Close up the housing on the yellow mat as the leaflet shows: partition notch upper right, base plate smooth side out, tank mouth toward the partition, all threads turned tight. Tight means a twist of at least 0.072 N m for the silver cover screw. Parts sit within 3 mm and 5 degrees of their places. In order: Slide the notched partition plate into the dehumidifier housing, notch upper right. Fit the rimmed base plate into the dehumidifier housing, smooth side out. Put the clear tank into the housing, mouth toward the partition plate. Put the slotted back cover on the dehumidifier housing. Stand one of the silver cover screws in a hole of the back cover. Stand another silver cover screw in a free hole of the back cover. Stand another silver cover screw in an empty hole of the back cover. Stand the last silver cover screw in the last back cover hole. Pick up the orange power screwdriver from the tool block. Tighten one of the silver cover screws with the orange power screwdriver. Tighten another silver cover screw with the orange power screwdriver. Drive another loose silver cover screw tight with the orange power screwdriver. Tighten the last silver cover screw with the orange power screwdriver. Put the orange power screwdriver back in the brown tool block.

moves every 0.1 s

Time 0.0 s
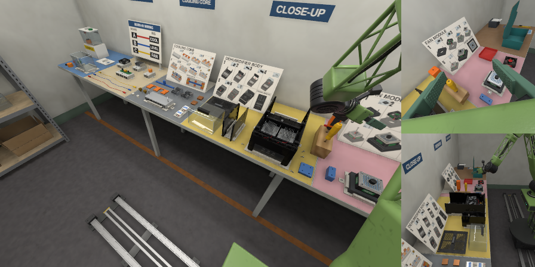C545 R653598367589543511515494401104e576479293

hold
R501501498502502501500
R503502495506506503500
R507504490512512505500
R511506484519519508500
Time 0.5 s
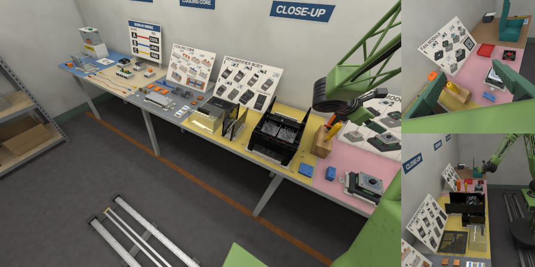C545 R655599365588546507505504400104e577479293

R513508480525527511500
R512509478530532512500
R511510479532534511500
R509510481532535511500
R507509484531536510500
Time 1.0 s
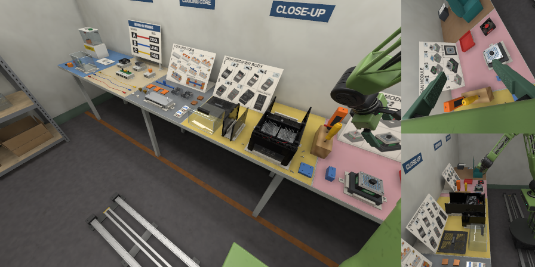C545 R661604353575565489447550432104e582478289

R506507487530537509500
R505506491530537508500
R505505494529538508500
R504504497529539508500
R505502499528539507500
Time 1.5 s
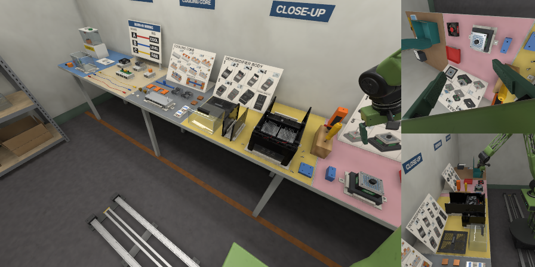C545 R664608349551585486420553526104e588477284

R505500501525536506500
R505499503522533505500
R504498503517525504500
R502498502511516503500
R501499502506508502500
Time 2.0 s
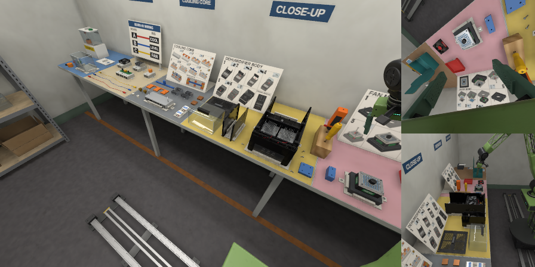C545 R666607350539592493441531575104e591477280

R501500501502503501500
hold
hold
hold
B500500504
B500501514
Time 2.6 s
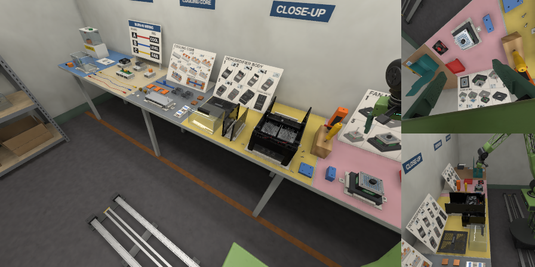C545 R666607350538592493442530576104e591477280

B500501528
B500502541
B500503553
B500503562
B501503569
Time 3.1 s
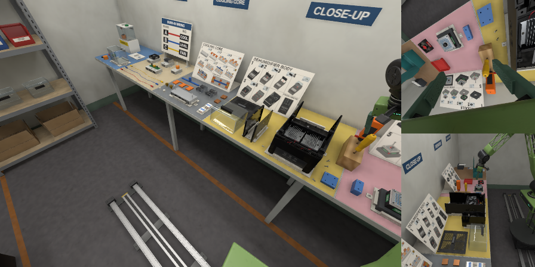C545 R666607350538592493442530576104e589477281

B501503572
B500504573
B501504572
R500500500 B502503567
B501503560
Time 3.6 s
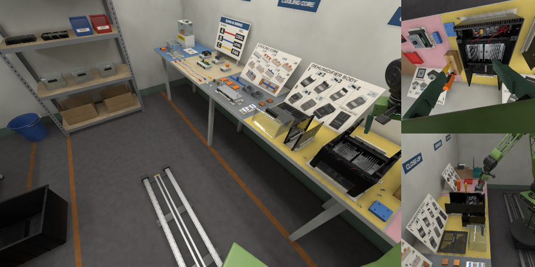C545 R666607350538592493442530576104e591477280

B500502550
B501501539
B501501525
B500501511
hold
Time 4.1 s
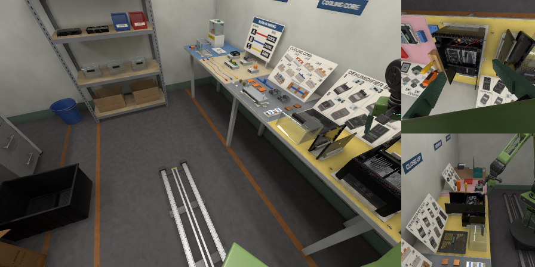C545 R666607350539592493442530576104e591477280

hold
hold
hold
R500502500500500500460
R499503499500500500460
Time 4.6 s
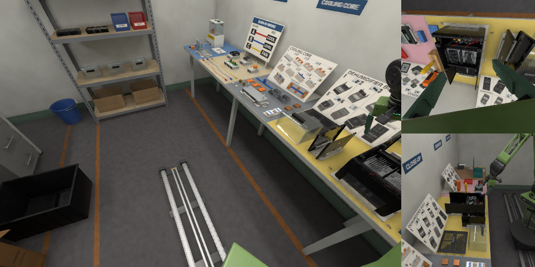C545 R666607350538592493442530576103e591477280

R498506499500499500460
R498509499500498500460
R498512499500498500460
R497513498500499500466
R496514498500499500500
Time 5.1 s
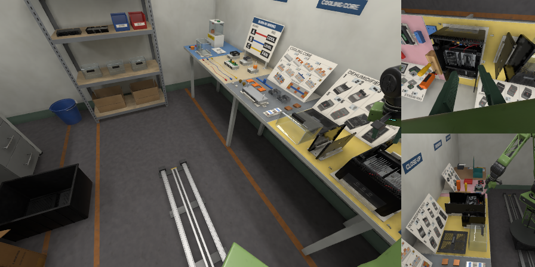C545 R665612349539592494440530574035e592477281

R496514498500498500500
R497512498500498500500
R498510498
R498507499500499500500
R499504499
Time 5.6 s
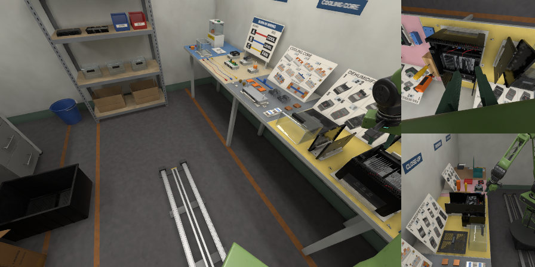C545 R663618348539592495439530573030e593479284

R499502500
R500501500
hold
hold
hold
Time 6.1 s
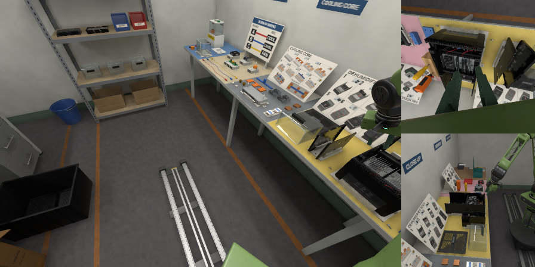C545 R663619348539592495438530573030e593479284

R500503506502501501500
R501506513503503501500
R501512525506506502500
R501518536509508503500
R503522546511510503500
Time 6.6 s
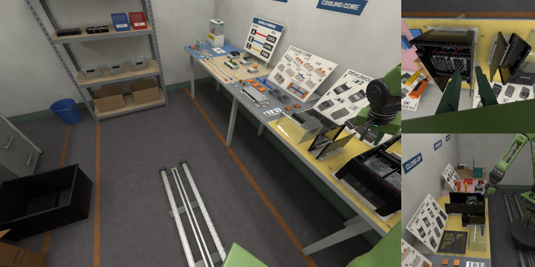C545 R664624359536593500444522580030e597482291

R503524550512512504500
R502522547512511504500
R502519541511510503500
R501513529509507502500
R501508518505504501500
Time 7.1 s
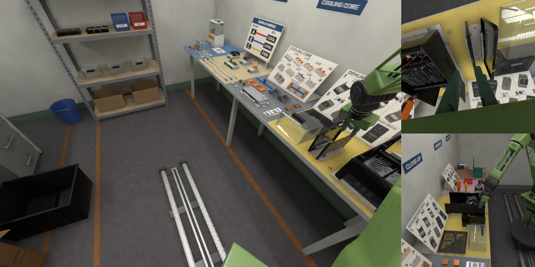C545 R665634380532594511459503591030e604491306

R500503508
R500501503501500500500
hold
hold
hold
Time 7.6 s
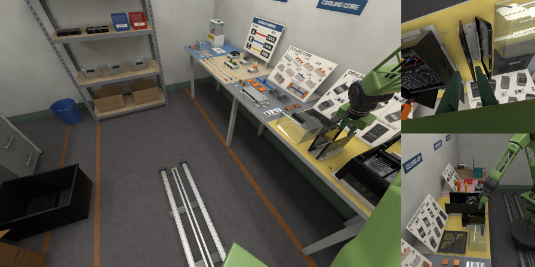C545 R665636383531594513461500592030e604492307

R503504501
R507510503501500500500
R513520506
R518526507
R519528508
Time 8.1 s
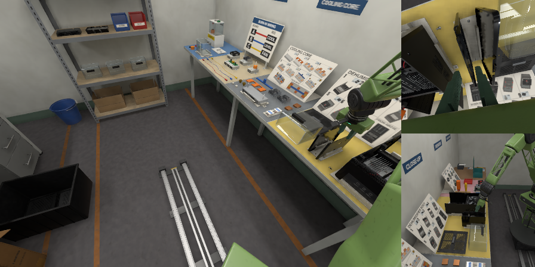C545 R670643386531594514461500592030e610497312

R516526506501500500500
R511523504
R507519504
R504512503
R503507501
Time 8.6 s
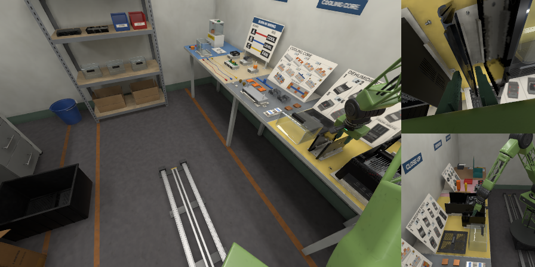C545 R676655388531594514461499592030e617505319

R501503500
hold
hold
R500500500500500500470
R500500500
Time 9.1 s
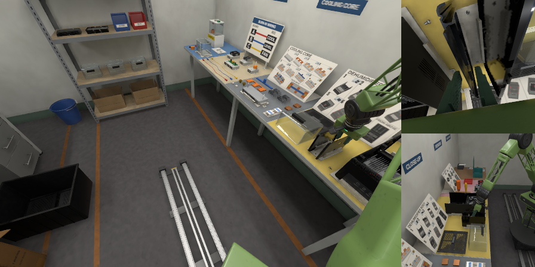C545 R676656388531594515461499592029e617505319

hold
hold
hold
hold
hold
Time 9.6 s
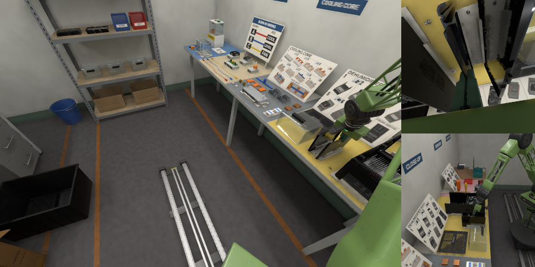C545 R676656388531594514461499592002e617505319

hold
R500496500
R500491500
R500481500
R500470501
R499458500
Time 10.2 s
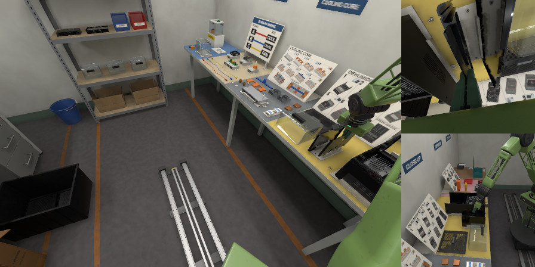C545 R676650388531594514461499592001e614501315

R500451500
R501446499500501501500
R504447497500503500500
R510457493500508500500
R517471488500515500500
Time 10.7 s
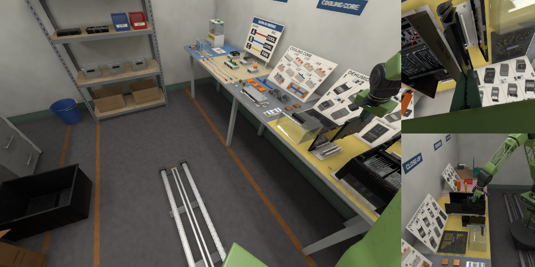C545 R678621387532594513466498594001e607491303

R525485482500522500500
R529493477499526500500
R531499476499528500500
R532500475500530500500
R532499475500530500500
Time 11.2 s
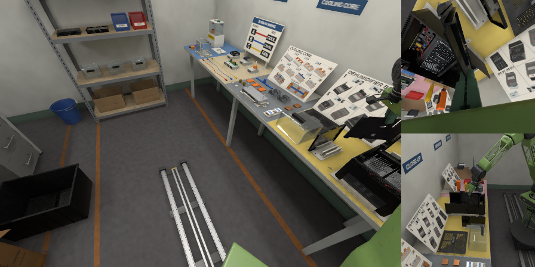C545 R694616375533594497515498599001e613492301

R531500475499529500500
R530501476499529500500
R530499475500529500500
R530499475500529500500
R530500476499529500500
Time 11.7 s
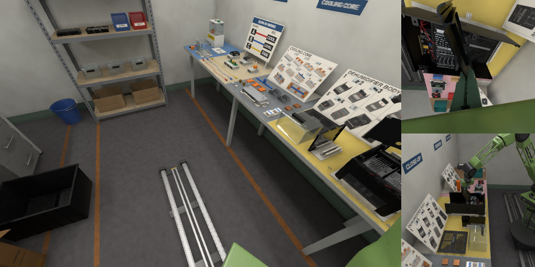C545 R710616361526594479565499576001e626498301

R529501478499528500500
R526502479499526500500
R520504483500521500500
R514505489500515500500
R508505494500508500500
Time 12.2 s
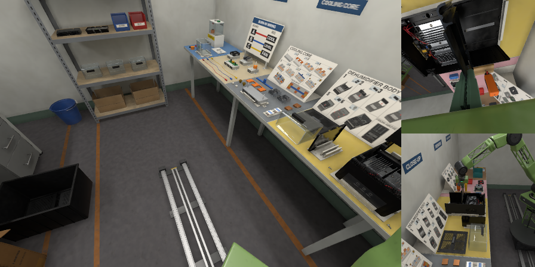C545 R723618351514594470591500541001e638505301

R503505498
hold
hold
hold
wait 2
R500502500
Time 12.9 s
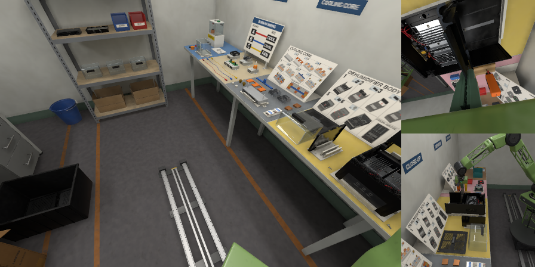C545 R723619350513594470592500539001e639506301

R500504499
R500505499
R500505498
R502503497
R503501495
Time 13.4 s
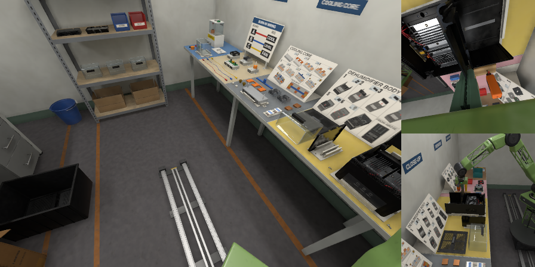C545 R724621349513594470592500539001e639506301

R502502496
R501504497499500499500
R500507500497500499500
R499508501
R499507502497500499500
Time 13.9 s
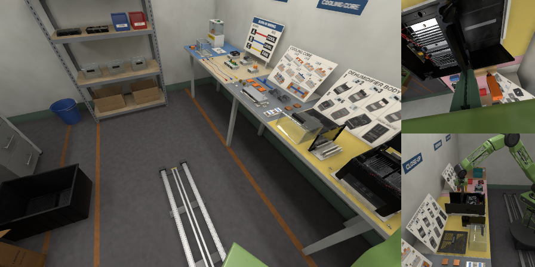C545 R724624349514594469592500539001e640507302

R499504502498500499500
R499502502498500499500
hold
hold
hold
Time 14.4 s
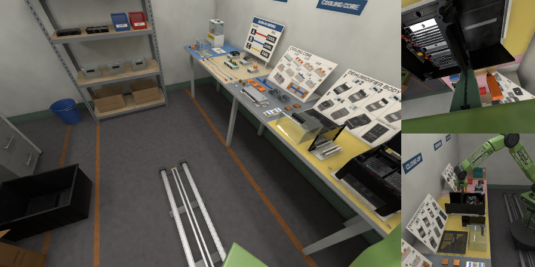C545 R723625350515593466592500539001e640508304

R500505500
R500512500
R500523500
R499531500
R500536501
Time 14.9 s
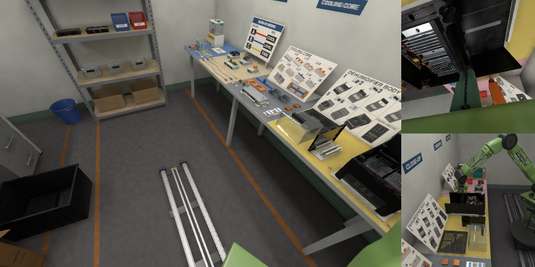C545 R723634350515593466592500539001e643511306

R500536501
R500535500
R500531500
R500522500
R499515500
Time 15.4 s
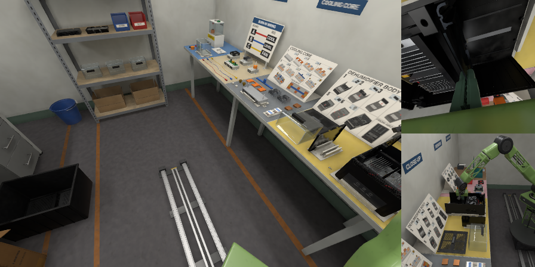C545 R723652350515593466592500539001e648519311

R499509500
R500505500
hold
hold
R500502500500500500518
hold
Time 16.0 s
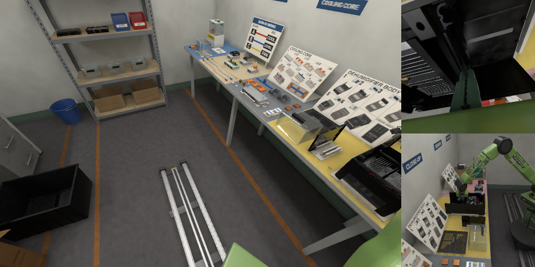C545 R723654350515593466592500539001e649520312

hold
hold
hold
hold
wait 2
R500497500
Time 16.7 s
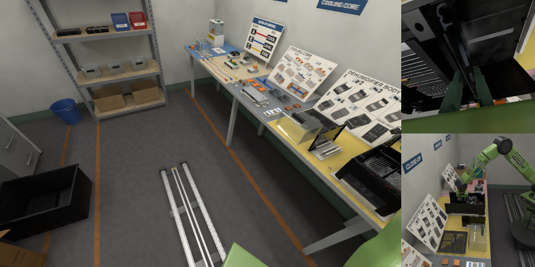C545 R723654350515593466592500539024e649520312

R500493500
R500486500
R499481501
R496477502500498500500
R492477504500495500506
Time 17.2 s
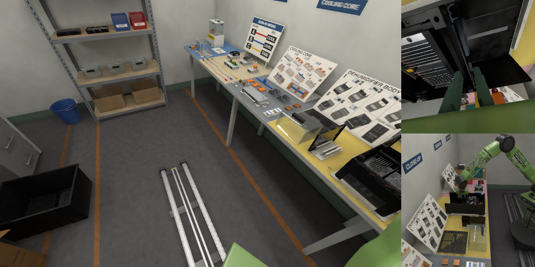C545 R723646350515593467591500540024e646516310

R483481510500489500500
R472486516500483500500
R462491522500476501500
R455494526500472501500
R452496528500470501500
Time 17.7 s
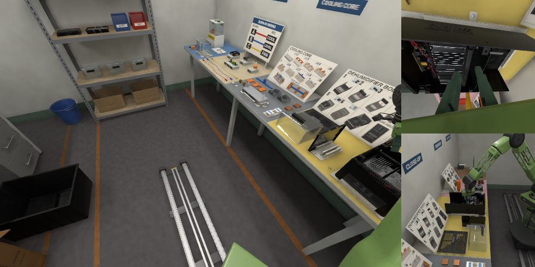C545 R703639362527593476567500574030e631506310

R451496529500470501500
R451495529500470501500
R451496529500470501500
R451496529500470501500
R450496529500470501500
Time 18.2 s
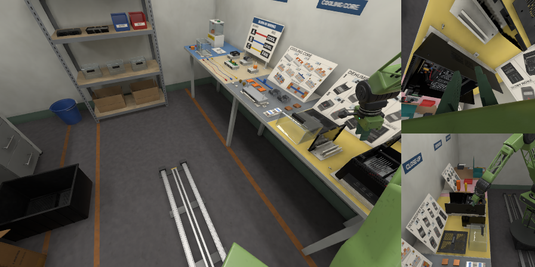C545 R677637378535593493515502599030e612498312

R449496529500470501500
R450496529500471501500
R455497526500474501500
R461497522500477501500
R472498516501484501500
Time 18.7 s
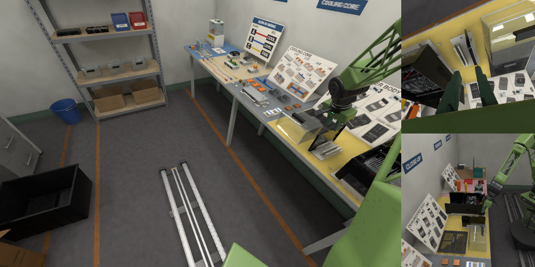C545 R652635392533594510467502594030e597493312

R483499510501490501500
R493500504
hold
hold
hold
hold
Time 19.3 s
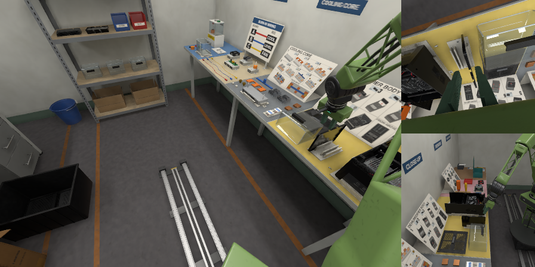C545 R649635393532594512461501592030e595493312

R503505501
R507511503499500500500
R513520505
R518526507
R519528507
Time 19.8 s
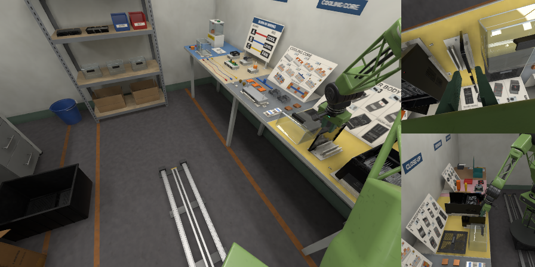C545 R656644396532594511461502592030e600498318

R516526507500499499500
R511522505
R507518503500500500500
R505513501
R503508501
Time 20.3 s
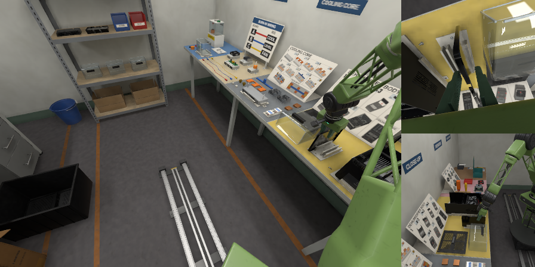C545 R660654398532594511461502592030e606505325

hold
R500501500
hold
R500500500500500500470
R500500500
hold
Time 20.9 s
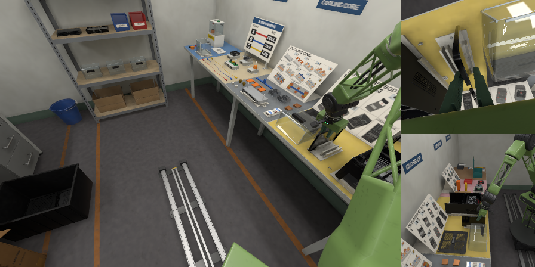C545 R661655398532594511461502592017e607506326

hold
hold
hold
hold
hold
R500496500
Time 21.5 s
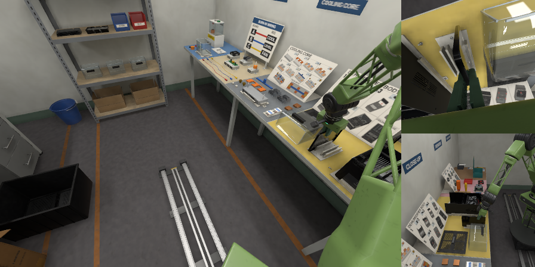C545 R661655398532594511461502592007e607506326

R500491500
R500479500
R500467500
R500454500
R501447500
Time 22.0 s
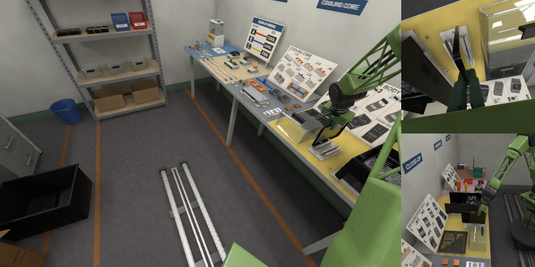C545 R661641398532594512461502592007e603499318

R505446499500502500500
R512449498500506500500
R525463495500512500500
R537476491500517500500
R551490488500522500500
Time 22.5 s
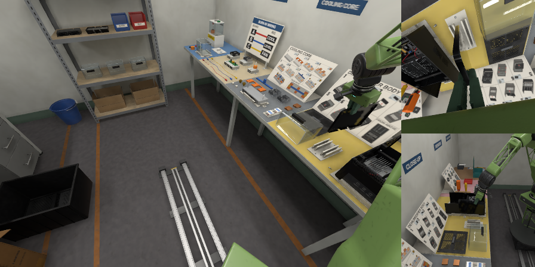C545 R671617395533594506477502597007e603493309

R558497486500526500500
R561500486501528500500
R560500486501528499500
R559500485501528499500
R559501486500528500500
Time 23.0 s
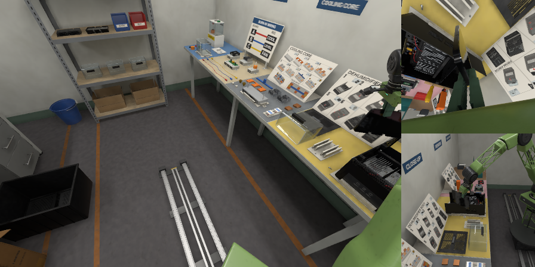C545 R700617388532594492523501597007e621503313

R559500486500528500500
R559500487501528499500
R559500486501528499500
R558501486500528500500
R557502487500527500500
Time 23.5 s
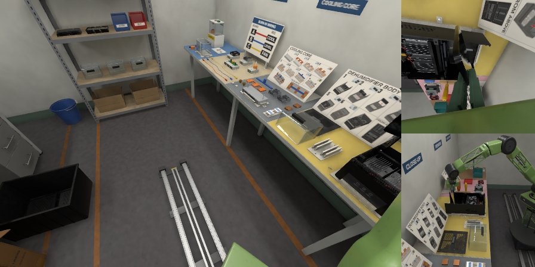C545 R735616380521595476574500568007e645520317

R552503489501525500500
R542504491501520499500
R530506493500514499500
R516506496500507500500
R507505499500503500500
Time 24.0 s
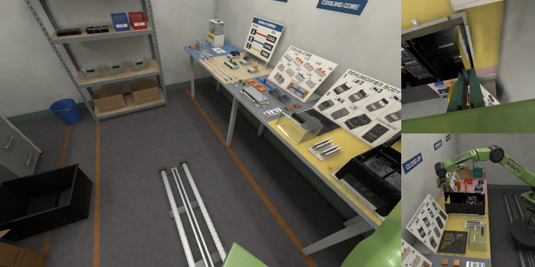C545 R755619375512595472592500540007e662537318

R502502500
hold
hold
hold
hold
R499502500
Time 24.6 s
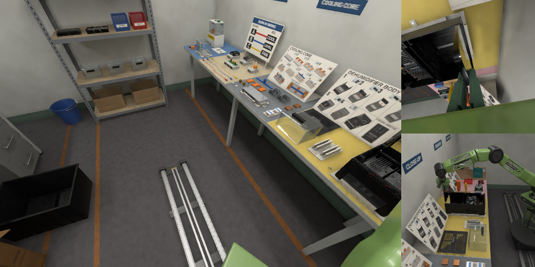C545 R756620375512595472592500539007e662538319

R499504500
R500506500
R500507500
R501505499
R501502497
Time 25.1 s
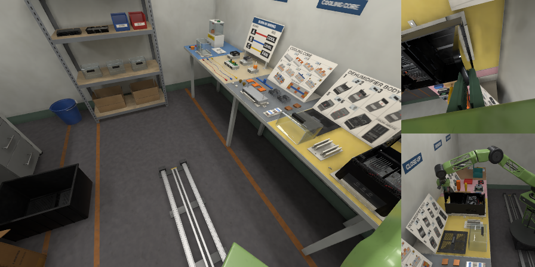C545 R756623375512595472592500539007e663538319

R502501496
R502501496
R501503497
R500505498498500499500
R500507500
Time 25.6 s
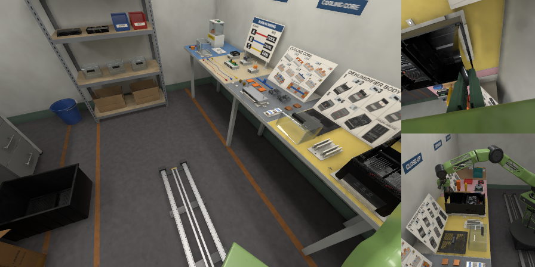C545 R756624374513595472592499540007e663538318

R499509502497500499500
R499507502
R498505502497500500500
R499503501
hold
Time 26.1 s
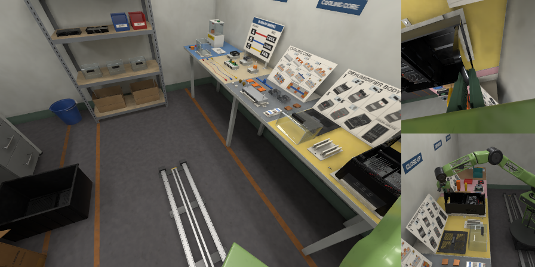C545 R756627375514594468592500539007e663540320

hold
hold
R499505500
R499512500
R499522500
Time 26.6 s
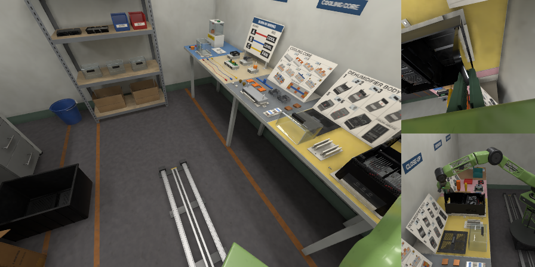C545 R756630375514594468592499539007e663541321

R500529500
R500534500
R499535500
R499532500
R499527500
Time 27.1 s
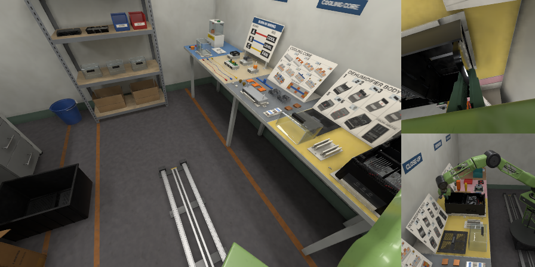C545 R756645375514594468592500539007e666547323

R500521500
R500514500
R500508499
R499504499500500500500
R499502500
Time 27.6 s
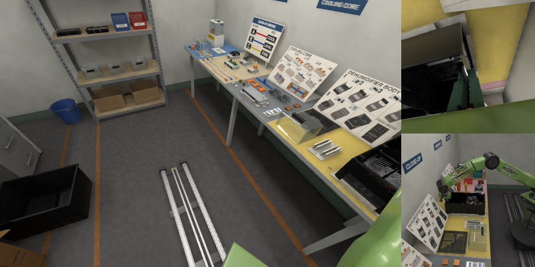C545 R756654375514594469592499539007e667549325

hold
hold
R500502500500500501517
hold
hold
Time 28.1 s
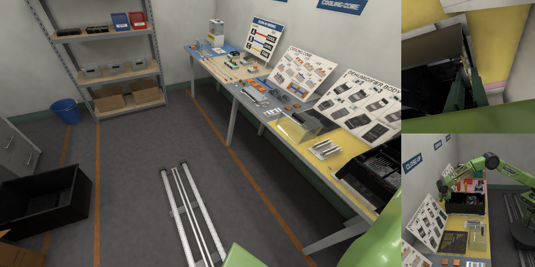C545 R756654375513594469592500539015e667550325

hold
hold
hold
R500497500
R500493500
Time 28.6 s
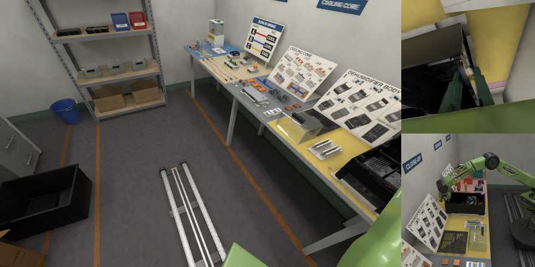C545 R756654375513594469592500539025e667550324

R500486500
R499481500
R496477501500499500500
R492477504500497500540
R482481508500493500540
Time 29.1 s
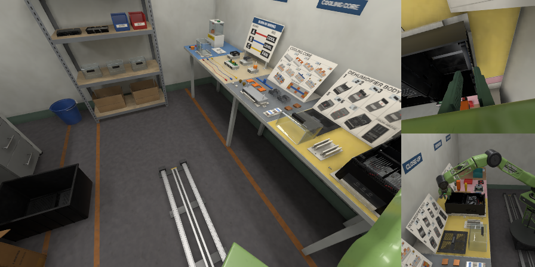C545 R753643376514594469591500542028e664544323

R471486513500489500540
R459491518500486500540
R452495521500483500540
R448496523500482500533
R448497523500482500500
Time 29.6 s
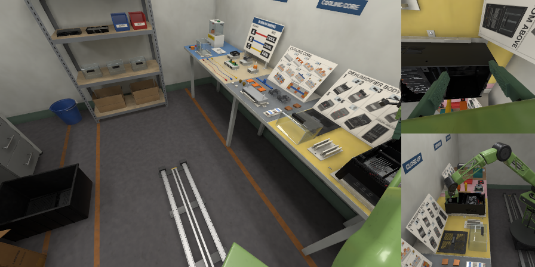C545 R729639387523594475574500567093e647529325

R448497523500481500500
R447496523500481500500
R447496524500482500500
R448497524500482501500
R448497523500482501500
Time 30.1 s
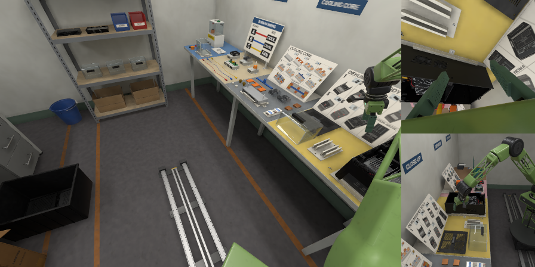C545 R700637400531594484546500589093e627518328

R447496523500482500500
R447497524500481500500
R447497524500481501500
R447497523500482501500
R447497524500482501500
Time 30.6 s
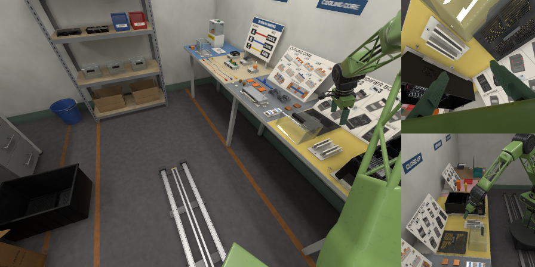C545 R671636413534594496512500599093e609510331

R447497524500482501500
R446497524500481500500
R446496524500481500500
R447496522500482501500
R453498521500484501500
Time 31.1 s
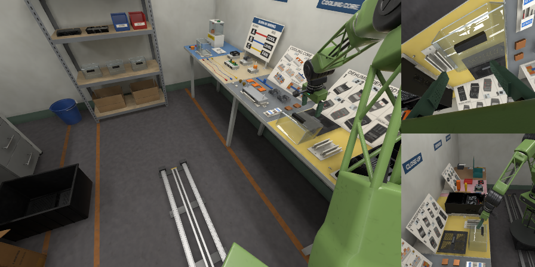C545 R642634426533594507477500597093e593506333

R459498518501486500500
R470499513501490500500
R482499507500494501500
R493500504
R498500501
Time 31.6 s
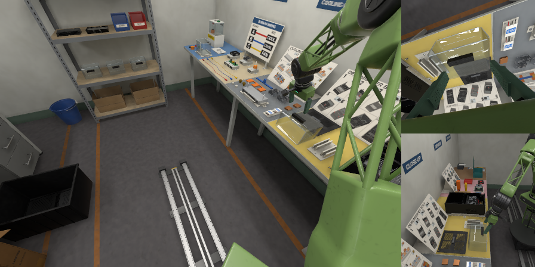C545 R631633431532594512465500594093e586505334

hold
hold
B500499501
B497495507
B493490515
B493489516
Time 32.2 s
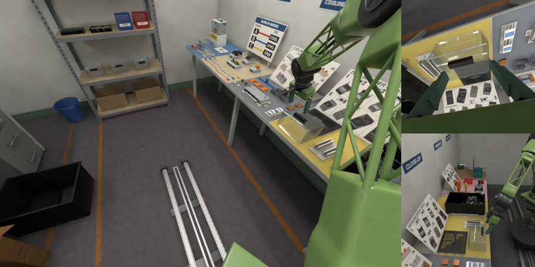C545 R631633431532594512465500594093e585505333

hold
hold
hold
hold
hold
hold
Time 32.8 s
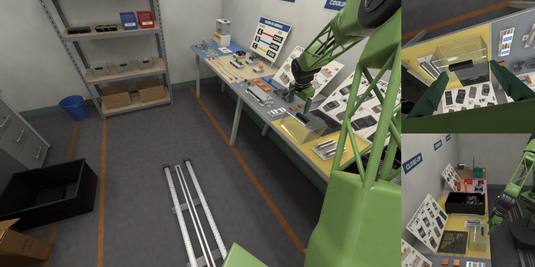C545 R631633431532594512465500594093e585505334

hold
R499500500
hold
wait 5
R503504499
R508509497
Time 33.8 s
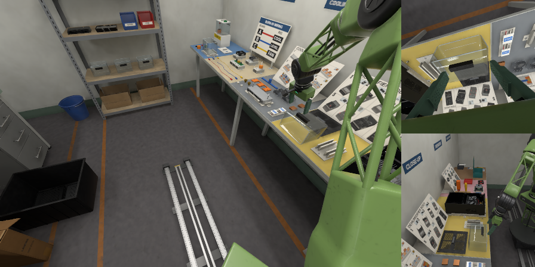C545 R631634431532594512465500594093e586505334

R515517494
R519522492500501500500
R519524494
R516523496
R512520498
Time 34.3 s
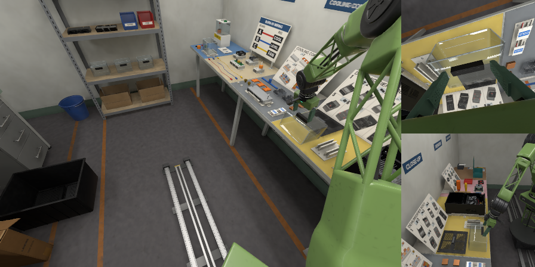C545 R641646428532594512465500594093e592510337

R508517500
R504512502
R502507501
R501503500
R500501500
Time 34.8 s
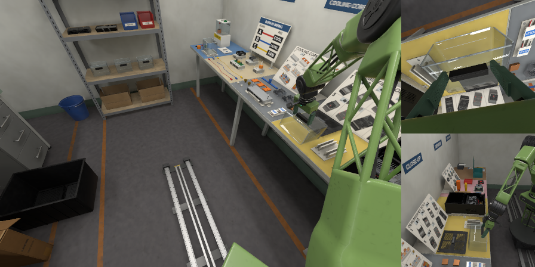C545 R642651428532594512465500594093e595513340

R500501501500500500460
R500501500500500500460
R500501500500500500460
R500500500500500500460
R500500500500500500490
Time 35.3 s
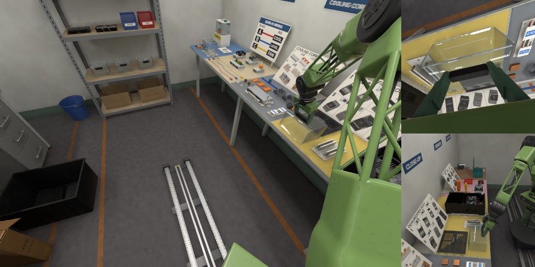C545 R642651428532594512466500594080e594513340

R500500500500500500490
R500500500500500500490
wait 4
R500496500
R500490500
R500479500
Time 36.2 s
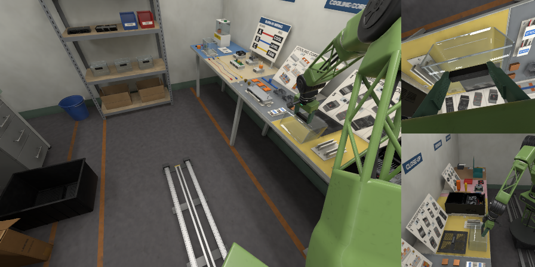C545 R642650428532594512466500594080e594512339

R500468501
R500454500
R501446500
R505445496
R512452492
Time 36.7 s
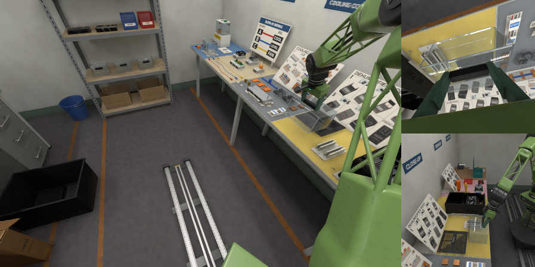C545 R643625427531594511466500594080e591502328

R523464483
R533477475
R541489468
R546495465
R549498463500500499500
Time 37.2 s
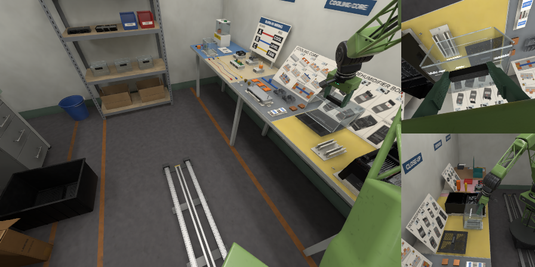C545 R659614415531594512465500594080e598496316

R549498462
R548497462
R548497463
R548497463
R548498463
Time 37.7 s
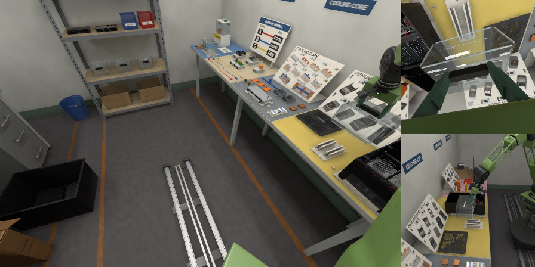C545 R688613392532594512465500594080e611493304

R548498462
R548498463
R548498463
R548497463500499499500
R549497463
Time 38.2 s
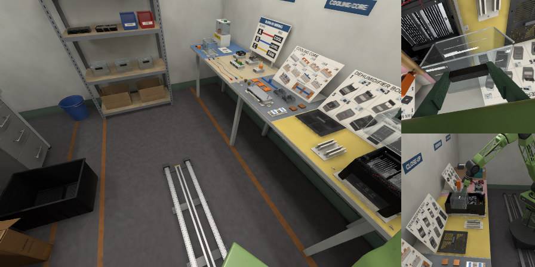C545 R712612374531594512465500594080e624494294

R548497463
R543498466
R536498472
R526498480
R516499488
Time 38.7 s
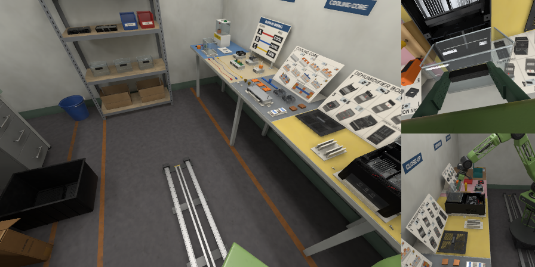C545 R735612355531594512464500593080e635496286

R507499495
R502499499
hold
hold
R500502500
R500505500
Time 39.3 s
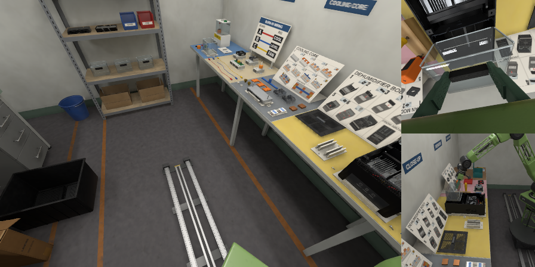C545 R737611354532594512464500593080e636496286

R500511500
R500517500
R500525500
R500532500
R500538499
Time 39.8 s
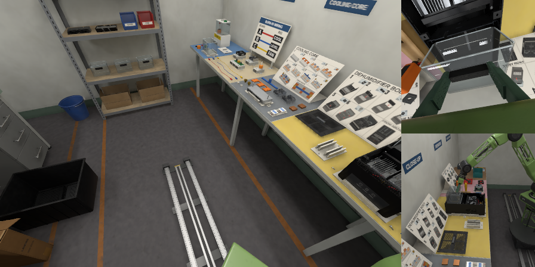C545 R738623354532594512464500593080e640500289

R499541499
R499540500
R499538500
R500530500
R500520500
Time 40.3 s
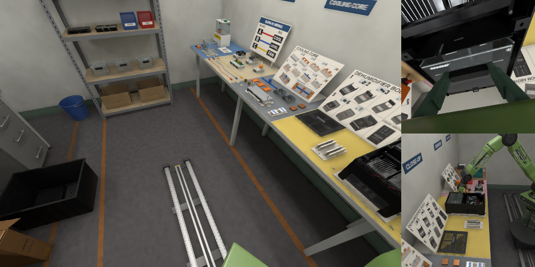C545 R737643354532594512464500593080e648508294

R500511500
R500506500
hold
hold
R500500500500500500510
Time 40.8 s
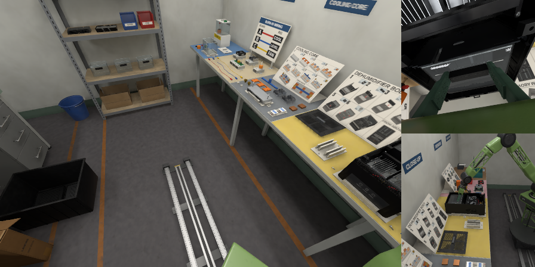C545 R737648354532594512464500593080e649510296

hold
hold
hold
hold
hold
R500498500
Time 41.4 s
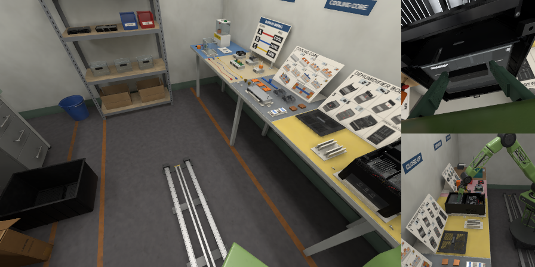C545 R737648354532594512464500593090e649510296

R500494500
R500487500
R500481500
R498478503
R495478507500500500484
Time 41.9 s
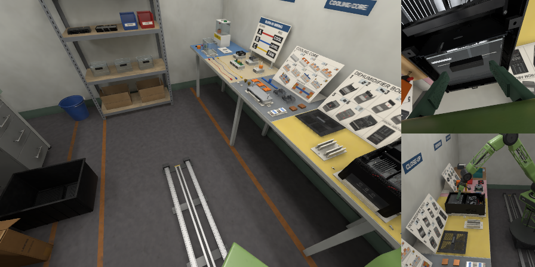C545 R737640354532594512464500593090e646506294

R490483518
R484488529
R477495539
R473499545
R472502549
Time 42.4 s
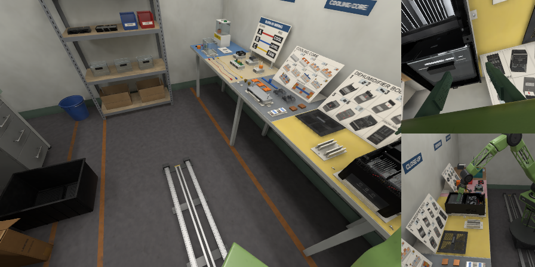C545 R726635374532594512464500593074e638506301

R471502550
R470502550
R471502550
R471502550
R471502550
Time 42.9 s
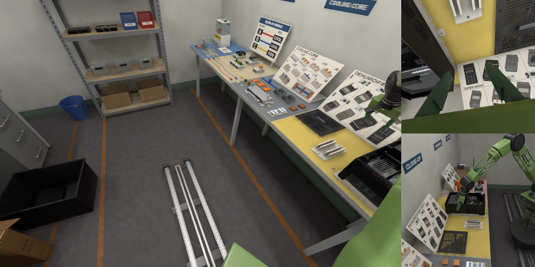C545 R710636401532594512465500593074e630511317

R471502550
R471502550
R471502550
R471502549
R471502549
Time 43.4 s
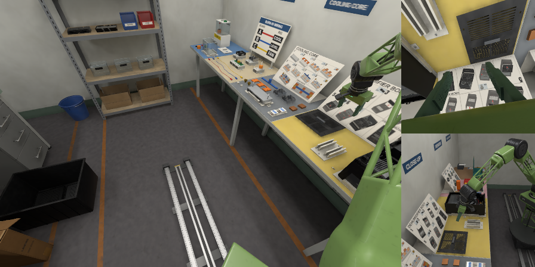C545 R694637429532594512465500594074e622519334

R472503548
R475508542
R480516535
R487527523
R492535513
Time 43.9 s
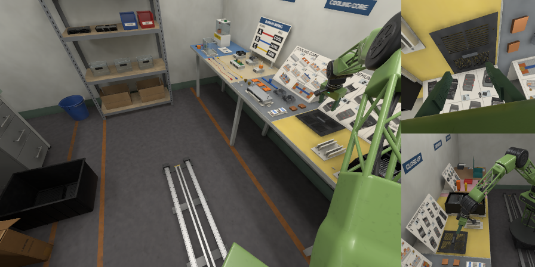C545 R683646447532594512464500593074e617531348

R497537505
R500535501
R500525499
R500515499
R500506500
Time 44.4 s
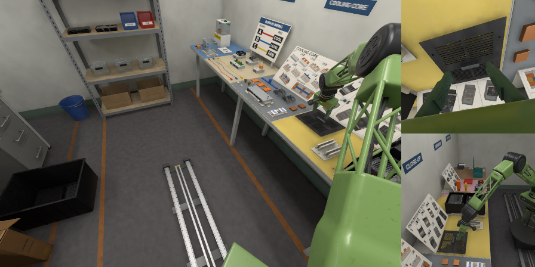C545 R683660448532594512464500593074e619538353

hold
R500500500
hold
hold
R503504501
R507509503
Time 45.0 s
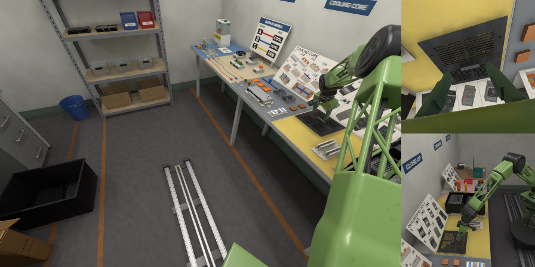C545 R684661448532594512464500593074e619539353

R514518506
R518522507
R518525507
R514523506
R510520505
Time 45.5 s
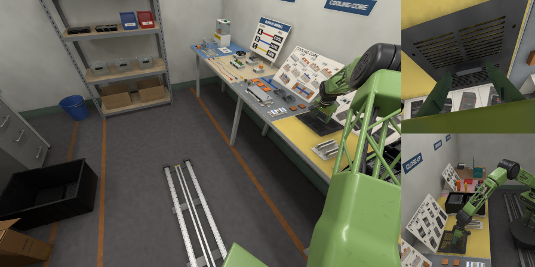C545 R692673452532594512464500593074e626550358

R507517503
R504512502
R503507501
R502502500
hold
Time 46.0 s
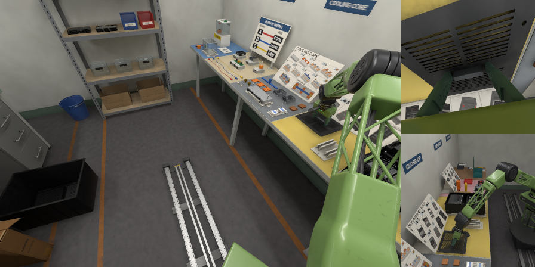C545 R694677452532594512464500593073e628554360

R501502500501500500490
R501502500501500500490
R501502501500500500460
R500501501500500500460
R500501500500500500490
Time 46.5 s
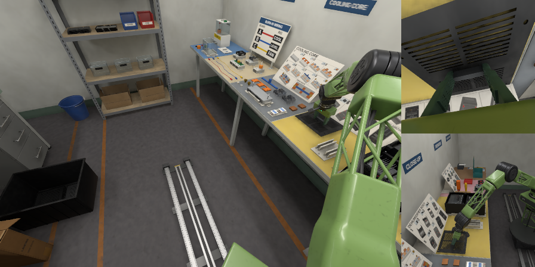C545 R694677452532594512464500593060e628555360

R500501500500500500490
R500501500500500500490
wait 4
R499497500
R498492500
R494481498
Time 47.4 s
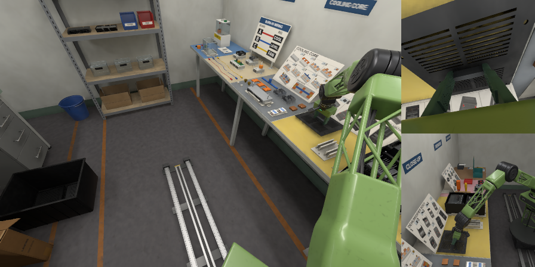C545 R694677452532594512464500593059e627554359

R490470496
R484458494
R480453492
R479451487
R482455482500500500500
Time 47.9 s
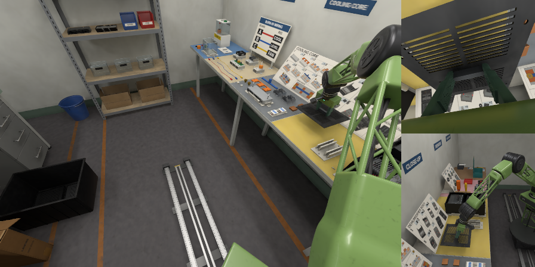C545 R685654448532594512464500593059e619537351

R489465472
R497475462
R505485453
R509492446
R511495444
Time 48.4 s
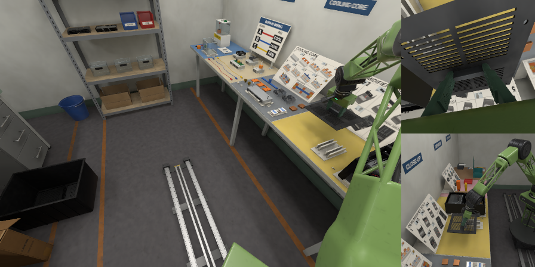C545 R684642426532594513464499593059e617518335

R512495443
R512495443
R511495443
R511495443
R512494443
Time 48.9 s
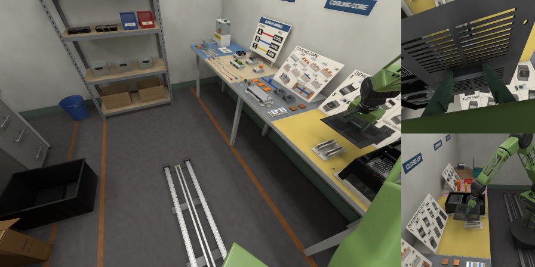C545 R689640398532594513464499593059e619504316

R512495444
R511495444
R511495443
R512495443
R512495444
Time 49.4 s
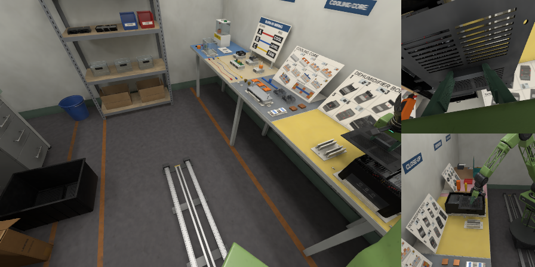C545 R696637364532594513464499593059e622494297

R511496446
R509499453
R508503462
R505508475
R503510486
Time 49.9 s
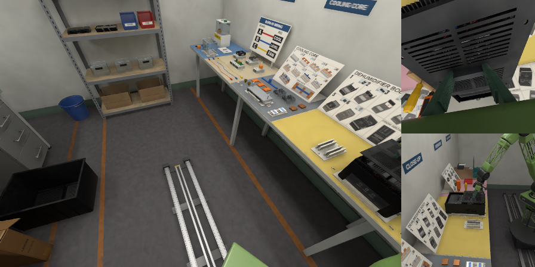C545 R701638341532594513464499593059e624490285

R501509496
R500506499
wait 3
R500500500
hold
hold
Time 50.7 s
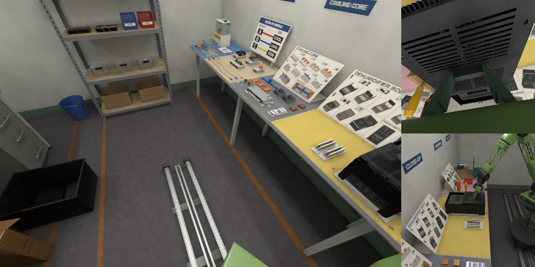C545 R701641340532594513464500593059e626491285

hold
R500501501
R500502501
R500503501
R499504501
R499505501
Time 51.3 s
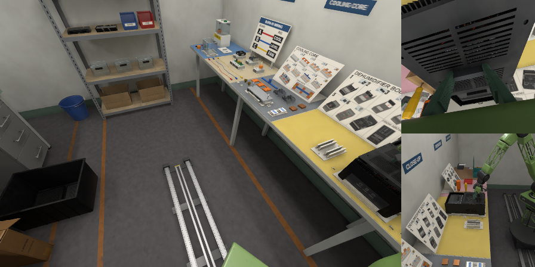C545 R701643340532594513464500593059e627492286

R500504500
R500504500
R500502500
R500501500
hold
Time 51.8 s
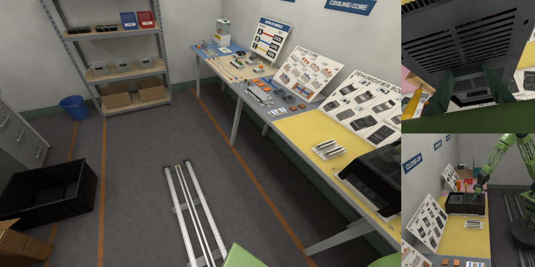C545 R701644340532594512465500593059e627492287

hold
R500501500500500500513
hold
hold
hold
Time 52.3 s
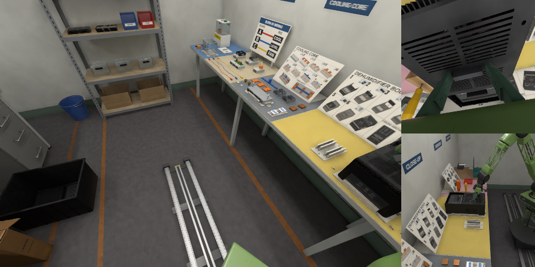C545 R701644340532594512465500593072e627492287

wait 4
R500500500
R500497500
R500490500
R500483500
R499480496
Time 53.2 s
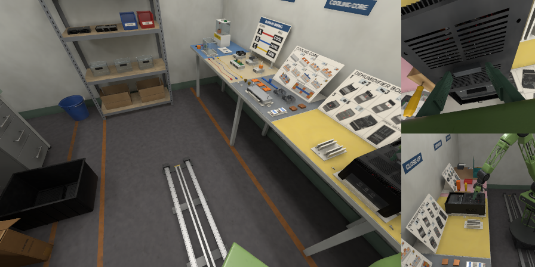C545 R701639340532594512465500593072e625490285

R497482489
R492488477
R487494467
R479500465499499502500
R470505471498498504500
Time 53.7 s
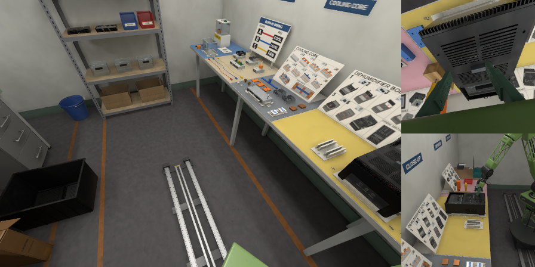C545 R695634327531594512464500593072e618484275

R460508487497497507500
R452509504495497510500
R445510517494496512500
R443511523494495514500
R447509523494496513500
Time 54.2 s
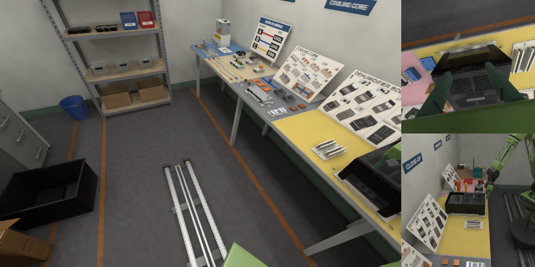C545 R671638328516599507458501591072e611482279

R455508521495496511500
R468505515497497508500
R481503509498498506500
R491501505
hold
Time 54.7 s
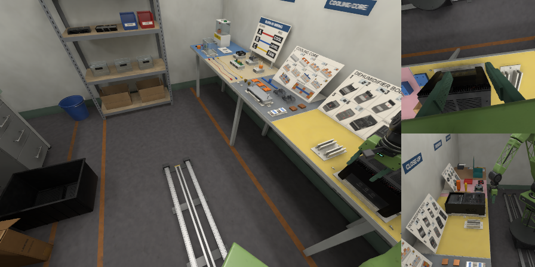C545 R653641336500600500453500588072e609484286

hold
hold
B498497498
B491487493
R500500499 B483474485
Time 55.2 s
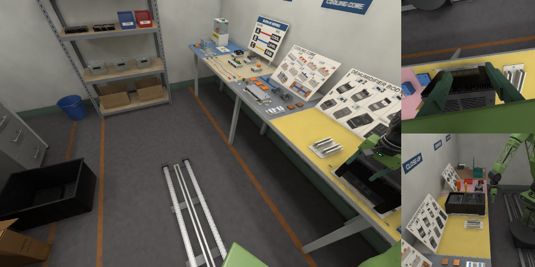C545 R653642336500600500453500588072e609484286

B475463479
B471457476
B472455475
B475458477
B481467482
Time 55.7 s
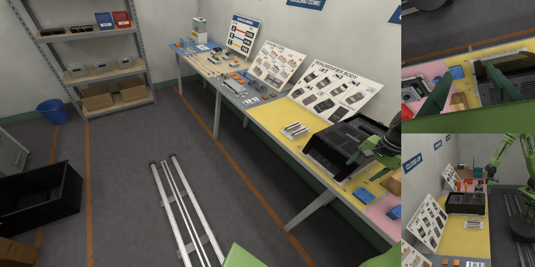C545 R653642336500600500453499588072e607484289

B489480489
B497493495
hold
hold
hold
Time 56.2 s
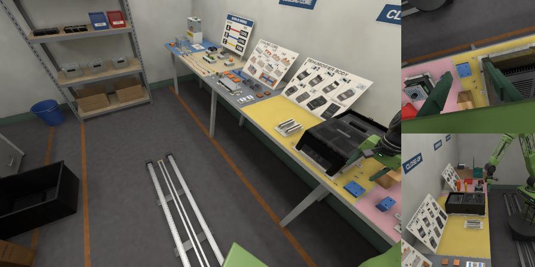C545 R653642336500600500453500588072e609484286

hold
hold
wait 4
R501500499
hold
hold
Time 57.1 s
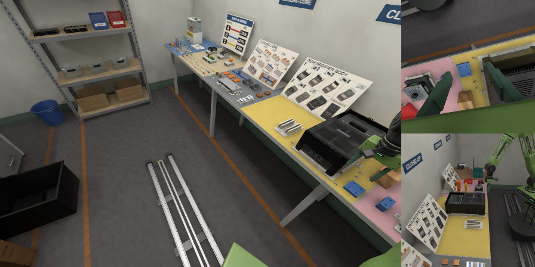C545 R653642336500600500453500588072e609484286

hold
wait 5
R499500501
hold
hold
hold
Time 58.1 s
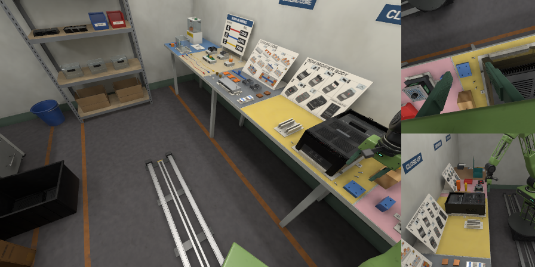C545 R653642336500600500453500588072e609484286

R503500501500496500460
R506500503500490500460
R511501505500481500460
R516502507500472500460
R520503509500467500471
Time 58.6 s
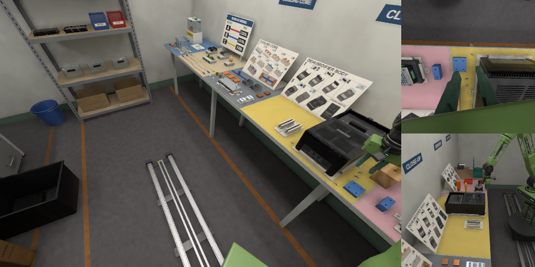C545 R659642339500600500426500567025e611486288

R522503510500464500500
R523502510500463499500
R522503510500462500500
R522503510500462500500
R523503511501461500500
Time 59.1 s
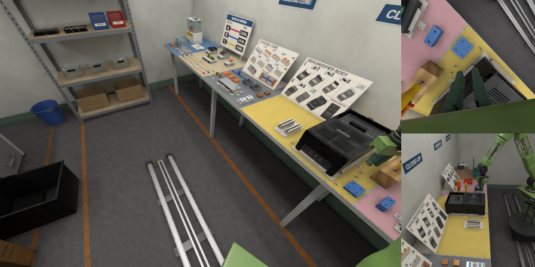C545 R671644344499600500400500502018e619490292

R523503511500460500500
R523502510500461499500
R523503510501461499500
R523505510500461500500
R520512510500466500500
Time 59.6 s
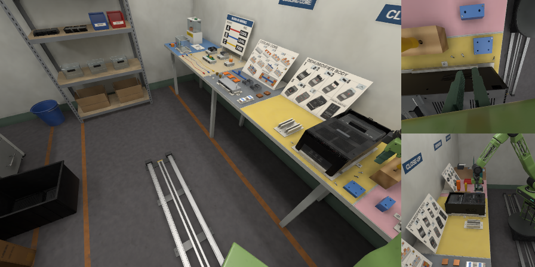C545 R684646350499600500425499434018e627496296

R515522508500474500500
R510532504500483499500
R505542502500492499500
R502543501501497500500
R501539501
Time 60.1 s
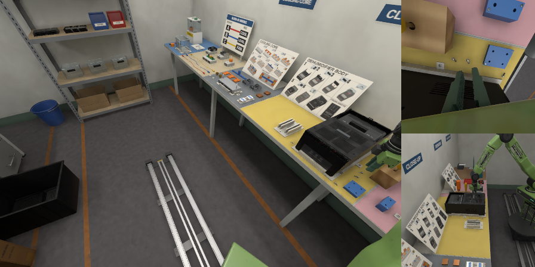C545 R687663352500600500441500419018e638507304

R500529499
R499518500
R500509500
hold
hold
hold
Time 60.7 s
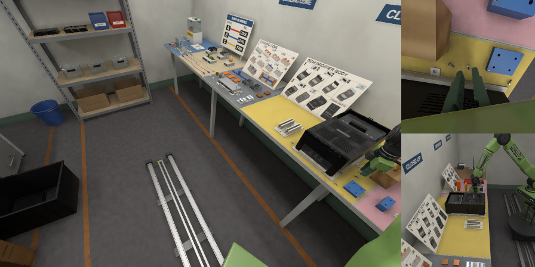C545 R687673352500600500441500419018e642512308

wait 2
R500503500
R501508499
R501515499
R501520499
R500521500
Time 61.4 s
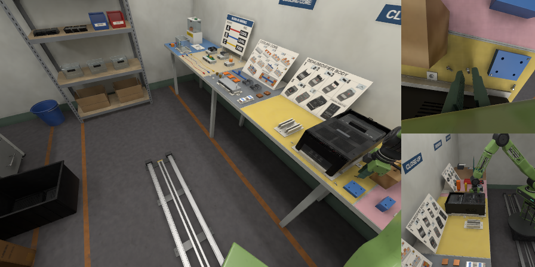C545 R688678351500600500441500419018e645516311

R500517500
R500511500
R500507500
hold
R500504499500501500491
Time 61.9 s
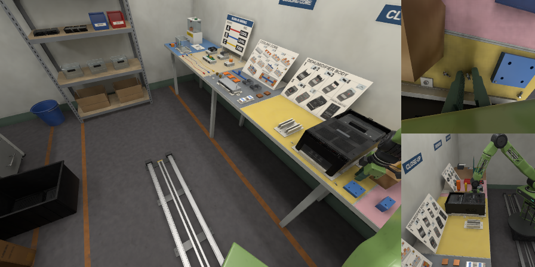C545 R688683351500600500441500419018e647519313

hold
R500504500500500500500
R500500500500500500500
R500500500
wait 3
R500499500500500500497
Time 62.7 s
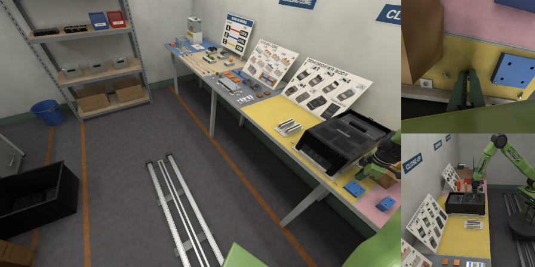C545 R688683351500600500440500420009e647519313

R500494500
R500487500
R500473500
R500459500
R500447500
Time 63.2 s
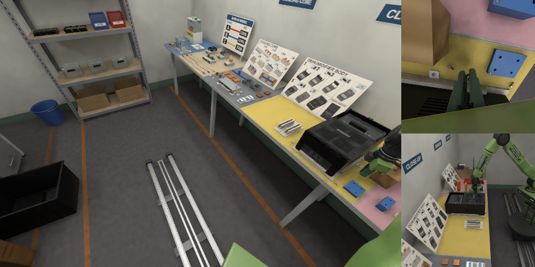C545 R688672351500600500440500420008e642512308

R499443501500499500500
R497447505500494500500
R495455511500487500500
R491470522499476501500
R486481530499467501500
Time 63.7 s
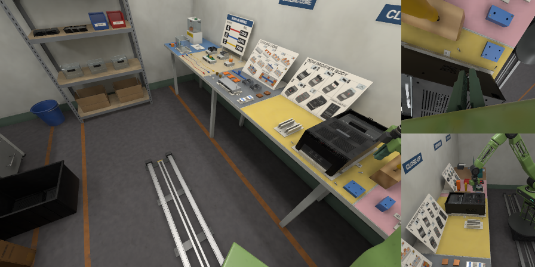C545 R686646356500600500458500409008e629499300

R484488535500462500500
R484490533501461500500
R488497527501468500500
R492506520500478500500
R495512511500488500500
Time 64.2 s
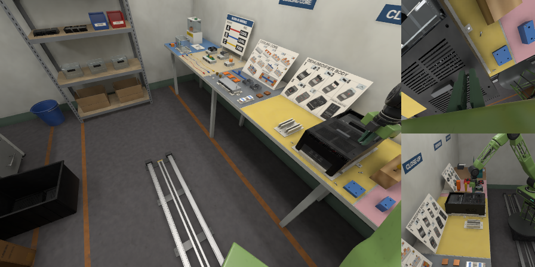C545 R679643371500600500515500401008e624501307

R498514504
R500510500
R500506500
hold
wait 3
R501501499
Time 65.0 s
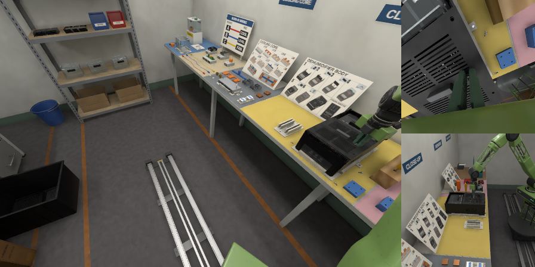C545 R678647373500600500522500402008e625503310

hold
hold
hold
R500501500500500500510
hold
hold
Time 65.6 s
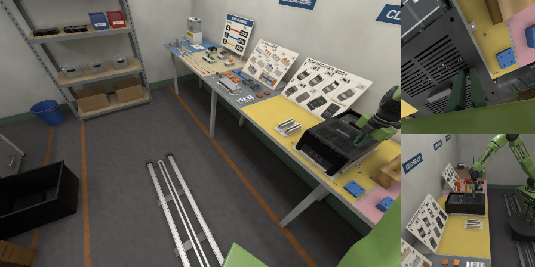C545 R678647373500600500522500402015e625503310

hold
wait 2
R500501499
R500498499
R500493500500501500500
R500488500500503500500
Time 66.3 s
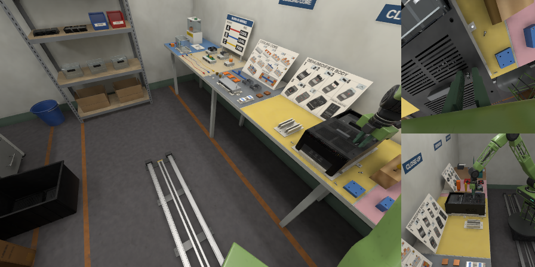C545 R678646373500600500521500402018e625502309

R501487500500510500500
R501488500500519500500
R501492500499529500500
R501494500499536499500
R501497501500539499500
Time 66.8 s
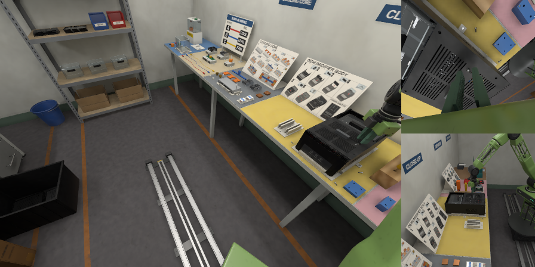C545 R678641373500600499479499402018e623500307

R500496500500540499500
R501497500500540500500
R501498500500539500500
R502498500499539500500
R501497500499539500500
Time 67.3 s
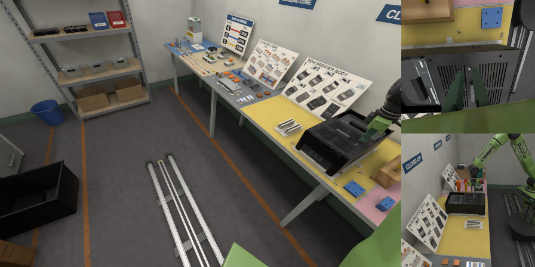C545 R679639373500600499418500443018e623500307

R501498500499540499500
R500498500499541499500
R500500500500541500500
R501500500500541501500
R501500500499541501500
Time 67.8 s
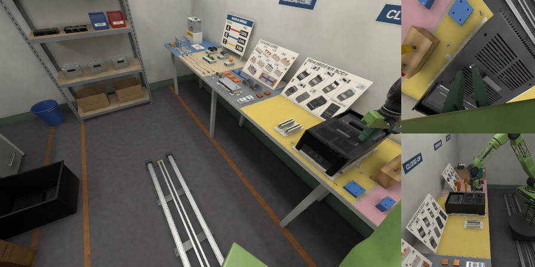C545 R679638373499600498401499517018e623500307

R500500501499542500500
R500500500500542500500
R501500500500541500500
R501500501499540500500
R500500501499538500500
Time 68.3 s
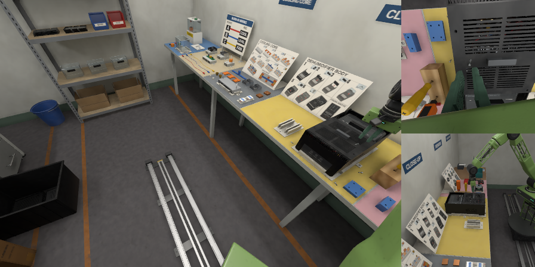C545 R680638373497600498442500582018e624501307

R500500500500533501500
R501500500500523501500
R500500500500514500500
R500500500500507500500
hold
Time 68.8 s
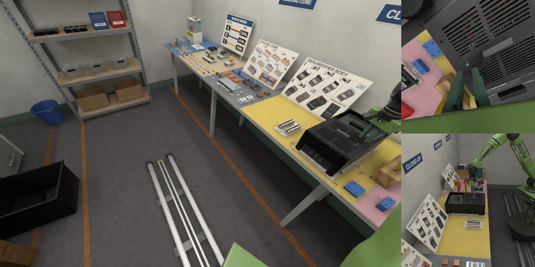C545 R680638373496600499478500598018e625501307

hold
hold
hold
R500503501
R500507501
R500513500
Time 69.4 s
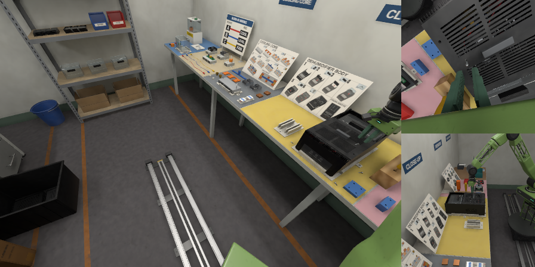C545 R680640373495600499478500598018e625501307

R500517500
R500518501
R500516500
R500510500
R500504500
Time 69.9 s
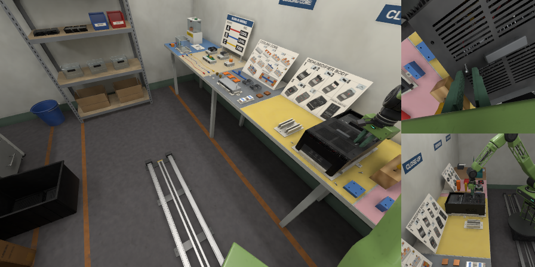C545 R680647373496600499478500598018e628505310

R500504500
R500504500500500500491
hold
hold
hold
R500503500500500500497
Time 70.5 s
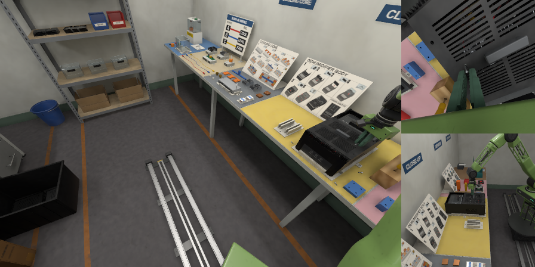C545 R680647373496600499478500598009e628505310

hold
hold
hold
R500500500
R500497501
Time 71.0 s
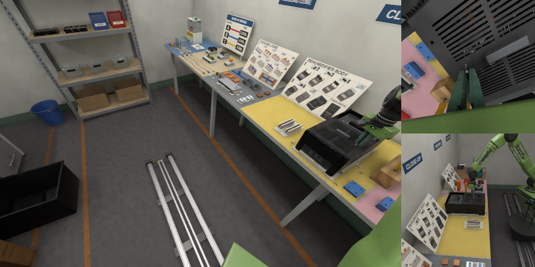C545 R680647373496600499478500598008e628505310

R500491503501500499500
R499486507501499497500
R499485516502497492500
R499487527504496487500
R498488537505495482500
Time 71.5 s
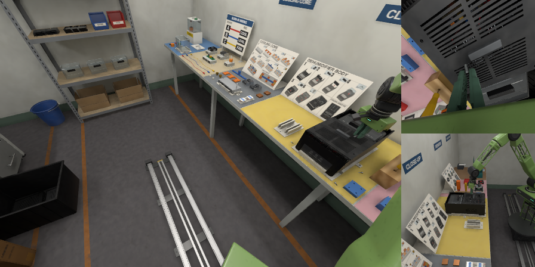C545 R680640382511599504474499596008e622502311

R498488544506494479500
R498490544506494480500
R498491538506495483500
R498493529505496486500
R498495520504497490500
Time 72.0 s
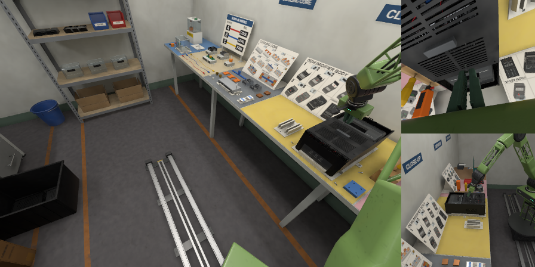C545 R679636402540591515465500594008e610501318

R499497511
R501499503501500498500
hold
R500500500
hold
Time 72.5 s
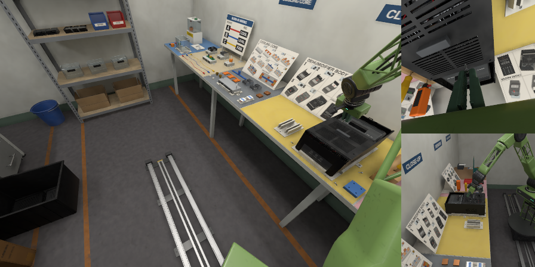C545 R679635404542589516464500593008e609501319

B497495502
B491483507
B484469514
B478459518
B475455519
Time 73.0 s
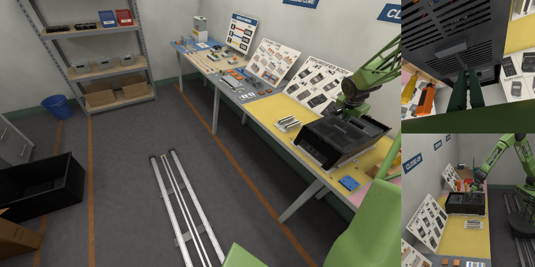C545 R679635404542589516464500593008e608501321

B476458518
B481468514
B489482508
hold
hold
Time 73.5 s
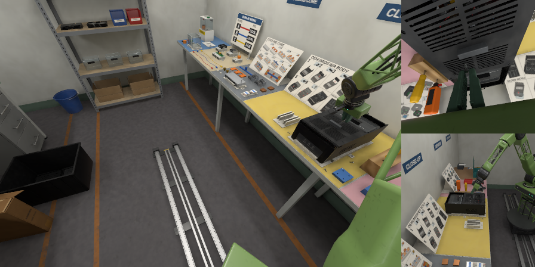C545 R679635404542589516464500593008e609501319

hold
hold
hold
R500500507501499497500
R499501514503498494500
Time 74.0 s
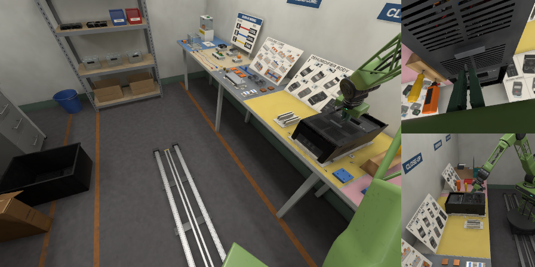C545 R679635406545588518463500593008e609502320

R498506517503498492500
R499510516503498492500
R499513510
R498513502
R497509498499500502500
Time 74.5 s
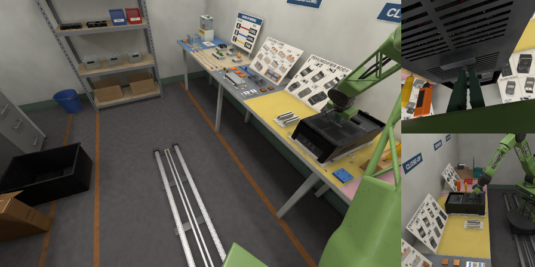C545 R678641411551583521461500592008e608505325

R495505498497499506500
R495501498496500509500
R496500498496500510500
R495501498495500511500
R494501497494500513500
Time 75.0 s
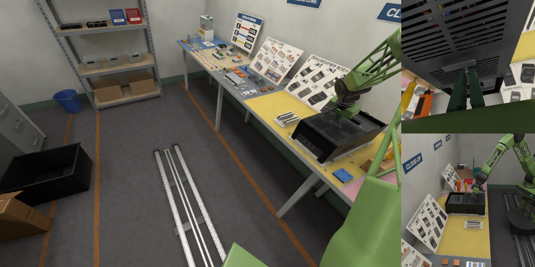C545 R676642410536592515461501592008e610506325

R493501497495500513500
R494500497496500511500
R495498499497500507500
R497495501498500504500
R496491503
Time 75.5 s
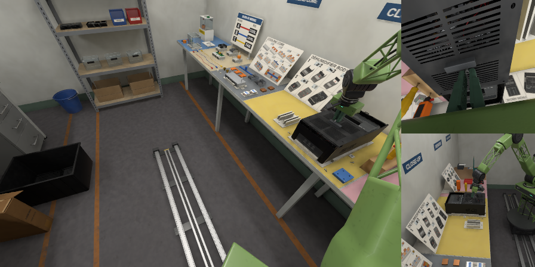C545 R673641410523597509461500592008e613508325

R494487505
R486487508500500502500
R475491511499500503500
R465496514498500503500
R459499515498500503500
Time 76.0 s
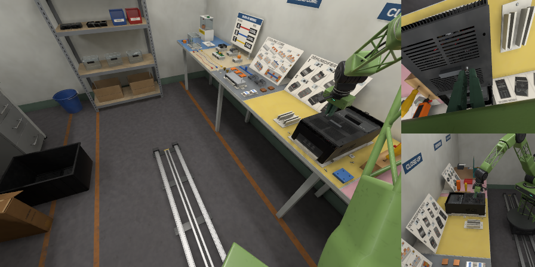C545 R661636415519598508461500592008e607506326

R459501514499500504500
R464504513499500504500
R475507509
R489510506
R498510502500500501500
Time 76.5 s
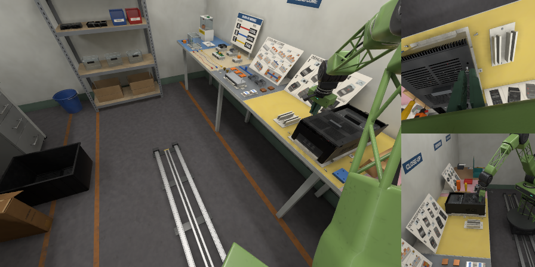C545 R647640421515599506461500592008e601508331

R502508501
R502504500
R501502500
hold
hold
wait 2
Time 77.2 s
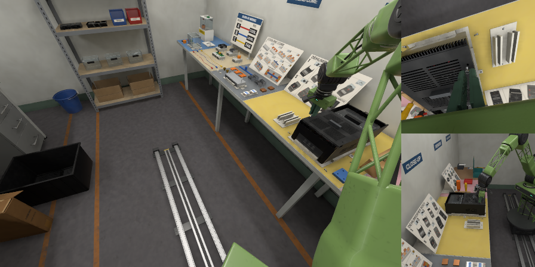C545 R648641421515599506461500592008e602509332

R501503501501500496500
R501506502502500493500
R499507502502500495500
R500506501
R501504500
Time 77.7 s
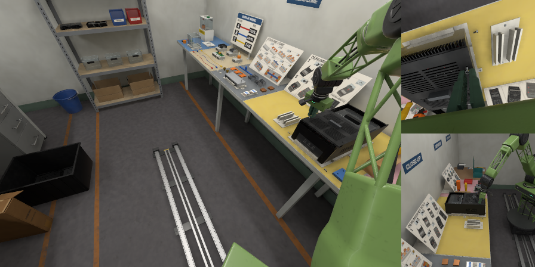C545 R648644421521597509461500592008e600509333

R500503500
R500502500
hold
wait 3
R500500501
hold
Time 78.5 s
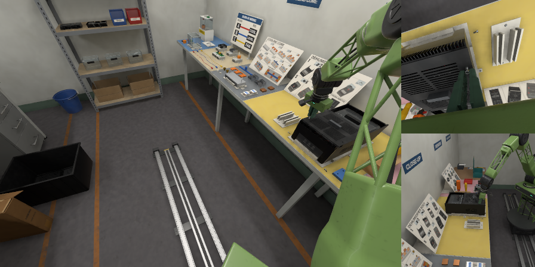C545 R648645421521597509461500592008e600509334

R500502500
R500503500
hold
R500503500
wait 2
R500501500
R500499500
hold
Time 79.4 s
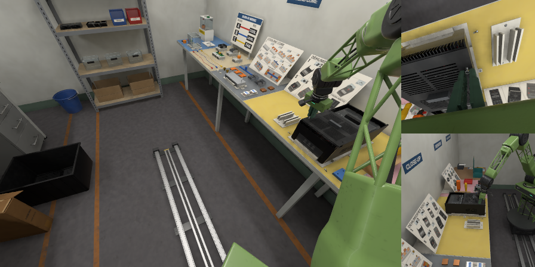C545 R648645421521597509461500592008e600510334

R501499501
R501501501
R501503500
hold
R500502500
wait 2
R499500499
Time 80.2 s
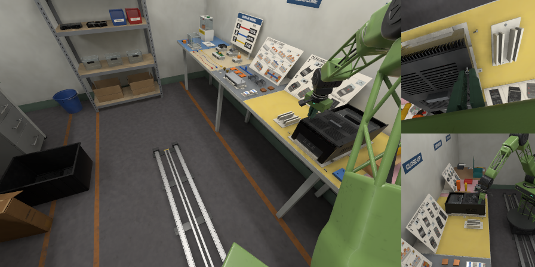C545 R648645422521597509461500592008e601510334

R499499499
hold
R501500500
R501501500
R500503500
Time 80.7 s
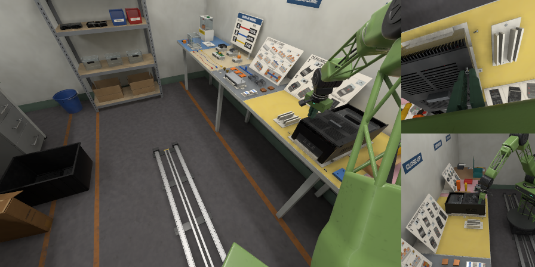C545 R648645421521597509461500592008e600510334

hold
R500502500
hold
hold
R499500500
R498499501
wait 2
R501501501
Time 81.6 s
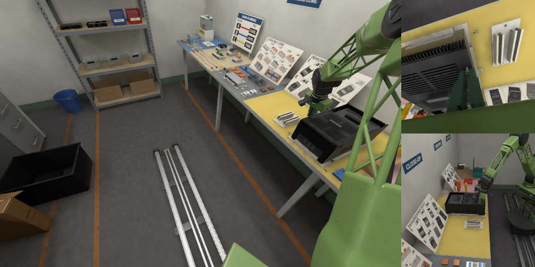C545 R648645421521597508461500592008e600510334

R501502501
hold
R500502500
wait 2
R499500500
R498499500
R499499501
hold
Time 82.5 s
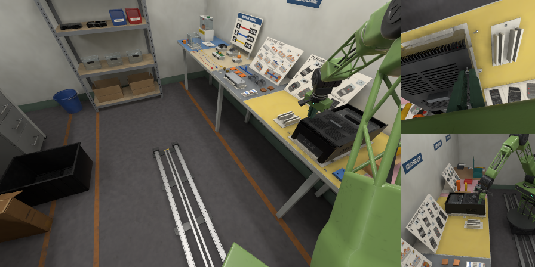C545 R648645421521597508461501592008e600510334

R501501501
R501502501
R500502501
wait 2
R499500500
R499499499
R500498499
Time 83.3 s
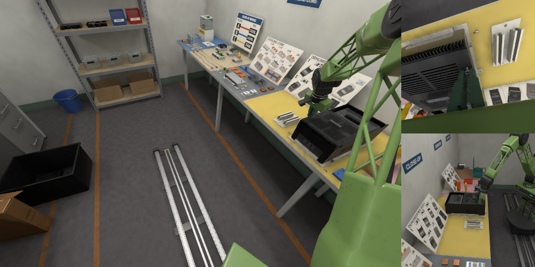C545 R648645421521597509461500592008e600510334

R501499499
R500501500
R500503500
R500503500
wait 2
R500500501
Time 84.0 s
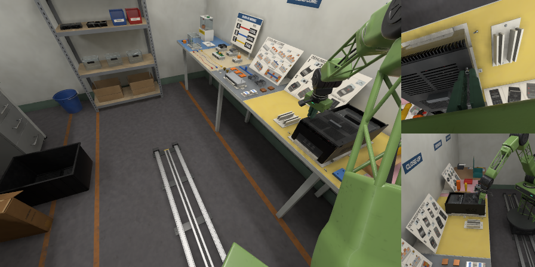C545 R648645421521597509461500592008e600510334

R500499501
R500499501
R501499501
R501501501
R500503501
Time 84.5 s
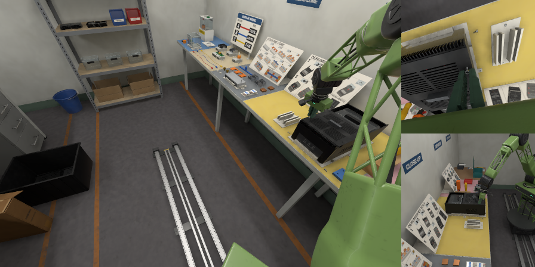C545 R648645422521597508461500592008e600510334

hold
hold
R499500499
R499499498
hold
R501500500
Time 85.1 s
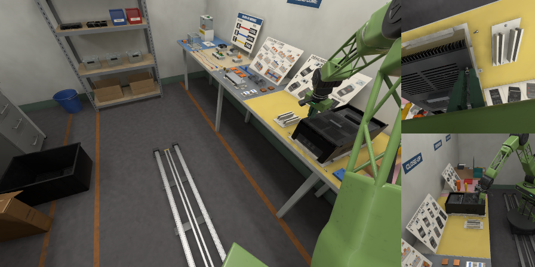C545 R648645421521597509461500592008e600509334

R501501500
R500503500
hold
R500502500
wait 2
R499500501
R498499502
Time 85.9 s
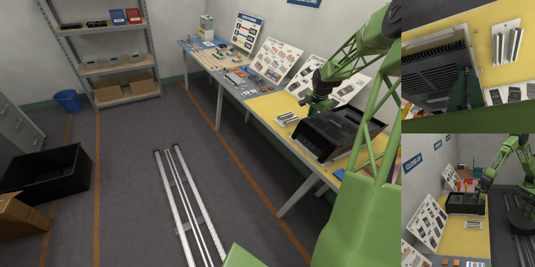C545 R648645421521597509461500592008e600510334

hold
R500499501
R501501501
R500502501
R500502501
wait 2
R500500500
R500499499
hold
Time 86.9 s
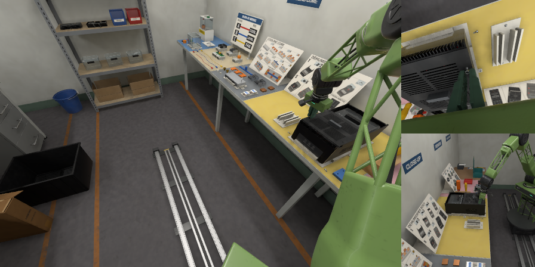C545 R648645421521597508461500592008e600510334

R501499500
R501501501
R501503500
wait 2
R500500499
R499499499
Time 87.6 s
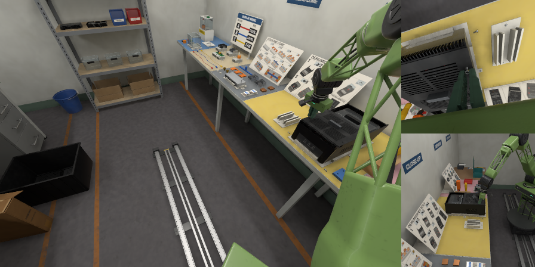C545 R648645421521597509461500592008e601510334

R500499499
R501499500
R501501500
R500503500
hold
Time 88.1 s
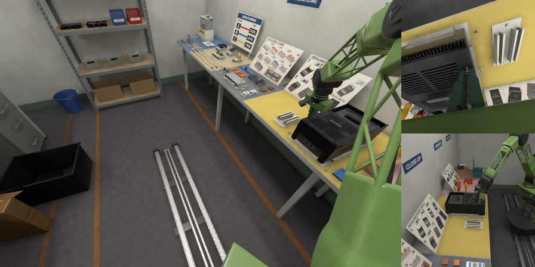C545 R648646421521597509461500592008e601510334

hold
R500500500
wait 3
R500501500500500500510
hold
hold
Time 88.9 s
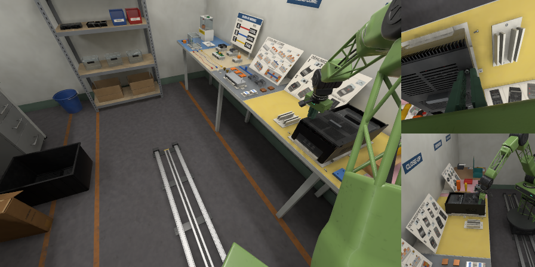C545 R648646421521597509461500592016e601510334

hold
hold
hold
R500497500
R500494500
R500489500
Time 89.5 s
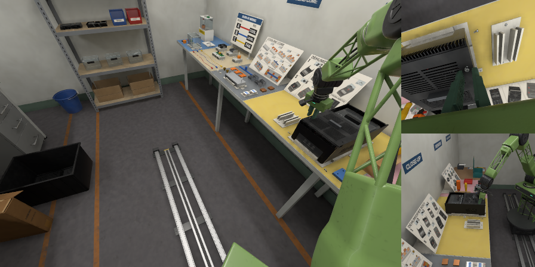C545 R648644421521597509461500592018e600509334

R500485501500501500500
R499484501500505500500
R497487501500512499500
R493494503500521499500
R490501504499529498500
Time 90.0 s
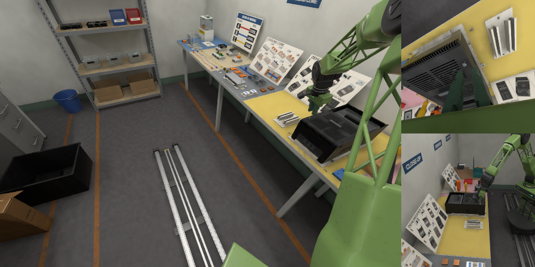C545 R647638422523597505479500598018e598508333

R490505505499533498500
R489507504499535498500
R488508504499536498500
R487509505499538497500
R487511505500537497500
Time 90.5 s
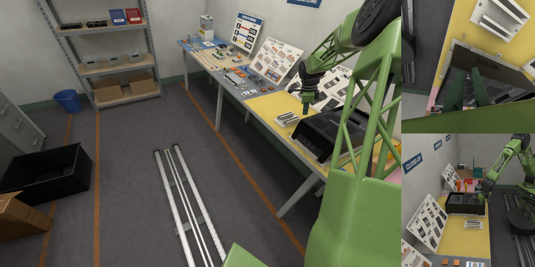C545 R640642425524596485551501586018e595515343

R487514505500535498500
R490521503499528498500
R493530503499519499500
R496538502500510500500
R499542500500504500500
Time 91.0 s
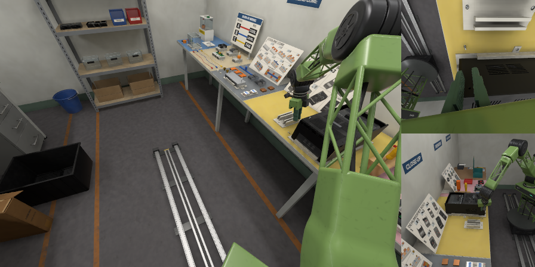C545 R636658426518595476579500561018e596526353

R500540500
R500533501
R500522499
R500513499
R500506500
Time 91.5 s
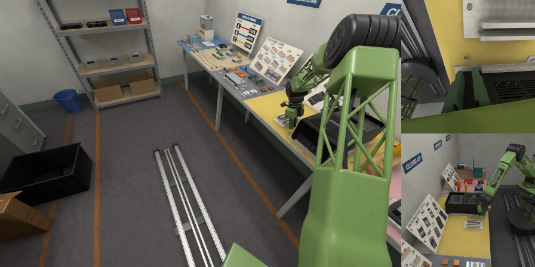C545 R636671426518595476580500561018e598534359

hold
R500500500
hold
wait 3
R500503500
R500508500
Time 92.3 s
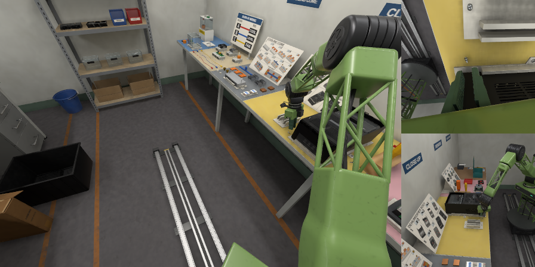C545 R636672426518595476580500561018e598535359

R500515500
R500519500501501500500
R500520500
R500517500500500500500
R500512500
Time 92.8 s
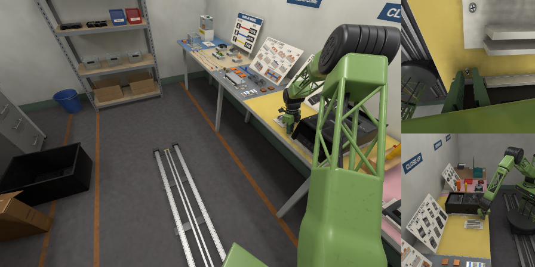C545 R636682426518595476580500560018e599540362

R500506500
hold
hold
R500503500500500500491
hold
hold
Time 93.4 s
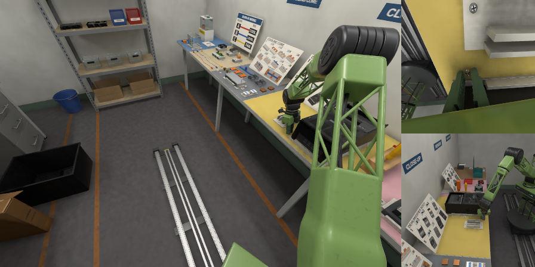C545 R636682426518595476580500560016e599541363

hold
R501501500500500500497
hold
hold
R500495500
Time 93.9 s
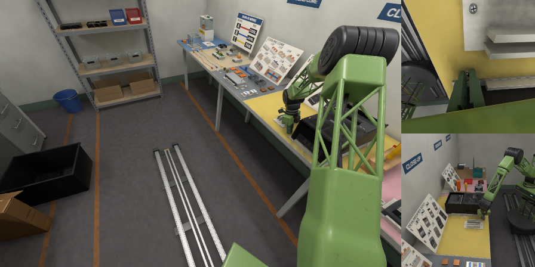C545 R636682426518595476580500560008e599541363

R500488500
R500472500
R500458500
R500448500
R501444500
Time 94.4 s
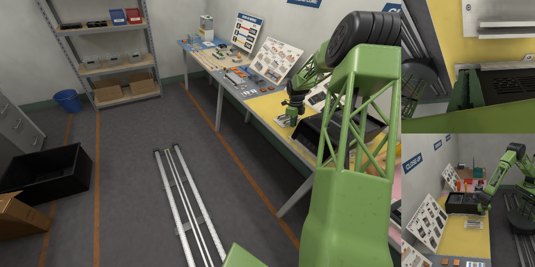C545 R636665426518595476580500560008e597531356

R504445498500503500500
R510450496500508500500
R523464494499519500500
R536478491499529500500
R544488488500536500500
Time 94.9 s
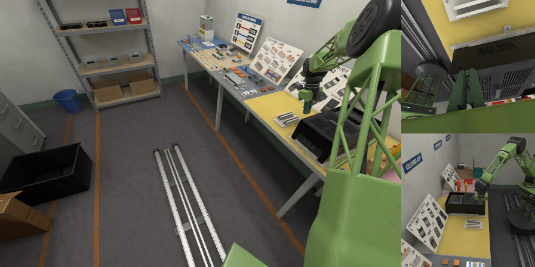C545 R645642424511595472593500537008e602524348

R545492487500537500500
R538501490499531500500
R527509494499522500500
R514513497500512500500
R505514498
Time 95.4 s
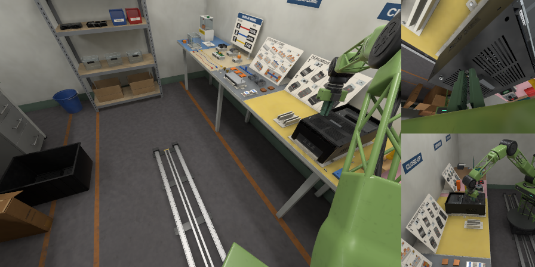C545 R662642419497595470599500489008e617530347

R501511500
R499506500
hold
hold
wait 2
R500500500500500500510
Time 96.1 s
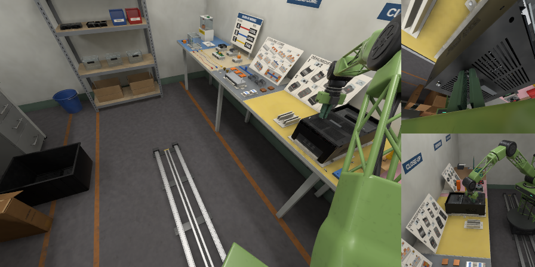C545 R662646419497595470599500488008e618531347

hold
hold
hold
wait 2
R500499500
R500497500
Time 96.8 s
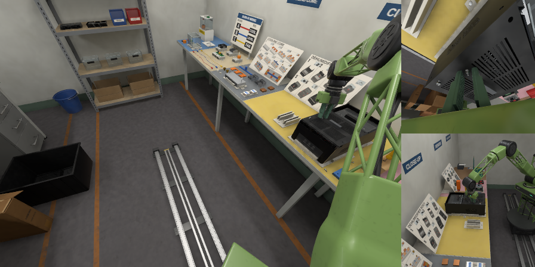C545 R663646419497595470599500488018e618531347

R500492500500499500500
R501488501500497500500
R501487501501490501500
R501489501502481501500
R502492501503471502500
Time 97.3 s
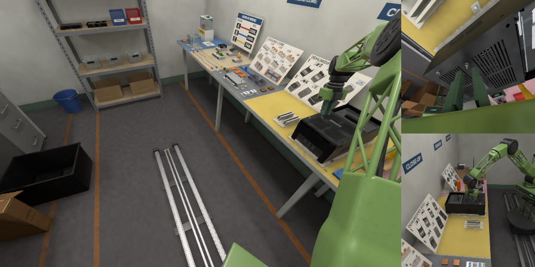C545 R663640419502596472600501510018e616528345

R503495503504463503500
R503497503504459503500
R502497504504458503500
R501497504504459503500
R501497504504460503500
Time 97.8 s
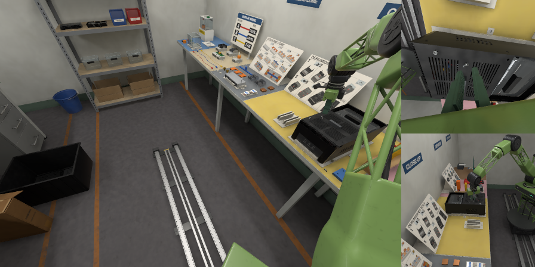C545 R664638421513598485564503576018e612521341

R501497504504461503500
R501498504503462503500
R500498503502463503500
R499499503501463504500
R499499502500464504500
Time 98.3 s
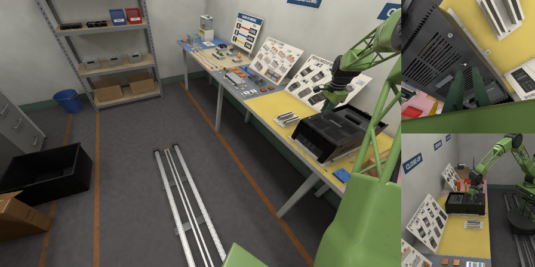C545 R664637423512599498498502600018e611516336

R499500502499464504500
R499500502498464504500
R499500501497464504500
R499501501497464504500
R499501501497464503500
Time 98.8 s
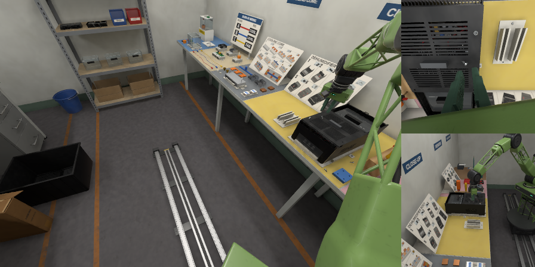C545 R664637424505600500435504576018e613516335

R499501501498463503500
R498500500497463504500
R499500500497464504500
R500501501498468503500
R500500500498477502500
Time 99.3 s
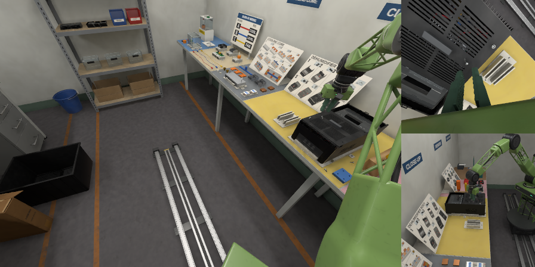C545 R663638424500600497402501521018e615518337

R500500500498486502500
R500500500499493501500
hold
hold
hold
hold
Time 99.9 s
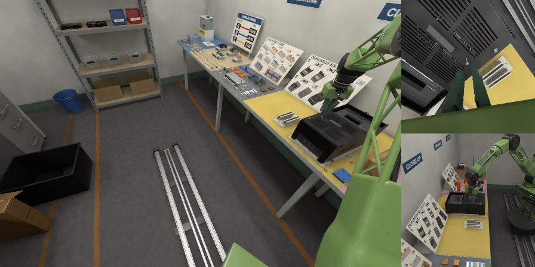C545 R663638424499600495401500512018e615519337

R499503499
R499507499
R500513499
R500518499
R500518499
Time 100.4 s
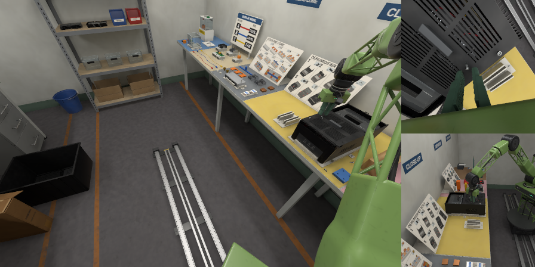C545 R663644423499600495401500512018e616521339

R500515500
R500510500
R500506500
hold
hold
R499503500500500500491
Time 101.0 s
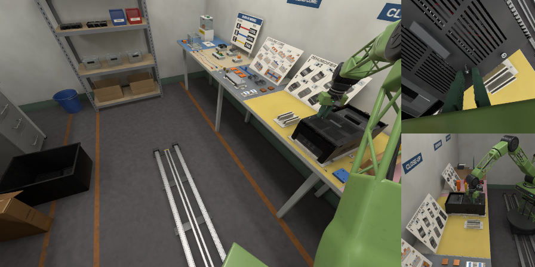C545 R663647423499600496401500512018e617522340

hold
R500502500500500500493
hold
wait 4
R500498500
R500493500
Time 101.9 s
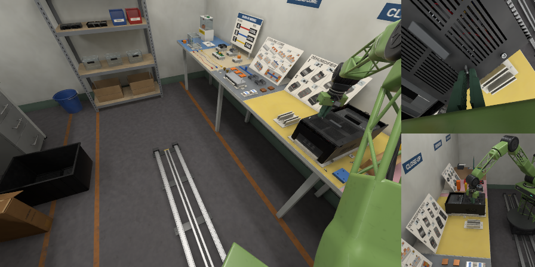C545 R663647423499600496401500512008e617522340

R502487499502504498500
R504483497505509496500
R509485493510518493500
R513489491514526490500
R513492490514526490500
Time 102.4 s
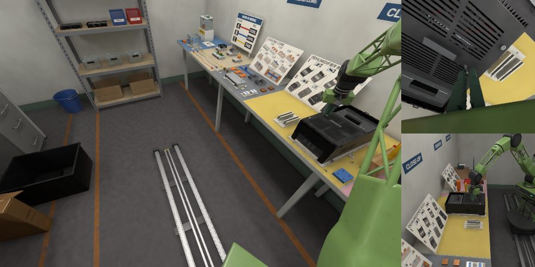C545 R666641421508600506406506532008e614513332

R511494491512522491500
R511495492511521492500
R509496492510519493500
R508496493509516493500
R508496493508515493500
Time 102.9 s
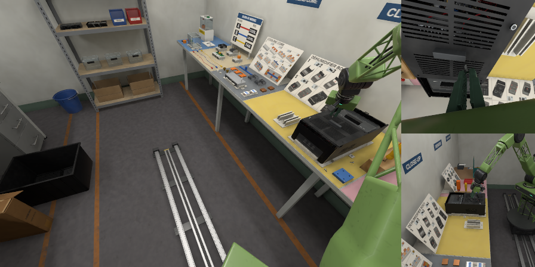C545 R672638416528594519428508569008e610506325

R508496493507515494500
R508497493507515494500
R507498493508514494500
R507500493508513495500
R507501493507513495500
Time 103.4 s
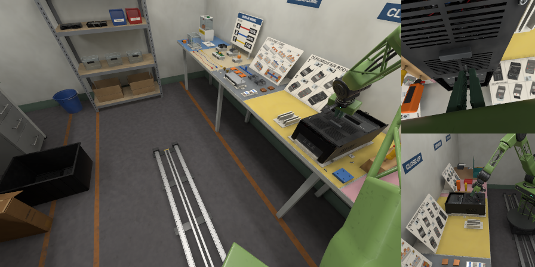C545 R676636413544587523449503586008e607503323

R505506495505510496500
R502512498503506498500
R499513498500503500500
R496510498499501502500
R496505498498500505500
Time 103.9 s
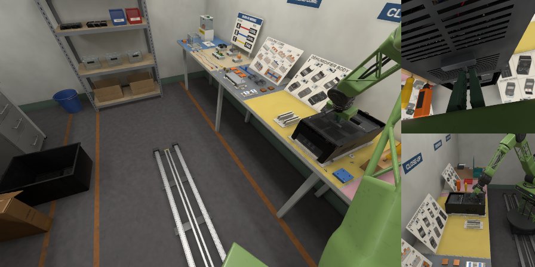C545 R677641411550584522461500592008e608505325

R497502497496500508500
R495500497495500510500
R494500498495500512500
R495501498495500513500
R495501498495500512500
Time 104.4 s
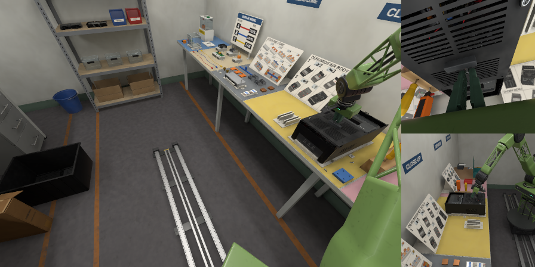C545 R674642409533593514461500592009e611506325

R495500498495500511500
R496498500497500507500
R498495501499500504500
R498490504
R501487509
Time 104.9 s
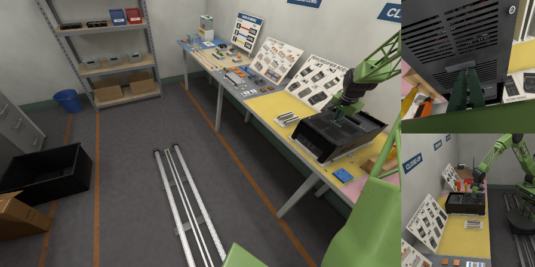C545 R673640410522597510461500592008e613507325

R505488518499500501500
R510493528499500502500
R513498538499500503500
R515500542498499504500
R515503540498500504500
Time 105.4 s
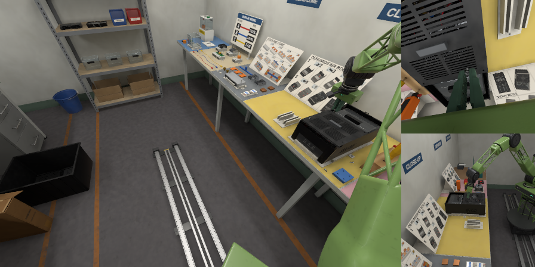C545 R678636426517598507461500592008e617517334

R514505534499500503500
R510508522
R508512511
R505510504
R503506502
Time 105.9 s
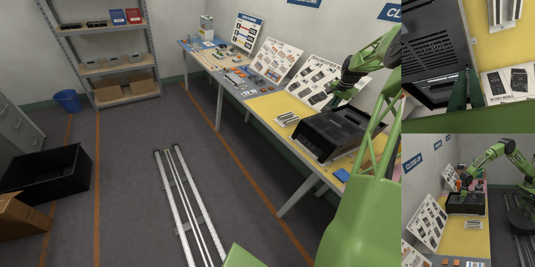C545 R683640436514599506461500592008e622528342

R501503500
hold
hold
hold
hold
R500503500
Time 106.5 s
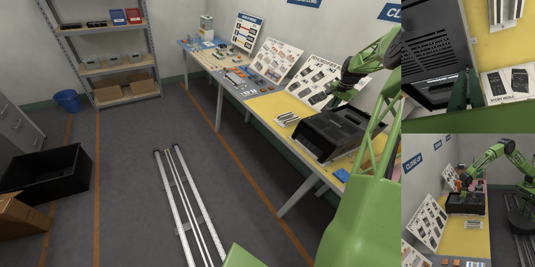C545 R684641437515599506461500592008e622528343

R500507499
R501508499
R501505500
R500504500
R500504500
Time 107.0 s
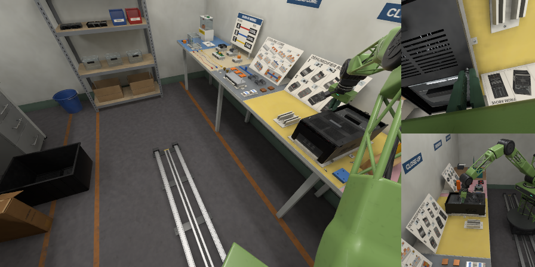C545 R684644436515599506461500592008e623529343

hold
hold
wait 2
R501500500
R501501500
hold
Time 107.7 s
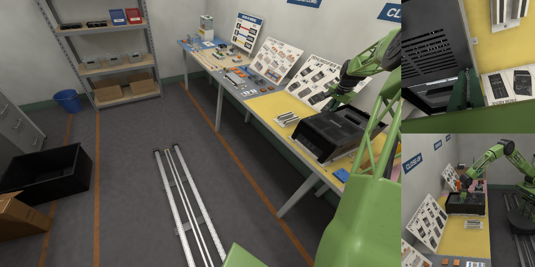C545 R684645436515599506461500592008e623530343

R500502500
R500503500
hold
hold
hold
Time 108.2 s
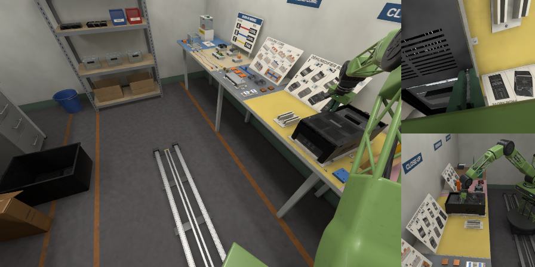C545 R684646436515599506461500592008e624530344

hold
R500500500500500500509
hold
hold
hold
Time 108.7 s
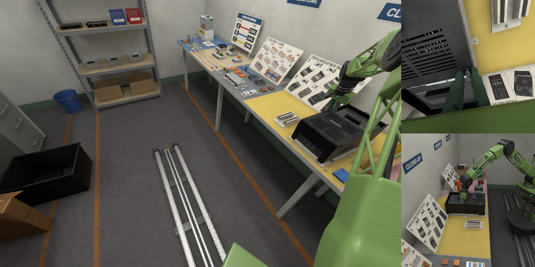C545 R684646436515599506461500592017e624530344

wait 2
R500497500
R500494500
R500488499
R499484499500499500500
R496480496502494500500
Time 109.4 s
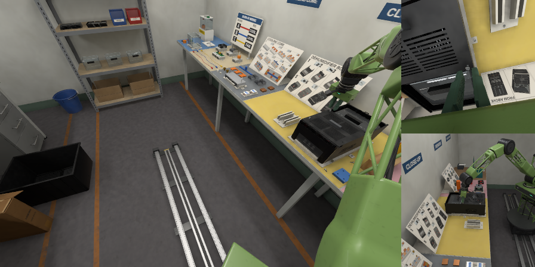C545 R684641436515599507460500592017e623528342

R493480492504488500500
R490481486506481499500
R487486483507475499500
R486488482507474499500
R487489483507476499500
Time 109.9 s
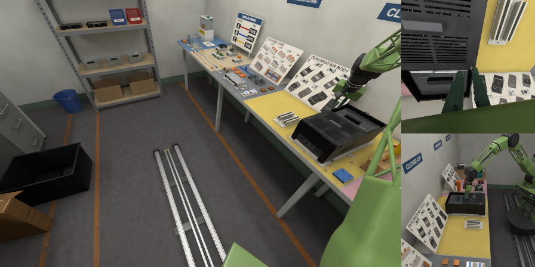C545 R678633429511597522430492571017e619514330

R487490484507477499500
R487491484507477499500
R487492484506477499500
R487491484506478500500
R486491484506478500500
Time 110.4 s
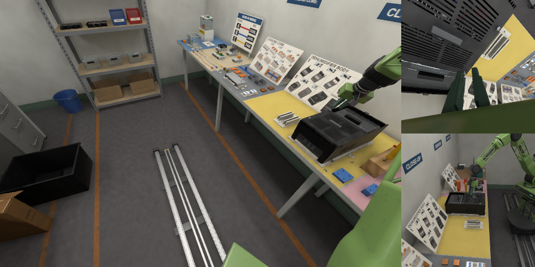C545 R671628420500593537407487533017e617504318

R487491483507477499500
R486491483507477499500
R486491484506478499500
R489493488505483500500
R494496492503489500500
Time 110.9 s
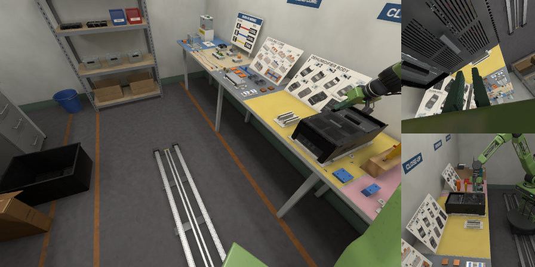C545 R664623412487589544401487496017e617498309

R497499496
hold
hold
hold
B500499500
B496494503
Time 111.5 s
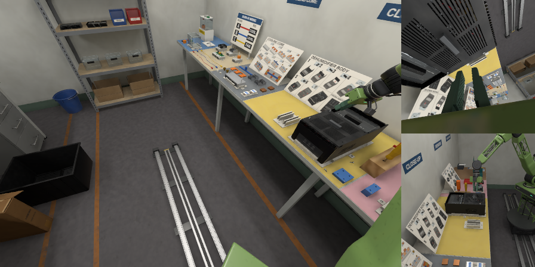C545 R663622411484588545401488489017e617498308

B489484507
B483473511
B477464515
B472457518
B468452520
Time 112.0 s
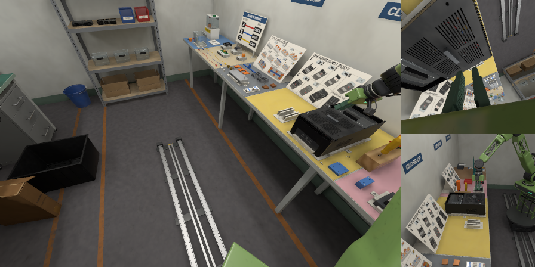C545 R663622411484588545401488489017e617498308

B465449521
R500500500 B463448523
B462449523
B463452521
B466457519
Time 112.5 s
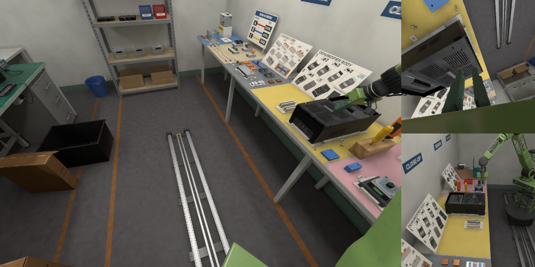C545 R663622411484588545401488489017e617498308

B470464517
B475471514
B482479510
B490488505
hold
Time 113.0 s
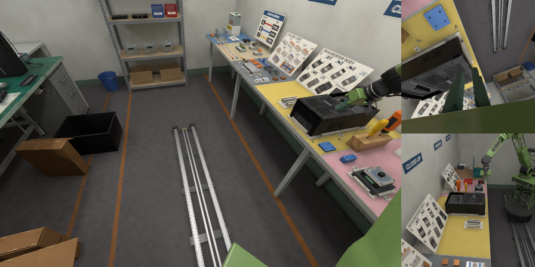C545 R663622411484588545401488489017e617498308

hold
hold
hold
hold
hold
R499503501
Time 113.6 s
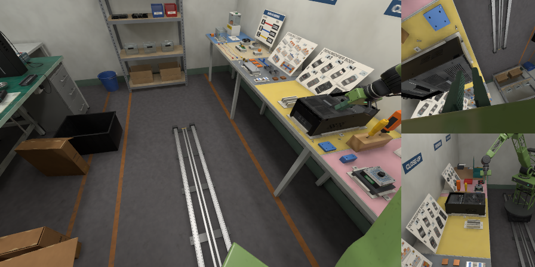C545 R663623411484588545401488489017e617498308

R497508503
R496519504
R497529504500499500500
R498539503
R499545501
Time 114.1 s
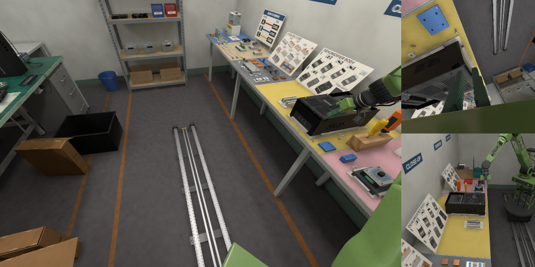C545 R662637413484588545401487488017e620503314

R500548500
R501548500
R500546499
R500543499
R500537500
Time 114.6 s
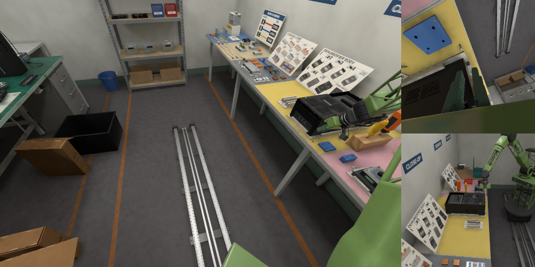C545 R662660413483588545401487488017e628516325

R500530500
R499519500
R500510500
R500504500
hold
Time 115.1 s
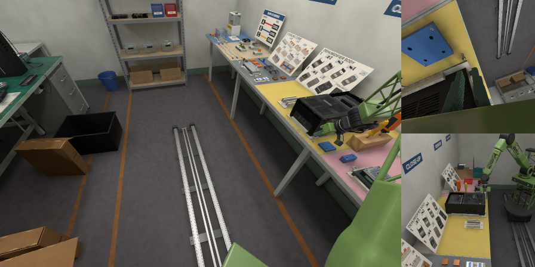C545 R662670413484588545401488488017e631521329

hold
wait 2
R500502501
R499505503
R499509505
R499513506
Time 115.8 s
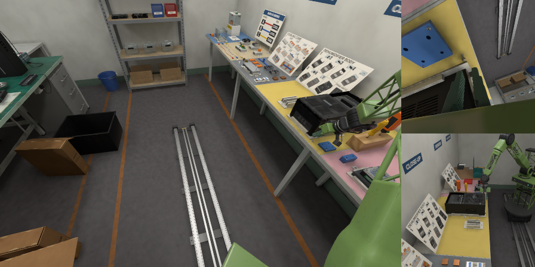C545 R661672414484588545401487489017e632523331

R499516504
R500517501
R500515500
R500513500
R500508500
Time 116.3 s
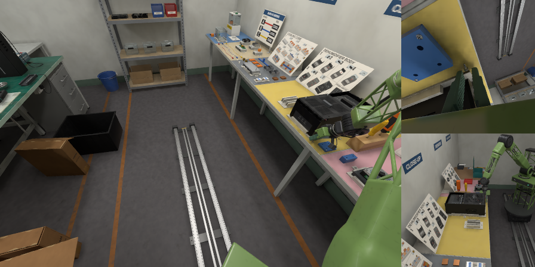C545 R661680415484588545401487488017e634528335

R501504500
hold
hold
R500502500500500500491
hold
hold
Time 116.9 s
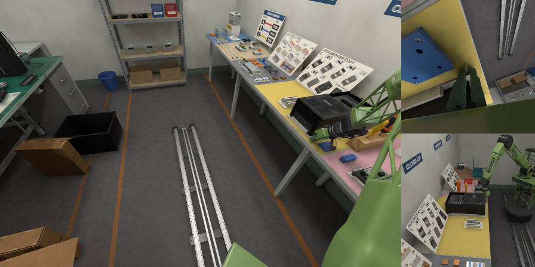C545 R661681415484588545401488488009e634529335

hold
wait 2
R500495500
R500487500
R500472500
R500458500
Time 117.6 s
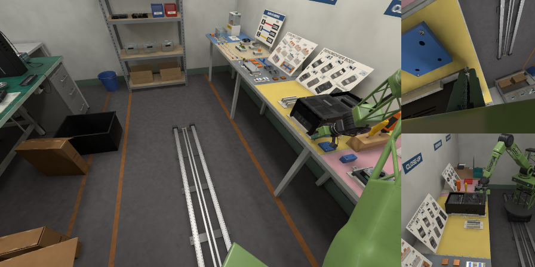C545 R661677415484588545401488488008e632525333

R500446500
R500442500
R501442502500502500500
R505446505500505499500
R512460514501515497500
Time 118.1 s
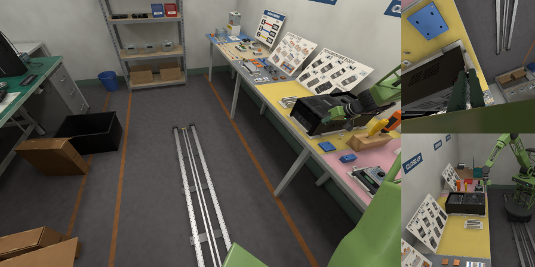C545 R662645416486588546401488492008e623508320

R519475523502523496500
R518489522503521496500
R514497516502517497500
R512500512501514497500
R511500512501513497500
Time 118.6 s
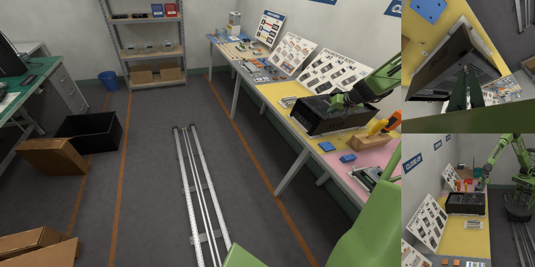C545 R670638425506587549403494524008e618507321

R510499512502513497500
R510499512502513497500
R510499510501512498500
R509499508501511498500
R507499508501510498500
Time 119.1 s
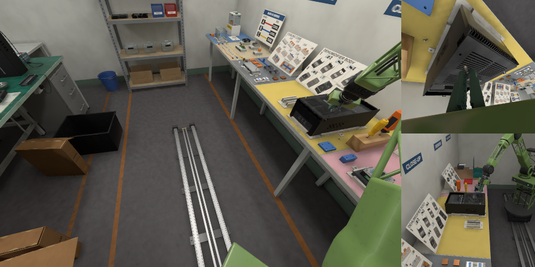C545 R676637431523585548412497547008e616509325

R506500508501509498500
R507500507501509498500
R508499507501509498500
R508499508501509498500
R508499507501509498500
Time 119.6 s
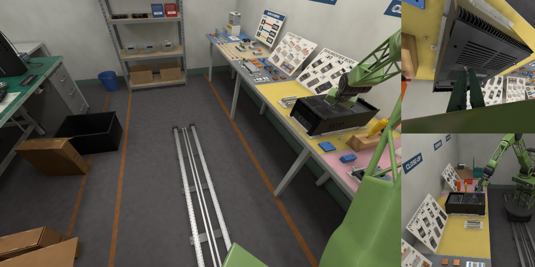C545 R680637435534583544421499561008e614512329

R507498507501509498500
R509498509501511498500
R511499511502513498500
R512499511502515497500
R512498511501515497500
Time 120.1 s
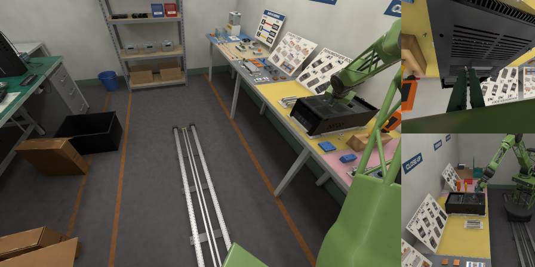C545 R685636440546580538437500577008e613516335

R511498512502515497500
R512499512502516497500
R517500516502522495500
R520503519502526495500
R513510515502519496500
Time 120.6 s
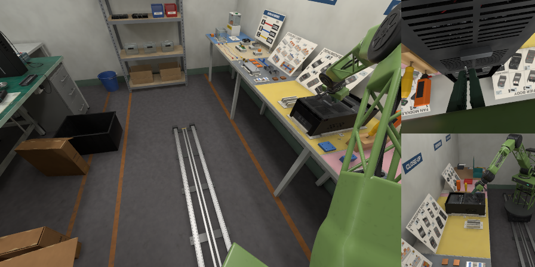C545 R693636447560576523464500593008e612527347

R506513506501510498500
R500512500500504500500
R497510500499501503500
R496503499498500507500
R496501499497500511500
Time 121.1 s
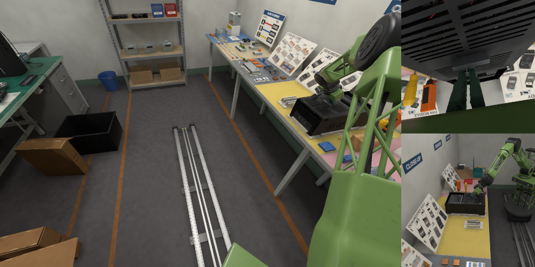C545 R694641450561578514478500598008e614533351

R495500498497500514500
R494499498497500515500
R493499499496500516500
R493501499496499516500
R494501499497499515500
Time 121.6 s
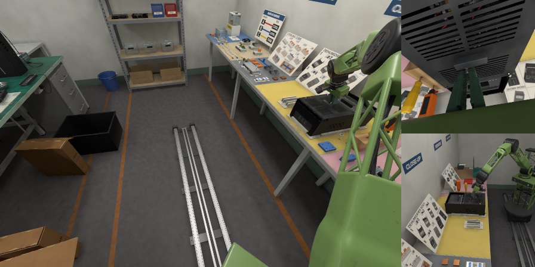C545 R691641449537593508478501597009e619535350

R494500499497500513500
R496498499498500509500
R498496498499500505500
R500490495
R499487492500500501500
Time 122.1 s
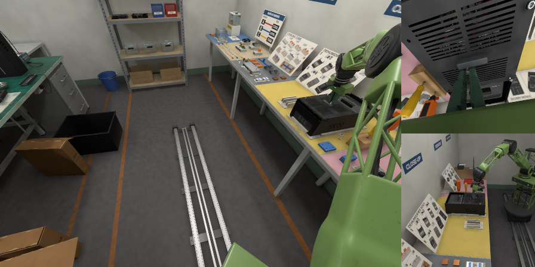C545 R690640448524597505477500597008e623537350

R493488483500500502500
R486491475499500503500
R479495466499500503500
R474499461499500504500
R475501462499500504500
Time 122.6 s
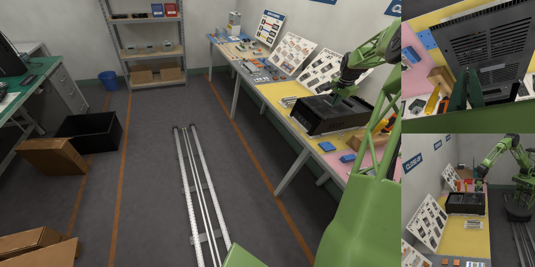C545 R681636433519598505477500597008e618523339

R480505469499500504500
R489509481
R497511491499500502500
R501511498
R502507500
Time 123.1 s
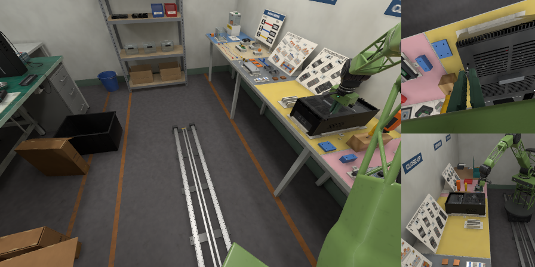C545 R676640423515599504477500597008e617518335

hold
hold
hold
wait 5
R500499501
hold
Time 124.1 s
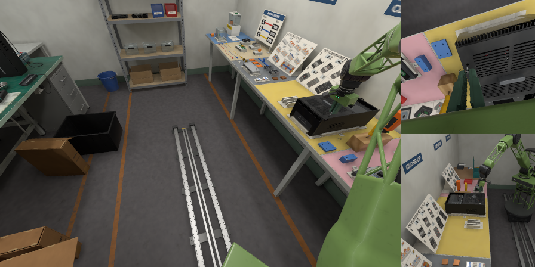C545 R676641424515599503477500597008e618519335

R499500500
hold
R500500500
R500503501
R500507501
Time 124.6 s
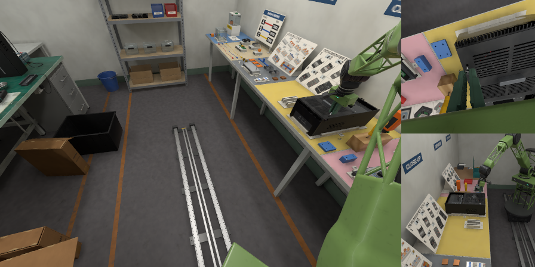C545 R676642424515599503477500597008e618519336

R500508501
R501506501
R501505500
R501504500
R500503500
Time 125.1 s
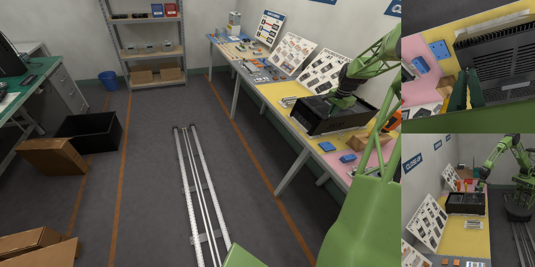C545 R676644424515599503477500597008e618520337

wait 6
R500501500
R500502500
R500503500
hold
hold
R500501499
R500499499
hold
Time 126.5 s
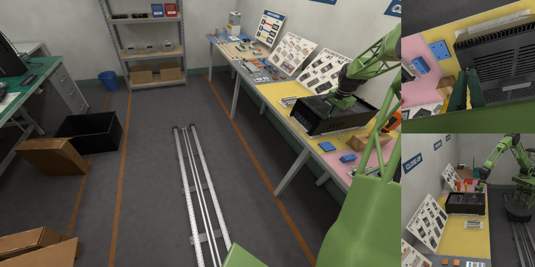C545 R676645424515599504477500597008e618520337

R501499500
R501501500
R501503500
hold
R500501500500500499500
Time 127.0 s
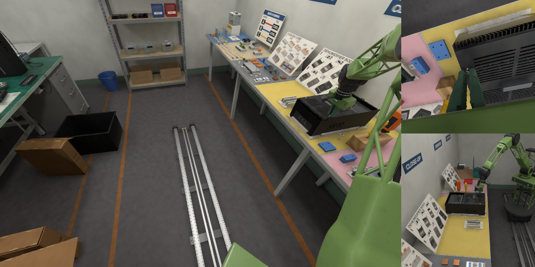C545 R677645424515599503477500597008e619521337

hold
hold
hold
R500501500500501500509
hold
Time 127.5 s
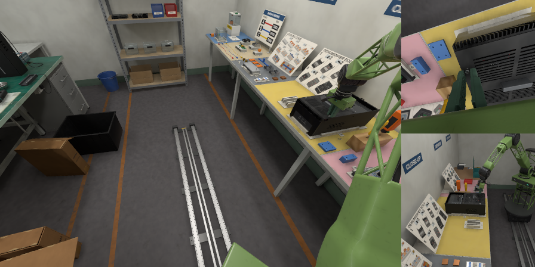C545 R676646424516599503478500598011e618521337

hold
hold
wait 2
R500497500
R500494500
R500488500500499500500
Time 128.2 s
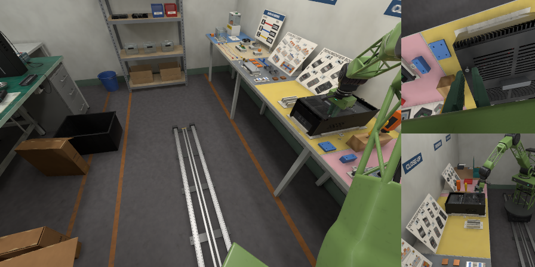C545 R676644424516599503478500598017e618520337

R502485500500498500507
R509485498501493498500
R517489496501486497500
R528497493502477495500
R537506492503470493500
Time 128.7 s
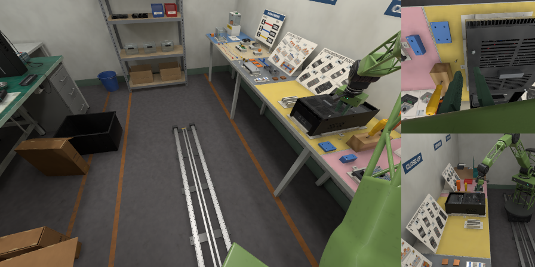C545 R686639422520597511452500588024e620517332

R537510492503469493500
R534511492502471493500
R531515493502473493500
R528524493502477494500
R522533495502481495500
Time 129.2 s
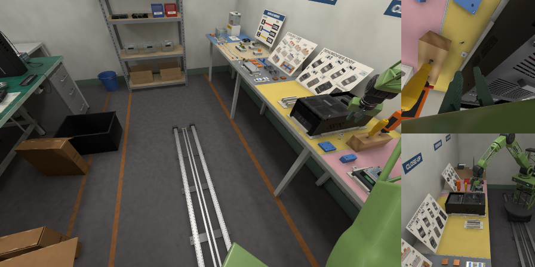C545 R702647418522595524418505557024e632520328

R512540497501489497500
R505544499501496499500
R501540500
R500531499
R499519500
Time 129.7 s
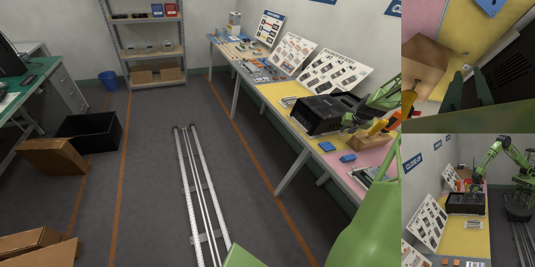C545 R705668417522594528412506548024e639530333

R500511500
R500504500
hold
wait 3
R501503500500499500500
R501508500
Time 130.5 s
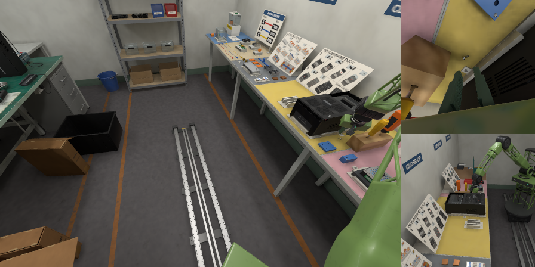C545 R705671417522594528412506548024e640532334

R501515500
R500519499
R500520499
R500517500
R500511500
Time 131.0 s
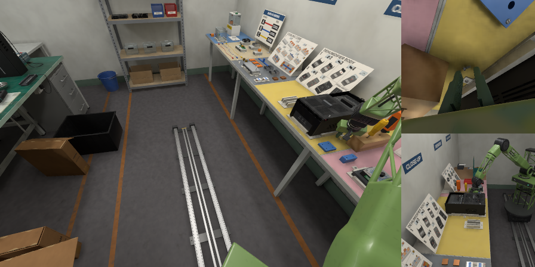C545 R706679417522594528412506547024e643537337

R500506500
hold
R500502500
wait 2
R500502500499500500488
hold
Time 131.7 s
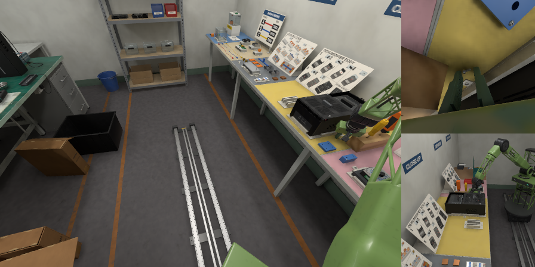C545 R705681417521594527412506547022e643538337

R500502500500500499500
hold
hold
hold
R500496500
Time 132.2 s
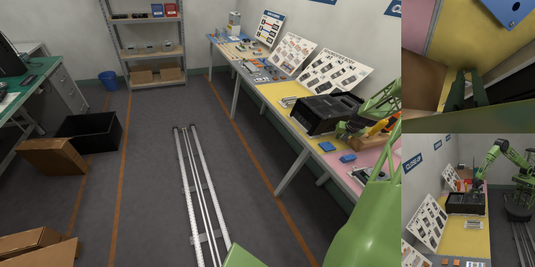C545 R705682417522594527412507547016e643538338

R500488500
R500474500
R501462500
R500451500
R499447501
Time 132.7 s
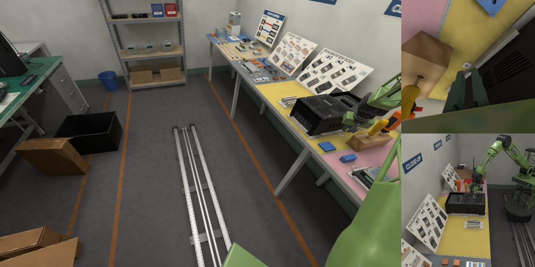C545 R706666417522593528412507547016e638529332

R497448504500496501500
R493454508500492501500
R486466517500484500500
R478476525500476500500
R476484530500471500500
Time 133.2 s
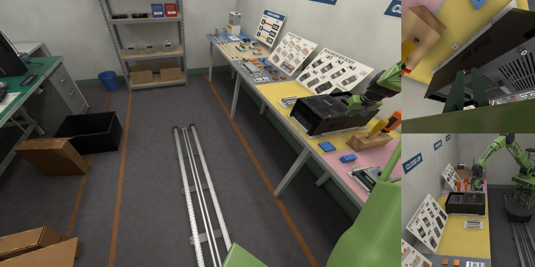C545 R698643426513594532402507520016e632520327

R473487530500469500500
R475492528500472500500
R481502522500478501500
R489509513501486501500
R495513505501494500500
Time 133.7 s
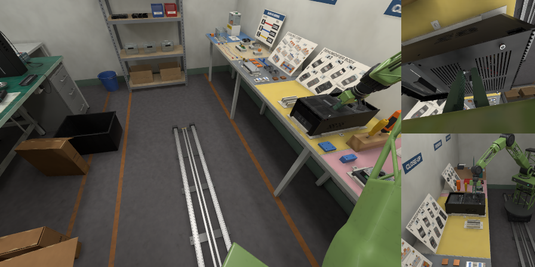C545 R688643437499594535402507480015e631524333

R498511501
R500508501
R500504500
hold
hold
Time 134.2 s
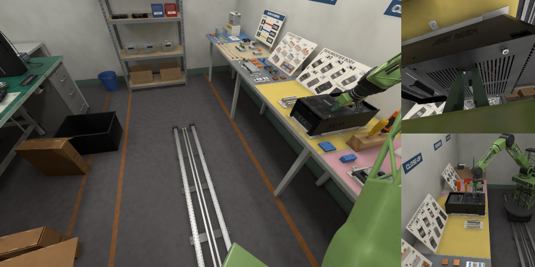C545 R688645437499594535402507480015e632526334

R500500500500500500510
R500500500500500500509
hold
hold
R500501500
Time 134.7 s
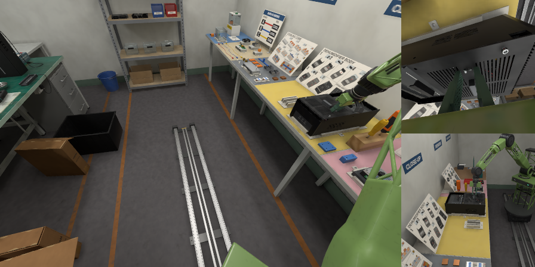C545 R688645437499594535402507480024e632526334

hold
hold
R500499500
R500497500
R500492500
R500488500499502500500
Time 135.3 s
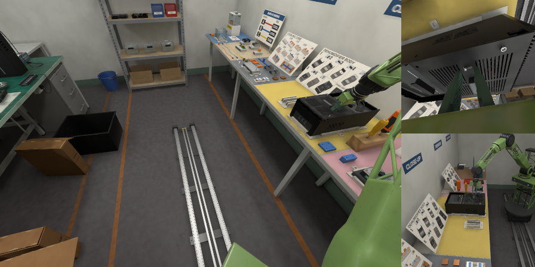C545 R688643437499594535402507480025e631525334

R501487500498507501500
R503488500497513501500
R504491499495520502500
R503494498494525502500
R504497498493528502500
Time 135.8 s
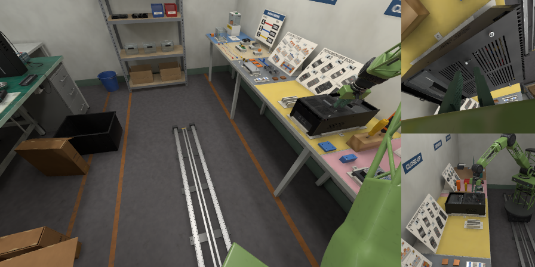C545 R689638436507596526401503514025e628524334

R504497498493529502500
R504498497493529503493
R503498497493532505500
R502499498493535506500
R502501499493537507500
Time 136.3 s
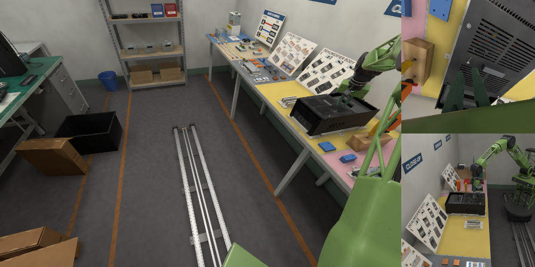C545 R691637435508599508427501568018e628529340

R501501498494538508500
R501502498496535508500
R500501499497531507500
R500501500497522506500
R500502501498514504500
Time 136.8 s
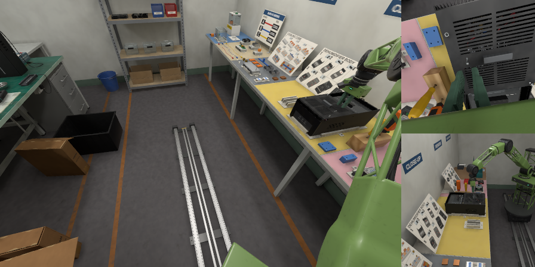C545 R691638435497600499473500596018e633537344

R500500500499507502500
hold
hold
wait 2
R500503500
R499507499
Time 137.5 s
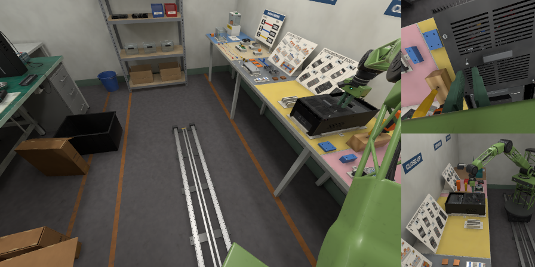C545 R691638435496600499477500597018e634538344

R499513499
R499517500501500500500
R499518500
R500515500
R500510500
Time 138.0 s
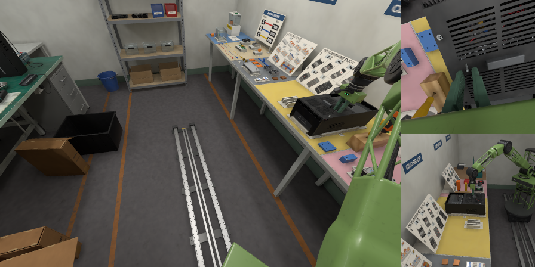C545 R691645434496600499477500597018e634540345

R500505500
hold
hold
R500503500500500500491
hold
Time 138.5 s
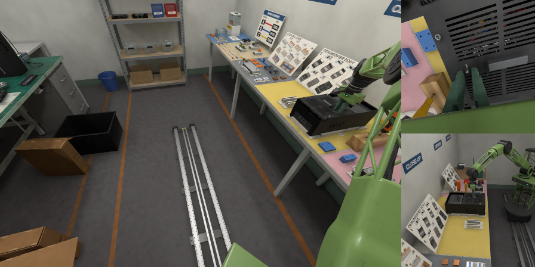C545 R691647434496600499477500597012e634540346

hold
R500501501
hold
R500501501500500500497
hold
hold
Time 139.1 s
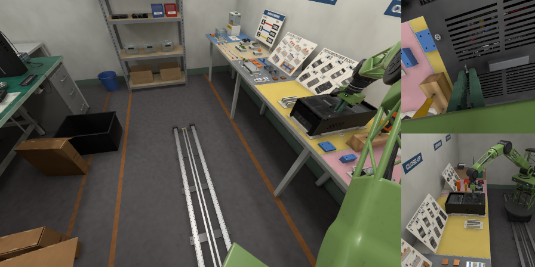C545 R691647434496600499477500597008e634540346

R500497501
R500493501
R501486504501500496500
R502482509503500489500
R504483516505500481500
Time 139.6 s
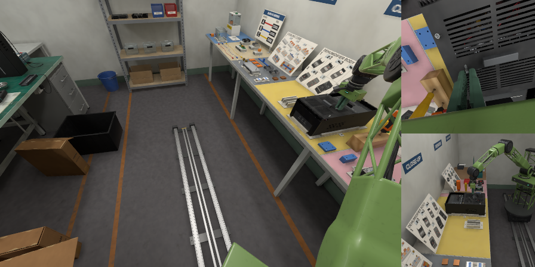C545 R692642436504600501477500597008e631537345

R506486522506500474500
R506489524506500472500
R504492522506500475500
R504495519506500477500
R503502514504500483500
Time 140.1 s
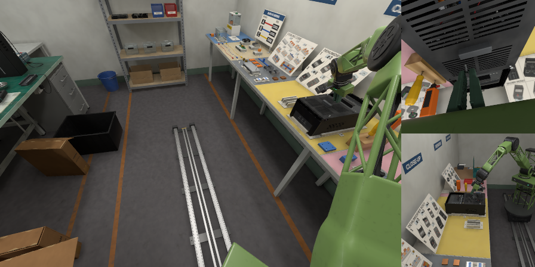C545 R695637448547588511478500597008e617531348

R500509509502500490500
R500513503501500497500
R496510500500500501500
R495505498499500506500
R494503499498500510500
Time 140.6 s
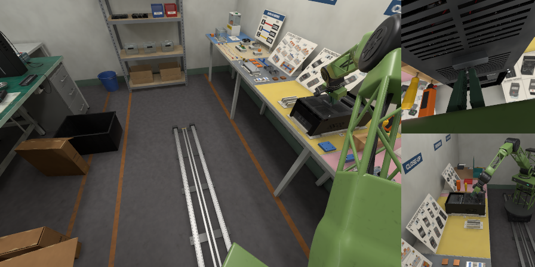C545 R694641450552584512478500597008e616533350

R493501498497500513500
R492501498496500515500
R493501498496500515500
R493500499497499513500
R495498499498499509500
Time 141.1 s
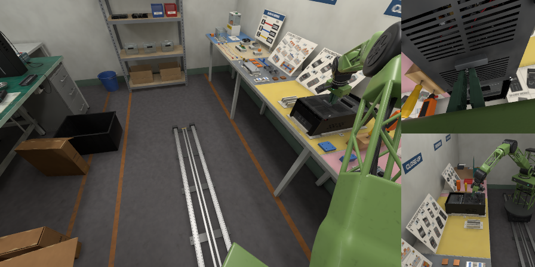C545 R690642449529596507477500597008e622537350

R497496498499500506500
R499492496
R503487494
R512486489499500502500
R522490484499500503500
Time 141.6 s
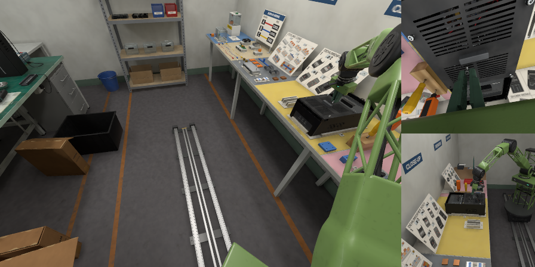C545 R692637446523597505477500597008e625536348

R532496480499500503500
R537499478499500504500
R537502478499500504500
R533504481499500503500
R523507488500500502500
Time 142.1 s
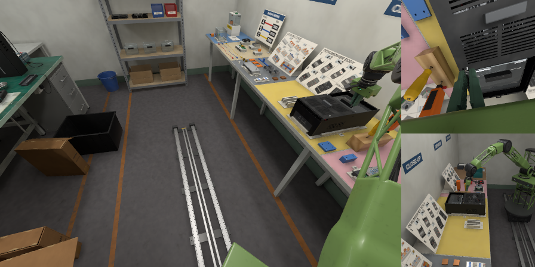C545 R710637435517599504477500597008e637538342

R515512494
R507510498
R503507500
hold
R501501500
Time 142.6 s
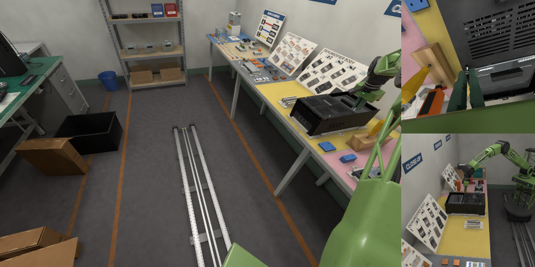C545 R715641433516599504477500597008e640541342

hold
hold
hold
R501503500501500497500
R503507500501500493500
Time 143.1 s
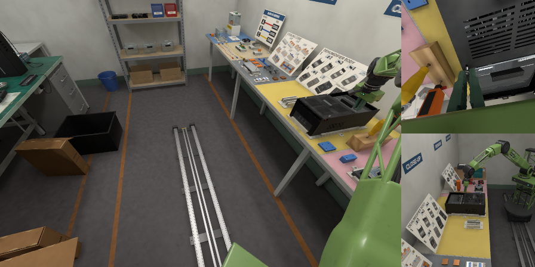C545 R715642433519598505477500597008e640541342

R502506500
R502505500500500498500
R502505499
R500504500
hold
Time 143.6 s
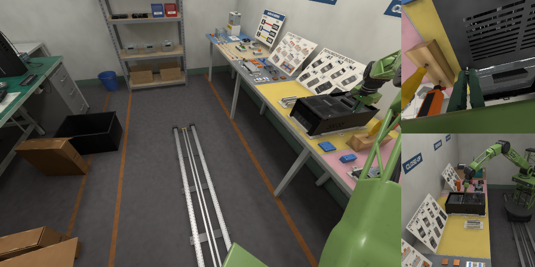C545 R716645433522597505477500597008e639541343

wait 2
R500500499
R501500499
R501500499
R500502500
R500503500
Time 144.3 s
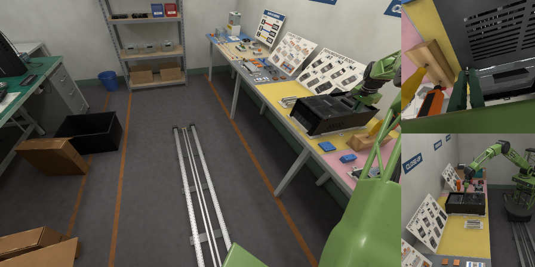C545 R716645433522597505477500597008e639541343

R500503500
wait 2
R500500500
R500499500
hold
R501499500
R501501500
R500503500
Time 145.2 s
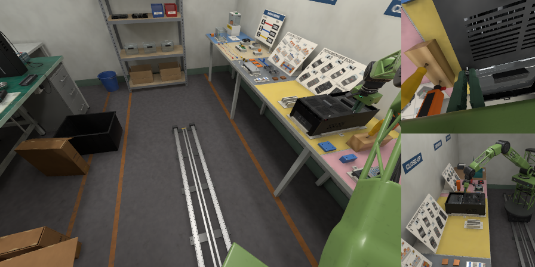C545 R716645433522597505477500597008e639541343

hold
R500502500
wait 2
R499500500
R499499501
hold
R501500500
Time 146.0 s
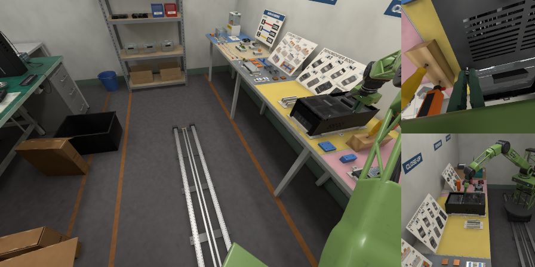C545 R716645433522597505477500597008e639541343

R501501500
R501502500
R500502500
R500502500
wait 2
R499500499
R499499498
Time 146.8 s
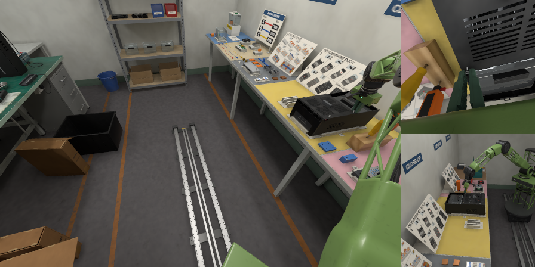C545 R716645433522597505477500597008e639541343

R500498499
R501499500
R501502500
R501503500
hold
R500502500
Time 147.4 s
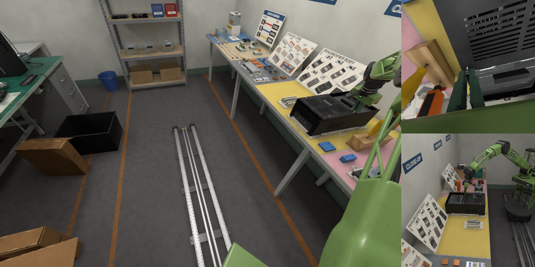C545 R716645433522597505477500597008e639541343

hold
hold
R499500500
R498499501
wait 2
R501501500
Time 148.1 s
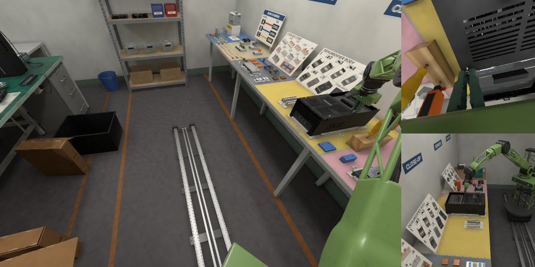C545 R716645433522597505477500597008e639541343

R501503500
hold
hold
hold
hold
R500500500500500500510
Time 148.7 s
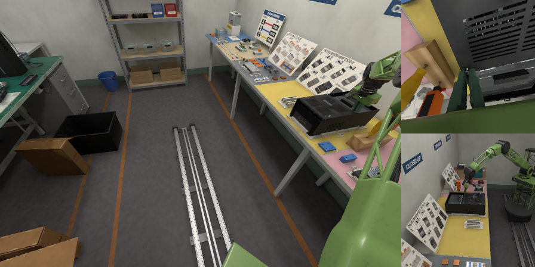C545 R716646433522597505477500597008e639541343

hold
hold
hold
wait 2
R500498500
R500494500
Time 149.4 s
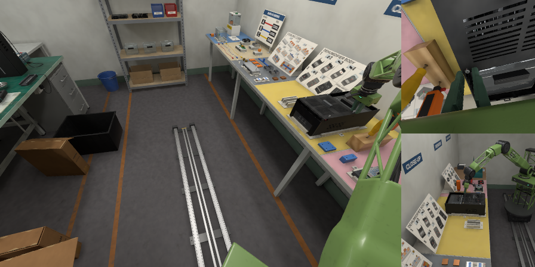C545 R716645433522597505477500597018e639541343

R500488500
R501483499
R505477494
R511472488
R519468480
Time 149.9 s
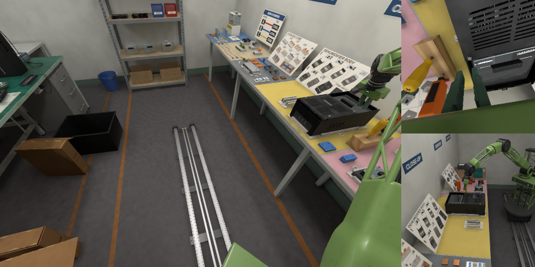C545 R718637431522597505477500597018e639537339

R525467474500500501540
R530471468499500504540
R533479464499500507540
R532489464498500509531
R527494468498500509500
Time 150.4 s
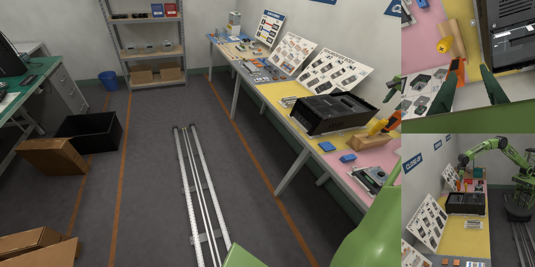C545 R734621413514599504477500597056e649533328

R519499478498500508500
R512501486498500505500
R505500493499500502500
R501500498500500501500
hold
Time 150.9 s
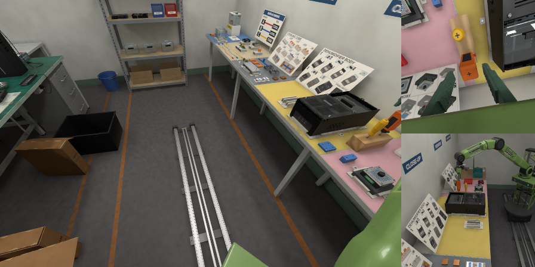C545 R740621406505600502477500597060e656537325

hold
R500500500
hold
hold
R503503500
R506507501
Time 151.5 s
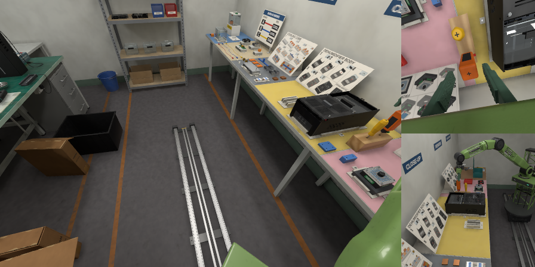C545 R741622406505600502477500597060e656538325

R508516502500499500500
R508523502
R506530501
R503532500
R501528500
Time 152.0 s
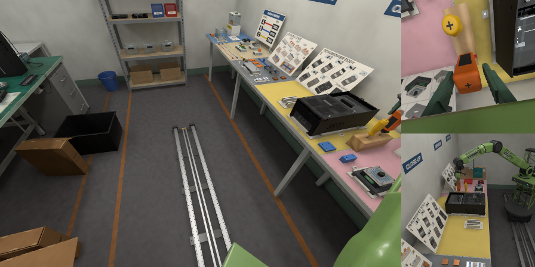C545 R744636406505600502476500597060e660544327

R500523500
R500514500
R500507500
R500503500
hold
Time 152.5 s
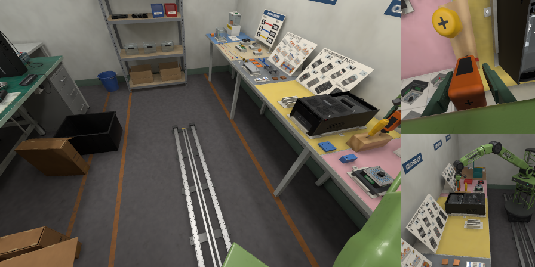C545 R744642406505600502476500597060e661546328

R500500500500500500460
R500500500500500500460
R500500500500500500460
R500500500500500500460
R500500501500500500490
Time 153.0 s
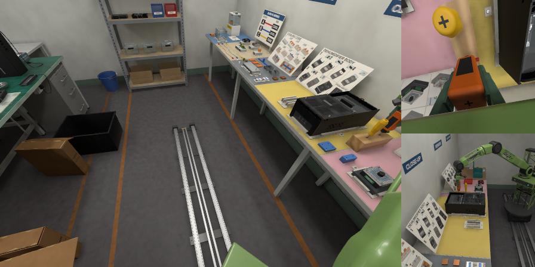C545 R744642406505600501476500597042e661546328

R499500501500500500490
R499500501501500500490
hold
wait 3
R500495501
R500488501
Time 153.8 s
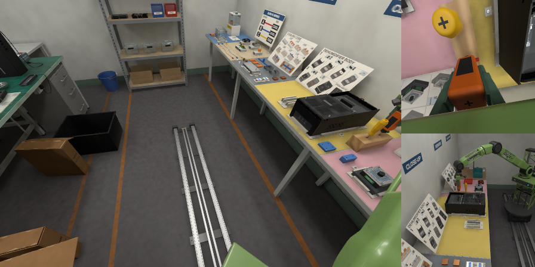C545 R744642406505600501476501597041e661546328

R500477501
R499469501
R499463501500500500500
R498460502
R495457504
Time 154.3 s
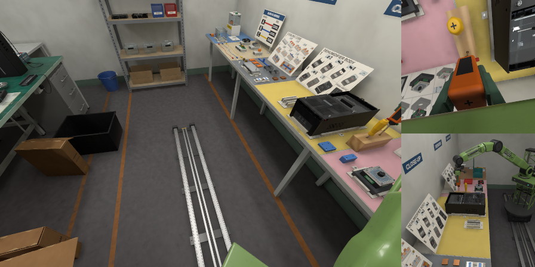C545 R744626406505600501476501597042e659542327

R493455507
R490454509
R486457512
R480468517
R474480522
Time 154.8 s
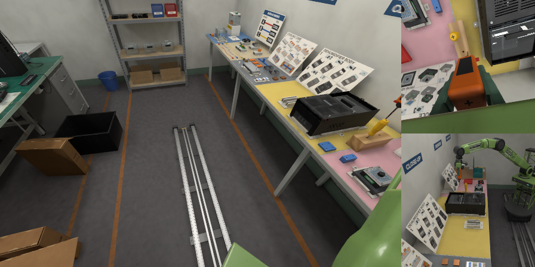C545 R737604413505600502476500597041e653538328

R468490527
R465495529
R465498531
R467499529500501500500
R474502522
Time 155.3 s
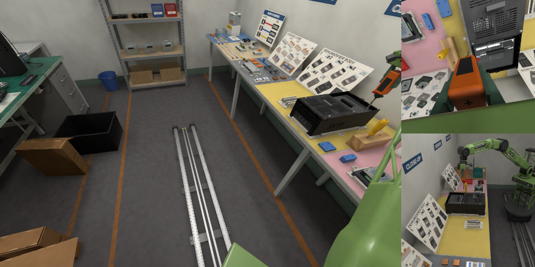C545 R719601428505600501477500597041e643538337

R482505515
R491506508
R497504502
R500502500
hold
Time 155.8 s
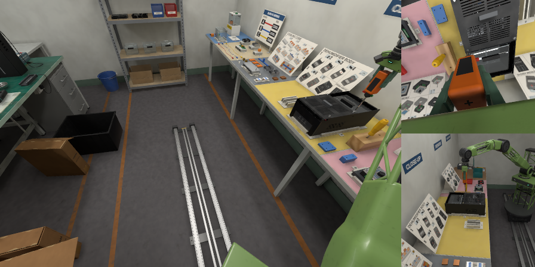C545 R714604432505600501477500597041e641538339

hold
hold
hold
R499500499
R499502499500500501500
R499503500
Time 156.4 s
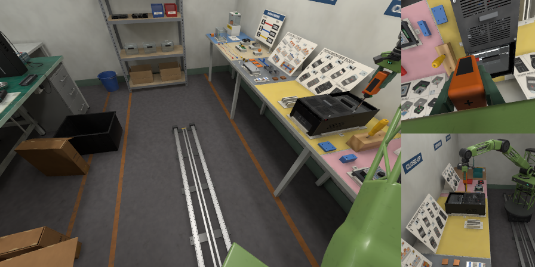C545 R714605432504600501477500597041e641538339

R500505500
R500505500
R500505500
R500506500
hold
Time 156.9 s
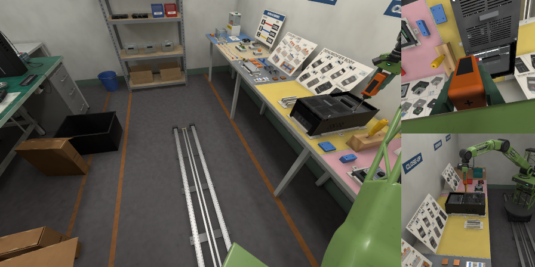C545 R714606432505600502477499597041e641538339

hold
hold
hold
R500506500
hold
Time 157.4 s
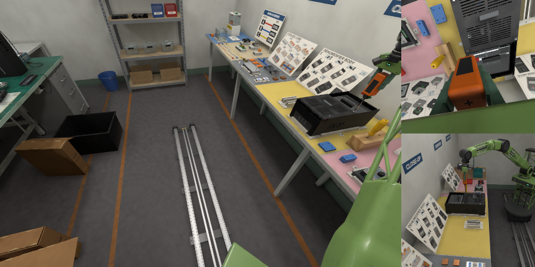C545 R714606432505600502477499597041e641538339

hold
R500506500
hold
R500506500
hold
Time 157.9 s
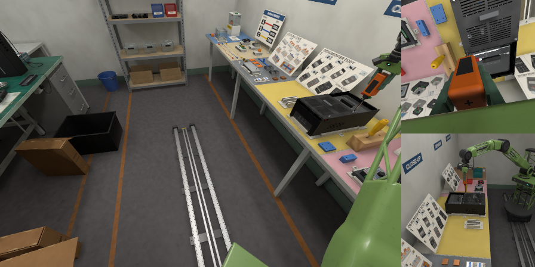C545 R714606432505600502477499597041e641538339

R500507500
hold
hold
hold
hold
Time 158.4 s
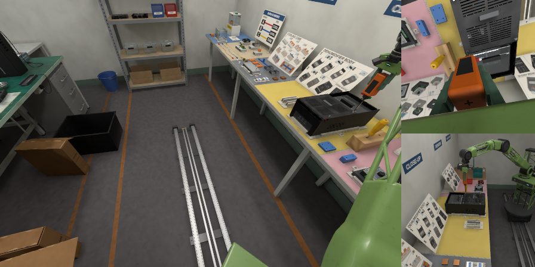C545 R714606432505600502477499597041e641538339

hold
hold
hold
R500507500
hold
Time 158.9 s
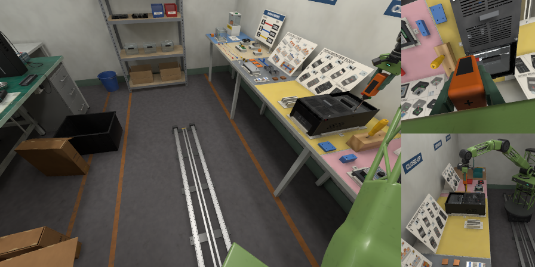C545 R714607432505600502477499597041e641538339

hold
hold
hold
hold
hold
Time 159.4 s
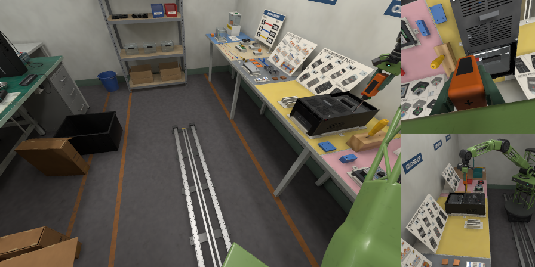C545 R714607432505600502477499597041e641538339

hold
hold
hold
hold
hold
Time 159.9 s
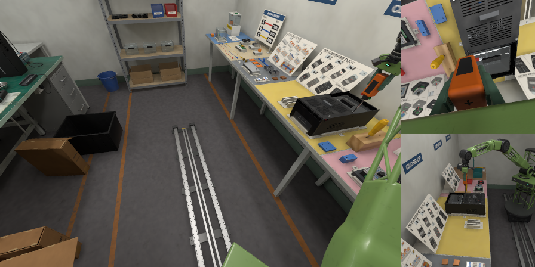C545 R714607432505600502477499597041e641538339

hold
hold
hold
hold
hold
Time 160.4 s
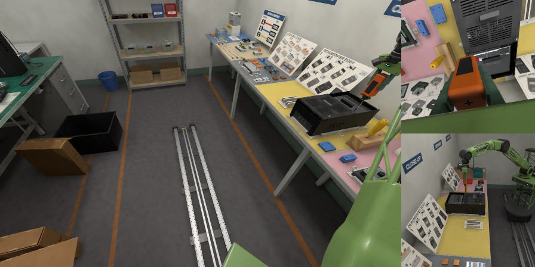C545 R714607432505600502477499597041e641538339

hold
hold
hold
hold
hold
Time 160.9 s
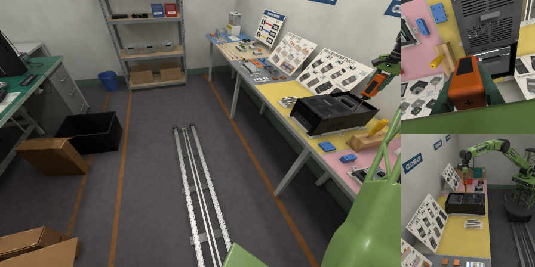C545 R714607432505600502475499597041e641538339

hold
R500504500
R500503500
R500502500
R500500500499501501500
R500500500500499500500
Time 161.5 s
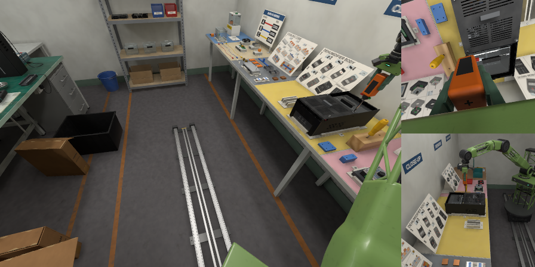C545 R714607433505600502475500597041e641539339

R499499500500497500500
R499498500500496500500
R500497500499496501500
R500494499
R500492500
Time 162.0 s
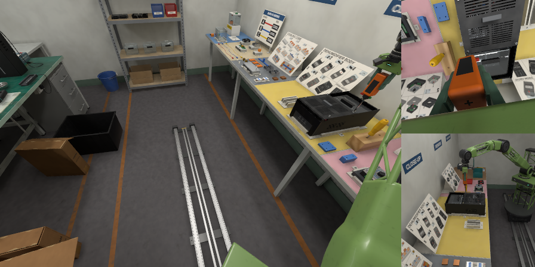C545 R714606432504600501470500595041e641539339

R499488500
R498486499
R491486497
R481488495501501500500
R468492493500502500500
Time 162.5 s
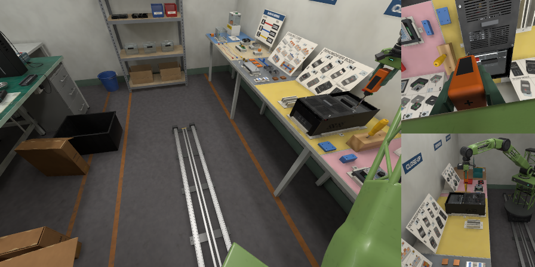C545 R709600431504600502470500596041e638534337

R459496490500503500500
R455499489500503500500
R454499488500503500500
R454500489
R457501489500502500500
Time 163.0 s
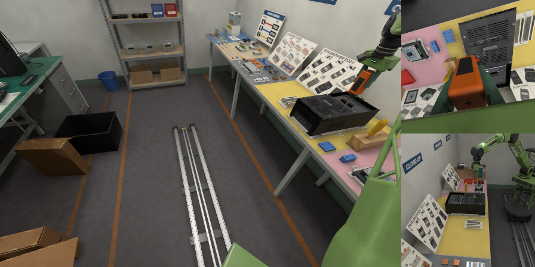C545 R686600426505600502475500597041e621515329

R466502491500502500500
R477505494
R489507498499501501500
R496505500
R500503500
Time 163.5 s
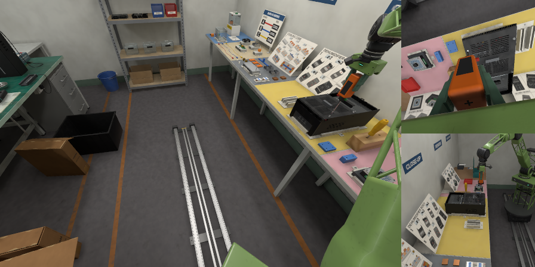C545 R674603423504600501478500597041e615510327

hold
hold
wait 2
R500500500
R500502500
R500504500
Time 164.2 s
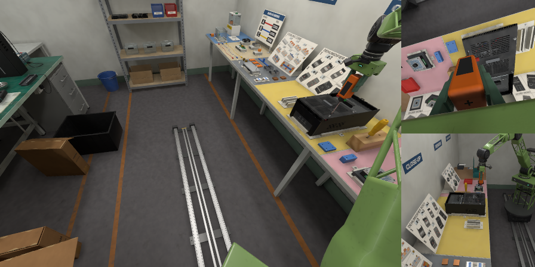C545 R675604423504600501478500597041e615510327

R500505500500500499500
R500506500
R500505499
R500505499
hold
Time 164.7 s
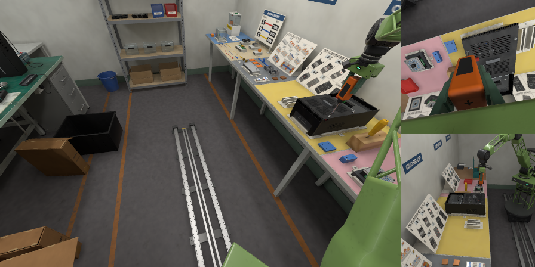C545 R675606423505600502478499597041e615510327

hold
hold
R501506500
hold
hold
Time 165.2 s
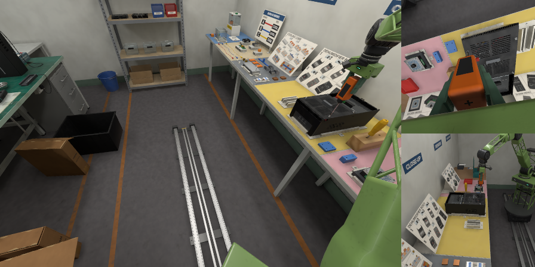C545 R675606423505600502477500597041e615510327

hold
R500506499
hold
hold
hold
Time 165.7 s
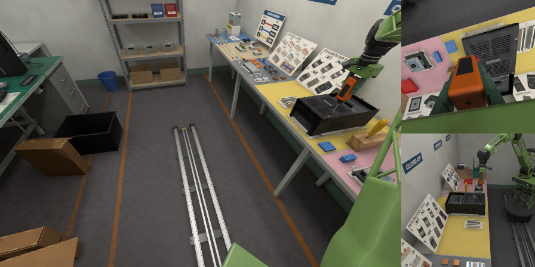C545 R675606423505600502477499597041e615510327

hold
hold
R500506500
hold
hold
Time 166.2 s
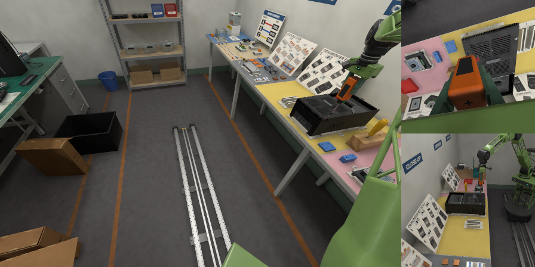C545 R675606423506600502477500597041e615510327

hold
hold
hold
hold
R501506499
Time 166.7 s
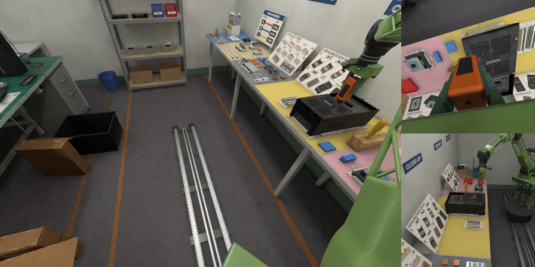C545 R675607423506600502477500597041e615510327

hold
hold
hold
hold
R500505500
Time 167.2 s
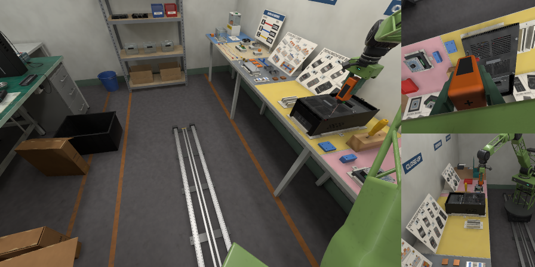C545 R675607423505600502477499597041e615510327

hold
hold
hold
hold
hold
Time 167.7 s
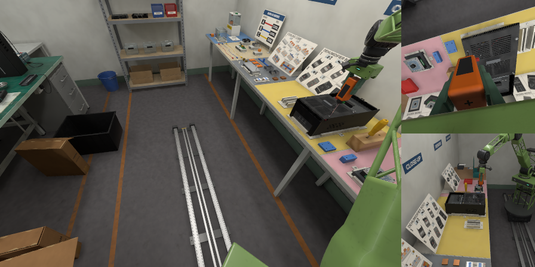C545 R675607423505600502477500597041e615510327

hold
hold
hold
hold
hold
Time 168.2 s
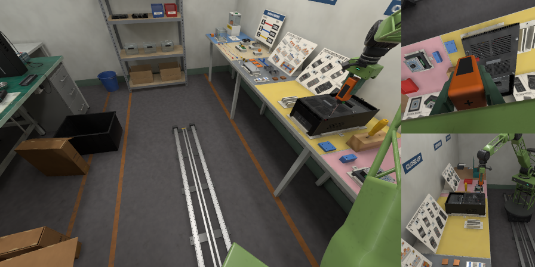C545 R675607423505600502477500597041e615510327

hold
hold
hold
hold
hold
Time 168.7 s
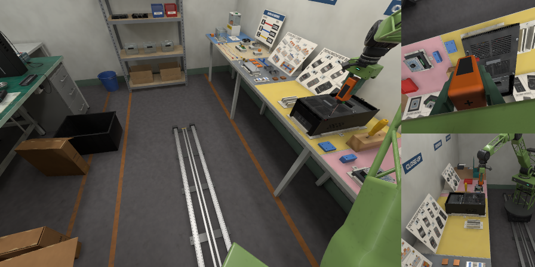C545 R675607423505600502477500597041e615510327

hold
hold
hold
hold
hold
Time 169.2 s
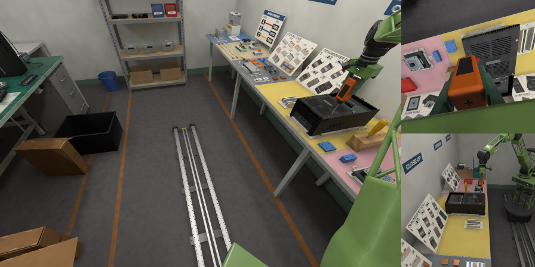C545 R675607423505600502475500597041e615510327

hold
R501503499
R500502499
R500501499500501500500
R500500499500499500500
R501499499499498500500
R500498500499497500500
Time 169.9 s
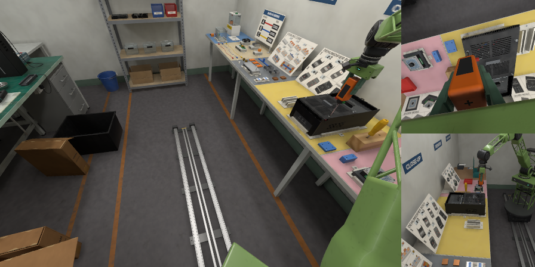C545 R675607423505600502474499597041e615510327

R500498500499496500500
R500496499500497500500
R500495499500498500500
R500491499
R499488501
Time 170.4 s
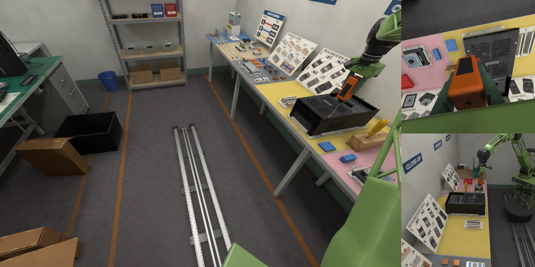C545 R675606423505600502470500595041e615509326

R497486502
R492487505
R483491510
R476494514
R472497516
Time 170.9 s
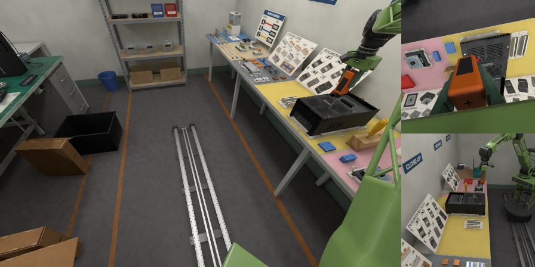C545 R668600427505600502470500595041e611509328

R472499516
R479500512
R487500507
R495500503
hold
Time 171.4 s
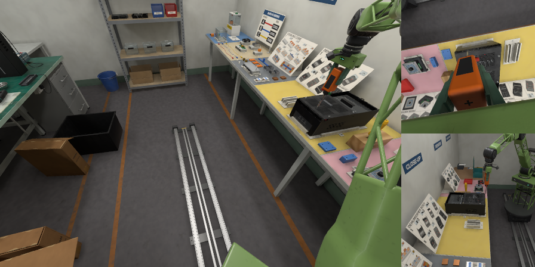C545 R658600433505600502470500595041e606509331

hold
hold
B502503499
B509511497
B520522494
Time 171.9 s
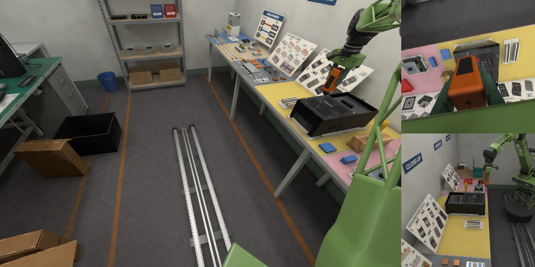C545 R658600433505600502470499595041e606509329

B529532491
B535539488
B538543487
B537544487
R499499500 B535542488
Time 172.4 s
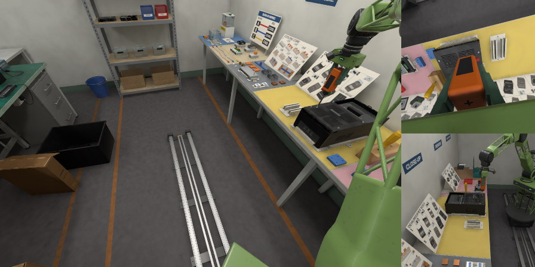C545 R658600433505600502470500595041e607509328

B530536490
B522528492
B513516495
hold
hold
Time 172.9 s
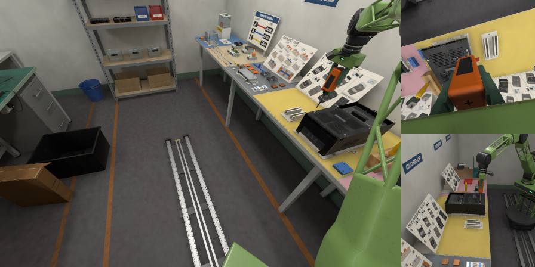C545 R658600433505600502470500595041e606509331

hold
hold
hold
hold
R501500500
R502502499
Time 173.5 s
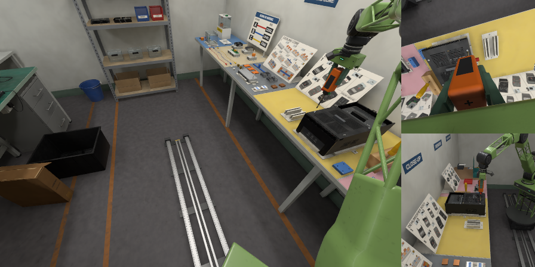C545 R659600433505600502470500595041e606509331

R502504499
R501505499
R500505500
R500504500
hold
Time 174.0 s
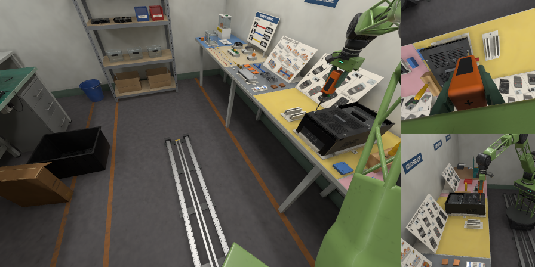C545 R659603433505600502470500595041e607510331

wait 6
R500499499
hold
R500499499
hold
hold
R500500500
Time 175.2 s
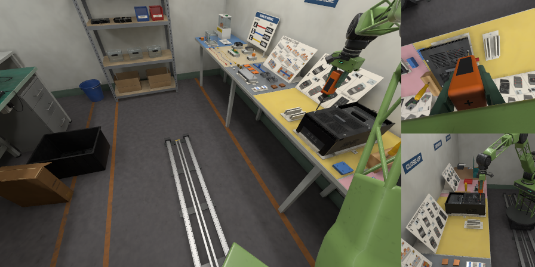C545 R659603432505600502470500595041e607510331

R499501501
R499503501500501500500
R499505501
R500506500
R500506500
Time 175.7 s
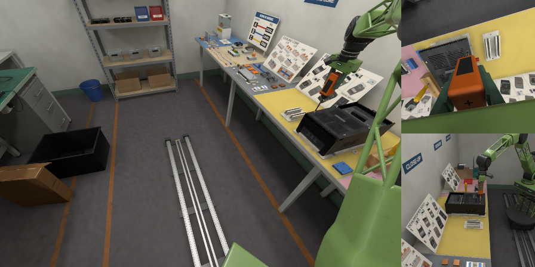C545 R659606433505600502470500596041e607510332

R499504500
R500505500
R500505500
hold
hold
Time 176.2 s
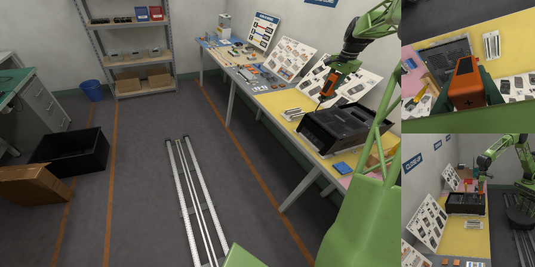C545 R659606433506600502470499596041e607510332

hold
hold
R500505500
hold
hold
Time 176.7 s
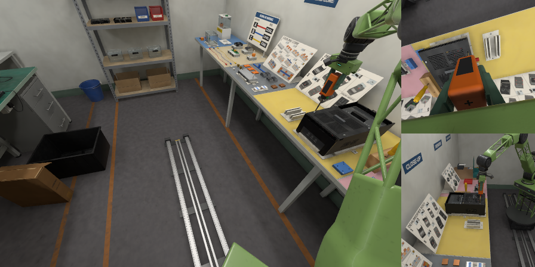C545 R659606433506600502470499596041e607510332

R500505500
hold
R500506500
hold
hold
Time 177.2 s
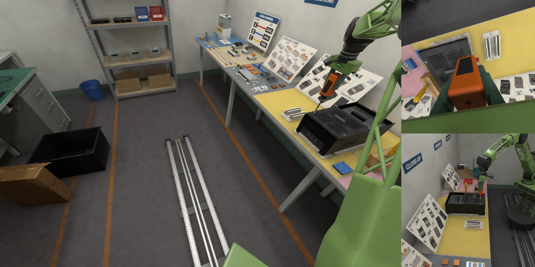C545 R659606433506600502470499596041e607510332

hold
hold
hold
hold
R500506501
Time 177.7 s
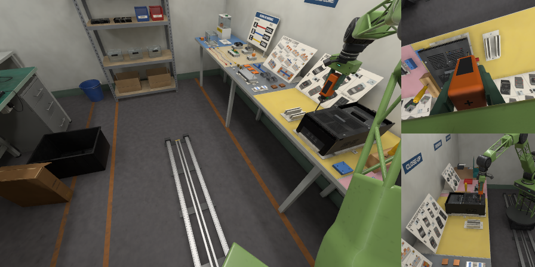C545 R659607433506600502470499596041e607510332

hold
hold
hold
hold
R500505500
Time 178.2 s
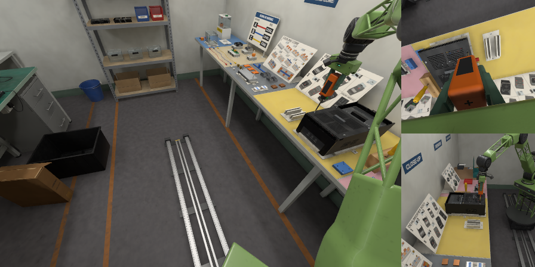C545 R659607433506600502470500596041e607510332

hold
hold
hold
hold
hold
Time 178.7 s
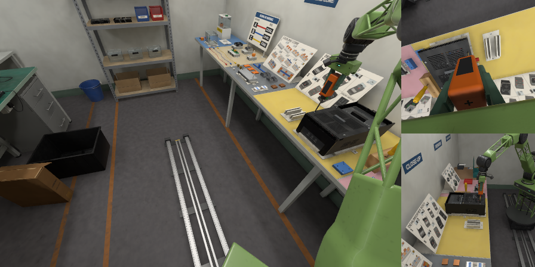C545 R659607433506600502470500596041e607510332

hold
hold
hold
hold
hold
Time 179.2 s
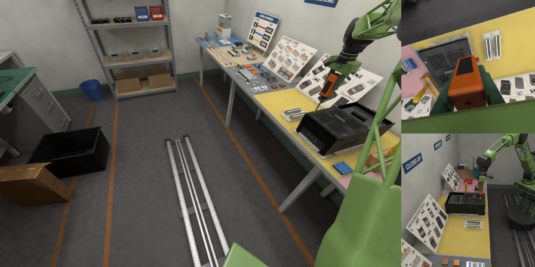C545 R659607433505600502470500596041e607510332

hold
hold
hold
hold
hold
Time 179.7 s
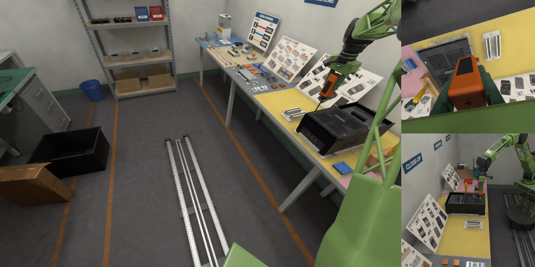C545 R659607433505600502470500596041e607510332

hold
hold
hold
hold
hold
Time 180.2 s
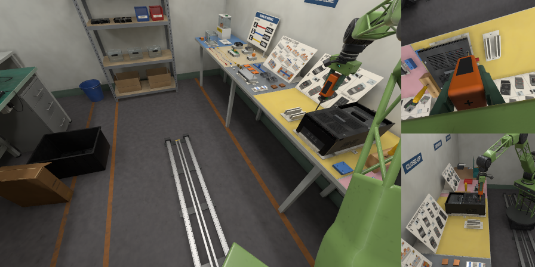C545 R659607433506600502470500595041e607510332

hold
hold
hold
hold
hold
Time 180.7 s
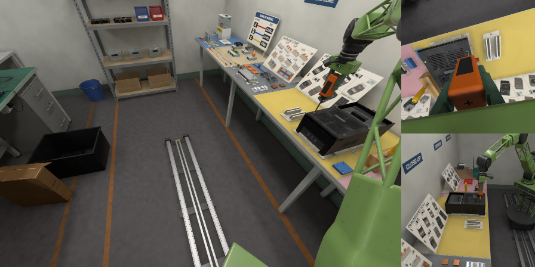C545 R659607433506600502469500595041e607510332

hold
hold
hold
R500502500
R500501500
R500499500500501501500
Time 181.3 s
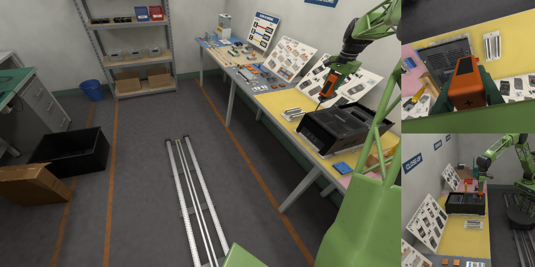C545 R659607433505600502469500595041e607510332

R500499500500498500500
R499498500500496500500
R499497500500496500500
R500496500500497501500
R500495500500498501500
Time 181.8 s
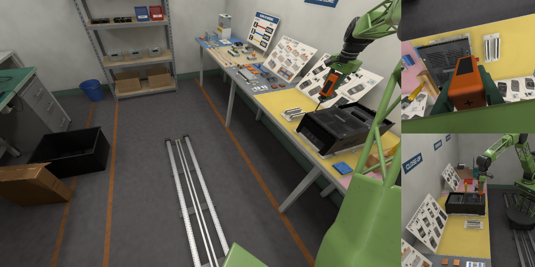C545 R659606433505600502464500593041e607510332

R500493500
R500488500
R502485500
R509486502
R518489506500501500500
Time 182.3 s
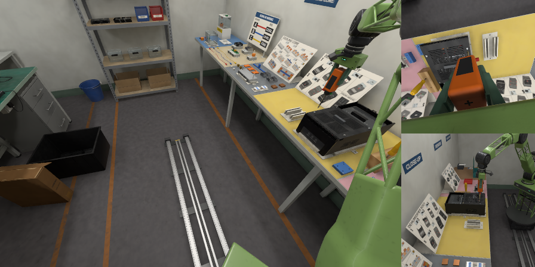C545 R661600433505600502463500593041e607510331

R531494510500502500500
R541498513500503500500
R545501514500503500500
R545501515500502499500
R544501514500502499500
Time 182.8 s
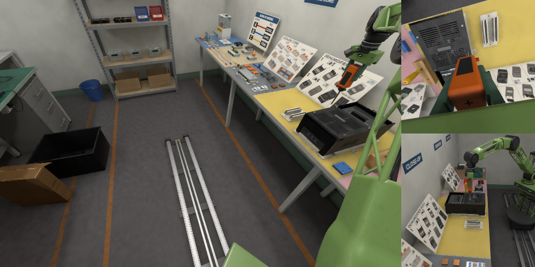C545 R684599440505600501467500594041e621524339

R541502513500503500500
R533505510
R523508507501501500500
R511507504501501499500
R504505501
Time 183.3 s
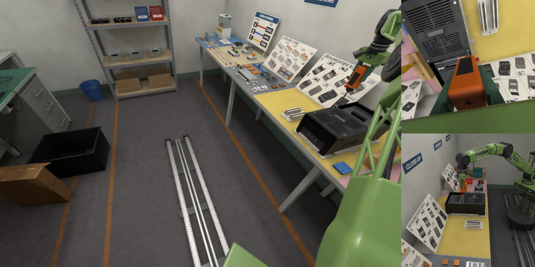C545 R697603444505600502470500595041e632538346

hold
hold
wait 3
R500501500
R500502500
R500504500
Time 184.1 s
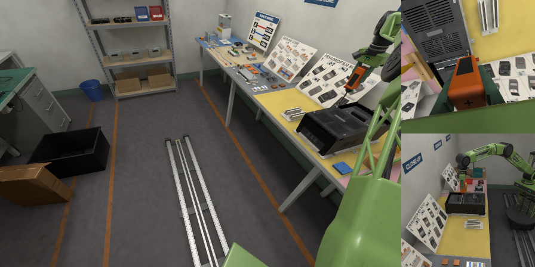C545 R697604445505600502470500595041e632538346

R499504500
R500506500
R500506500
R500505500
R500504500
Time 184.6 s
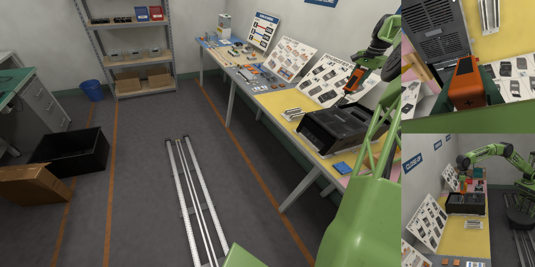C545 R697606445506600502470500595041e631538346

R500505500
hold
hold
hold
hold
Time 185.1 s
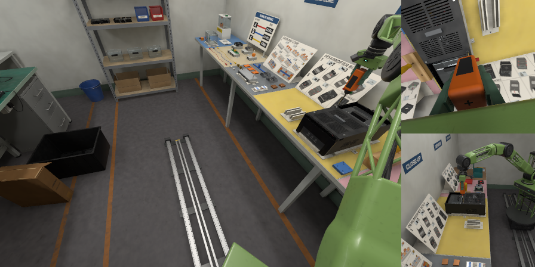C545 R697606445506600502470500595041e631538346

hold
R500505501
hold
hold
R500505500
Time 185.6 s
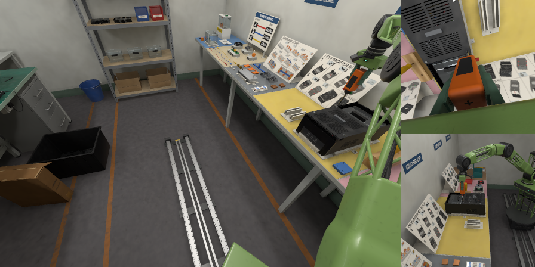C545 R697606445506600502470500595041e632539346

hold
hold
hold
hold
R499505501
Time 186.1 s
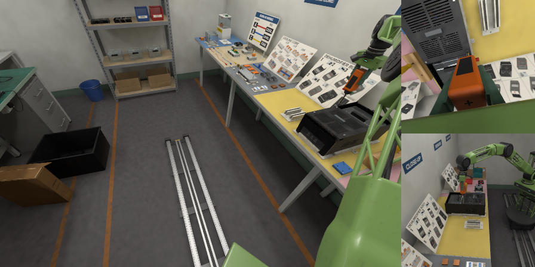C545 R697606445506600502470500595041e632538346

hold
R500506500
hold
hold
hold
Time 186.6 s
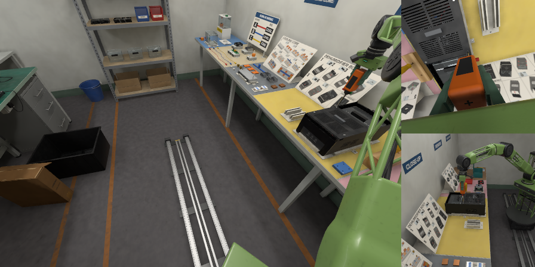C545 R697607445506600502470500595041e631538346

hold
hold
hold
hold
hold
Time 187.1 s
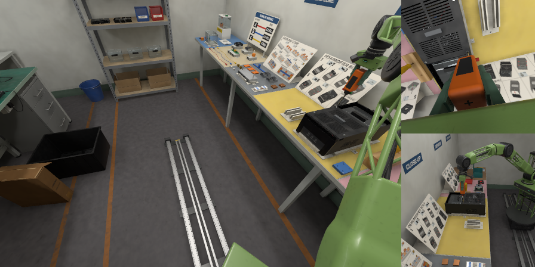C545 R697607445506600502470500595041e631538346

hold
hold
hold
hold
hold
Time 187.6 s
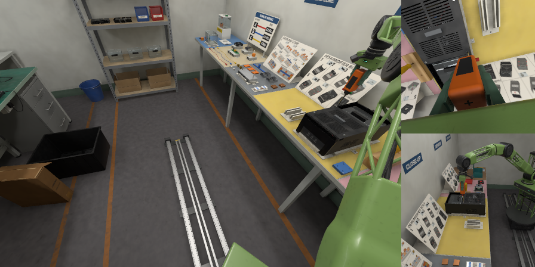C545 R697607445506600502470500595041e631538346

hold
hold
hold
hold
hold
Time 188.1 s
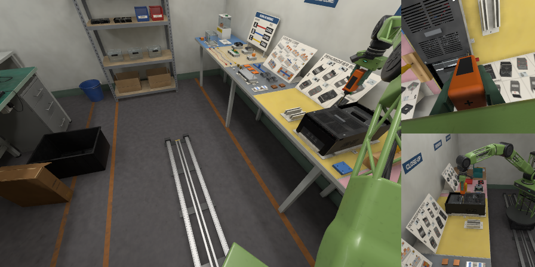C545 R697607445506600502470500595041e631538346

hold
hold
hold
hold
hold
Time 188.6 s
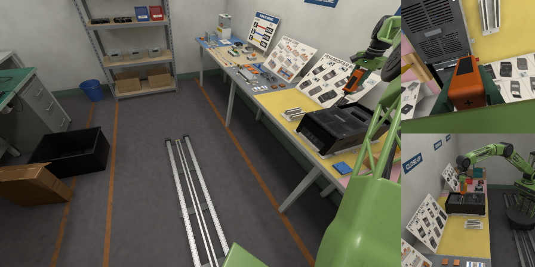C545 R697607445506600502470500595041e631538346

hold
hold
hold
hold
hold
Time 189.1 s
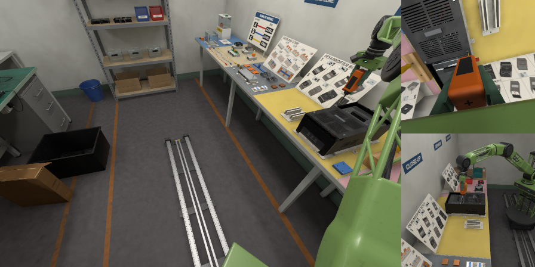C545 R697607445506600502470500595041e631538346

hold
hold
hold
R500504500
hold
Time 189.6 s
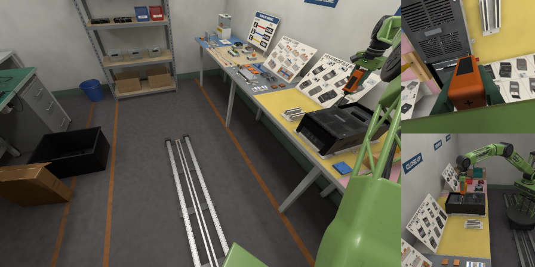C545 R697607445506600502469500595041e631538346

hold
hold
hold
hold
R500503500
R500501500500502501500
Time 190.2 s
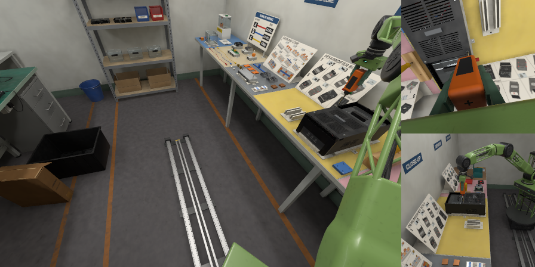C545 R697607445506600502468500595041e631538346

R500500500500501501500
R500499500500498501500
R499499500500496501500
R499498500500496500500
R499496500500497500500
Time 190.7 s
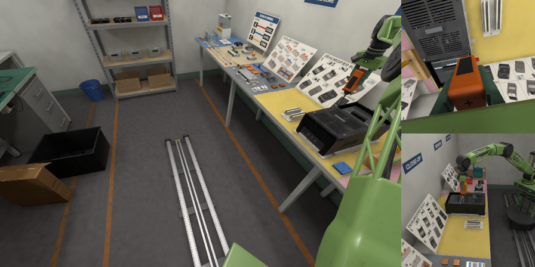C545 R697607445506600502464500593041e631538346

R500493500500498501500
R500490500
R501487499
R502485496
R509487486500501500500
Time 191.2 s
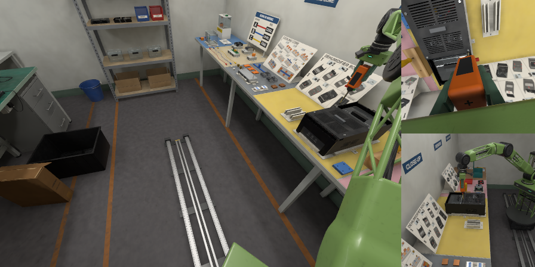C545 R697602444505600502463500593041e632538345

R516491475
R523496464500501500500
R526499457500502500500
R529501454500502500500
R529501454500502500500
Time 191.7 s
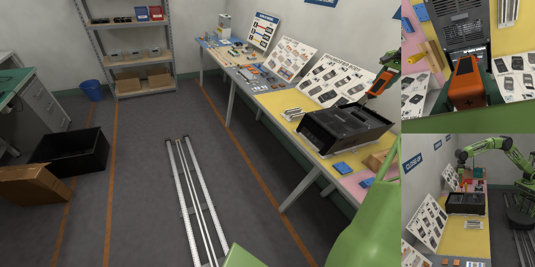C545 R711601422505600502466499594041e636527332

R529501455
R528501454499502500500
R529501454
R529502454500502500500
R529503455500502500500
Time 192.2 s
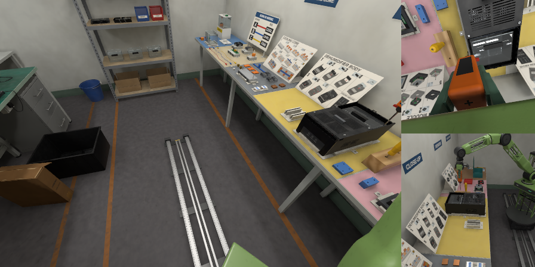C545 R727602397505600502469500595041e643519316

R528504456
R528512460500501500500
R527521464
R525527473
R521530482
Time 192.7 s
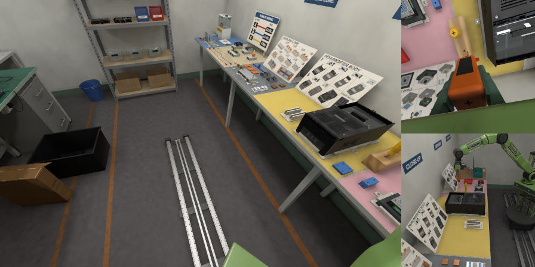C545 R741613378504600502470499595041e651518306

R515528491
R508522496
R502514499
R500509500
R500503500
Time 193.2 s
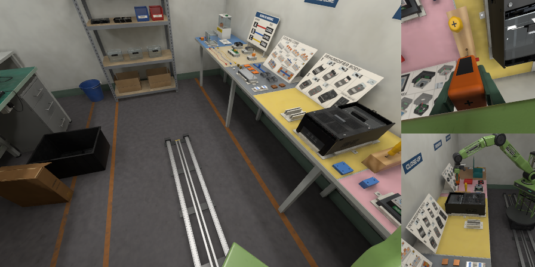C545 R745622376505600502470500595041e656522307

hold
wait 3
R498500499
R497501499
R497502498
R497504498499500499500
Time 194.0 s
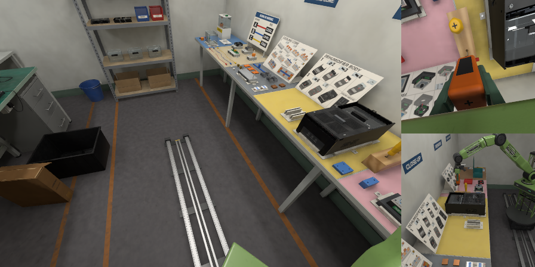C545 R744623376505600502470500595041e656521306

R498505499
R499506500
R500509500
R499513500
R499519500
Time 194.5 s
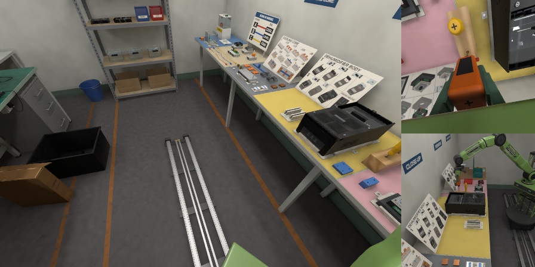C545 R743628375505600501470501595042e656522307

R500524500
R500526500
R499521500
R499514500
R500508500
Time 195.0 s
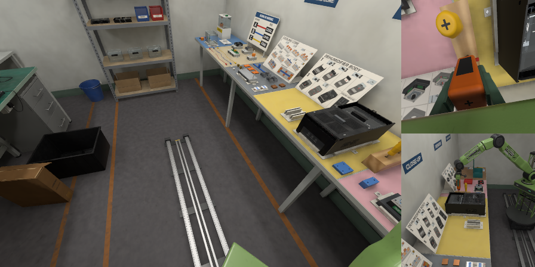C545 R743641375506600501470501595041e658526309

R499502499
hold
hold
hold
R500500500500500501517
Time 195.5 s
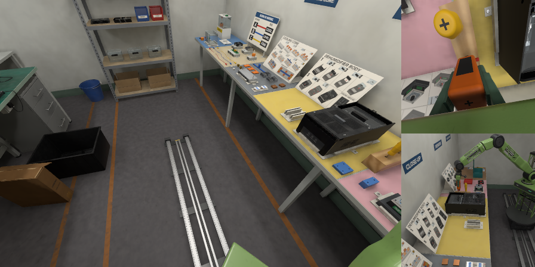C545 R743641375506600501470500595041e659526309

hold
hold
hold
hold
hold
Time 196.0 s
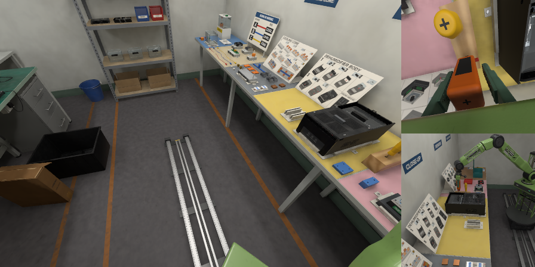C545 R743641375505600501470500595059e659527310

hold
hold
R500498500
R500492500
R500484500
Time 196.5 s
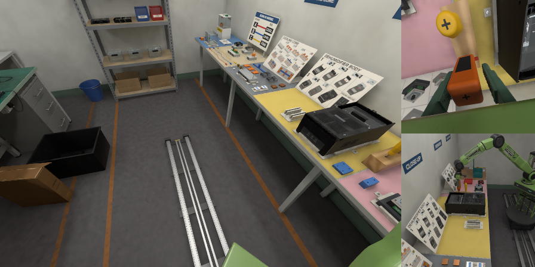C545 R743640375505600501470500595059e659526309

R499473500
R499464500
R497460497501500499500
R494461494502500498500
R486466488504500496500
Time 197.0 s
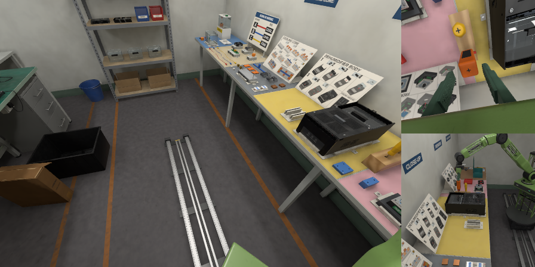C545 R741620374508600504470499595059e653518304

R479472483506500494500
R473475478508500492500
R470479475508500491500
R471483476508500492500
R475486480507500493500
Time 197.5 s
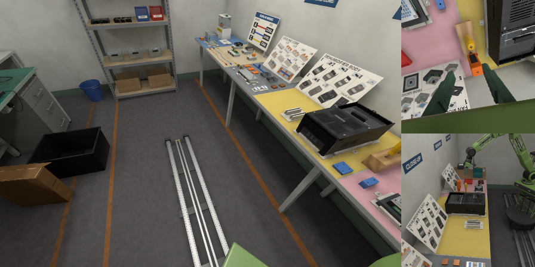C545 R726608362523596518469489594059e633496288

R482490485505500495500
R488493491503500497500
R496498496
hold
hold
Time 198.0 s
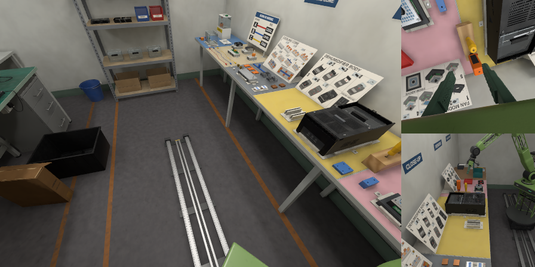C545 R722606358526594522469487594059e626490282

hold
R500500500
hold
hold
hold
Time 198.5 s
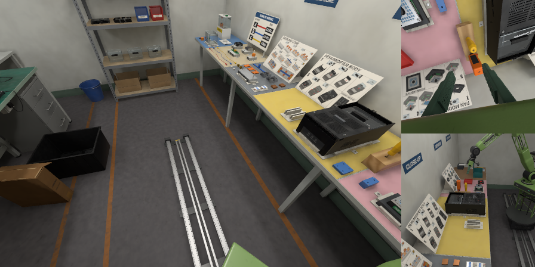C545 R722606358526594522469487594059e626490282

hold
hold
hold
hold
hold
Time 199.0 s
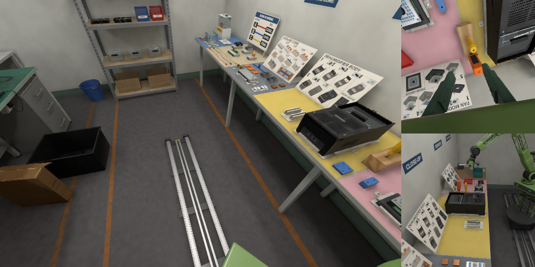C545 R722606358526594522469487594059e626490282

done
